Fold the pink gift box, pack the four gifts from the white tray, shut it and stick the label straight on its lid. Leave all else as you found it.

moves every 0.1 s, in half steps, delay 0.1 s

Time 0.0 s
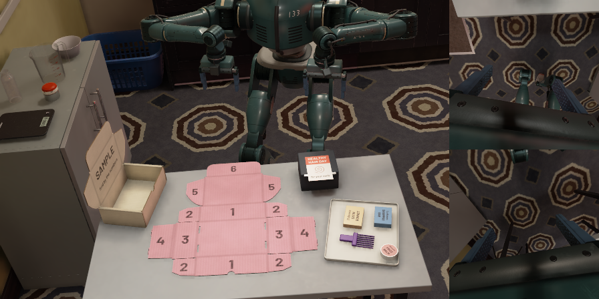C539 R459799708500600499596500473110e400756753 L549791671501600500404500527110e617747699

hold
R500496500 L500496500
R500484500e500484500 L500486500e500486500
R500470500e500468500 L500470500e500468500
R500458500e500458500 L500456500e500456500
R500450500e500454500 L500448500e500454500
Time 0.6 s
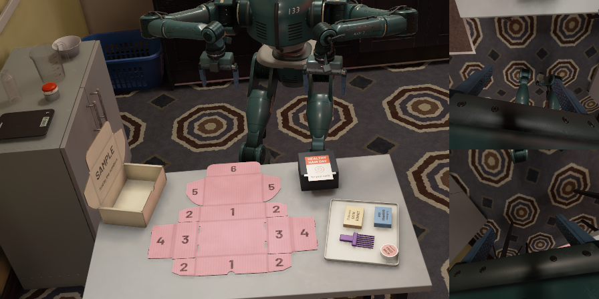C539 R459795708500600499596500473110e400752753 L549787671500600500404500527110e617744699

R500446500e500452500 L500446500e498452499
R500450500e500452500 L500450500e500454500
R500454500e500454500 L500454500e500454500
R500454500e500454500 L500454500e500454500
R500456500e500456500 L500456500e500454500
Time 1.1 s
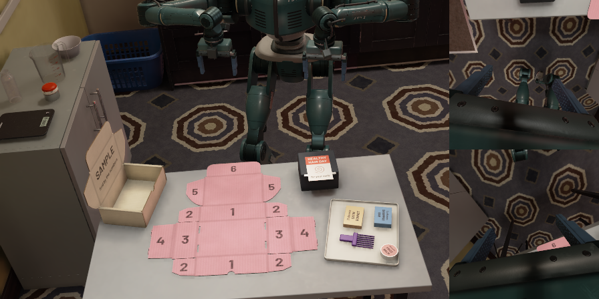C539 R459781707500600499596500473110e400740753 L549773671501600500404500527110e617732699

R500458500e500458500 L500458500e500456500
R500458500e500458500 L500458500e500458500
R500460500e500458500 L500460500e500460500
R500468500e500462500 L500468500e500462500
R500482500e498474499 L500482500e502474501
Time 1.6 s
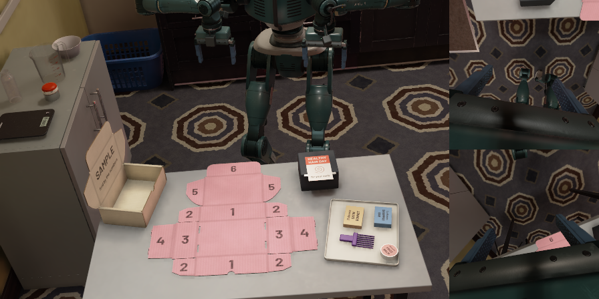C539 R459770707500600499596500473110e400728753 L549762671500600500404500527110e617720699

hold
R500500500 L500500500
hold
hold
hold
hold
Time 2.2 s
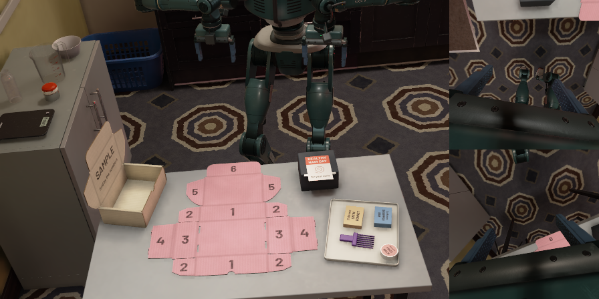C539 R459769708500600499596500473110e400725753 L549760671501600500404500527110e617717699

R506500502501504496500
R515504504504508491500
R526508505508514486500e501500498
R537508508511522480500e503502495
R547506508515528473500e503500497
R556506508521534468500e501504498
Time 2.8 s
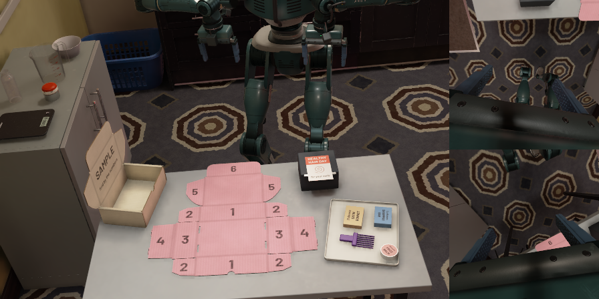C539 R464770709510599504593492463110e400725753 L549760671501600500404500527110e617716699

R564500508528544466500e501504496
R573494507535552462500e502510494
R579486500540558457500e501508496
R579478490549566455500e501508496
R578468477557574455500e501508496
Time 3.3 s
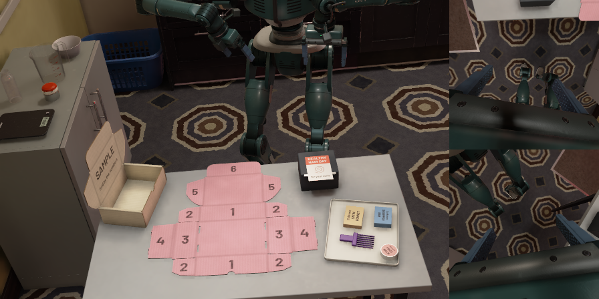C539 R482769710547586517563481425110e401727752 L549760671501600500404500527110e617717699

R572460461565580455500e501512496
R563454442576584454500e501510496
R548454419587588452500e502514494
R531458398593592452500e501510496
R507470380599594452500e504512493
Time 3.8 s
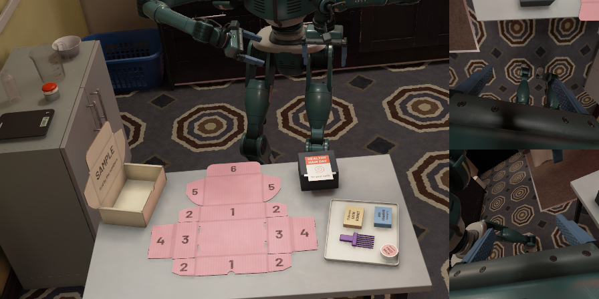C539 R500759697588547507492529405110e402729750 L549760671501600500404500527110e617716699

R482486365606594449500e501516496
R455510356610594444500e504514493
R428536357610596442500
R403562363613598441500
R383578378607600439500
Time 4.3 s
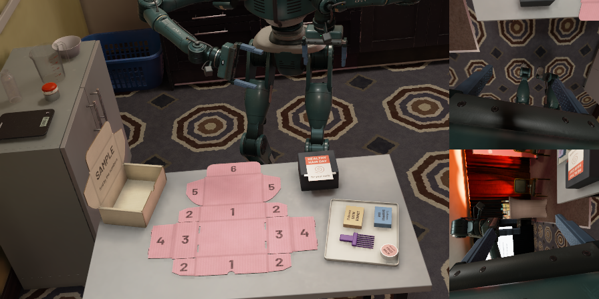C539 R492758662587518454477597495110e403732748 L549760671501600500404500527110e617717699

R370584398592600441500
R366578420577596450500
R369572447567590458500e500506500
R375574473562586462500e500506500 Le498498499
R385580499559580466500e499508502
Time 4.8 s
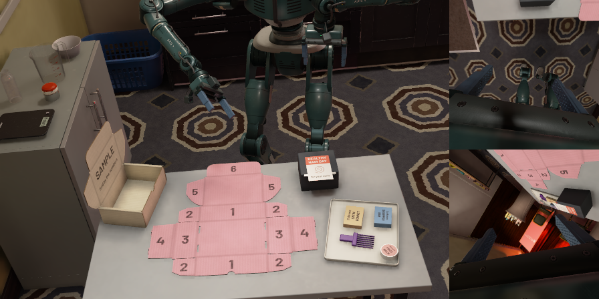C539 R459778637538539416554564554110e404735747 L549760671501600500404500527110e617716699

R396578518556576467500
R414576535553570470500
R432570548550564474500
R446564558550558476500
R459556562545552479500
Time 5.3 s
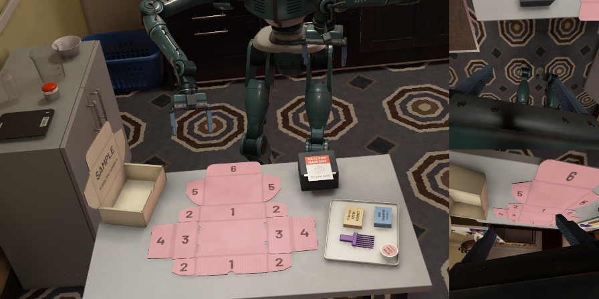C539 R433799644501573432596520522110e403737747 L549760671501600500404500527110e617716699

R470546560539546483500
R479536557537538487500
R487526550532532488500
R491520543525526490500
R495514534519520492500
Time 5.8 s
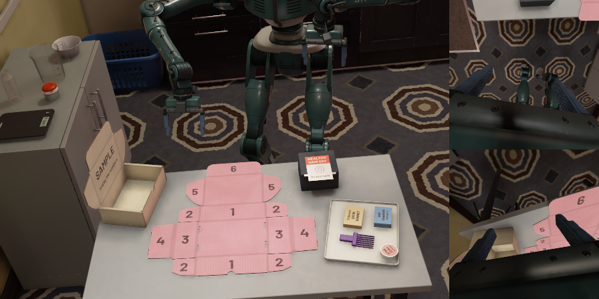C539 R426810660493593464599502485110e404738747 L549760671501600500404500527110e617716699

R498510524514512495500
R498504514509506498500
R501502504504502499500
R500500500
hold
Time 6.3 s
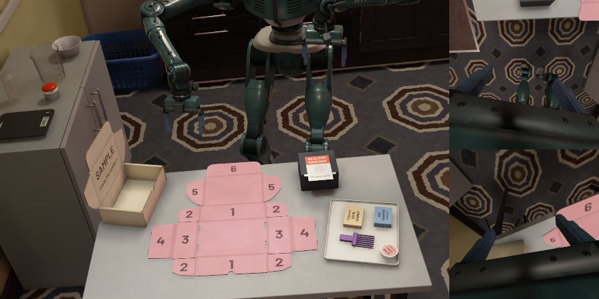C539 R425812665493597475597500474110e404738746 L549760671501600500404500527110e617716699

hold
R500500500498500499460 L479536470493500502460
R500500500498502499460 L458570439486500505460
R499502498500502500460 L449588427484500504460
R501500498500500500460 L447586426482498506460
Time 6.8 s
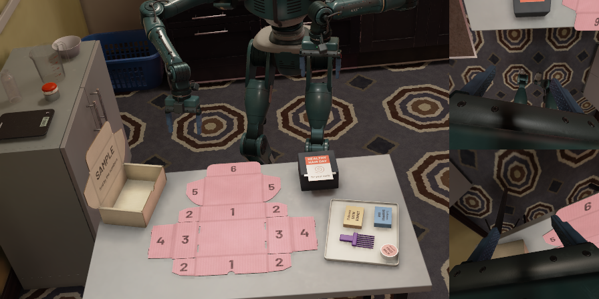C539 R425813665493596475596500473091e403738747 L543770663499600494404500527095e614719696

R500500500500500500460 L449584427482498506460e452532471
R499500502500500500460 L449584427482500506460e453528475
R500500500500500500460 L447586424480500505460
R500500500500500500460 L452578432482500506460
R500500500500500500460 L470548457489500503460
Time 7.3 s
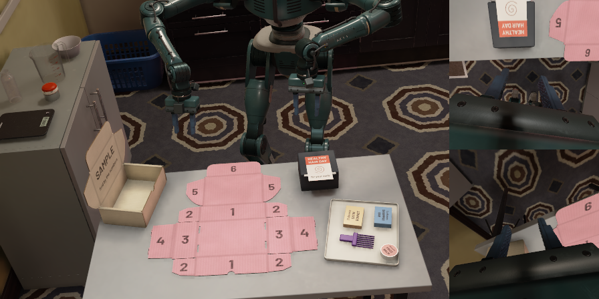C539 R425813665493597475596500474046e403738747 L530793643495598479403501526050e601728689

R500500500500500500460 L488518484495500503460
L499502498498500501463
hold
hold
hold
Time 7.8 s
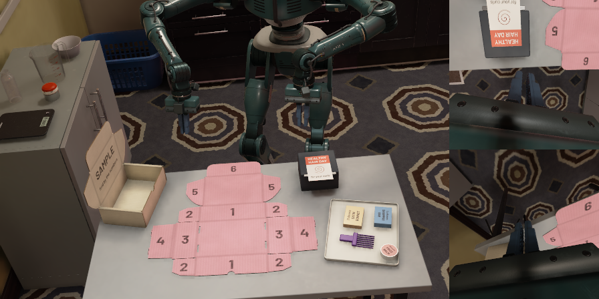C539 R425813665493597475596500474001e404738747 L527797640493597475403500526005e597732687

hold
B504499501
B512497504
B522496507
B531494509
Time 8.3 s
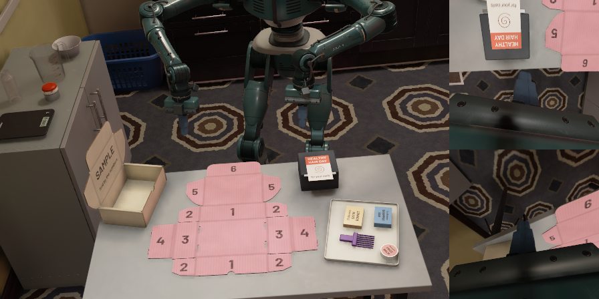C539 R425812662493596474597500474000e403738744 L527796637493597475403500525000e596732686

B539492511
B546490514
B552490516
B558489517
B563488518
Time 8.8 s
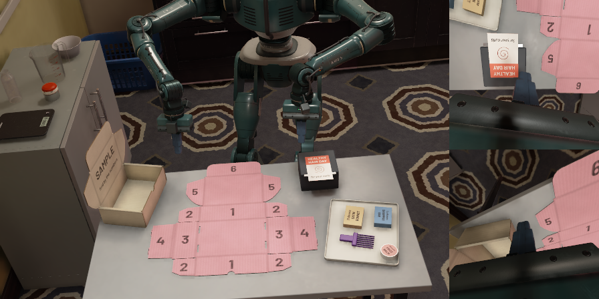C539 R420812635495596474598500479000e395738719 L524797616495597475402500521000e591732669

B566487520
B568487521
B569487521
B568487520
B567487520
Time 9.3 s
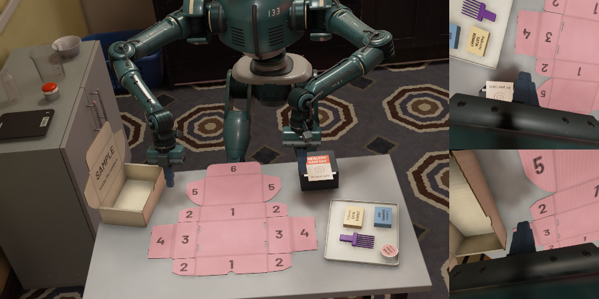C539 R417813594497597474599500486000e385738677 L521797582497597475401500513000e585732642

B565487519
B561488518
B557489517
B551490516
B543491513
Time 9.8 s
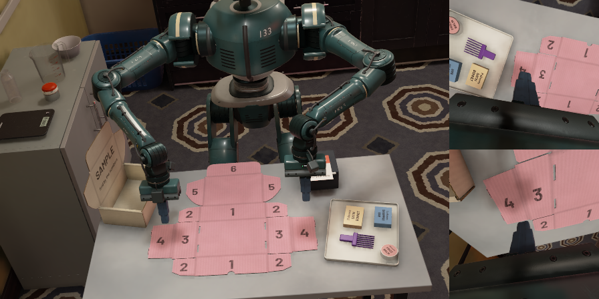C539 R416813556499597474600500493000e379738636 L521797552498597474400500506000e580732615

B536493511
B528495508
B520496506
B511497503
hold
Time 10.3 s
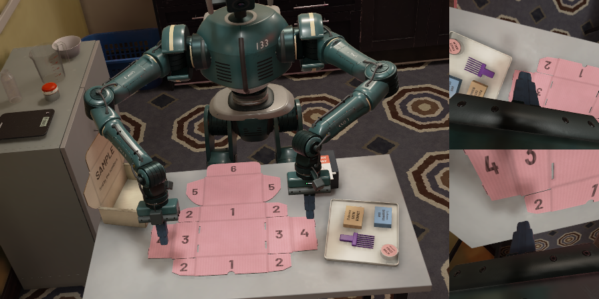C539 R416813538499597474600500497000e377738612 L522797537499597475400500503000e578732599

hold
hold
hold
hold
R485530496 L489532495
R473556493 L479562493
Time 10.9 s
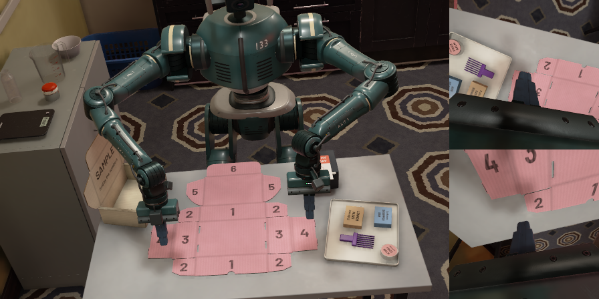C539 R416813538499597474600500497000e377738613 L522797537499597474400500503000e578732600

R477548494 L473580491
L472576489
L473572491
L475568491e466530489
L485544494
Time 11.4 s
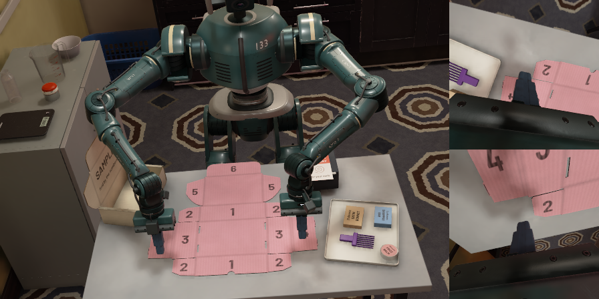C539 R413820537499597474600500497000e377742613 L515815535499597475400500503000e570742596

hold
L500500500
hold
R501506498 L500506500
R501538498 L500538500
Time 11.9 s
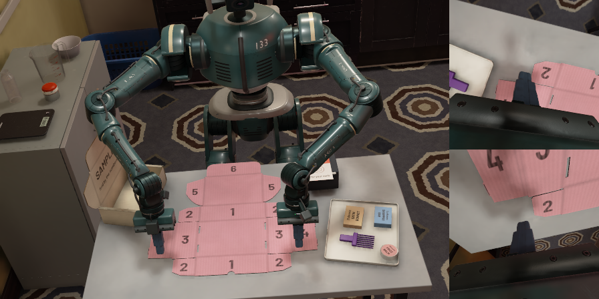C539 R412820537499597474600500497000e377742613 L513821534499597474400500503000e567744595

R502572501 L498572499
R504578501 L498578499
R504558499 L496558501
R510530501500500500500 L489530501
R516510500 L484510500
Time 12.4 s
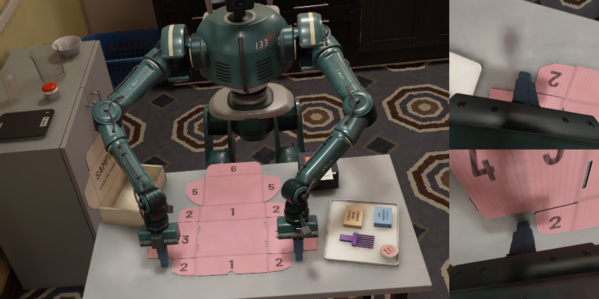C539 R413835537499597474600500497000e380750611 L513836534499597474400500503000e564752595

R523508500 L475506500
R529506501e511498490 L471506501
R527502501e508494492 L479500501e489496495
R515496500 L487494503e499488498
R511484499 L489482501
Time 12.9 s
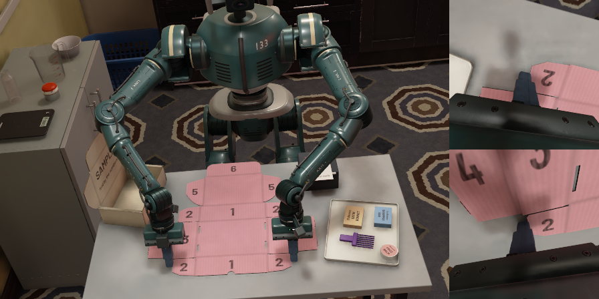C539 R417835537498597474600501497000e382749609 L509836534500597474400501503000e560753594

R513472499 L487472501
R518466501499500502500 L483466502500500500500
R522468502501500504500 L479466503499500496500
R525470498500500508500 L473468501500500492500
R529472499502500509500 L470472503501500490500
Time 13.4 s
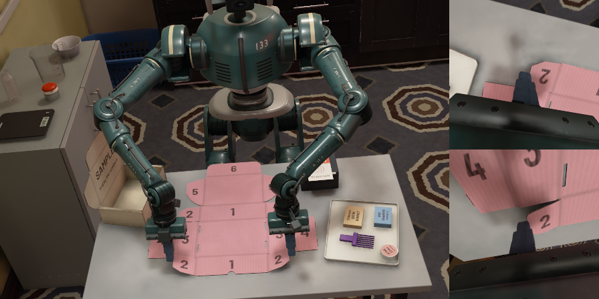C539 R418828537494596474600505496000e382746608 L507829534504596474400505502000e560749593

R527478499502500509500 L472478503500500492500
R520490501 L481490503501500496500
R494506500499498489500 L506506502501502511500
R467520502498496475500 L531522500502504525500
R461532500499496473500 L539532500501504527500
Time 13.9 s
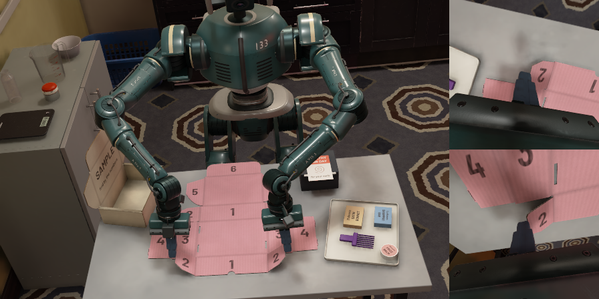C539 R419825537494596474600506496000e384744607 L506826534505596474400506503000e556747592

R469530500499498479500 L531530500499502520500
R484520500 L515520498499500512500
L504508499
hold
L502500501
hold
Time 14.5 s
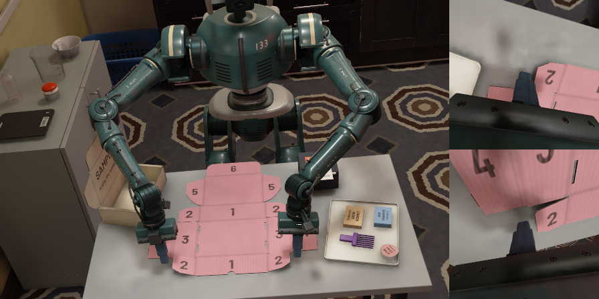C539 R414831537506596474600493498000e378749612 L511831534492596474400493504000e567751596

hold
R508516502e507502496 L494516500e487502495
R514530502e512508493 L489528503
R514524502501500498500 L487522503
R513504499500500494500 L487504501501502504500
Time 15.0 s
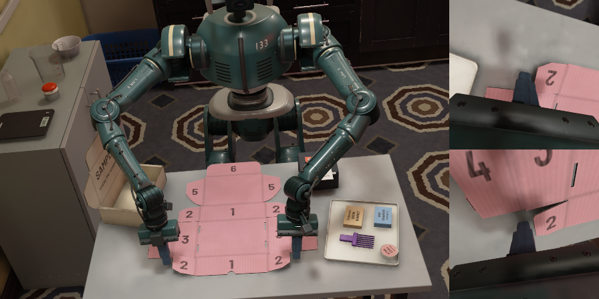C539 R415834537506596474600494498000e379749611 L510834534493596474400493504000e565752595

R513482499500498484500 L485484500502502517500
R513472499499496471500 L485472500503504530500
R517464498499494463500 L482464499501506537500
R523464498499494463500 L475464500501506537500
R527466499499496471500 L471466501502504532500
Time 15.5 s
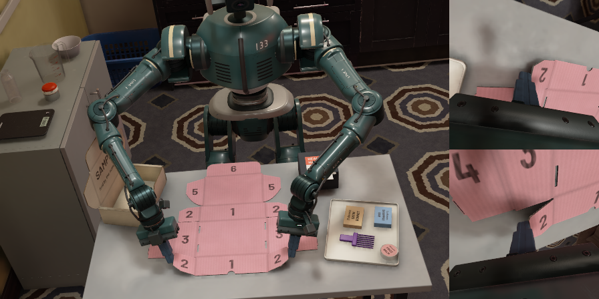C539 R419830537525593474597474500000e376751615 L507830535474594476403475506000e571754598

R531470500499498479500 L469470500503502521500
R535470499501498488500 L467472502501502511500
R539472500 L463472501
R548478498e515484483 L452478500e471484484
R556492500e520486480 L444490502
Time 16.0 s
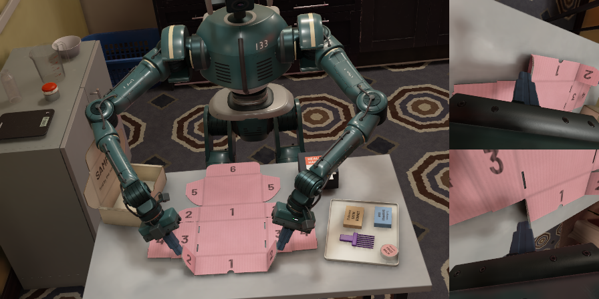C539 R428821537541588475591459503000e375751616 L498822535458588478409459508000e572754598

R561506497 L440508501
R558522499 L441524503
R551540501500502506500 L450540503500498494500
R543552503499502510500 L458550503499498489500
R531550502500502515500 L468550502498498485500
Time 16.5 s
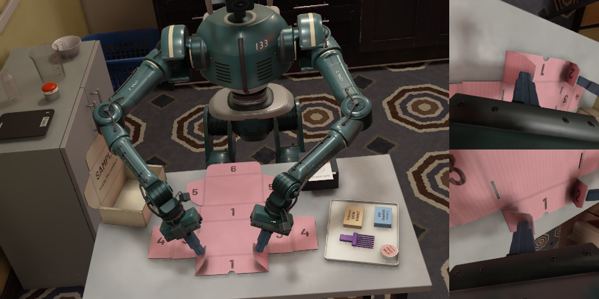C539 R443825536539589475592461502000e382752610 L483825535460589478408461508000e560755595

R518542501500502516500 L481542501498498483500
R511522499 L492520500499498489500
R502500501499500504500 L498500501
R495462505501500502500 L505462505501500498500e516472496
R487424511501500504500 L514424510501500496500e529444491
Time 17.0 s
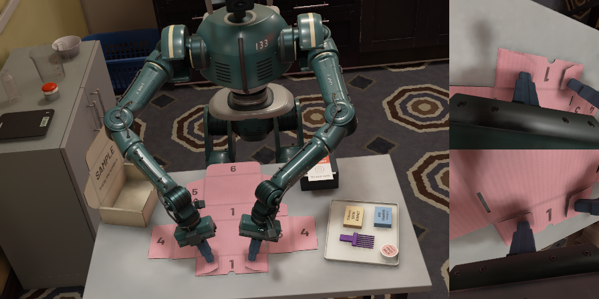C539 R448832536529592474595470501000e389753606 L478833536470592476405471507000e550758593

R477410525500500508500 L525410523500498494500
R467426541499502510500e455444523 L535426540499498489500
R455462561501502513500e450456532 L547464558499498487500
R449496578500502515500 L557498573500498485500
R445514585502502517500 L561514582500498484500
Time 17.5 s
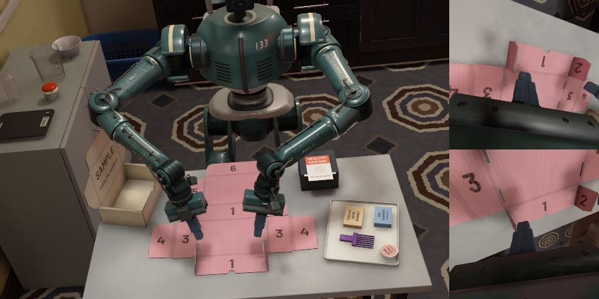C539 R440815545522594474597477500000e378741611 L486816544477594475403478506000e562744593

R444516587502502517500 L561514584501498482500
R444514589502502517500 L561516584501498482500
R444514587500502516500 L561516582500498484500
R445520583502502515500e460494551 L561520582502498484500e541496519
R448528581505500514500e467498547 L560528580504498485500e533498517
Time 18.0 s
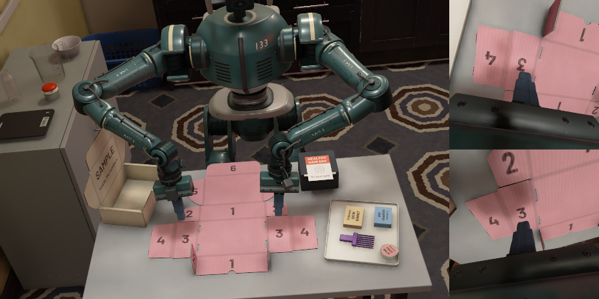C539 R424819571505596474600494498000e363739627 L504820568493596474400494504000e577741599

R451544576510500509500 L553546574509500490500e530514518
R460558566513500505500 L542558563514500495500e525524517
R478542538510500503500 L525542538
R493516513 L507516512
hold
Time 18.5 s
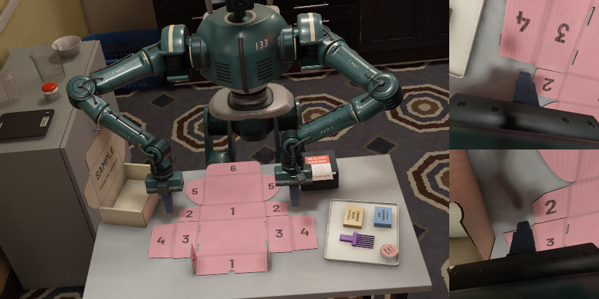C539 R415829586500598481600500497000e359741634 L514830583499598480400500503000e583744602

hold
R502526501 L498526501
R505550503 L495550505
R512540503 L488540505
R516512500 L481512501
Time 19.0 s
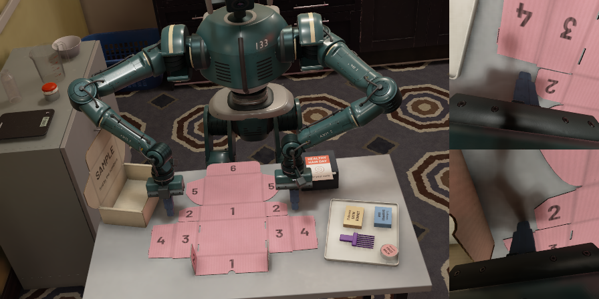C539 R415835587499598481600500497000e360743632 L514835584499598481400500503000e581748602

R523506500 L475508502
R525504498 L468508502501500502500
R519500499 L475504502
R511492499 L484496500
R509482498 L485486500
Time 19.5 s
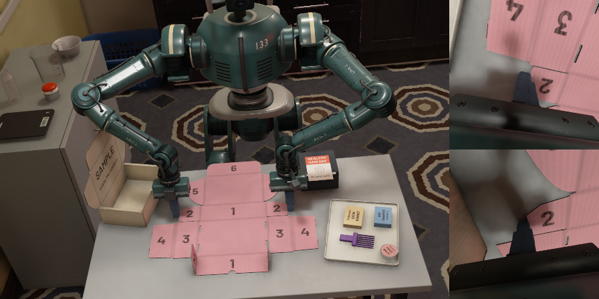C539 R419836587498598481600501497000e362745629 L511836585501598481400502503000e578749600

R513472499 L484474500
R516466500500500500500 L481466501500500500500e486480490
R521466499499500504500 L479466501499500496500e475474483
R525470498500500508500e517484474 L475468502500500494500e468480481
R529474501502500509500e521482466 L473472501500500492500
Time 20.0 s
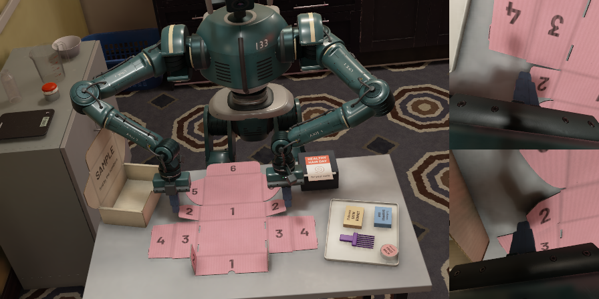C539 R420829587495598481600504496000e362742629 L509830585504598481400505502000e575745598

R527480501500500506500 L473478501500500492500
R518490501501498502500 L479488501
R494506500501498490500 L506506500501502513500
R467522500498498475500 L533522498501502527500
R461532500499498473500 L540532498501502527500
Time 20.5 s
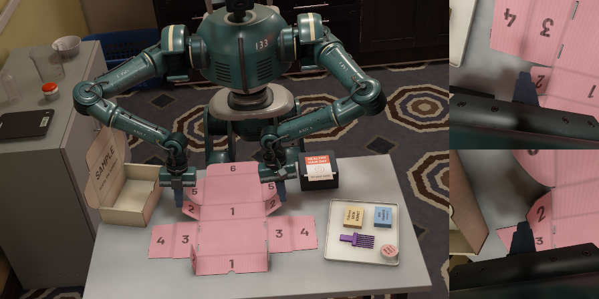C539 R422825586491598481600509497000e365740625 L507826585508598481400509502000e571743596

R469530500499498479500 L529530499499502520500
R484520500499498487500 L515522500499502512500
hold
hold
hold
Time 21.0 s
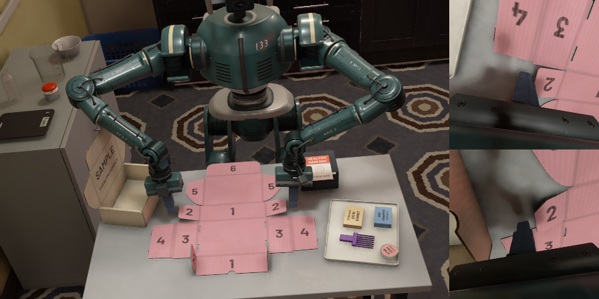C539 R416831587507598481600493498000e358742636 L513832584493598481400493504000e585747604

R505516497 L496516499
R511530497 L490528499
R513522497501500498500 L486522498
R515504500501500496500 L486504498501500504500
R515484500500500484500 L485484500502500517500
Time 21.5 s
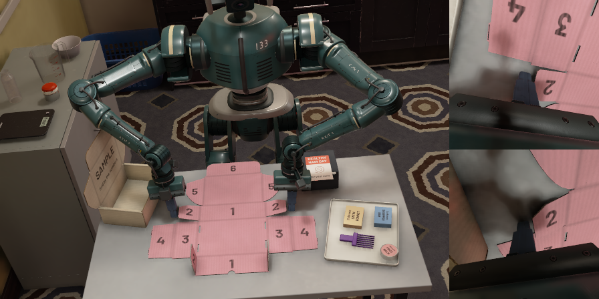C539 R418835586507598481600493498000e360744634 L511836584493598481400493504000e582750603

R516472500499498471500 L485472500501502529500e539488525
R517466498499496465500 L481466501501504535500
R523466498499496465500 L475466500501504537500
R528466497500498469500 L471468501502504532500
R529468499500498477500 L471470501500502523500
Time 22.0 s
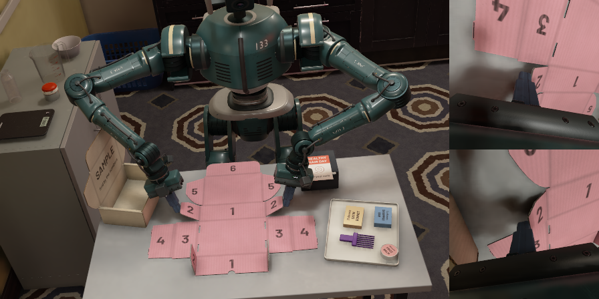C539 R422828586531593481595469500000e356742641 L506829584468593483405469505000e591748609

R531470500499498487500 L467470500501502513500
R537472499e506490483 L463472501
R548480500e512488468 L454480500
R556490500 L444490502
R560506499 L439506503
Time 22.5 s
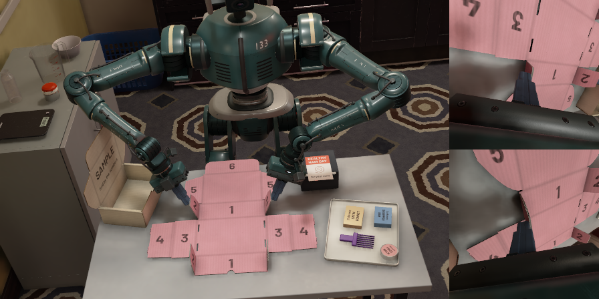C539 R432821586541589481591459502000e356741639 L497822584458589484409459506000e589747607

R558522499 L441522503e446522469
R551538501501500504500 L450538503499498496500e442522470
R543548503501502511500 L458550503499498489500
R531550502500502515500 L470550503498498485500
R520542501500502516500 L481540501498498483500
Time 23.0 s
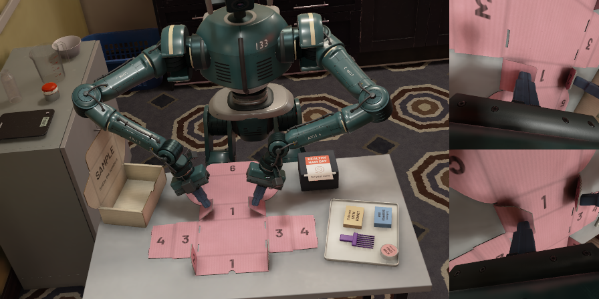C539 R446828586537591481593462501000e365745626 L482828585462591483408462506000e574753599

R508522500 L492522500
R502500499 L498500499501500496500
R491458496499500502500 L507462496501500498500
R485418488500500506500 L513422491501500496500
R482406473500500508500e491442504 L517410484504500493500e510436492
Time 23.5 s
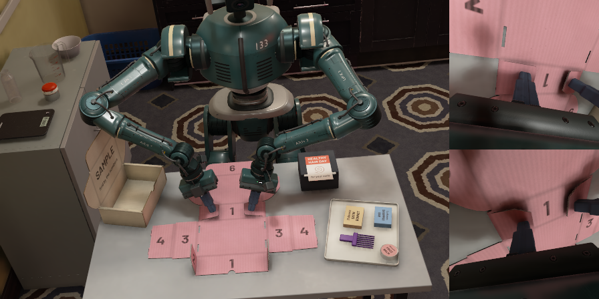C539 R448830585530594481595470500000e369747621 L480831585470594483405470505000e567754597

R481418454500500508500 L520424480509502488540e504440493
R480444427499500510500 L522458473517502484540e494456492
R483470407498502514500 L521490468523502481540
R484482397496502514500 L519504466528502480540
R482482394496502514500e541486461 L519506466528502478540
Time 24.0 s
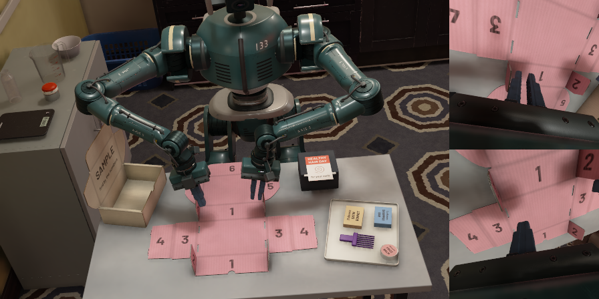C539 R443811570521596480598479499000e371736618 L485816579481598494402482504016e567741594

R480484395496502514500e546486460 L520510470528502480540
R480482394496502514500e552492458 L520512472525502482540
R482484394496502514500e556498459 L514516479520502487540
R482486396496502514500e563502458 L510524486513500491540
R481490398496502514500e568506460 L506526491505500495540
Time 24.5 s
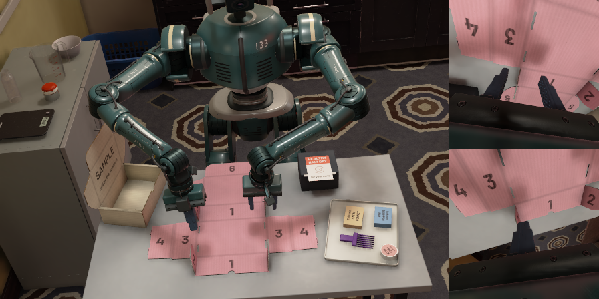C539 R438806542508597478600491498000e384734607 L490818571498598518400497503061e556743592

R483500407497500512500e572510463 L503526497501500496538
R489528439498500508500e552522474 L500526500501500498500
R494552474 L498524499
R495568497 L500526500
R498562501498500501500 L500526500
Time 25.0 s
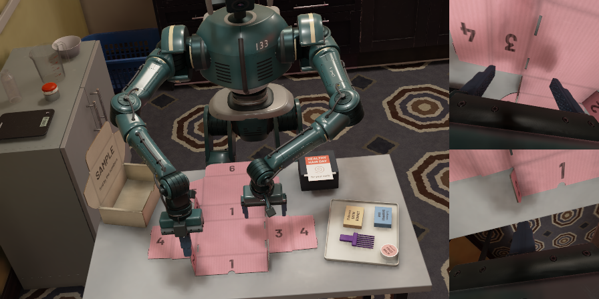C539 R435810523500597477600499498000e399738599 L491825570501598521400500503106e553747592

R499540502 L501526498
L500522500
L500514500
L500506500
hold
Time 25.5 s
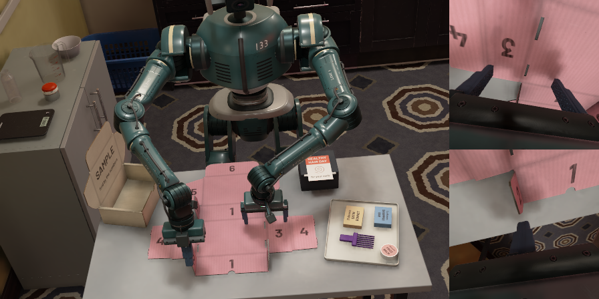C539 R434819523500597476600500498000e400743599 L491831570501598521400500503108e552751592

hold
hold
Re505486497
R502502501e509474496
R502500501e509474496
Re510482494
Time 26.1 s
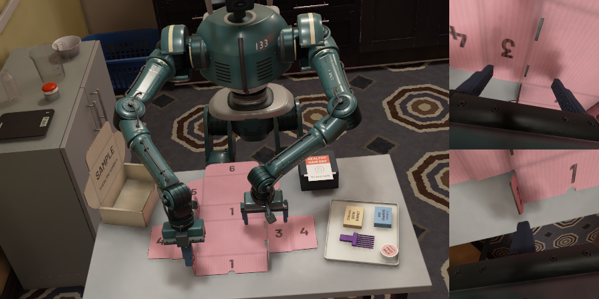C539 R434819523500597476600500498000e401740599 L491831570501598521400500503108e552751592

hold
hold
hold
R500504508 L498516499500498500500
R502508515 L498532499
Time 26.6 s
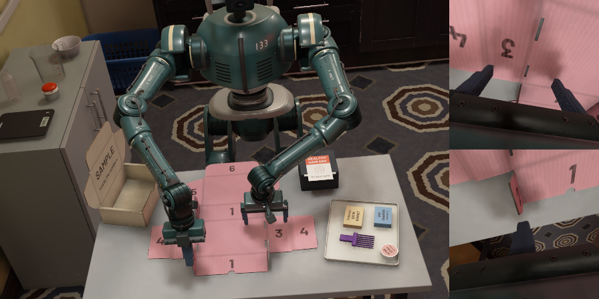C539 R435819523500597476600500498000e402738598 L491831570501598521400500503108e552751592

R501508511 L499542504
R501504504 L499540504
R499504510 L501536504
R498508516
R497502518
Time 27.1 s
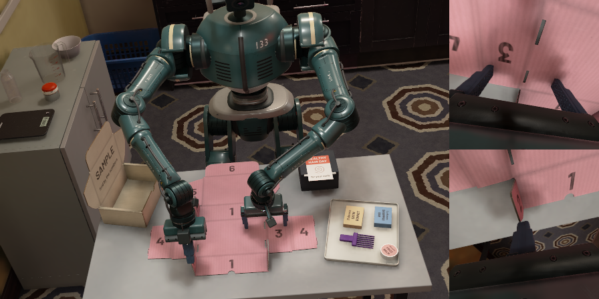C539 R435820526500597475600500498000e400737599 L491835570501598520400500502108e551754593

R498496524e484480506
R499490535504498501500
R500490541
R501494550
R502500556
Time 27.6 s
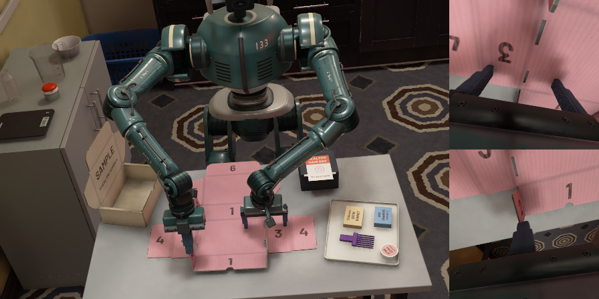C539 R434816534500597474600500499000e392730602 L491835570501598520400500503108e550754592

R503510561
R502520563
R505530561
R504536555e476516512
R504540547
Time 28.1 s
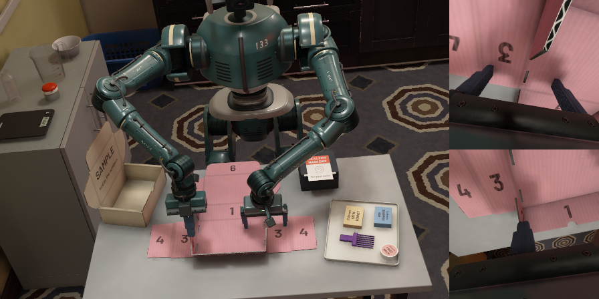C539 R435816548499597474600500498000e387728606 L491835570501598520400500503108e550754592

R504540538 L501536504504496501500
R503530521 L501536504516496500500
L502534507529498499500
L502534507535498499500
R498506499 L502534507533498500500
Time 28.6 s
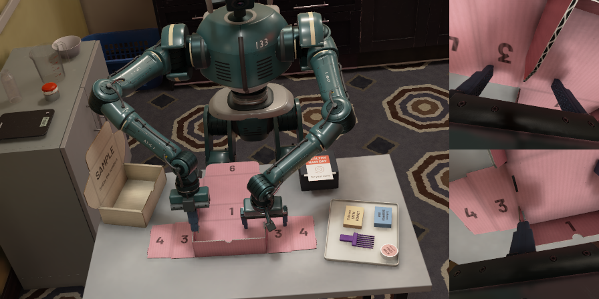C539 R437820556499597475600500498000e384730607 L490835570501596529400500503108e547756593

R497476510507500498500 L502534509521498499500
R498446524513500497500 L502536509508498500500
R500448541520500493500
R500474556529498491500
R498490562534498490500e484496514
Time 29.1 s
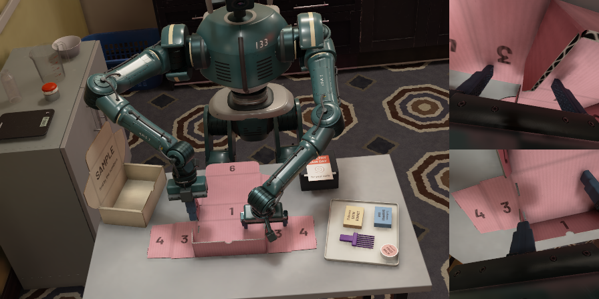C539 R436812562502599483600498498000e380726610 L490835570501590543400500503108e541759593

R498490564536498491500
R498490562535498493500
R498492562533498492500
R500490564534500490500
R498490564536500491500
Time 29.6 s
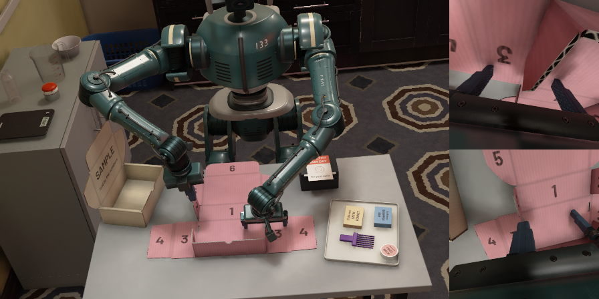C539 R436809582512598516599489497000e374728615 L490835570501590543400500503108e541759593

R498490562536498491500e487506511
R499496558534498490500e492508506
R499520545525498492500
R498544531518500496500
R500558515
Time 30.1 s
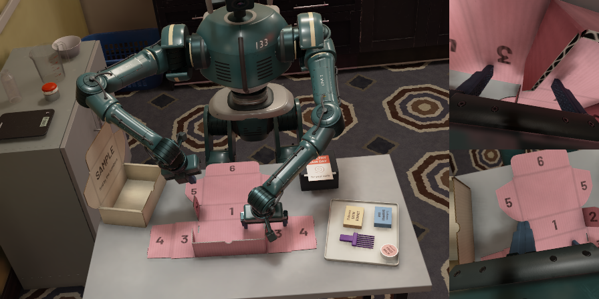C539 R436808596519589541598482495000e372730617 L490835570501590543400500503108e541759593

R501558502
R499540498
hold
hold
hold
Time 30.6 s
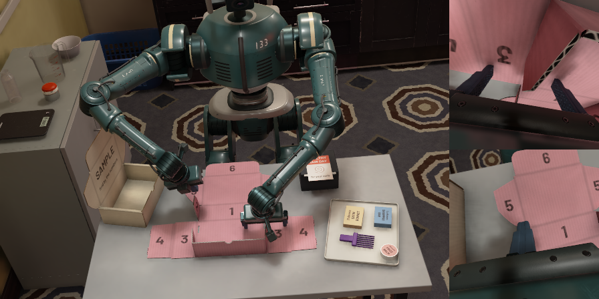C539 R436819599519588544598482494000e373736615 L490835570501590543400500503108e541759593

R501502496
hold
R502504494
hold
R500504494
hold
R501502496
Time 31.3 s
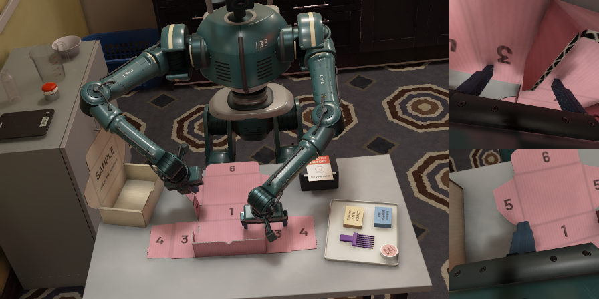C539 R436819598519588544598482494000e374736615 L490835570501590543400500503108e541759593

R502502494
R500508484 L502540509
R497512472502500499500 L503542511
R497506470 L503544511
R497498472
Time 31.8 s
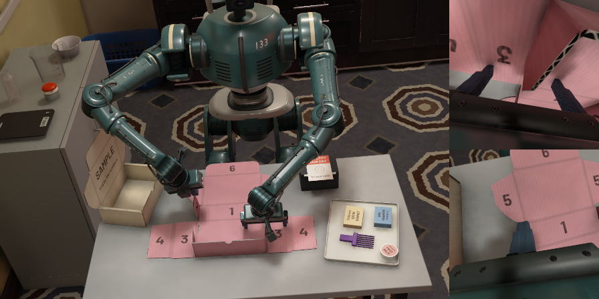C539 R436820595520587545598481494000e375737614 L490835570501590543400500503108e541759593

R497490462
R499484450e514490485
R499486440e523490481
R500494436e526496480
R499506434e531506475
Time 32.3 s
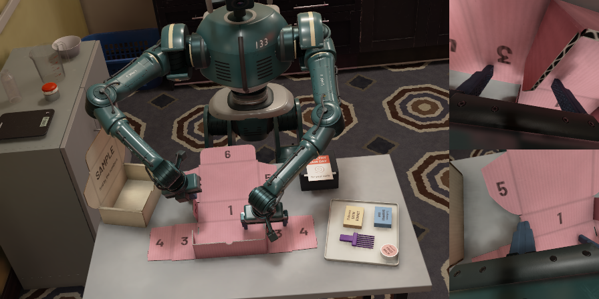C539 R436815586520587546598481494000e379736611 L490835569500591542400500500108e541759593

R501516434 L503542513504504501460
R502526436 L503536511504504501460
R505536441 L504530509504504501460
R505544450 L502530509504504501460
R504546462 L502530509504502501460
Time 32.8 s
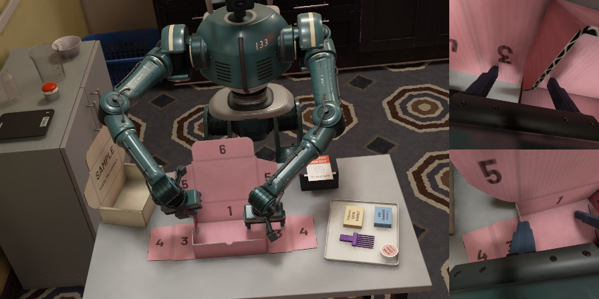C539 R437817569520587544598480494000e388739604 L491835570501590543400500501087e541759593

R501534482 L500522506510502501460
L501516504516500500460
L501514504516500500460
L503514505512500501460
L503514505508500500460
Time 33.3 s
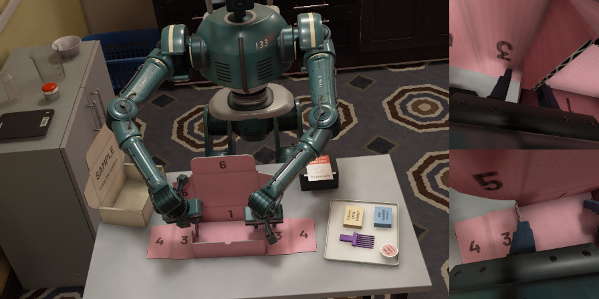C539 R437820566520587545598481494000e394743602 L490835570501588547400500502040e538760594

L503514505508500500465
hold
hold
hold
R495510503
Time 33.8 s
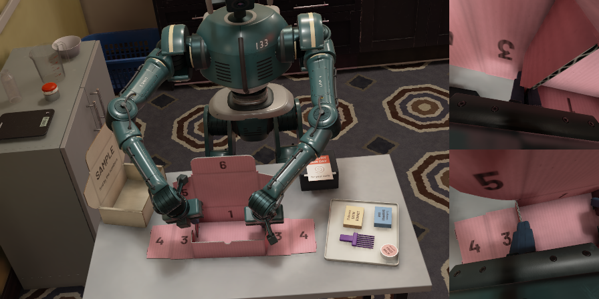C539 R437820566520587545598481494000e394743602 L491835570501588547400500502003e538760594

R482490504
R465466507
R446458509e457464522
R432468509
R420490506501500496500
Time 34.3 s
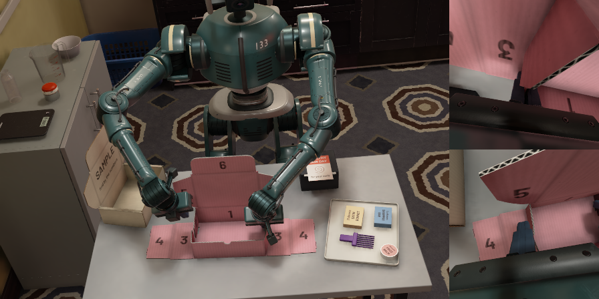C539 R429814567520587544598481494000e388739605 L491835569501588547400500502003e538760594

R409504501502500492500
R405514500504502491500
R405518500504502491500e477518519
R407518500504502491500e487514511
R413518500504502491500
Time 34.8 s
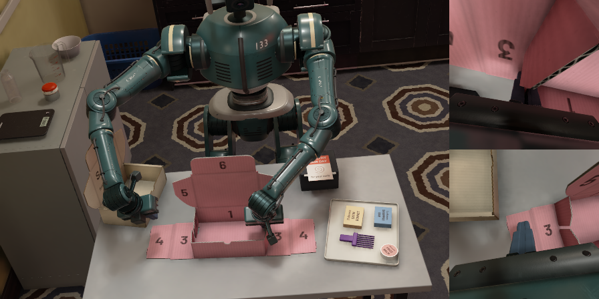C539 R404815569527585546596474492000e378740611 L491835569501588547400500502003e538760594

R446512500
R482506499501500498500
hold
hold
R498534499501502498500 L501512504506498510500
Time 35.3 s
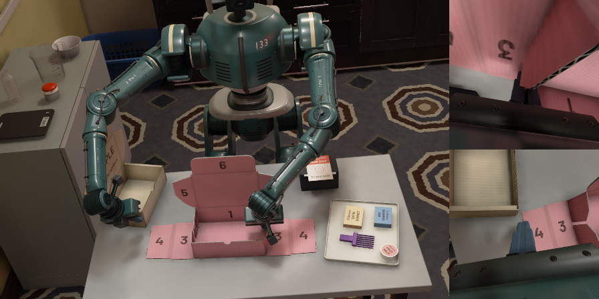C539 R395816569531583547595470491000e377743612 L491835569501588547400500502003e538760594

R497564503501506496500 L503508505506496518500e529504499
R502574507499506496500 L503506505505494520500
R510564509500506494500 L503506505505494520500
R526542513498506491500
R535520515498504491500 L501506504
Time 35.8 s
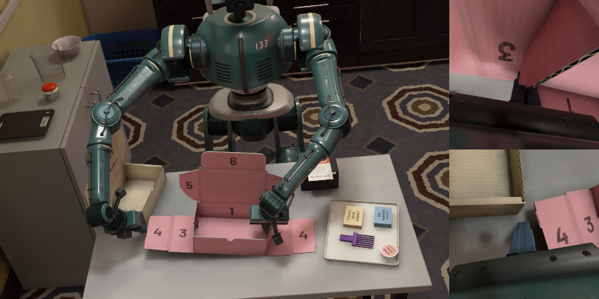C539 R396831571536581546593466486000e379752612 L491835569487587547401486499003e546760594

R529500510 L501506504504498501500
R516486502
R517462498501500498500e491468504 L501506504503500495500
R525442498 L501506504504502486500
R533438498499500502500 L498508506503504480500
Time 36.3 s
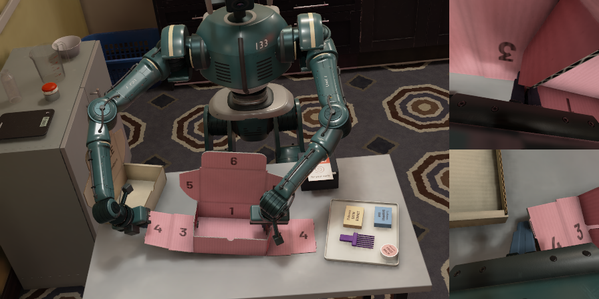C539 R403827572540580545592462486000e376750614 L491835569489587547401488499003e546760594

R542440498500498506540 L500508506506506479500
R546446498503496511540 L500508506506504485500
R550450497503496513540
R554458498502496515540 L503512505507502498500
R559466497504496518540 L503514505
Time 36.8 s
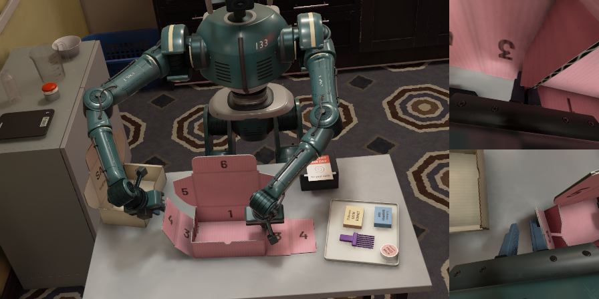C539 R415812572532583546595471488026e375740614 L490835569500588547400499501003e540759593

R563480496504494518539e542476467 Le487510503
R569492495503494519500
R567506495503494521500
R563520496503494521500
R557538496501494519500 L500514506507500498500
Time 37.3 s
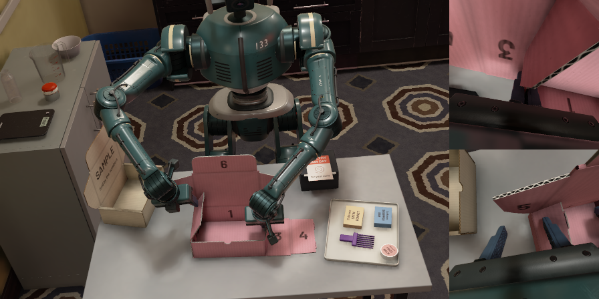C539 R431809571513586549599490492069e387735605 L491835569500588547400499502003e539759593

R549554496502496517500
R528566497501498511500e549530480
R507572498501500502471
R488568499
R478560498500500500460
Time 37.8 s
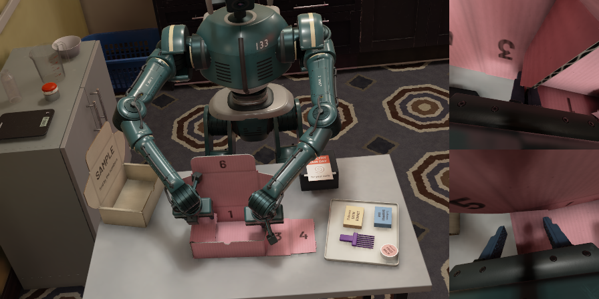C539 R439823571503586550600500495063e400741599 L491835569501588547400500502003e538759593

R482542499500500500460
R492526500500500500460
R496514499500500500460
R499506498
R499506498
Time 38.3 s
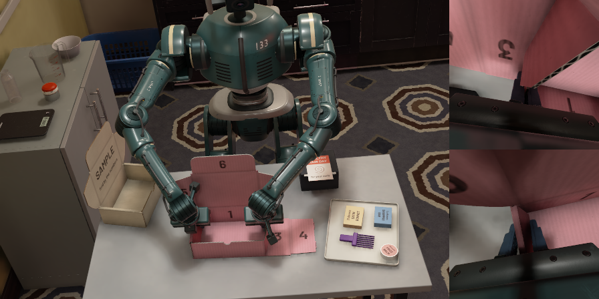C539 R437831571503587550600499495018e401747599 L490835569501588547400500502003e538759593

R498508499499500502493
R502512501
R502516501
R503524503502500499497
R503530505503500497505
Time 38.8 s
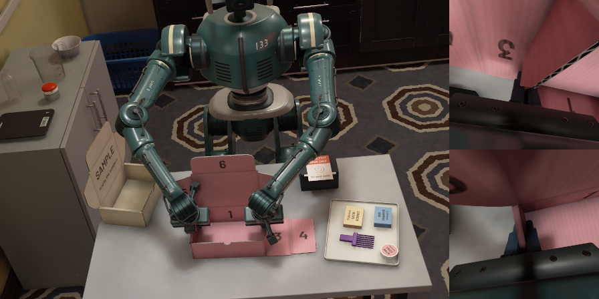C539 R436831570501587549600501495010e401747599 L490835569501588547400500502003e538759593

R504536509
R503538511507502498500
R503536513
hold
hold
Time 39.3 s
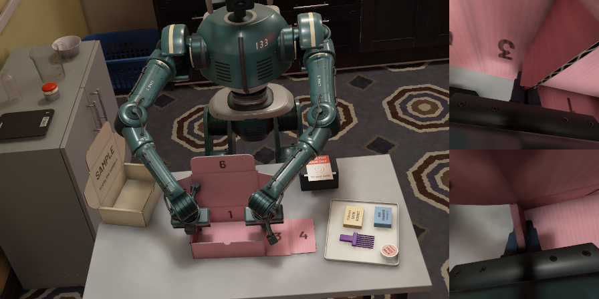C539 R436833570501590545600501496010e400747599 L490834569501588547400500502003e538759593

hold
hold
hold
R503518513515502498490 L500506494508504500522
R504506509e516510496 L500490484508508500500
R502504509 L497454487506506502500
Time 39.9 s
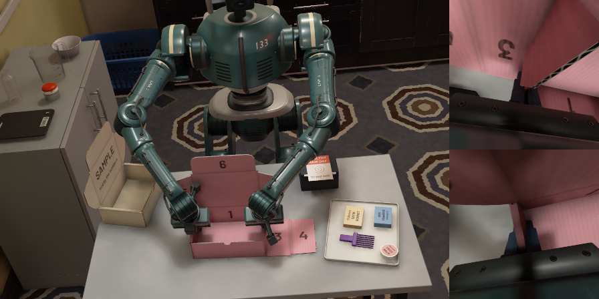C539 R436833570502590544600501494009e399747600 L491834569502588547400501503003e537759593

R499504510 L499416496502502501500
L500398500498500499500
L508404500498500501476e540442488
L544446499499498512500
L582490496503494521500
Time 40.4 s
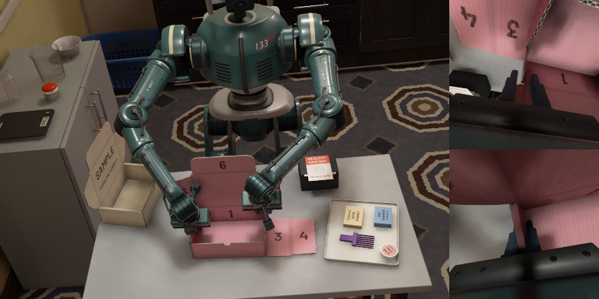C539 R436832570502589546600500494009e400747599 L491815567502588547400500505020e542748591

R500508508510498492500 L604514496505492528500
R500508508509498488500 L604518496503492528500
R500508508508498484500 L602516496503494528500e600510538
R500508508508500484500 L600518495503494528500
R500508508508500484500 L592530497502494523500
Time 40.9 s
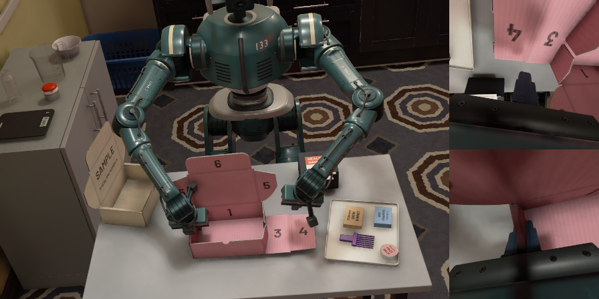C539 R436832570508588546600494495009e398747600 L516815566479585548403477499000e571750597

R500508508508498486500 L579546498501494519500
R500508508 L549566496501498511500
L515578498501500504500
L477562500
L458534502
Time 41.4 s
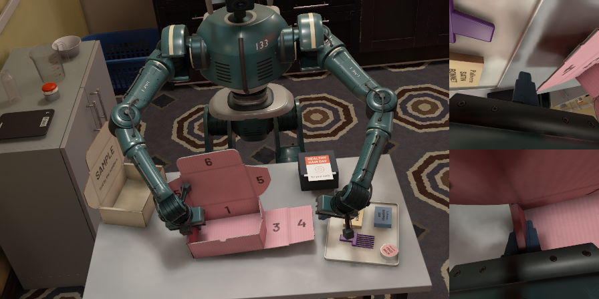C539 R436832570515587546599485495009e395749602 L532829566465580548408462495000e579758603

L465506501
L482488499e497488495
R502508509509500506500 L484464498e505476495
R502510509511500515500 L477444500e509472496
R504510509511500520500 L465438501501500498500e502470492
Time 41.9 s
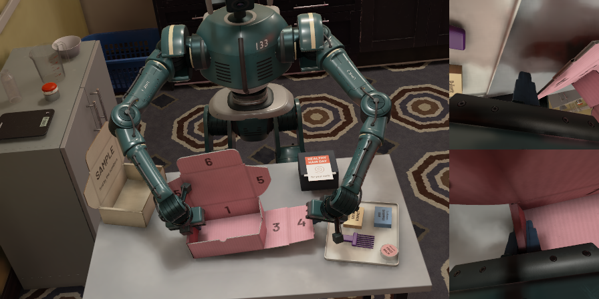C539 R436832570514588546599487495009e395748602 L525829566465581548407463496000e576758602

R504510509510500519500 L456440503502502494540
R502510509509500513500 L451448504503504490540
L448450503502504486540
L444458502500504484540
L439466503501504482540
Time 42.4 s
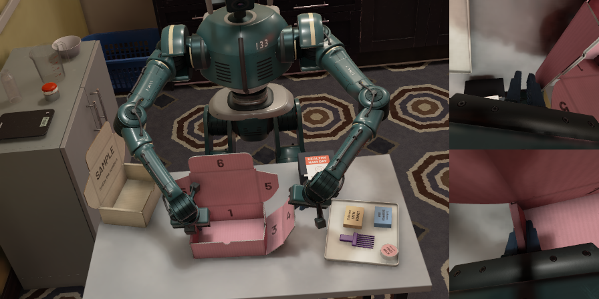C539 R436832570503589546600499495009e399747600 L514814567472583549405469497017e573751598

L437478502501504482540
L433490503501506480536
L433506503501506480500e411490477
L435520502500506477500
L444538500499506479500
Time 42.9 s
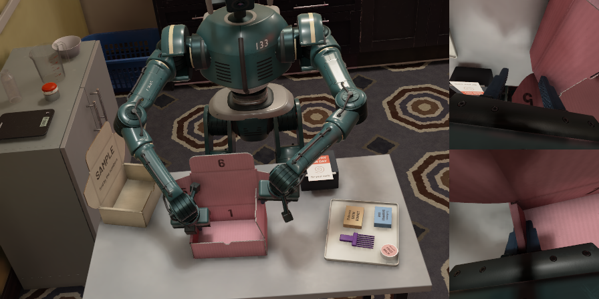C539 R436832570503589546600500495009e400747600 L497809568490586550401487502061e554747592

R500508508510500501500 L452552500500504484500
L471566501501502490500
L492572498499502496470
L513568497
R500508508511500497506 L521556497500500500460
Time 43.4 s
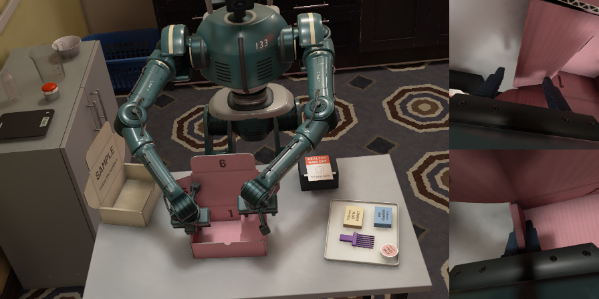C539 R436832570502589546600501495009e400747599 L487822568503586550400500506067e535753592

L517542498500498500460
R500508508 L507526498500498500460
L503514497498500499460
hold
L509510498
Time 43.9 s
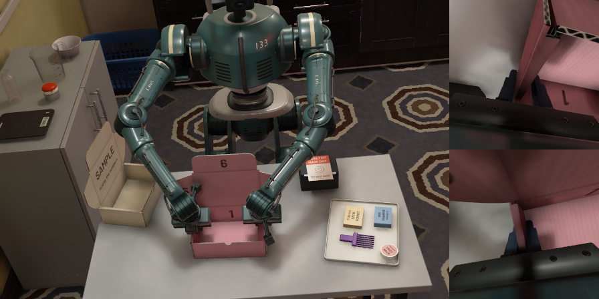C539 R437833570502589545600500495010e400747599 L489831568501587550400499505023e535758593

R498508508 L504512499501500496491
R500510508 L498514501501500498497
R500512508 L498518501
R499516510 L497518503
R499524512 L498528506
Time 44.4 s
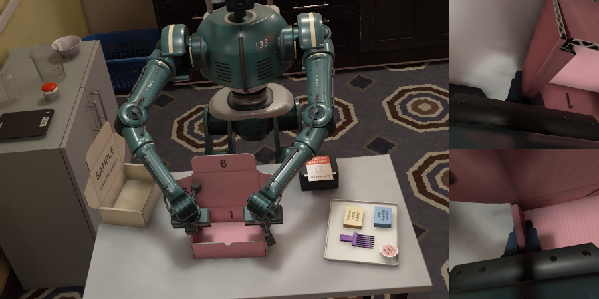C539 R436833570502589546600500495010e400747599 L491832568503587550400500506010e535758594

R500532515 L498536508
R500540516 L497540510502498501505
R500542516 L499538512
hold
hold
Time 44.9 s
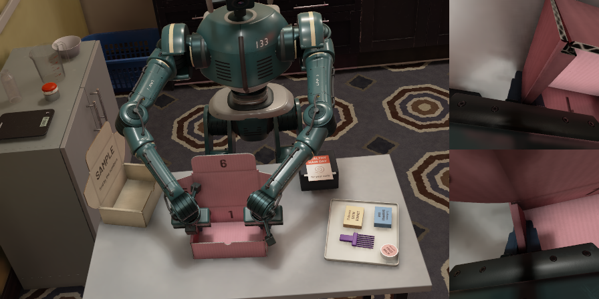C539 R436833570501590544600501495010e400748599 L491834567503589545400500506010e535759594

hold
hold
hold
R500512515517500498490 L497506510513498499490e489502501
R505488512 L502488509e504490499
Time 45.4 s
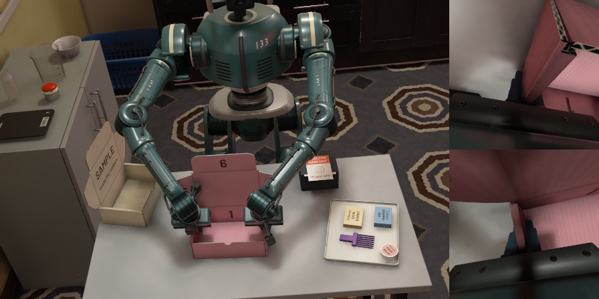C539 R436833569502590544600500495010e400748599 L491834567503589545400500506010e536759594

R532482519517490498500 L520482526512490501500e547490496
R562488522511478499500 L542488546506482502500e592486497
R584494526504470499500e560496483 L552494553501476502500e612486507
R588494527503468497500e564496484 L548494554501476502500
R591494530503464495500e570500485 L542494554499476502500
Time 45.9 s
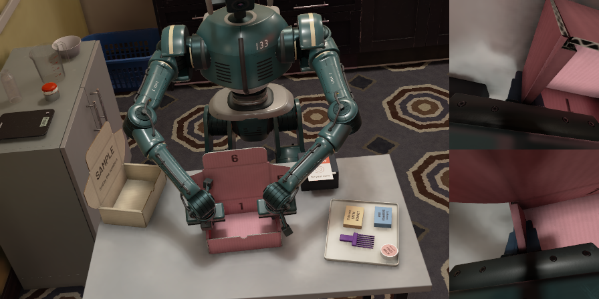C539 R447831573494587549600502508009e407747597 L501832577498587550400501494009e552756593

R591496530503466495500e569504489 L536494553499478502500
R572496525503474497500 L536492551499478502500
R545498516 L530494545499480502500
R522508510501492496500 L514504526499486502500
R507518506501498496521 L502514509499494502521
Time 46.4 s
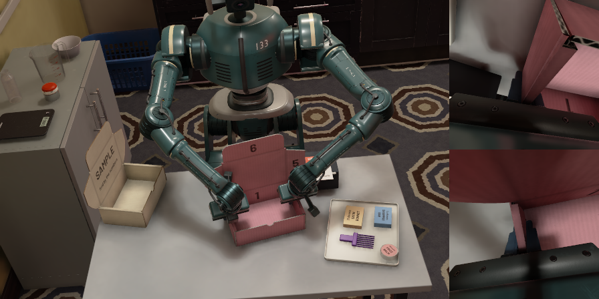C539 R461830577486587548597501526009e419747595 L514831590488586549403500476009e577754601

R501514502 L498512501
hold
L500506500
hold
hold
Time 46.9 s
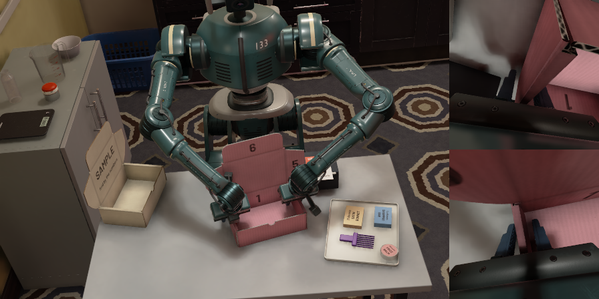C539 R461832577488588547597500526030e419748595 L513833591487587547403500474030e578754602

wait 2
R500490500504500501504 L502488501504500501504
R501468498 L502466499
R504434486 L504432486502500501500
R503412474e501452496 L509410473e509452496
R489406472505504495500e486452498 L521412466496506499500
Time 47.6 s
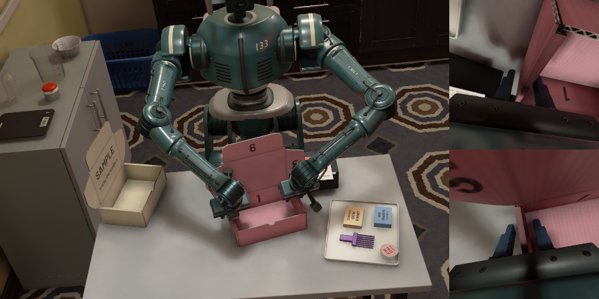C539 R462825576487587548597499526034e418744595 L514825590487587548403500474034e580751602

R470414480509510488466e458462503 L540430465488512497536
R441436495513516481500e422480515 L569464464478524496500
R419454508517520474500e398494525 L595490461468534498500
R410466514520522470500e394506534 L605504461464538497500
R413468510520522470500e410506534 L608504460461538498500
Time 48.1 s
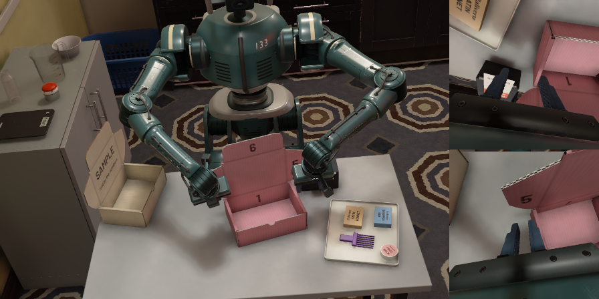C539 R451805573505583556598484515013e403736598 L528811580495593535400499490061e588740605

R444480508513514481500 L606506459463538501500
L601512460464536503500
L578542469472528503500
L549566480481518501500
L521550491492510500500
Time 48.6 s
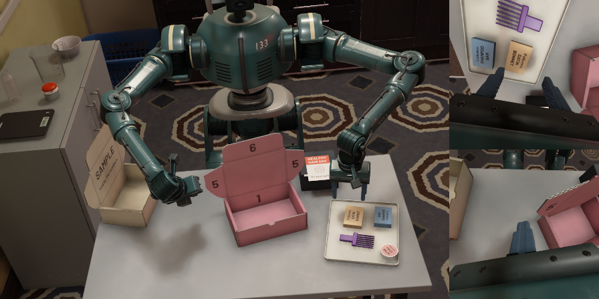C539 R439801575523575562595469503000e391737603 L555815570500600504403499523070e603739621

L507520498
hold
L500500500
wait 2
R499498502
hold
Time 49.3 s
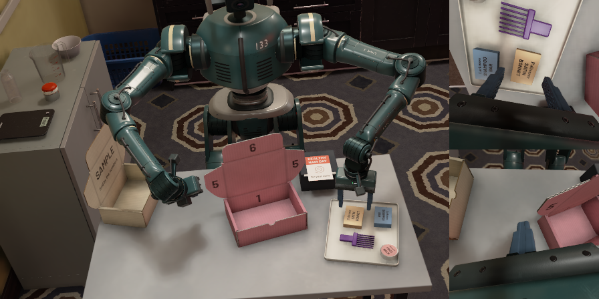C539 R439801575522575562595470503000e391737603 L557821569500600500404500528070e604742622

R499498502
hold
hold
L499534502500500500497
L499566504500502500497e492520492
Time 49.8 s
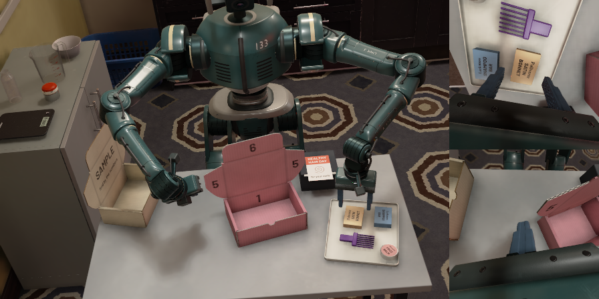C539 R439800575522575562595470503000e390737603 L557822568500600500404500528070e604742622

L500568506500502500497e488522489
L499546502e492514492
L500526500498500501497
L500512500
R500500500 L500504500500500500500
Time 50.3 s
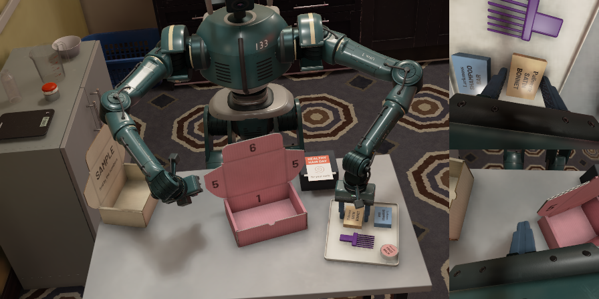C539 R439801575522575562595470503000e390737603 L557835569500600500404500528062e602746620

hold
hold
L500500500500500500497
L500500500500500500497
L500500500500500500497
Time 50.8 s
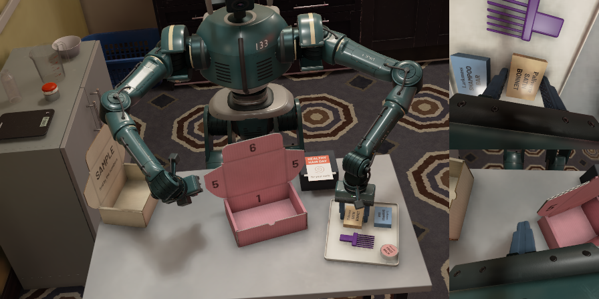C539 R439801575522575562595470503000e390737603 L557835569500600500404500528059e602746619

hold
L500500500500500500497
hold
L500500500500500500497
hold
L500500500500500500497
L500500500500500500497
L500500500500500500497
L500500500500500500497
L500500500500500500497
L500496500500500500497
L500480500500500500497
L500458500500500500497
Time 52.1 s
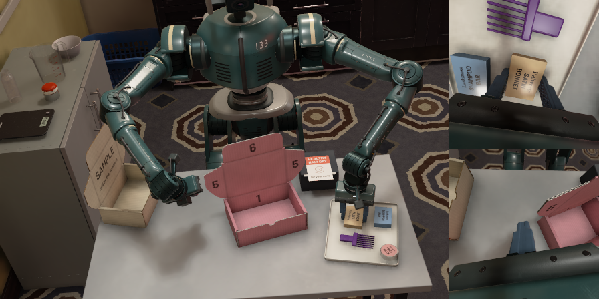C539 R439801575522575562595470503000e390737603 L557835569500600500404500529053e602746619

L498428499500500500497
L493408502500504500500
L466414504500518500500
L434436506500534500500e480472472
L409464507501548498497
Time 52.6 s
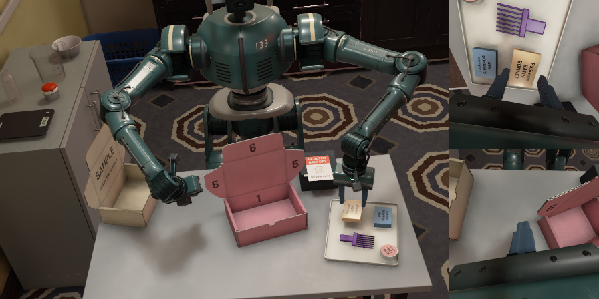C539 R439800575522575562595470503000e390737603 L554817570500600499406500534050e604740622

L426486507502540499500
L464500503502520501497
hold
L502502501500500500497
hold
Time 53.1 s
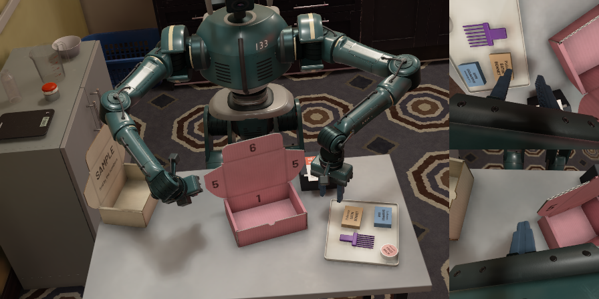C539 R439801575522575562595470503000e390737603 L541812571500600500418500557044e598738615

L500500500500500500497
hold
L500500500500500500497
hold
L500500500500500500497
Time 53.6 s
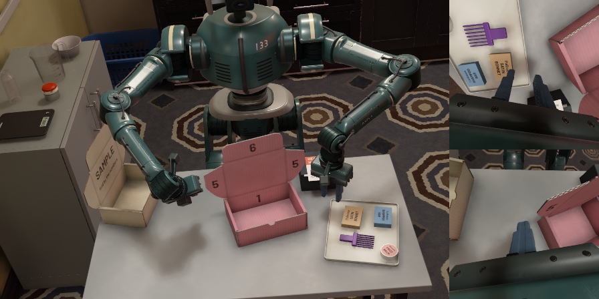C539 R439801575522575562595470503000e390737603 L541812571500600500418500557035e598738615

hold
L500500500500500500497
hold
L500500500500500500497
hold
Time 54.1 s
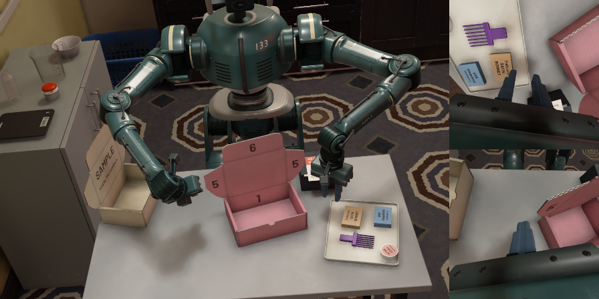C539 R439801575522575562595470503000e390737603 L541812571500600500418500557026e598738615

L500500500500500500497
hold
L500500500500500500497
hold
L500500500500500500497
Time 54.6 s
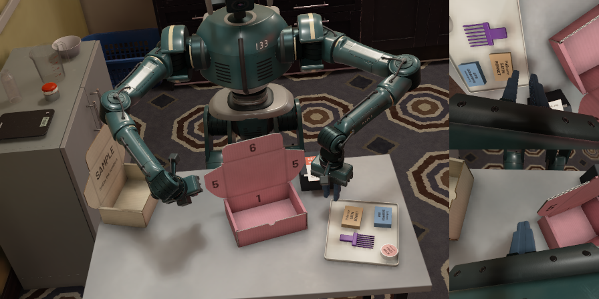C539 R439801575522575562595470503000e390737603 L541812571500600500418500557020e598738615

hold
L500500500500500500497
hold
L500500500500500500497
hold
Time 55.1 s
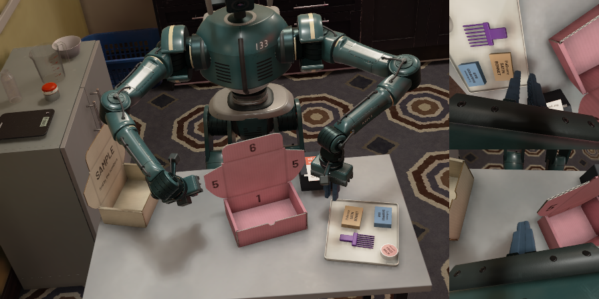C539 R439801575522575562595470503000e390737603 L541812571500600500418500557014e598738615

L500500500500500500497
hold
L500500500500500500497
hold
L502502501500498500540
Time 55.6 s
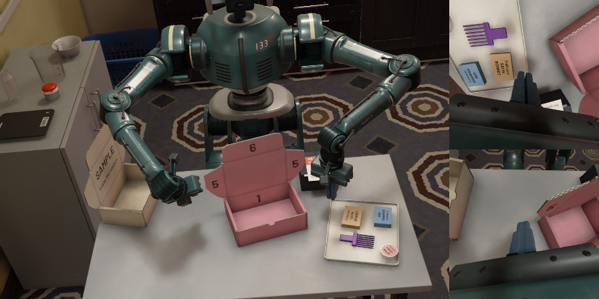C539 R439801575522575562595470503000e390737603 L541812571500600500418500557000e598738615

L519510499500490500540
L538522496500480500540
L547528494500476500540
L549528496500474500540
L549528496500474500540
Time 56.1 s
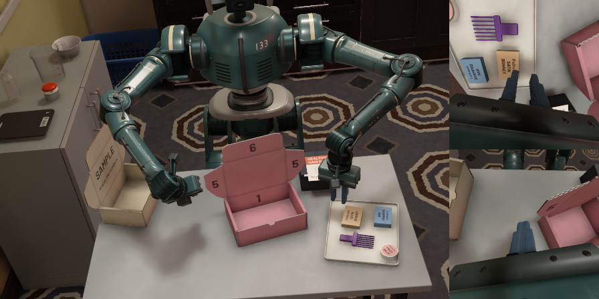C539 R439801575522575562595470503000e390737603 L547816570500600500412500547027e601740617

L547528496500476500534
L532518498500484500500
hold
hold
hold
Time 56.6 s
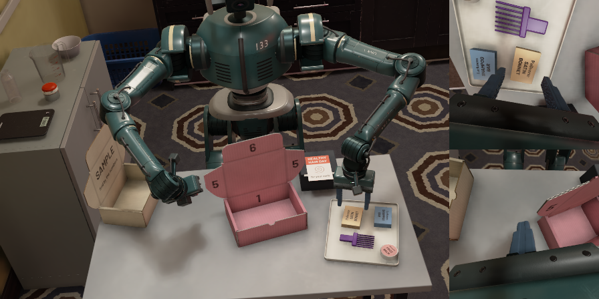C539 R439801575522575562595470503000e390737603 L556821569500600501405500531070e604742622

L500536500500500500496
L500568500
L499568502500500500496e487520486
L498546499498500499496
L500526500
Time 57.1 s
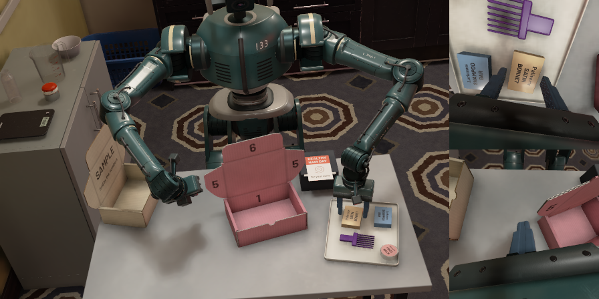C539 R439801575522575562595470503000e390737603 L556832570500600501405500531063e602745620

L499514502
hold
hold
L501500498500500500496
hold
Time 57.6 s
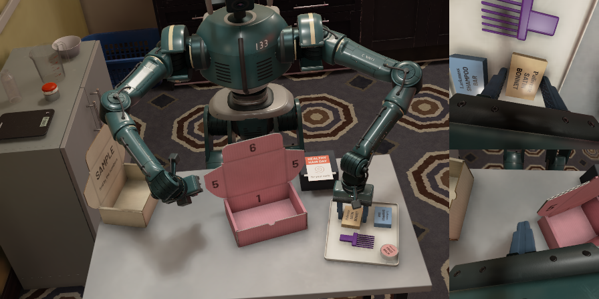C539 R439801575522575562595470503000e390737603 L556835570500600500405500531062e601746619

L500500500500500500496
hold
L500500500500500500496
hold
L500500500500500500496
hold
L500500500500500500506
hold
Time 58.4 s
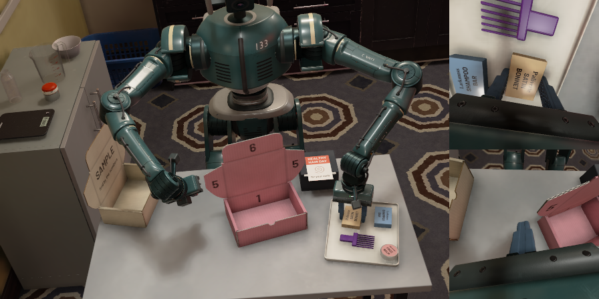C539 R439801575522575562595470503000e390737603 L556835570500600500405500531053e601746619

hold
L500480500
L500458500
L498428499
L493410502502504501500
L466414504500518500500
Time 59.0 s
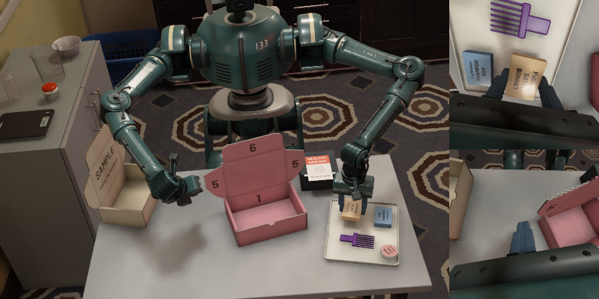C539 R439801575522575562595470503000e390737603 L556824569500600500405500531053e603743621

L436436506500534500500e482474475
L413462508500546500500e467480458
L400484509502552501500
L396496510500556500500
L392496509500558500500
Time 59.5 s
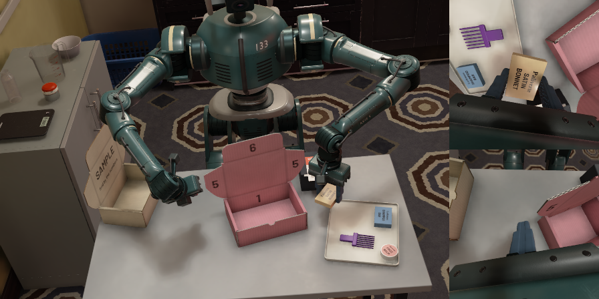C539 R439801575522575562595470503000e390737603 L536812571500600500423500564053e597738614

L394496510500556500500
L396496510500554500500e425498447
L397496508500554500500e425498454
L403496508499552502500e426500460
L438498507499534502500e454502478
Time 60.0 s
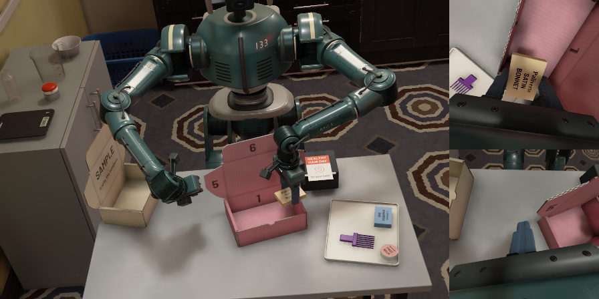C539 R439800575522575562595469503000e390736603 L508811574500600500465500594053e578738599

Le484500492
L500500500
hold
hold
hold
L499536502
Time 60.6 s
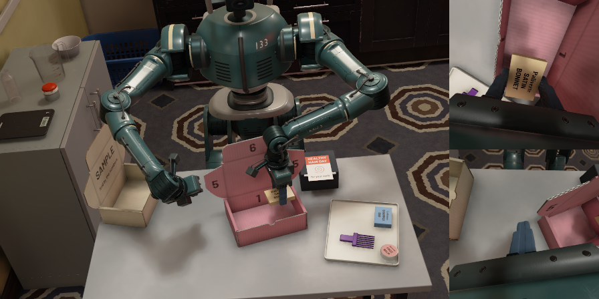C539 R439801575522575562595470503000e390736603 L503811574500600500474500597053e572738597

L498572506
L498588508500502500500
L498582506
L499568504e488532499
L499550502e486518496
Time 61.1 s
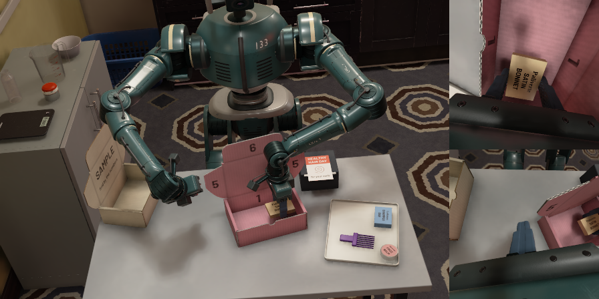C539 R439801575522575562595470503000e390736603 L503827576500600500475500597053e570748596

L500528500e492510498
L500512500500500500513e499510502
Le498502499
hold
L500500500
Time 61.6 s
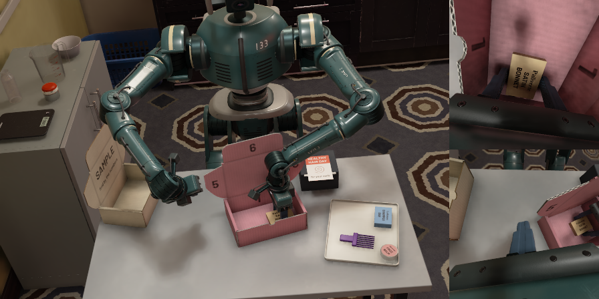C539 R439800575522575562595470503000e390737603 L502835576500600500475500597064e568751596

hold
hold
L501454498
L503410495
L508390492500498500500
L520400495500492500496
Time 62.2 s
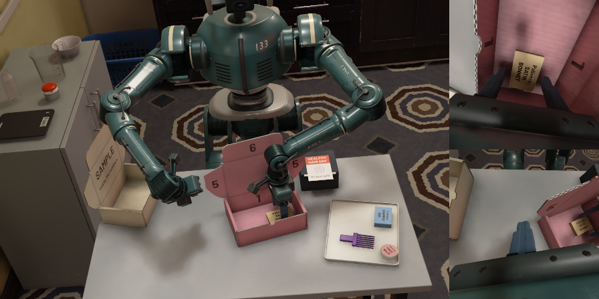C539 R439801575522575562595470503000e390737603 L503826575500600500475500597066e570746596

L553432493500478500500
L587466492502462501496e571474537
L606488490502454501496
L608494491500454500495
L610496491501454498500
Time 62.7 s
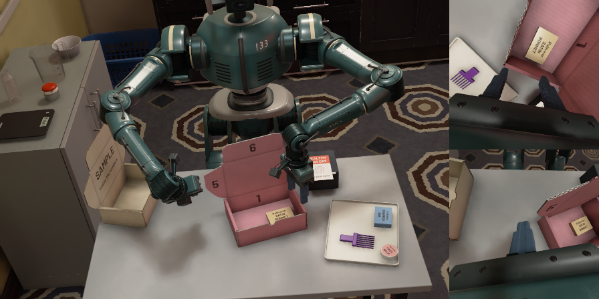C539 R439800575522575562595469503000e390737603 L519810573499600500452500588058e586737604

L608498491501454498500
L608500489500454500500e556498556
L608504489500456500500e549496556
L609504487500456500500e544498555
L606506489500458500500e536502551
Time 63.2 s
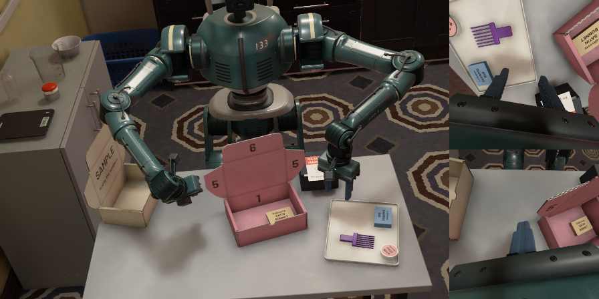C539 R439801575522575562595469503000e390737603 L551810570500600500418500557056e605737623

L607510487500458500500e530502545
L602518487501460498500
L579544490501470498500
L551568493500480500500
L526552496500490500500
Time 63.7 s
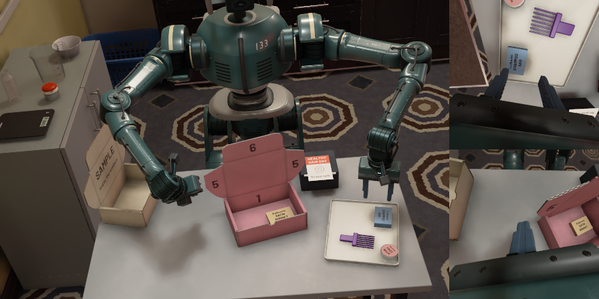C539 R439800575522575562595470503000e390737603 L575815567500600500404500528056e609738630

L507518498
hold
hold
L502536501
L502568501
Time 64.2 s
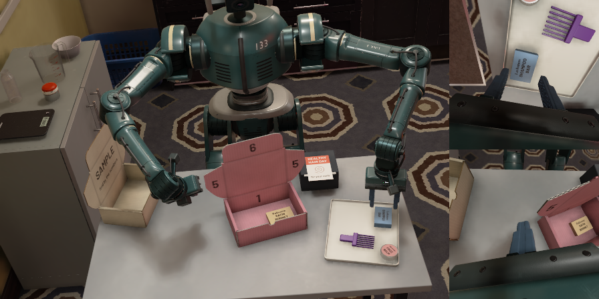C539 R439801575522575562595470503000e390737603 L578821567500600500403500523056e609741630

L502568501
L501546498
L500526500
L500512500
hold
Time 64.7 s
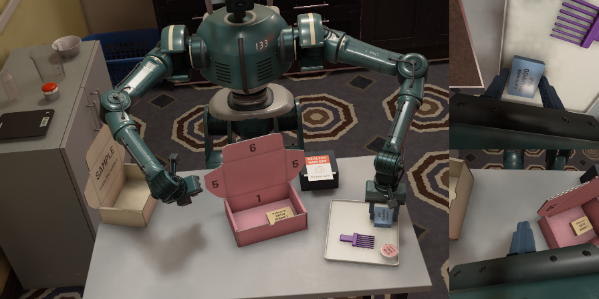C539 R439801575522575562595470503000e390737603 L579835567500600500403500523056e607746627

hold
L500500500500500500496
hold
L500500500500500500496
L500500500500500500496
hold
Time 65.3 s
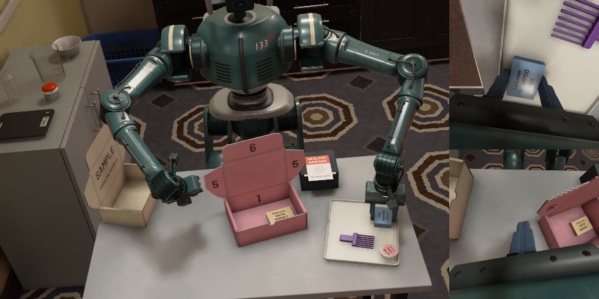C539 R439801575522575562595470503000e390737603 L579835567500600500403500523051e607746627

L500500500500500500496
hold
L500500500500500500496
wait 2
L500482500
L498458499e507478506
L498428501
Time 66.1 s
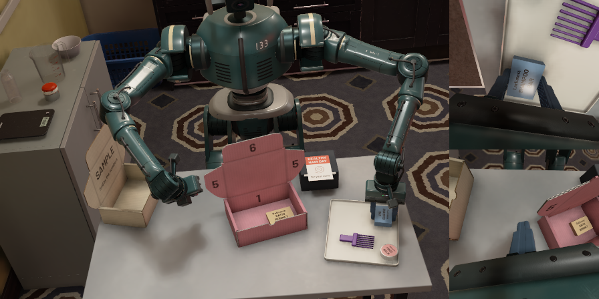C539 R439801575522575562595470503000e390737603 L579833567500600500403500523049e607745627

L493410502500502500500
L468414504500510500500
L439430503500518500500
L417460503502526501500
L404482504502530501500
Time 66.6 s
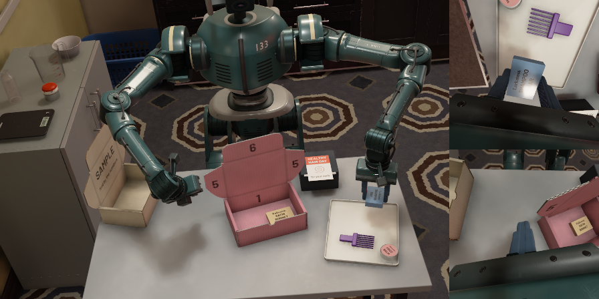C539 R439800575522575562595470503000e390737603 L570813567500600499405500532049e609739629

L396492504500532500500e466492448
L396494504500532500500
L396494504500532500500
L396494504500532500500
L398494504500532500500
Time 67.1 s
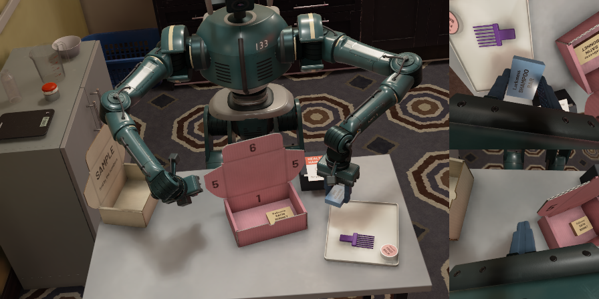C539 R439801575522575562595470503000e390737603 L542811568500600500419500559049e599737616

L398496504500534500500e440496445
L396498502499534502500e433496447
L397500500499534502500e426500450
L397502500500534500500
L397502500500534500500
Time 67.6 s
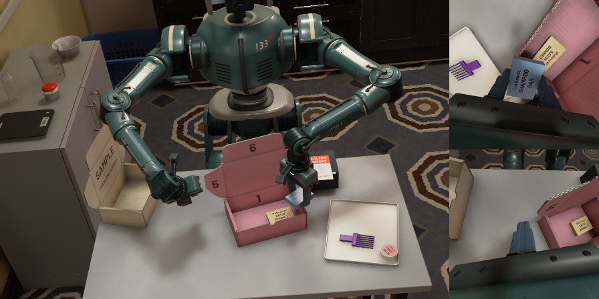C539 R439801575522575562595470503000e390737603 L514810569500600500441500581049e582737602

L397502500500534500500
L396502502499534502500
L396502502499534502500e411506475
L405502500500532500500e412502479
L440502499500520500500e443498489
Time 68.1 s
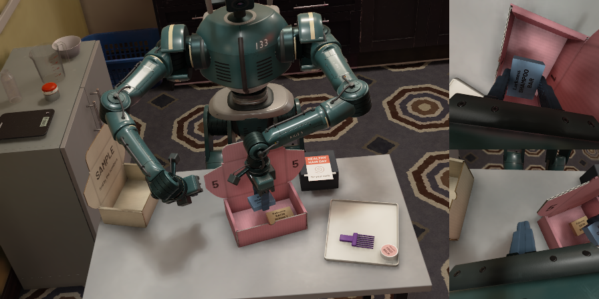C539 R439800575522575562595469503000e390736603 L487811569500600501469500595049e559740592

Le484504498
hold
hold
hold
L500500500
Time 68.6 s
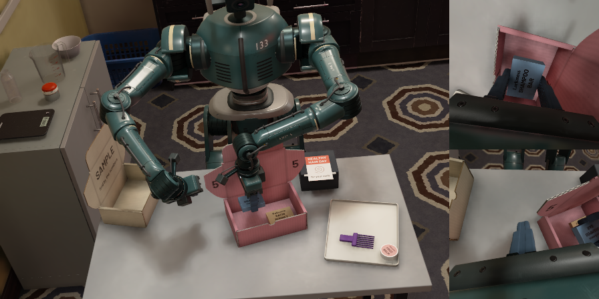C539 R439801575522575562595470503000e390737603 L482811569500600500475500597049e552740591

L501518502
L501552504
L500580506500502500500
L500586506e491542504
L501576504e491534504
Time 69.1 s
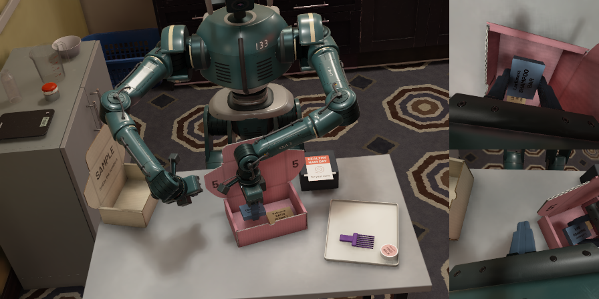C539 R439801575522575562595470503000e390737603 L482823570500600501476499597049e551746591

L501560502
L500538500
L500520500
L500508500500500500510
L500502500500500500504
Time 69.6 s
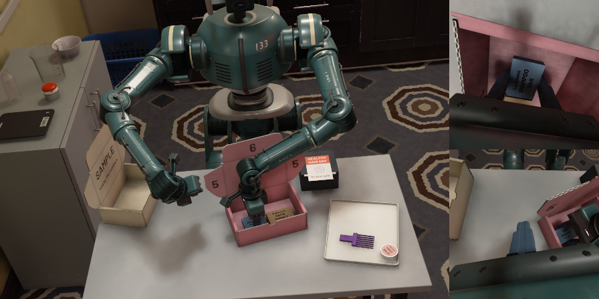C539 R439801575522575562595470503000e390737603 L482835570500600500476500597049e549753592

hold
hold
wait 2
L501454498
L502410494
L508392492e524440496
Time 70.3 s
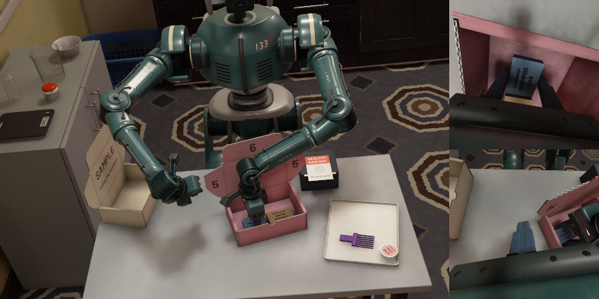C539 R439801575522575562595470503000e390737603 L482832570500600501476500597053e549751592

L521400491500500500503e531442500
L552434485e550458505
L584470479e573480515
L604488473e581488521
L605494470
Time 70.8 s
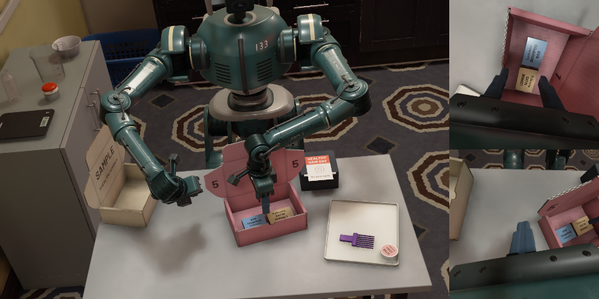C539 R439801576522575562595470503000e390737603 L493811567500600500476500597056e561739593

L605500470
L604500465500498500500
L601502460
L602502458e547496527
L600502458e539496525
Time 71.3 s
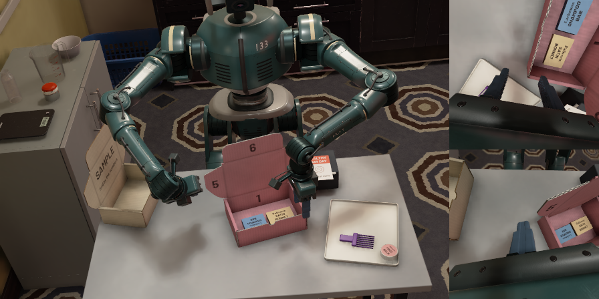C539 R439800575522575562595470503000e390737603 L523810557499600500475499597056e583738602

L598502455e532498521
L598504455
L599502453
L598502455
L600502456
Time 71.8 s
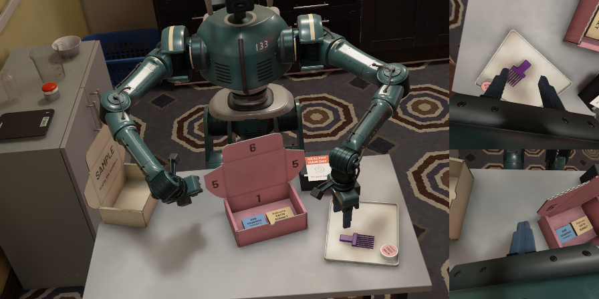C539 R439801575522575562595470503000e390737603 L547811546499600501475499597056e589739606

L598506455e501504502
L594516456e491510494
L579542461e479526486
L558564468e470538482
L531548483
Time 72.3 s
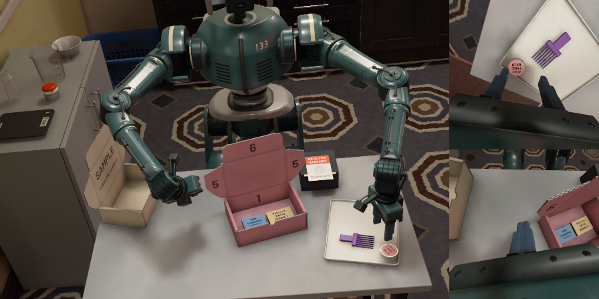C539 R439800575522575562595470503000e390737603 L574817534499600501475499597056e586745604

L510518494
hold
hold
L498532501498538499500
L499560504498570499500
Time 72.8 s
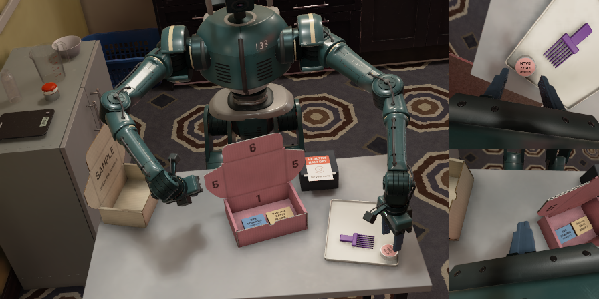C539 R439801575522575562595470503000e390737603 L576821532500600501475499597056e585746604

L499560504500554500500
L500538500500520500500
L499522504
L500514508
L500512506
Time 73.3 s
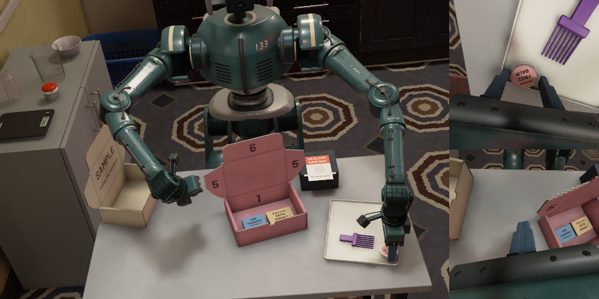C539 R439801575522575562595470503000e390737603 L576833533500600501509500600056e582753604

L501512502498500499495
L500508500
L499504502500500500495
hold
L500500500500500500495
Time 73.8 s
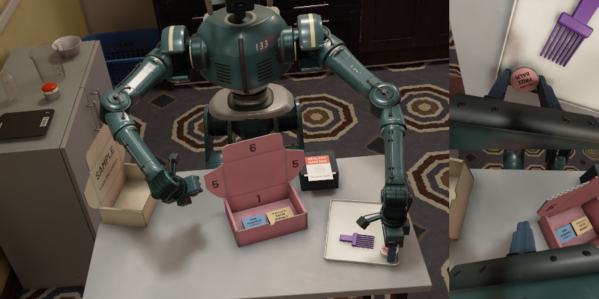C539 R439801575522575562595470503000e390737603 L576835534500600500509500600048e583754604

hold
L500500500500500500495
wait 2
L500482500
L499458502e514470502
L492426506
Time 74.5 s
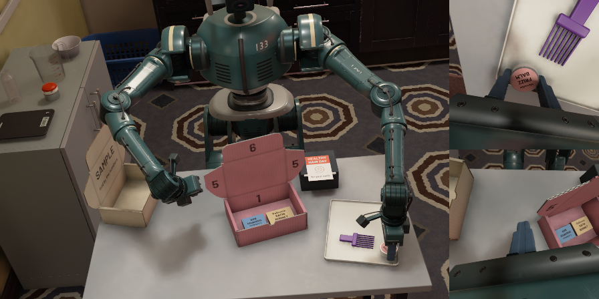C539 R439801575522575562595470503000e390737603 L576833534500600500509500600047e584753604

L480408513
L456414526502498501500
L437434537502494501500
L419462547502492501500
L412486553502492501500e509482506
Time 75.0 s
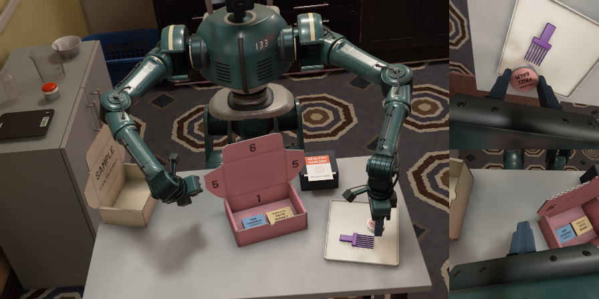C539 R439801575522575562595470503000e390737603 L566813541500600499506500600047e591741608

L407496556502492501500
L407496556500492500500
L407496556500490500500
L407496554502490501500
L405498554502490501500e475494479
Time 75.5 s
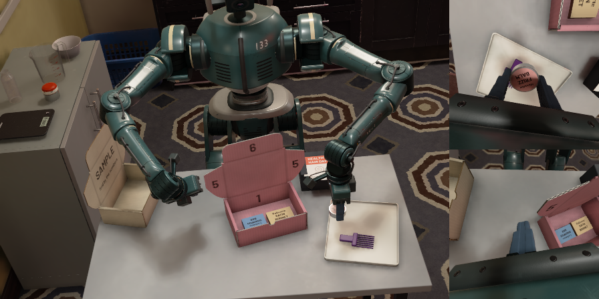C539 R439801575522575562595470503000e390737603 L541811556500600499498501600047e592739609

L405498554502488501500
L405498554500484500500
L405498554499482502500
L404500551501478502500
L409500547502476501500e443498466
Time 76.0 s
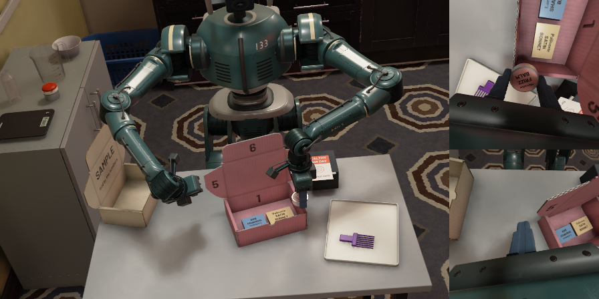C539 R439801575522575562595470503000e390737603 L516811570500600500485500599047e583739602

Re498506499 L441502528500484500500e460498479
L481500510
hold
hold
hold
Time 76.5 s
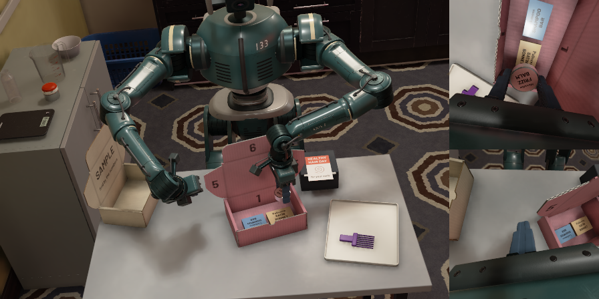C539 R439801575522575562595470503000e390737603 L506811575500600500475500597047e575739598

hold
L498528501
L495558503
L495572505
L495566505
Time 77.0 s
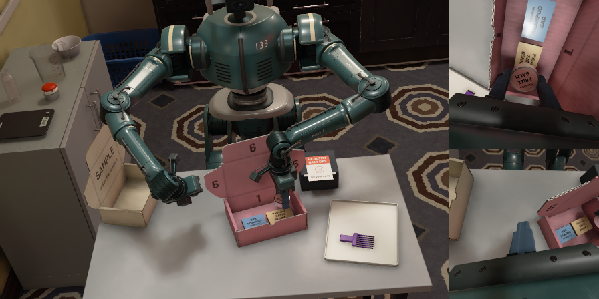C539 R439801575522575562595470503000e390737603 L505819575500600500476500597047e574742597

L497558503500498500500
L499546502
L500528500
L500514500500500500514e498502499
Le497492497
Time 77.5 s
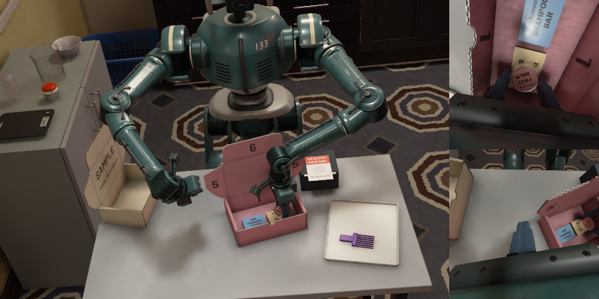C539 R439801575522575562595470503000e390737603 L504831576500600500475500597047e571750597

hold
hold
hold
hold
L501458498
L504418493500502500500
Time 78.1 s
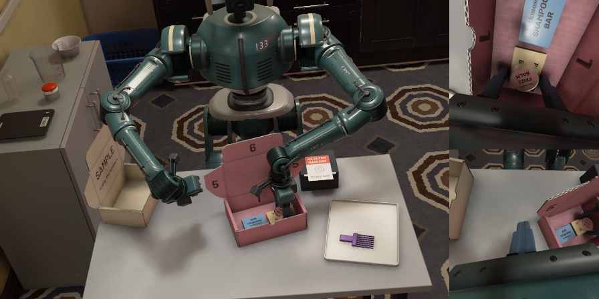C539 R439801575522575562595470503000e390737603 L504831576500600500475500597061e571749597

L514402487500506500500
L525416482500510500495
L550448466500520500500
L572482453500532500500
L586500448500536500495e545494526
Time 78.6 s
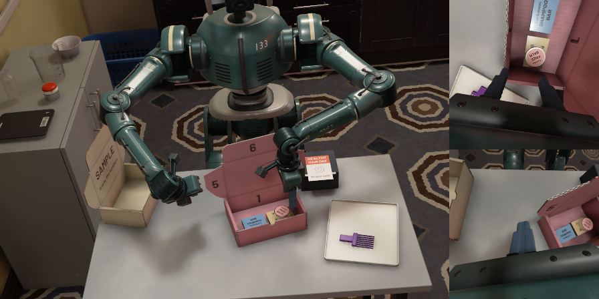C539 R439801575522575562595469503000e390737603 L512811570500600500486500599056e578739599

L588502449500534500500e539494525
L590500449500532500495e535494524
L587502452500530500500
L589506453498528499495
L582516455498526499500
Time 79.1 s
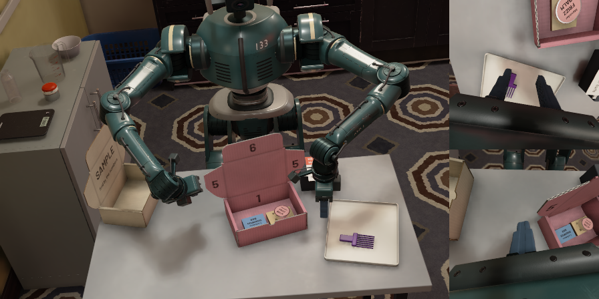C539 R439801575522575562595470503000e390737603 L538812555499600500519500598041e590739607

L565542465499520498500
L541564478501512498500
L520550489
L505518497
L500500500498500499500
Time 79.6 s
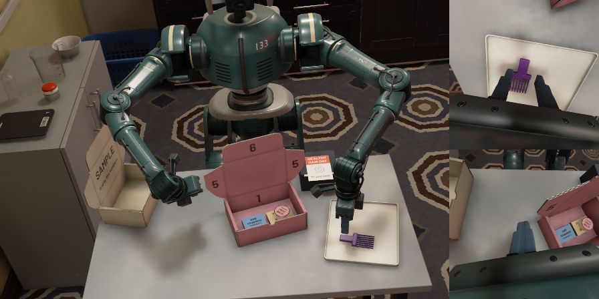C539 R439801575522575562595470503000e390737603 L548822550500600501528499596041e590744607

hold
L500506500500500500495
L502536499e491510494
L503564497500500500495
L501562498500500500496
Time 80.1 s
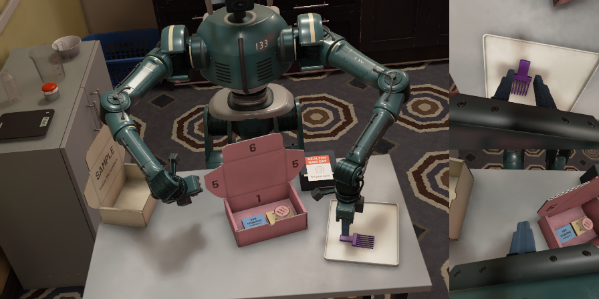C539 R439801575522575562595470503000e390738603 L549829550500600500529500596033e588746607

L500548500
L500526500
L500512500
hold
hold
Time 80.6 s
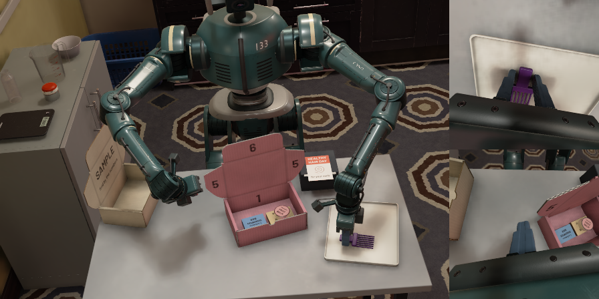C539 R439801575522575562595470503000e390737603 L549836550500600500529500596032e587750606

L500500500500500500495
hold
hold
L500500500500500500495
hold
L500500500500500500495
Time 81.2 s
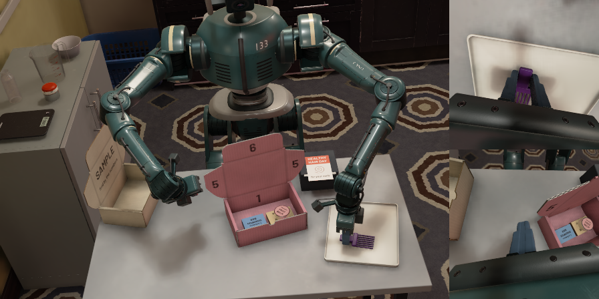C539 R439801575522575562595470503000e390737603 L549836550500600500529500596023e587750606

hold
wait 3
L500480500
L500458500
L498430499
L491412502500498500500e516456508
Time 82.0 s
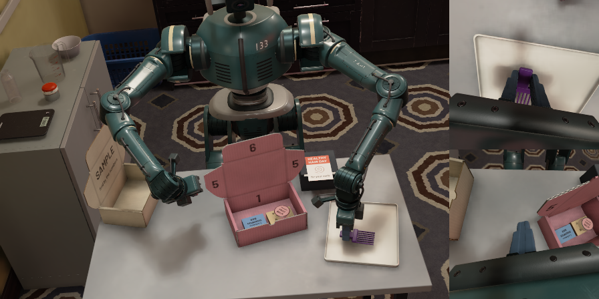C539 R439801575522575562595470503000e390737603 L549830550500600500529500596023e588748607

L466414510500494500500e504456499
L440434517500490500500e488470489
L418462522502484501500e476484481
L407484523502482501500e460494471
L402496526500480500500e456496470
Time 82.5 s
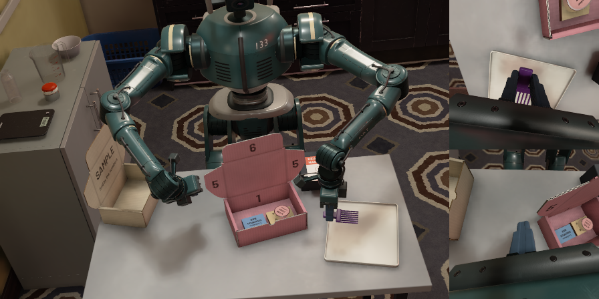C539 R439801575522575562595470503000e390737603 L535813553500600500519500598023e587739605

L400496526500480500500
L400498526502480501500
L401496524500480500500
L400498526500478500500
L403498524499478502500e432498474
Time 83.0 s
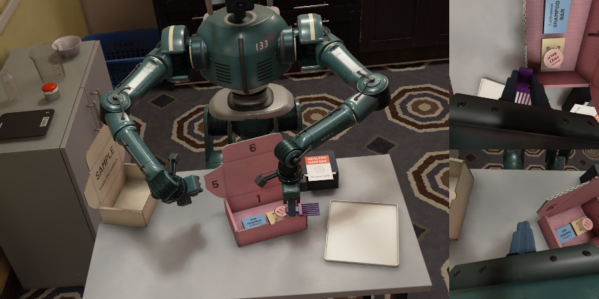C539 R439801575522575562595470503000e390738603 L508812560501600500501500600023e573739597

L401498524499478502500
L401496522500476500500
L401496524502476501500
L407498523501478502500
L445500514500486500500
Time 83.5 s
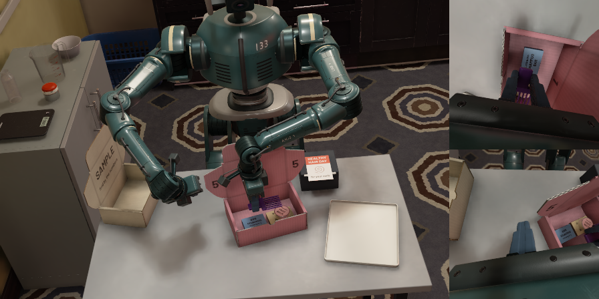C539 R439801575522575562595470503000e390738603 L481811566500600501479499598023e552740591

hold
hold
hold
L499526502
L500554506
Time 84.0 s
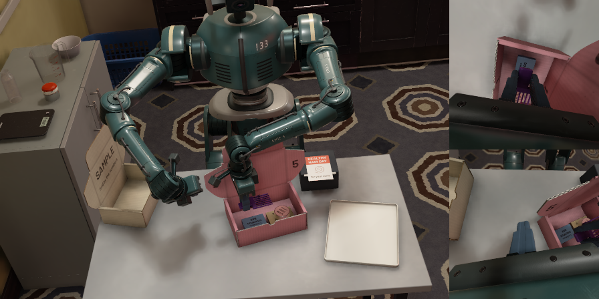C539 R439801575522575562595470503000e390738603 L477813568500600500475500597023e546742590

L502570509e495530503
L502566507
L501558504
L499546502
L500528500
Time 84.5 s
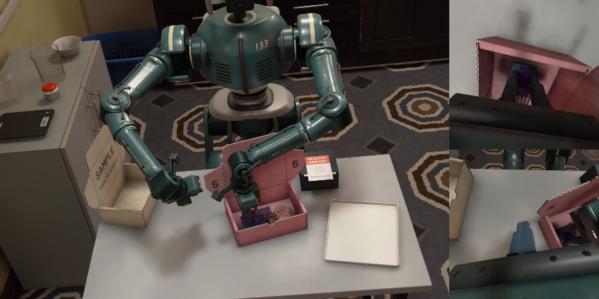C539 R439801575522575562595470503000e390737603 L477828569500600500475500597023e545749591

L500514500500500500515
hold
hold
hold
hold
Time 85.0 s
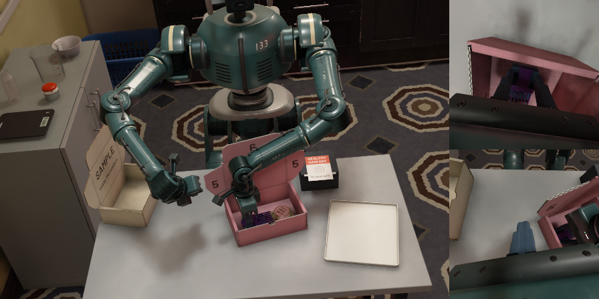C539 R439801575522575562595470503000e390737603 L477831569500600500475500597038e544751591

hold
L501458496
L505418495500498500500
L520404495502484499500e522442493
L535422499510466494503
L553452502515446491500
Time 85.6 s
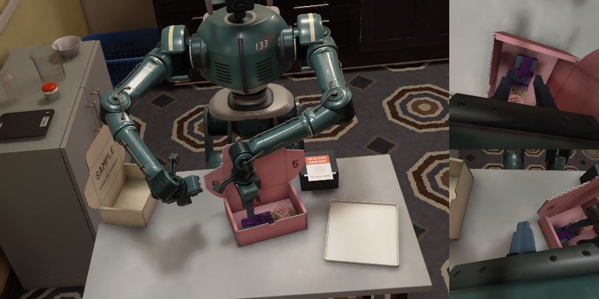C539 R439801575522575562595470503000e390738603 L480815568501600502468499595038e547744591

L567482505517432490500
L573498507519428490500
L575502507520426489500
L573502507520424489500e552502514
L570502508520424489500e554500516
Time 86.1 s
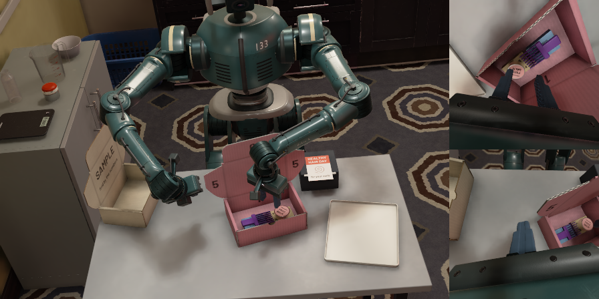C539 R439801575522575562595470503000e390738603 L498811570504598519418492556041e560742592

L570502508520424489500e555498519
L569502506520426489500
L567500503520426489500
L563500504519430490500
L540500504512456495500
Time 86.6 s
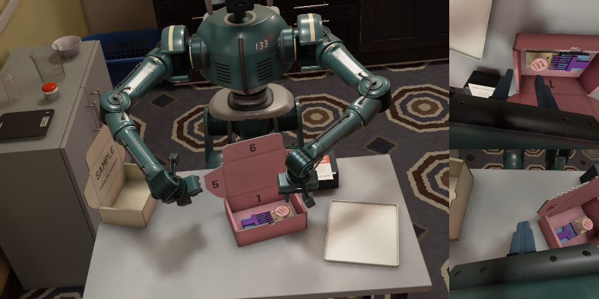C539 R439801575522575562595469503000e390737603 L516811571493593536401498488041e574742597

hold
L500500500501498498500
hold
hold
R505492536e475484516 L498524501500502500490
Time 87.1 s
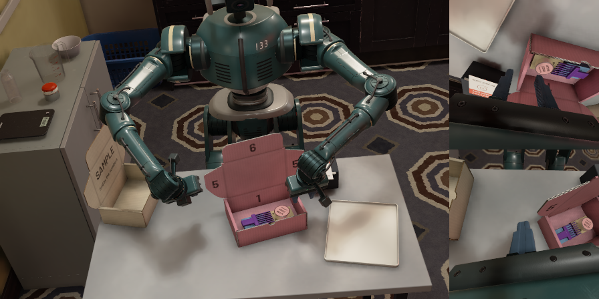C539 R439801575522575562595470503000e390737603 L520811572490592538403500475041e579743600

R507486568500502500500e454478527 L496550501
R505488553 L495562503500500500500
R503496519 L498558501498498499470
R501500502 L498536499
L500512500499500502500
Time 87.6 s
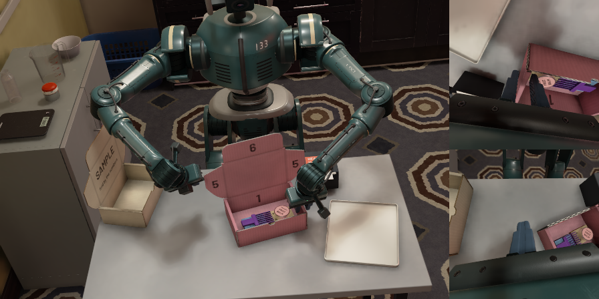C539 R440799585523575562595470502000e383734607 L519824572491592538403500475017e576748599

hold
L500500500500500500500
hold
R504500501
R521500506
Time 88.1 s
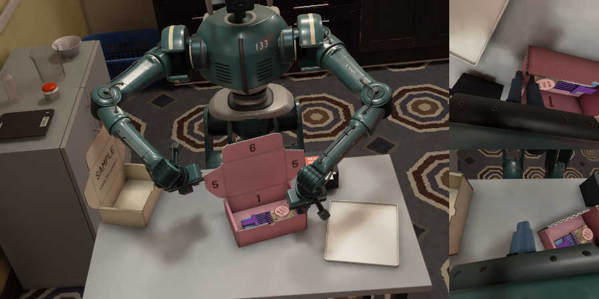C539 R440799585523575562595470502000e383734607 L519824572490592538403500475009e576749599

R542500505
R540502488
R529506466
R530510458
R538512458
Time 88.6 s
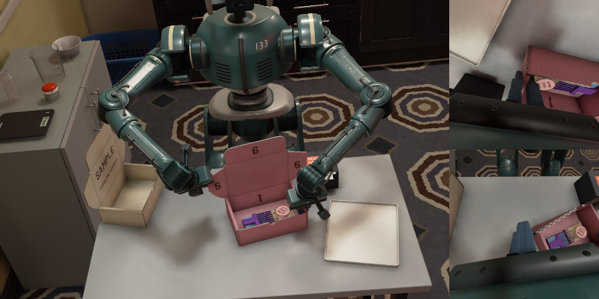C539 R448799581523575562595470502000e389736604 L519824572492592538403501476009e576749599

R543512464
R543510470500500500500e556508477
R547510479499498502500e557504480
R554510491498496506500
R556510506498494508500
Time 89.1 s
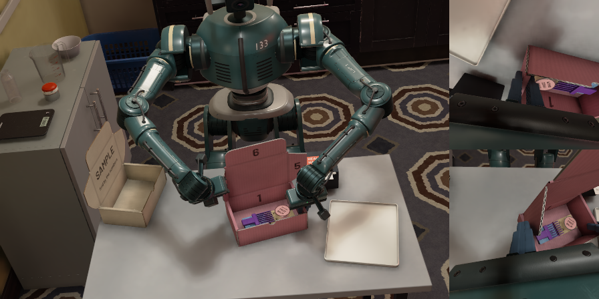C539 R459802573521575562596471503000e404739597 L519824572491592538403501476009e576749599

R555508520498494508500
R546504539498494508500
R535504555498496508500
R517506569497496505500e479482503
R503508575497496505500e469480508
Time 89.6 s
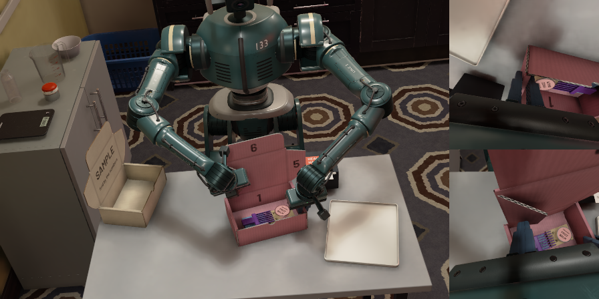C539 R471803584511578562597479509000e409737596 L519824572491592538403500476009e576749599

R497506551499498504500e480486505
R498502514e498498501 Le499496498
R508502463
R515502425
R520502408
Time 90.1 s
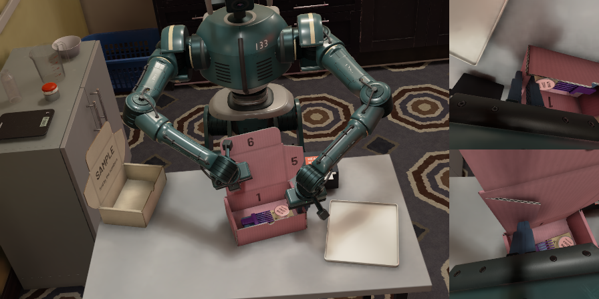C539 R471804585510579561598481510000e409736596 L519824572491592538403500476009e576748599

R516504407498498501540 L500498500500498500525
R496514420485492509500 L500492500
R476522434471486515500e539486500 L501478502499500502500
R464526441462484519500 L508440517502498507500
R465524445462486519500 L520410536505494514473
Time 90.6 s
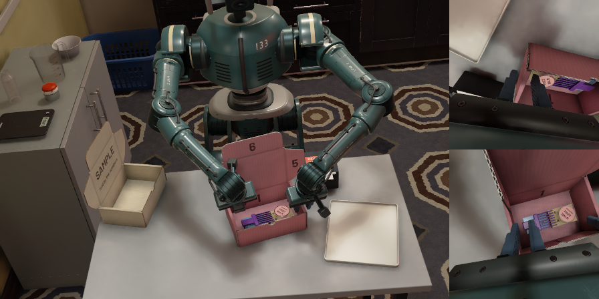C539 R470807564499586551598490518022e426740594 L519821573489592538403499475031e577747599

R478514465476490512500 L540420570510486525500
L555444597515482537500
L564458612517480544500
L561462607516480543500
L538476570509486527500
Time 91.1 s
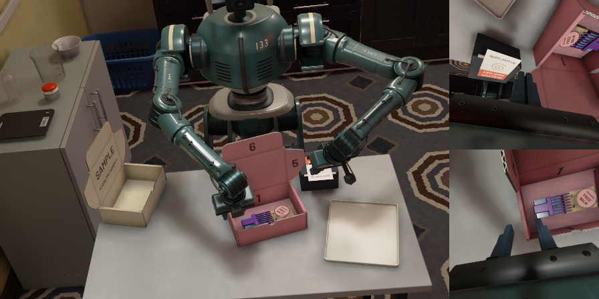C539 R466809558490592538597500525040e427737594 L531803594458580543412475460000e602743620

hold
R499502498 L499500502
hold
hold
hold
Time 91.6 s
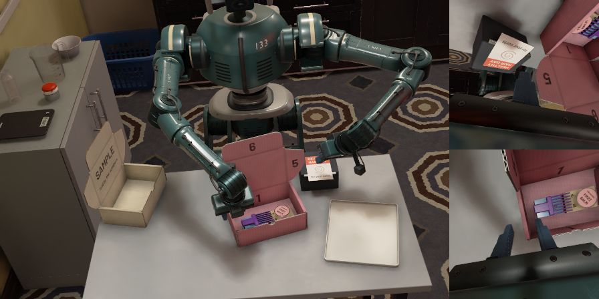C539 R466809558490592538597500525040e427737594 L534801600450575543416470456000e610743632

R500500500 L500502500
L502502501
hold
hold
hold
R500528500500500500490 L481494532
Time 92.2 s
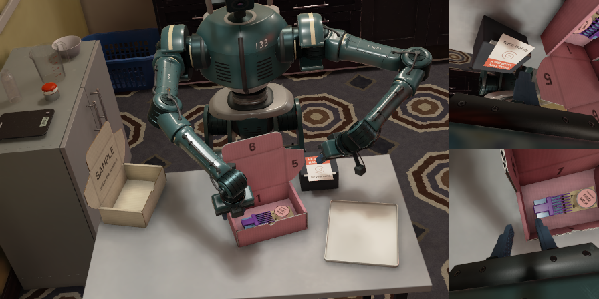C539 R466809558490592538597500525040e427737594 L535801600450575543416470456000e610743632

R499554502 L466490559e510488517
R499568504 L473492547e507490512
R498560499500500500469 L490496516
R500540500
R500514500
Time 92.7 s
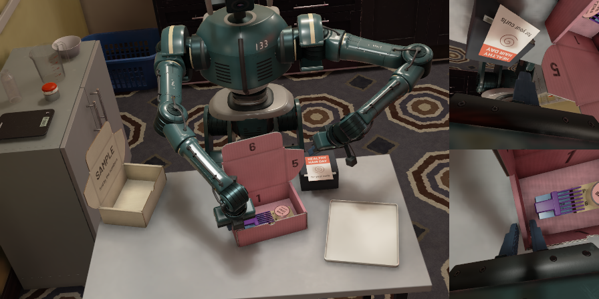C539 R466823558490592538597500525017e430745594 L530800609450575543416470456000e611742634

hold
hold
hold
L496500499
L477500494
L461500484
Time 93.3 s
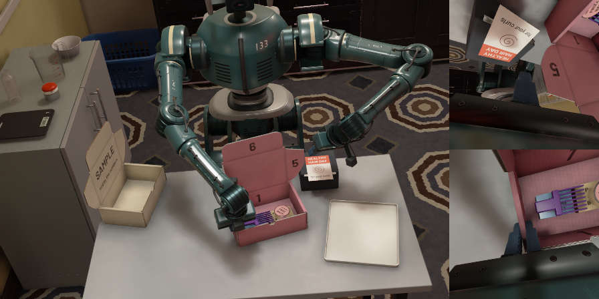C539 R466824558490592538597500525009e430747594 L530800609450575543416470456000e611742634

L471502470
L490506458
L495508449
R504500501501502498500 L489510446
L483510448
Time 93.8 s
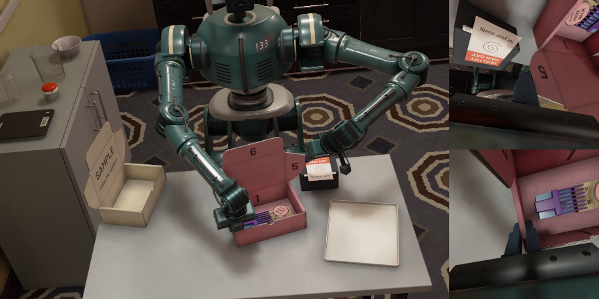C539 R465824558489592538597501526009e430747594 L524801600451575544415470456000e606744625

L479510453
L467508458501502498500
L457506466502504494500
L446506478502506492500e451498450
L442508491502506492500e452494454
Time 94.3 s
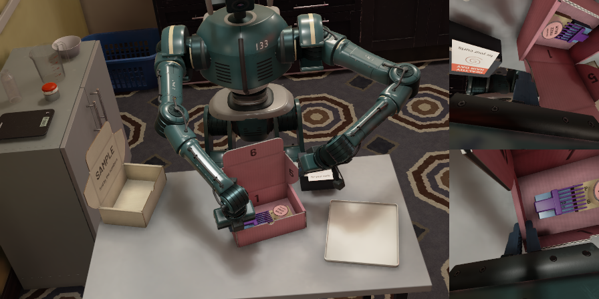C539 R466824558489592538597501526009e430746594 L518803588453576545414472457000e597746614

L441506512502506494500
L444504531502504494500
L453508554502504492500
L463512563500504492500
L478510544501504496500
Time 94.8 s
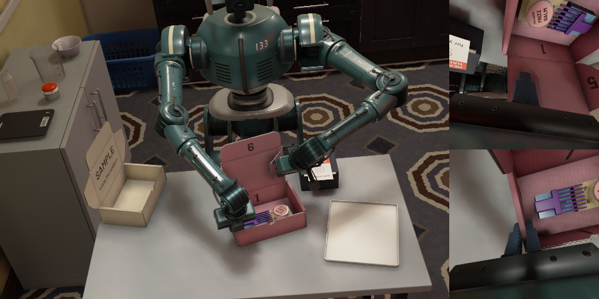C539 R466824558490592538597500526009e430747594 L503804593460578549410479461000e587745605

L495504511
L511500466
L521500427
L526500410
R500498500500502500525 L523492413496500499500e475490483
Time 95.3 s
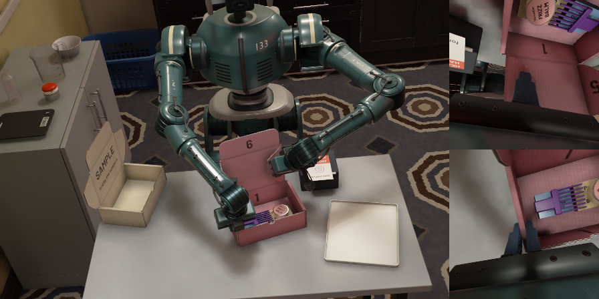C539 R466824558490592538597500525009e430747594 L503805591463578550409481462000e585746604

R500492500 L500446444484498500500e490460489
R498478499499500498500e488480497 L475398477471498499500
R487442503496502491500e449446497 L462372494465496499500
R470414503490504481500e404424502 L460372496465496499500e505456503
R451434512483508469500 L464388497471498499500e497442503
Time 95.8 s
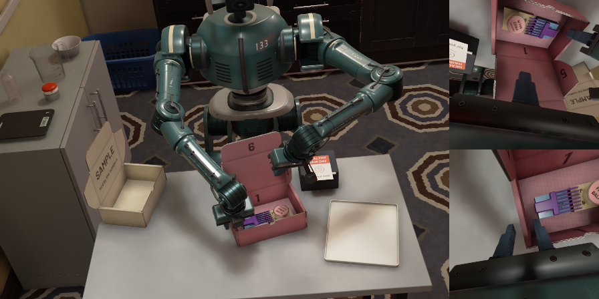C539 R465818558493593537597498524034e426741594 L501787578462586535410474465000e583734602

R438468523479510461500 L468404498475498500500e487432501
R436488541477510463500e342468558 L467418508477498500500e489440503
R448500573475506477500e367468567 L462444535484498500500
R463510602475500491500e398472564 L457472561488498499500
R469516618478498498500e415476565 L458500574
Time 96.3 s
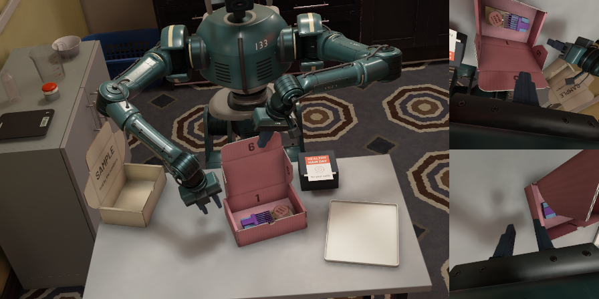C539 R450809568521596517595476520034e387728605 L491763581462592513411467469000e581721603

R477520618477500500500e433488557 L463516571
R514526599474500506500e476498521 L479514542
R552530571473500509536e525512476 L495506513
R584532541474502512500e577522435
R602532514474504514500e612534418 L502500499
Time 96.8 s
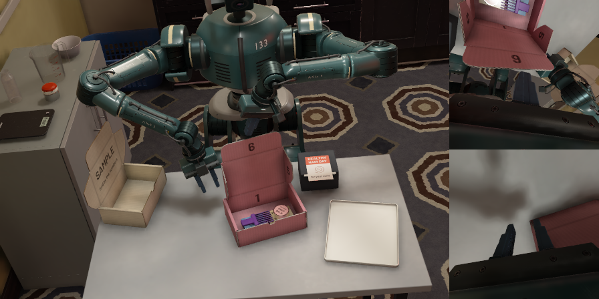C539 R451815594518598493595484526035e377726613 L484764594463592510410467470000e578718602

R609532504474504514500e639538420
R598528503476504512500e634534440
R559516503486504507500
R520504501
hold
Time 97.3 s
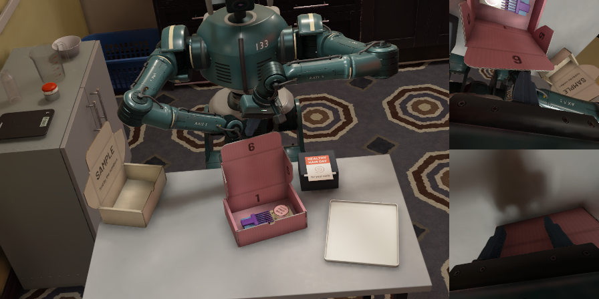C539 R476822596507596472597500525070e407734596 L484764594462592511411467470000e578718602

R498500499
hold
hold
R499500498 L496510499
R498500491500498500500 L492526498
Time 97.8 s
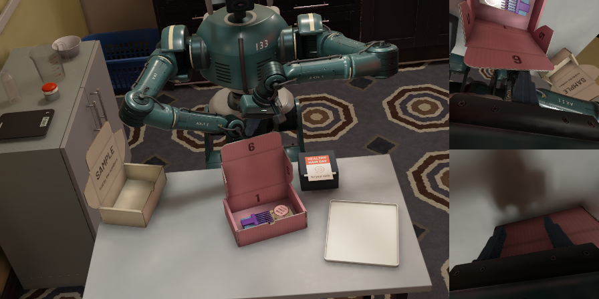C539 R476822596507596472597500524070e407735596 L484764594462592511411467470000e578718602

R500500484 L497528479500498500500
R503500480 L509516451
R505506483502500501500 L517516436
R504514486506500502500 L517520434
R502510494506500502500 L515528444502500501500
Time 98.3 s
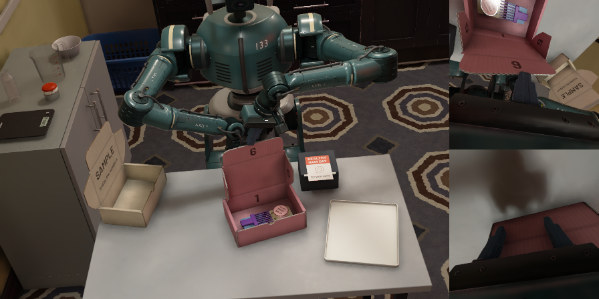C539 R476823592507596472597500525070e407734597 L485768586462592510411466469000e578721601

R501498498 L510536453506500502500
L508542461510500503500e492522492
R501500498 L509550467510500501500
R501508498502500501500 L508560471510502501500
R499514498504500501500 L507568475510502501500
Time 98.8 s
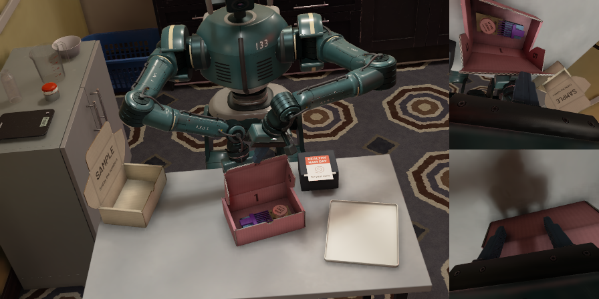C539 R476823592506597475597500525070e407735596 L488774573460590514412466467000e577726599

R499516498508500502500 L507562473508500500500
R501518498512500503500 L508556471
R502520499515500504500 L509552467
R500524500517500505500 L510552463
R500522500521500506500 L510552463498500499500
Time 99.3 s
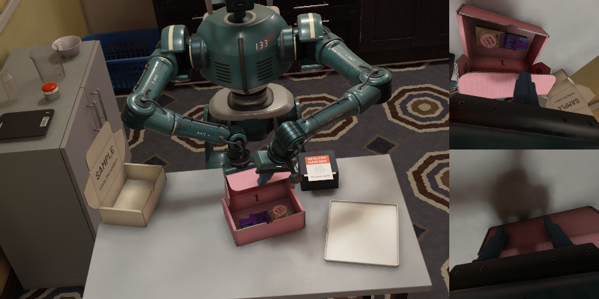C539 R476828592504599484597500526070e408737596 L490789565460589520412468466000e574735597

R500518500523500506500e513510497 L508556469496500499500
R501514502523500506500e513508497 L506560479496500499500
R498514508523500506500 L501566490496500499500
R497514512525500507500 L498568501
R496510514527500507500 L495566511498500499500e498522501
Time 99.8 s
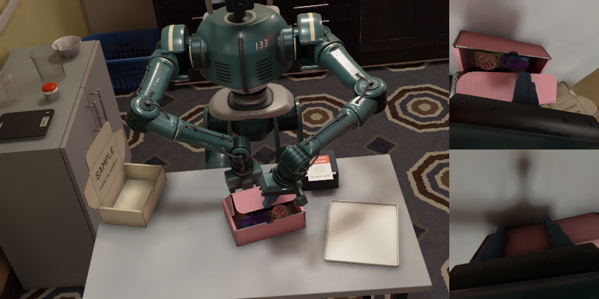C539 R476831592499600503597500525070e411740596 L492804558460590517412467467000e571743596

R495508513525500507500 L495554511
R495506511523500508500 L497536505
R495508513523500508500 L499520498500500500500
R495508513525500507500 L503508490
R494506515529500508500 L516494486
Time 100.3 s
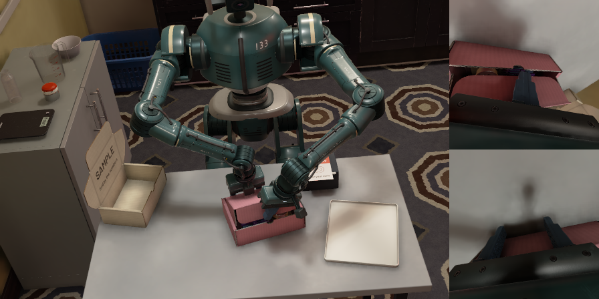C539 R475832596494597523597500526070e413744595 L492816559460590516412467467000e570748596

R494502515529500510500 L535482484500502500500
R494502515529500510500 L556472490
R494502515529500508500 L572464500
R494502515525500507500 L576462510
R494502515523500508500 L573462515e558476532
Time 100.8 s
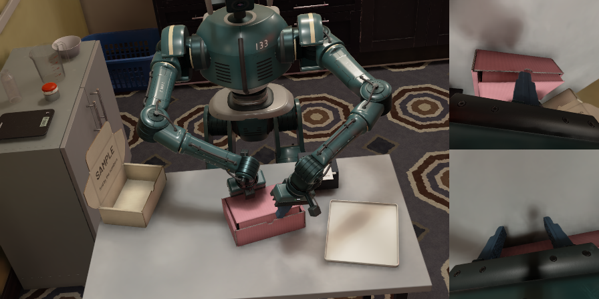C539 R474831599488589544597500526070e417749595 L503811556461591516411467468000e577745599

R495502511517500505500 L551472511e540476523
L521488506e519490513
L504498501
hold
hold
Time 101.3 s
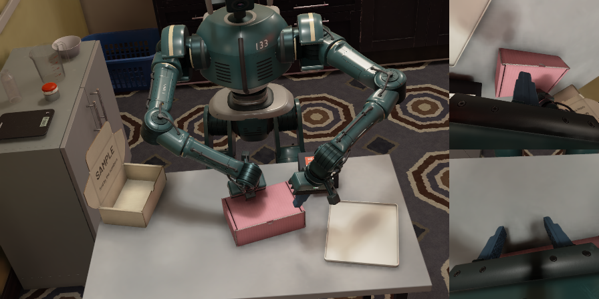C539 R474831601486583553597500525070e419751596 L514805559461591516411467468000e586742604

hold
hold
L499500498
hold
L498500499
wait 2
L527502530492506514536
L557502560486510529500
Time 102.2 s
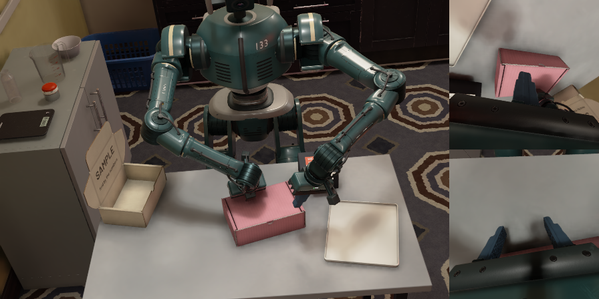C539 R474831601486583553597500525070e419752596 L514805558461591516411467468000e585742604

L575504575484512537500
L572504573484514537500
L570506572482514537500
L570508572483514535500
L570512572485514535500
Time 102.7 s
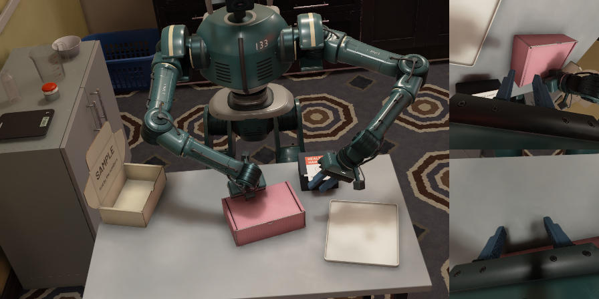C539 R474831601486583554597499525070e419752596 L531806576436576509424437484036e609747630

L570512572484516537500
L570514572482516537500
L567514567483514533500
L543508542491508520500
L515502514496504507500
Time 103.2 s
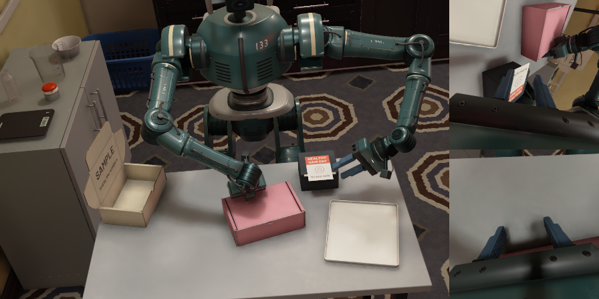C539 R474831601486583554597499525070e419752596 L550809596416553509447415503036e617744653

hold
hold
L490530499
L479556501
L468550502
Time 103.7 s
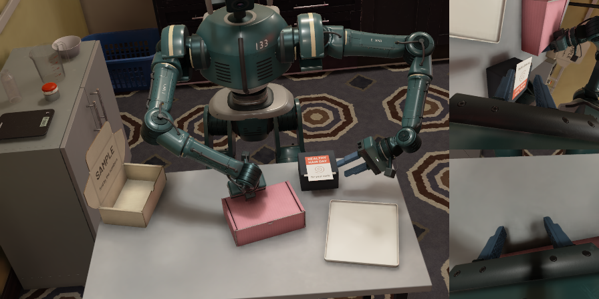C539 R474831601486583554597499525070e419752596 L551811598414550509450413506036e617745653

L460526504
L455508505e496504484
L457502505
L475498502
L491500502
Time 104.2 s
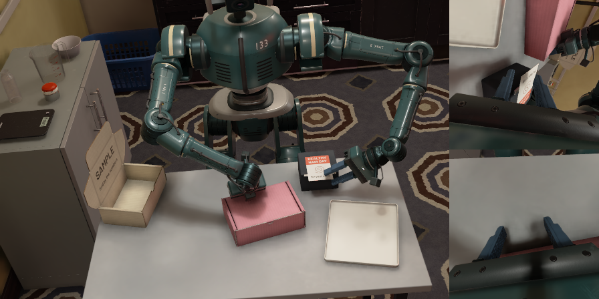C539 R474831601486583554597500525070e419752596 L541818599414550510450413506036e616748649

hold
L500500500500500500464
hold
hold
hold
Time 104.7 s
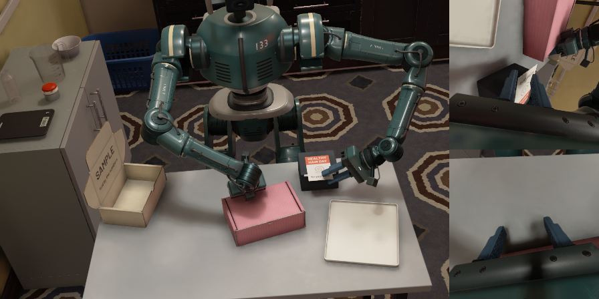C539 R474831601486583553597500525070e419752596 L539818599414550510450414506021e616748648

hold
hold
hold
L502506499
hold
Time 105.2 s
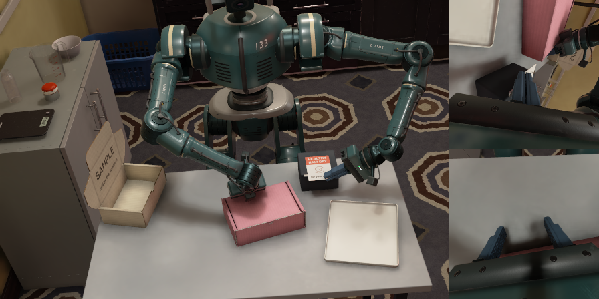C539 R474831601486583554597500525070e419752596 L539817599413549509451413505000e616748649

hold
R495458503501500502460e491470496 L502492499
R492414500e479444494 L502474499
R490398483497500495500e463436499 L504442499
R491412464491502487460e458446503 L504420499
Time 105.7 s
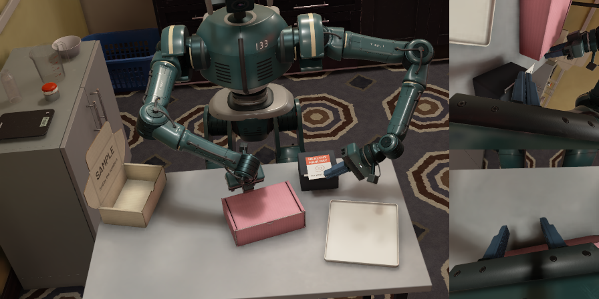C539 R473819601486583553597500525053e416746595 L540813599414550509450413505000e616747650

R493444438485506478460e455464507 L496418493500500500500
R495470416478508472460 L480426482500496500500
R495488408477510469500 L450458462502488501500
R496488404476512467500 L423486440500482500500
R496490404476512467500 L410502433499482502500
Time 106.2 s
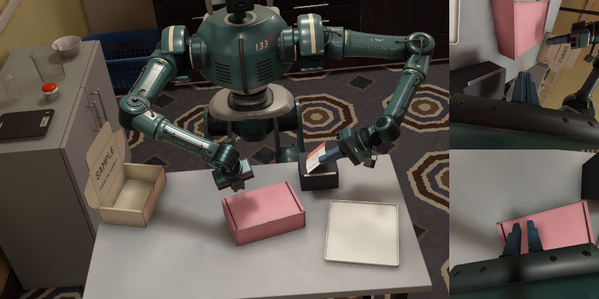C539 R471807579513592536595478520004e402738598 L530797591414551503449414501000e616745649

R496490412477510469500e468506512 L408502433499484502500e471520420
R496494443485506479500 L407502430500484500500e466516417
R497498479 L409504431500484500500
L409506435500486500500
L413508436500488500500
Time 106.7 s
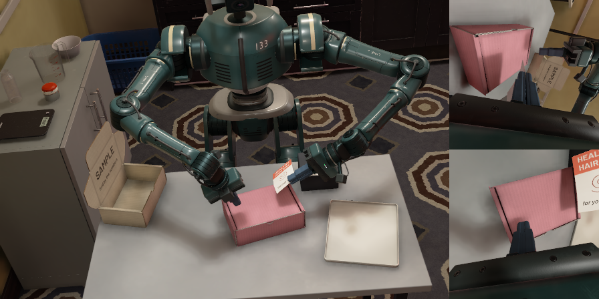C539 R470806566529592525592466519000e398739600 L508798575414550492450413495000e609749631

L434534452500490500500
L461558469
L483548485498496499500
hold
hold
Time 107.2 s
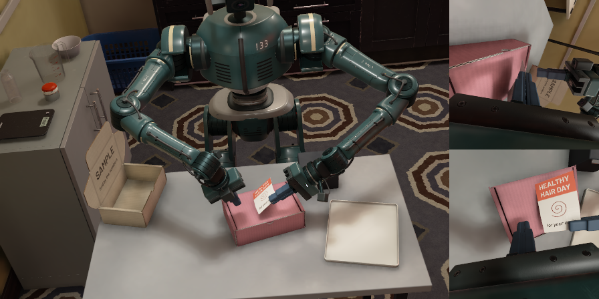C539 R470806566529592525592466519000e398739599 L496806565414550486451413492000e598756618

hold
hold
hold
R521508507 L501528502
R538516514 L503552503e493526502
R530514512 L503554503e491526502
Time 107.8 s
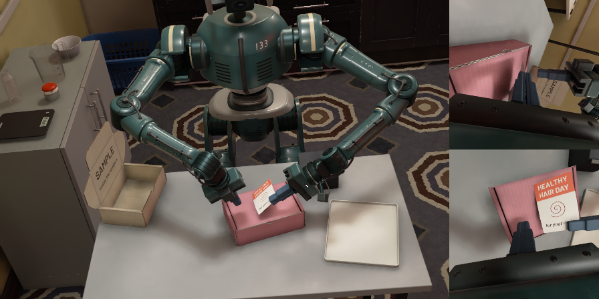C539 R472807567529592525592466519000e399740599 L496808566415550486450413493000e598757618

R509504504 L502536501
L500518500
hold
hold
R500500500
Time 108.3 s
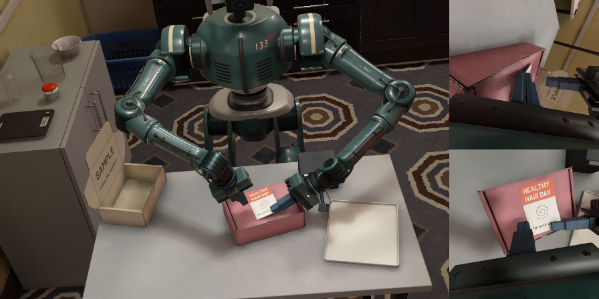C539 R476808568529593525592466519000e401741598 L496816566414550486451413493000e596762619

hold
hold
R516512517 L497500495
R531524531 L494500492
R535532534
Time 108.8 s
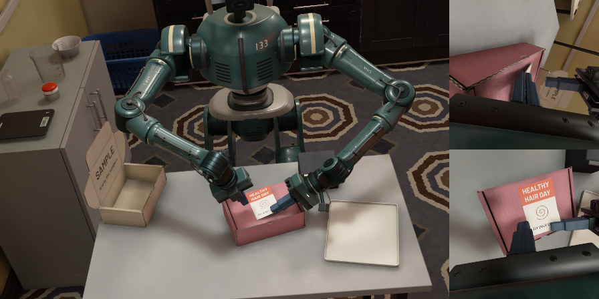C539 R478810571529592525592466519000e402742598 L496816566415550486450413493000e596762618

R526534527
R516534519 L501500498
R507530506
R500518500
L500500500500500500514
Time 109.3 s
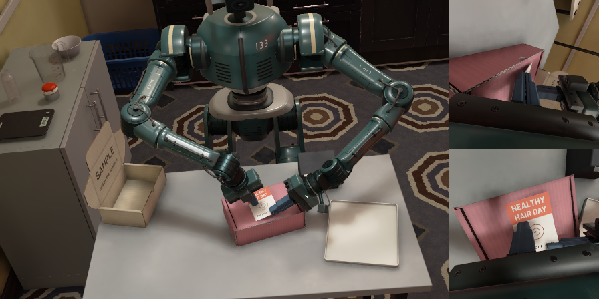C539 R483818576529593525592466519000e404746598 L495816565415550486450413493000e596762618

R498506499 L498496499
L496494499
L497494497
L501498498
L513500489
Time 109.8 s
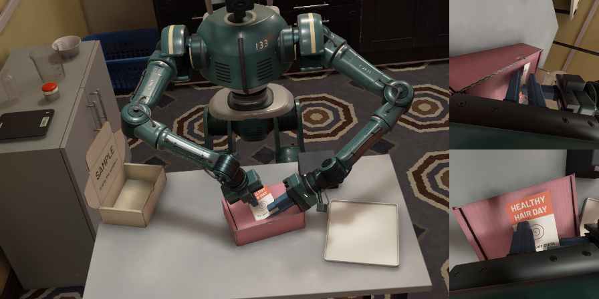C539 R483818576529592525592466519000e404746598 L495815565415550486450413493014e595761617

L528498478
L534498474
L533494478502500501526
L537476499
R498504499 L545456524500500500500
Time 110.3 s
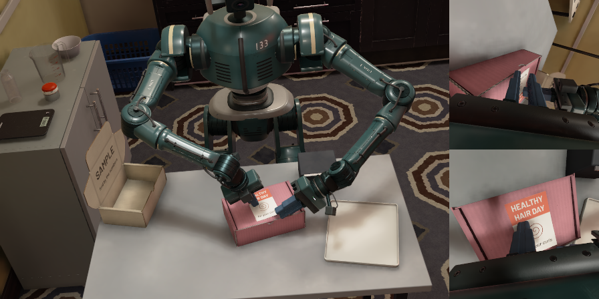C539 R483818575529592525592466519000e404746598 L501814560414550487451413492018e596762619

R498490499 L546444539
R499476502 L542446538
R513478514e501480498 L527468524
R526492527 L510488509e508488508
R535500534 Le501492498
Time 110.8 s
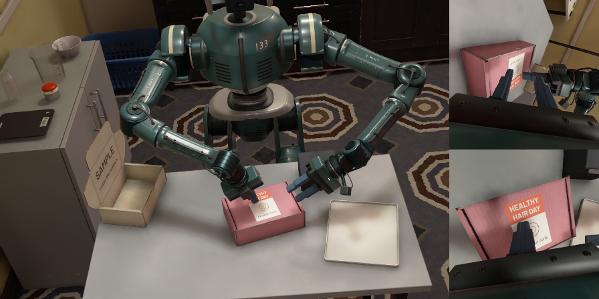C539 R484814577529593525592466519000e404744597 L512803568415550486450414492040e606754629

R533504531
R522518520
R507528506
R500520500
R498506499
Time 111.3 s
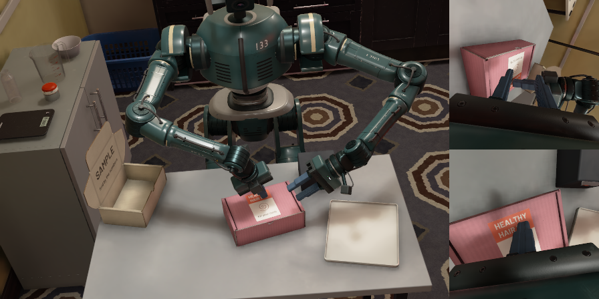C539 R490818583529593525592466519000e408744597 L512803568414550487451413492040e606753629

R498490499
R499476496
R502478469
R503494441
R504506429
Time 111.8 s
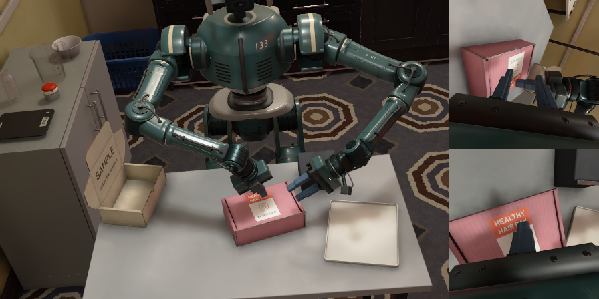C539 R490814580529593525592466519000e408743596 L512803568414550487451413492040e606753629

R504508431
R501520455
R500528484e515510500
R500522500
R500506500
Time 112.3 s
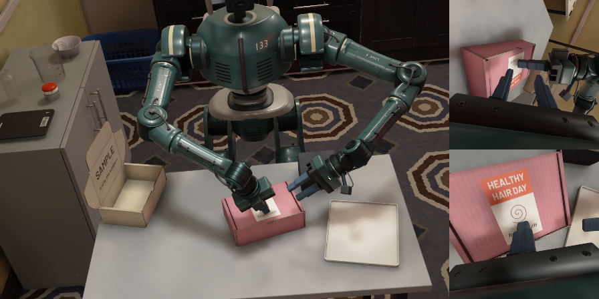C539 R491818567529592525592466519000e416748595 L512803568414550487451413492040e606753629

R500492500
R496472501500500500540
R476454496
R454446492
R445446490
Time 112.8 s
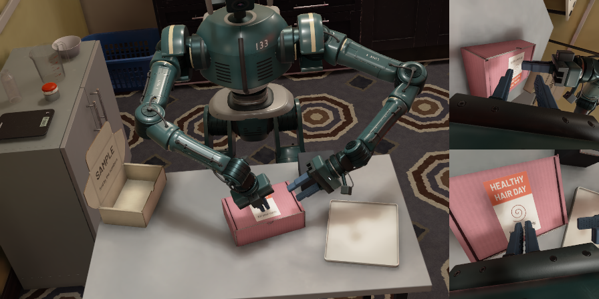C539 R489813566529592525592466519010e414745595 L512803568414550487451413492040e606753629

R445448490
R447448490e458466510
R449450491
R466470495
hold
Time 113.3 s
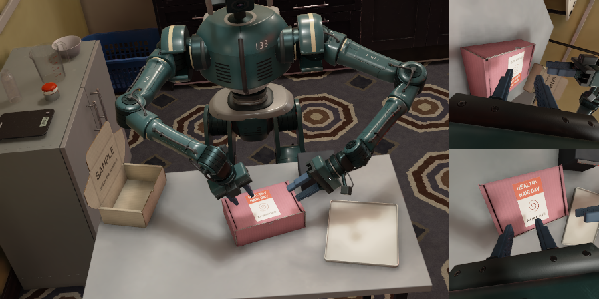C539 R474799564529592525592466519040e402736598 L512803568414550487451413492040e606753629

hold
hold
hold
hold
hold
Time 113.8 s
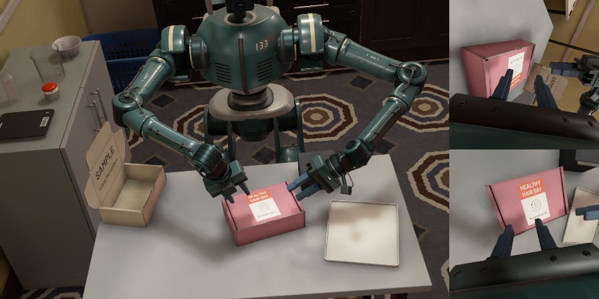C539 R473797564529592525592466519040e401736598 L512803568414550487451413492040e607753629

hold
hold
hold
hold
hold
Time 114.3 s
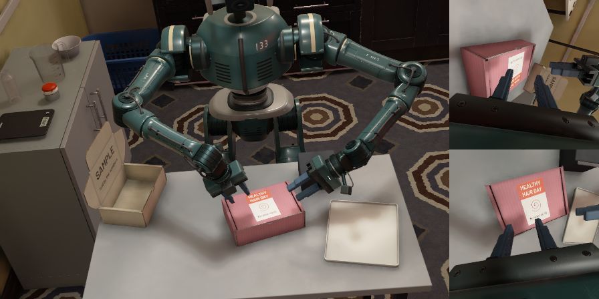C539 R473798564529592525592466519040e401736598 L512803568414550487451413492040e606753629

done
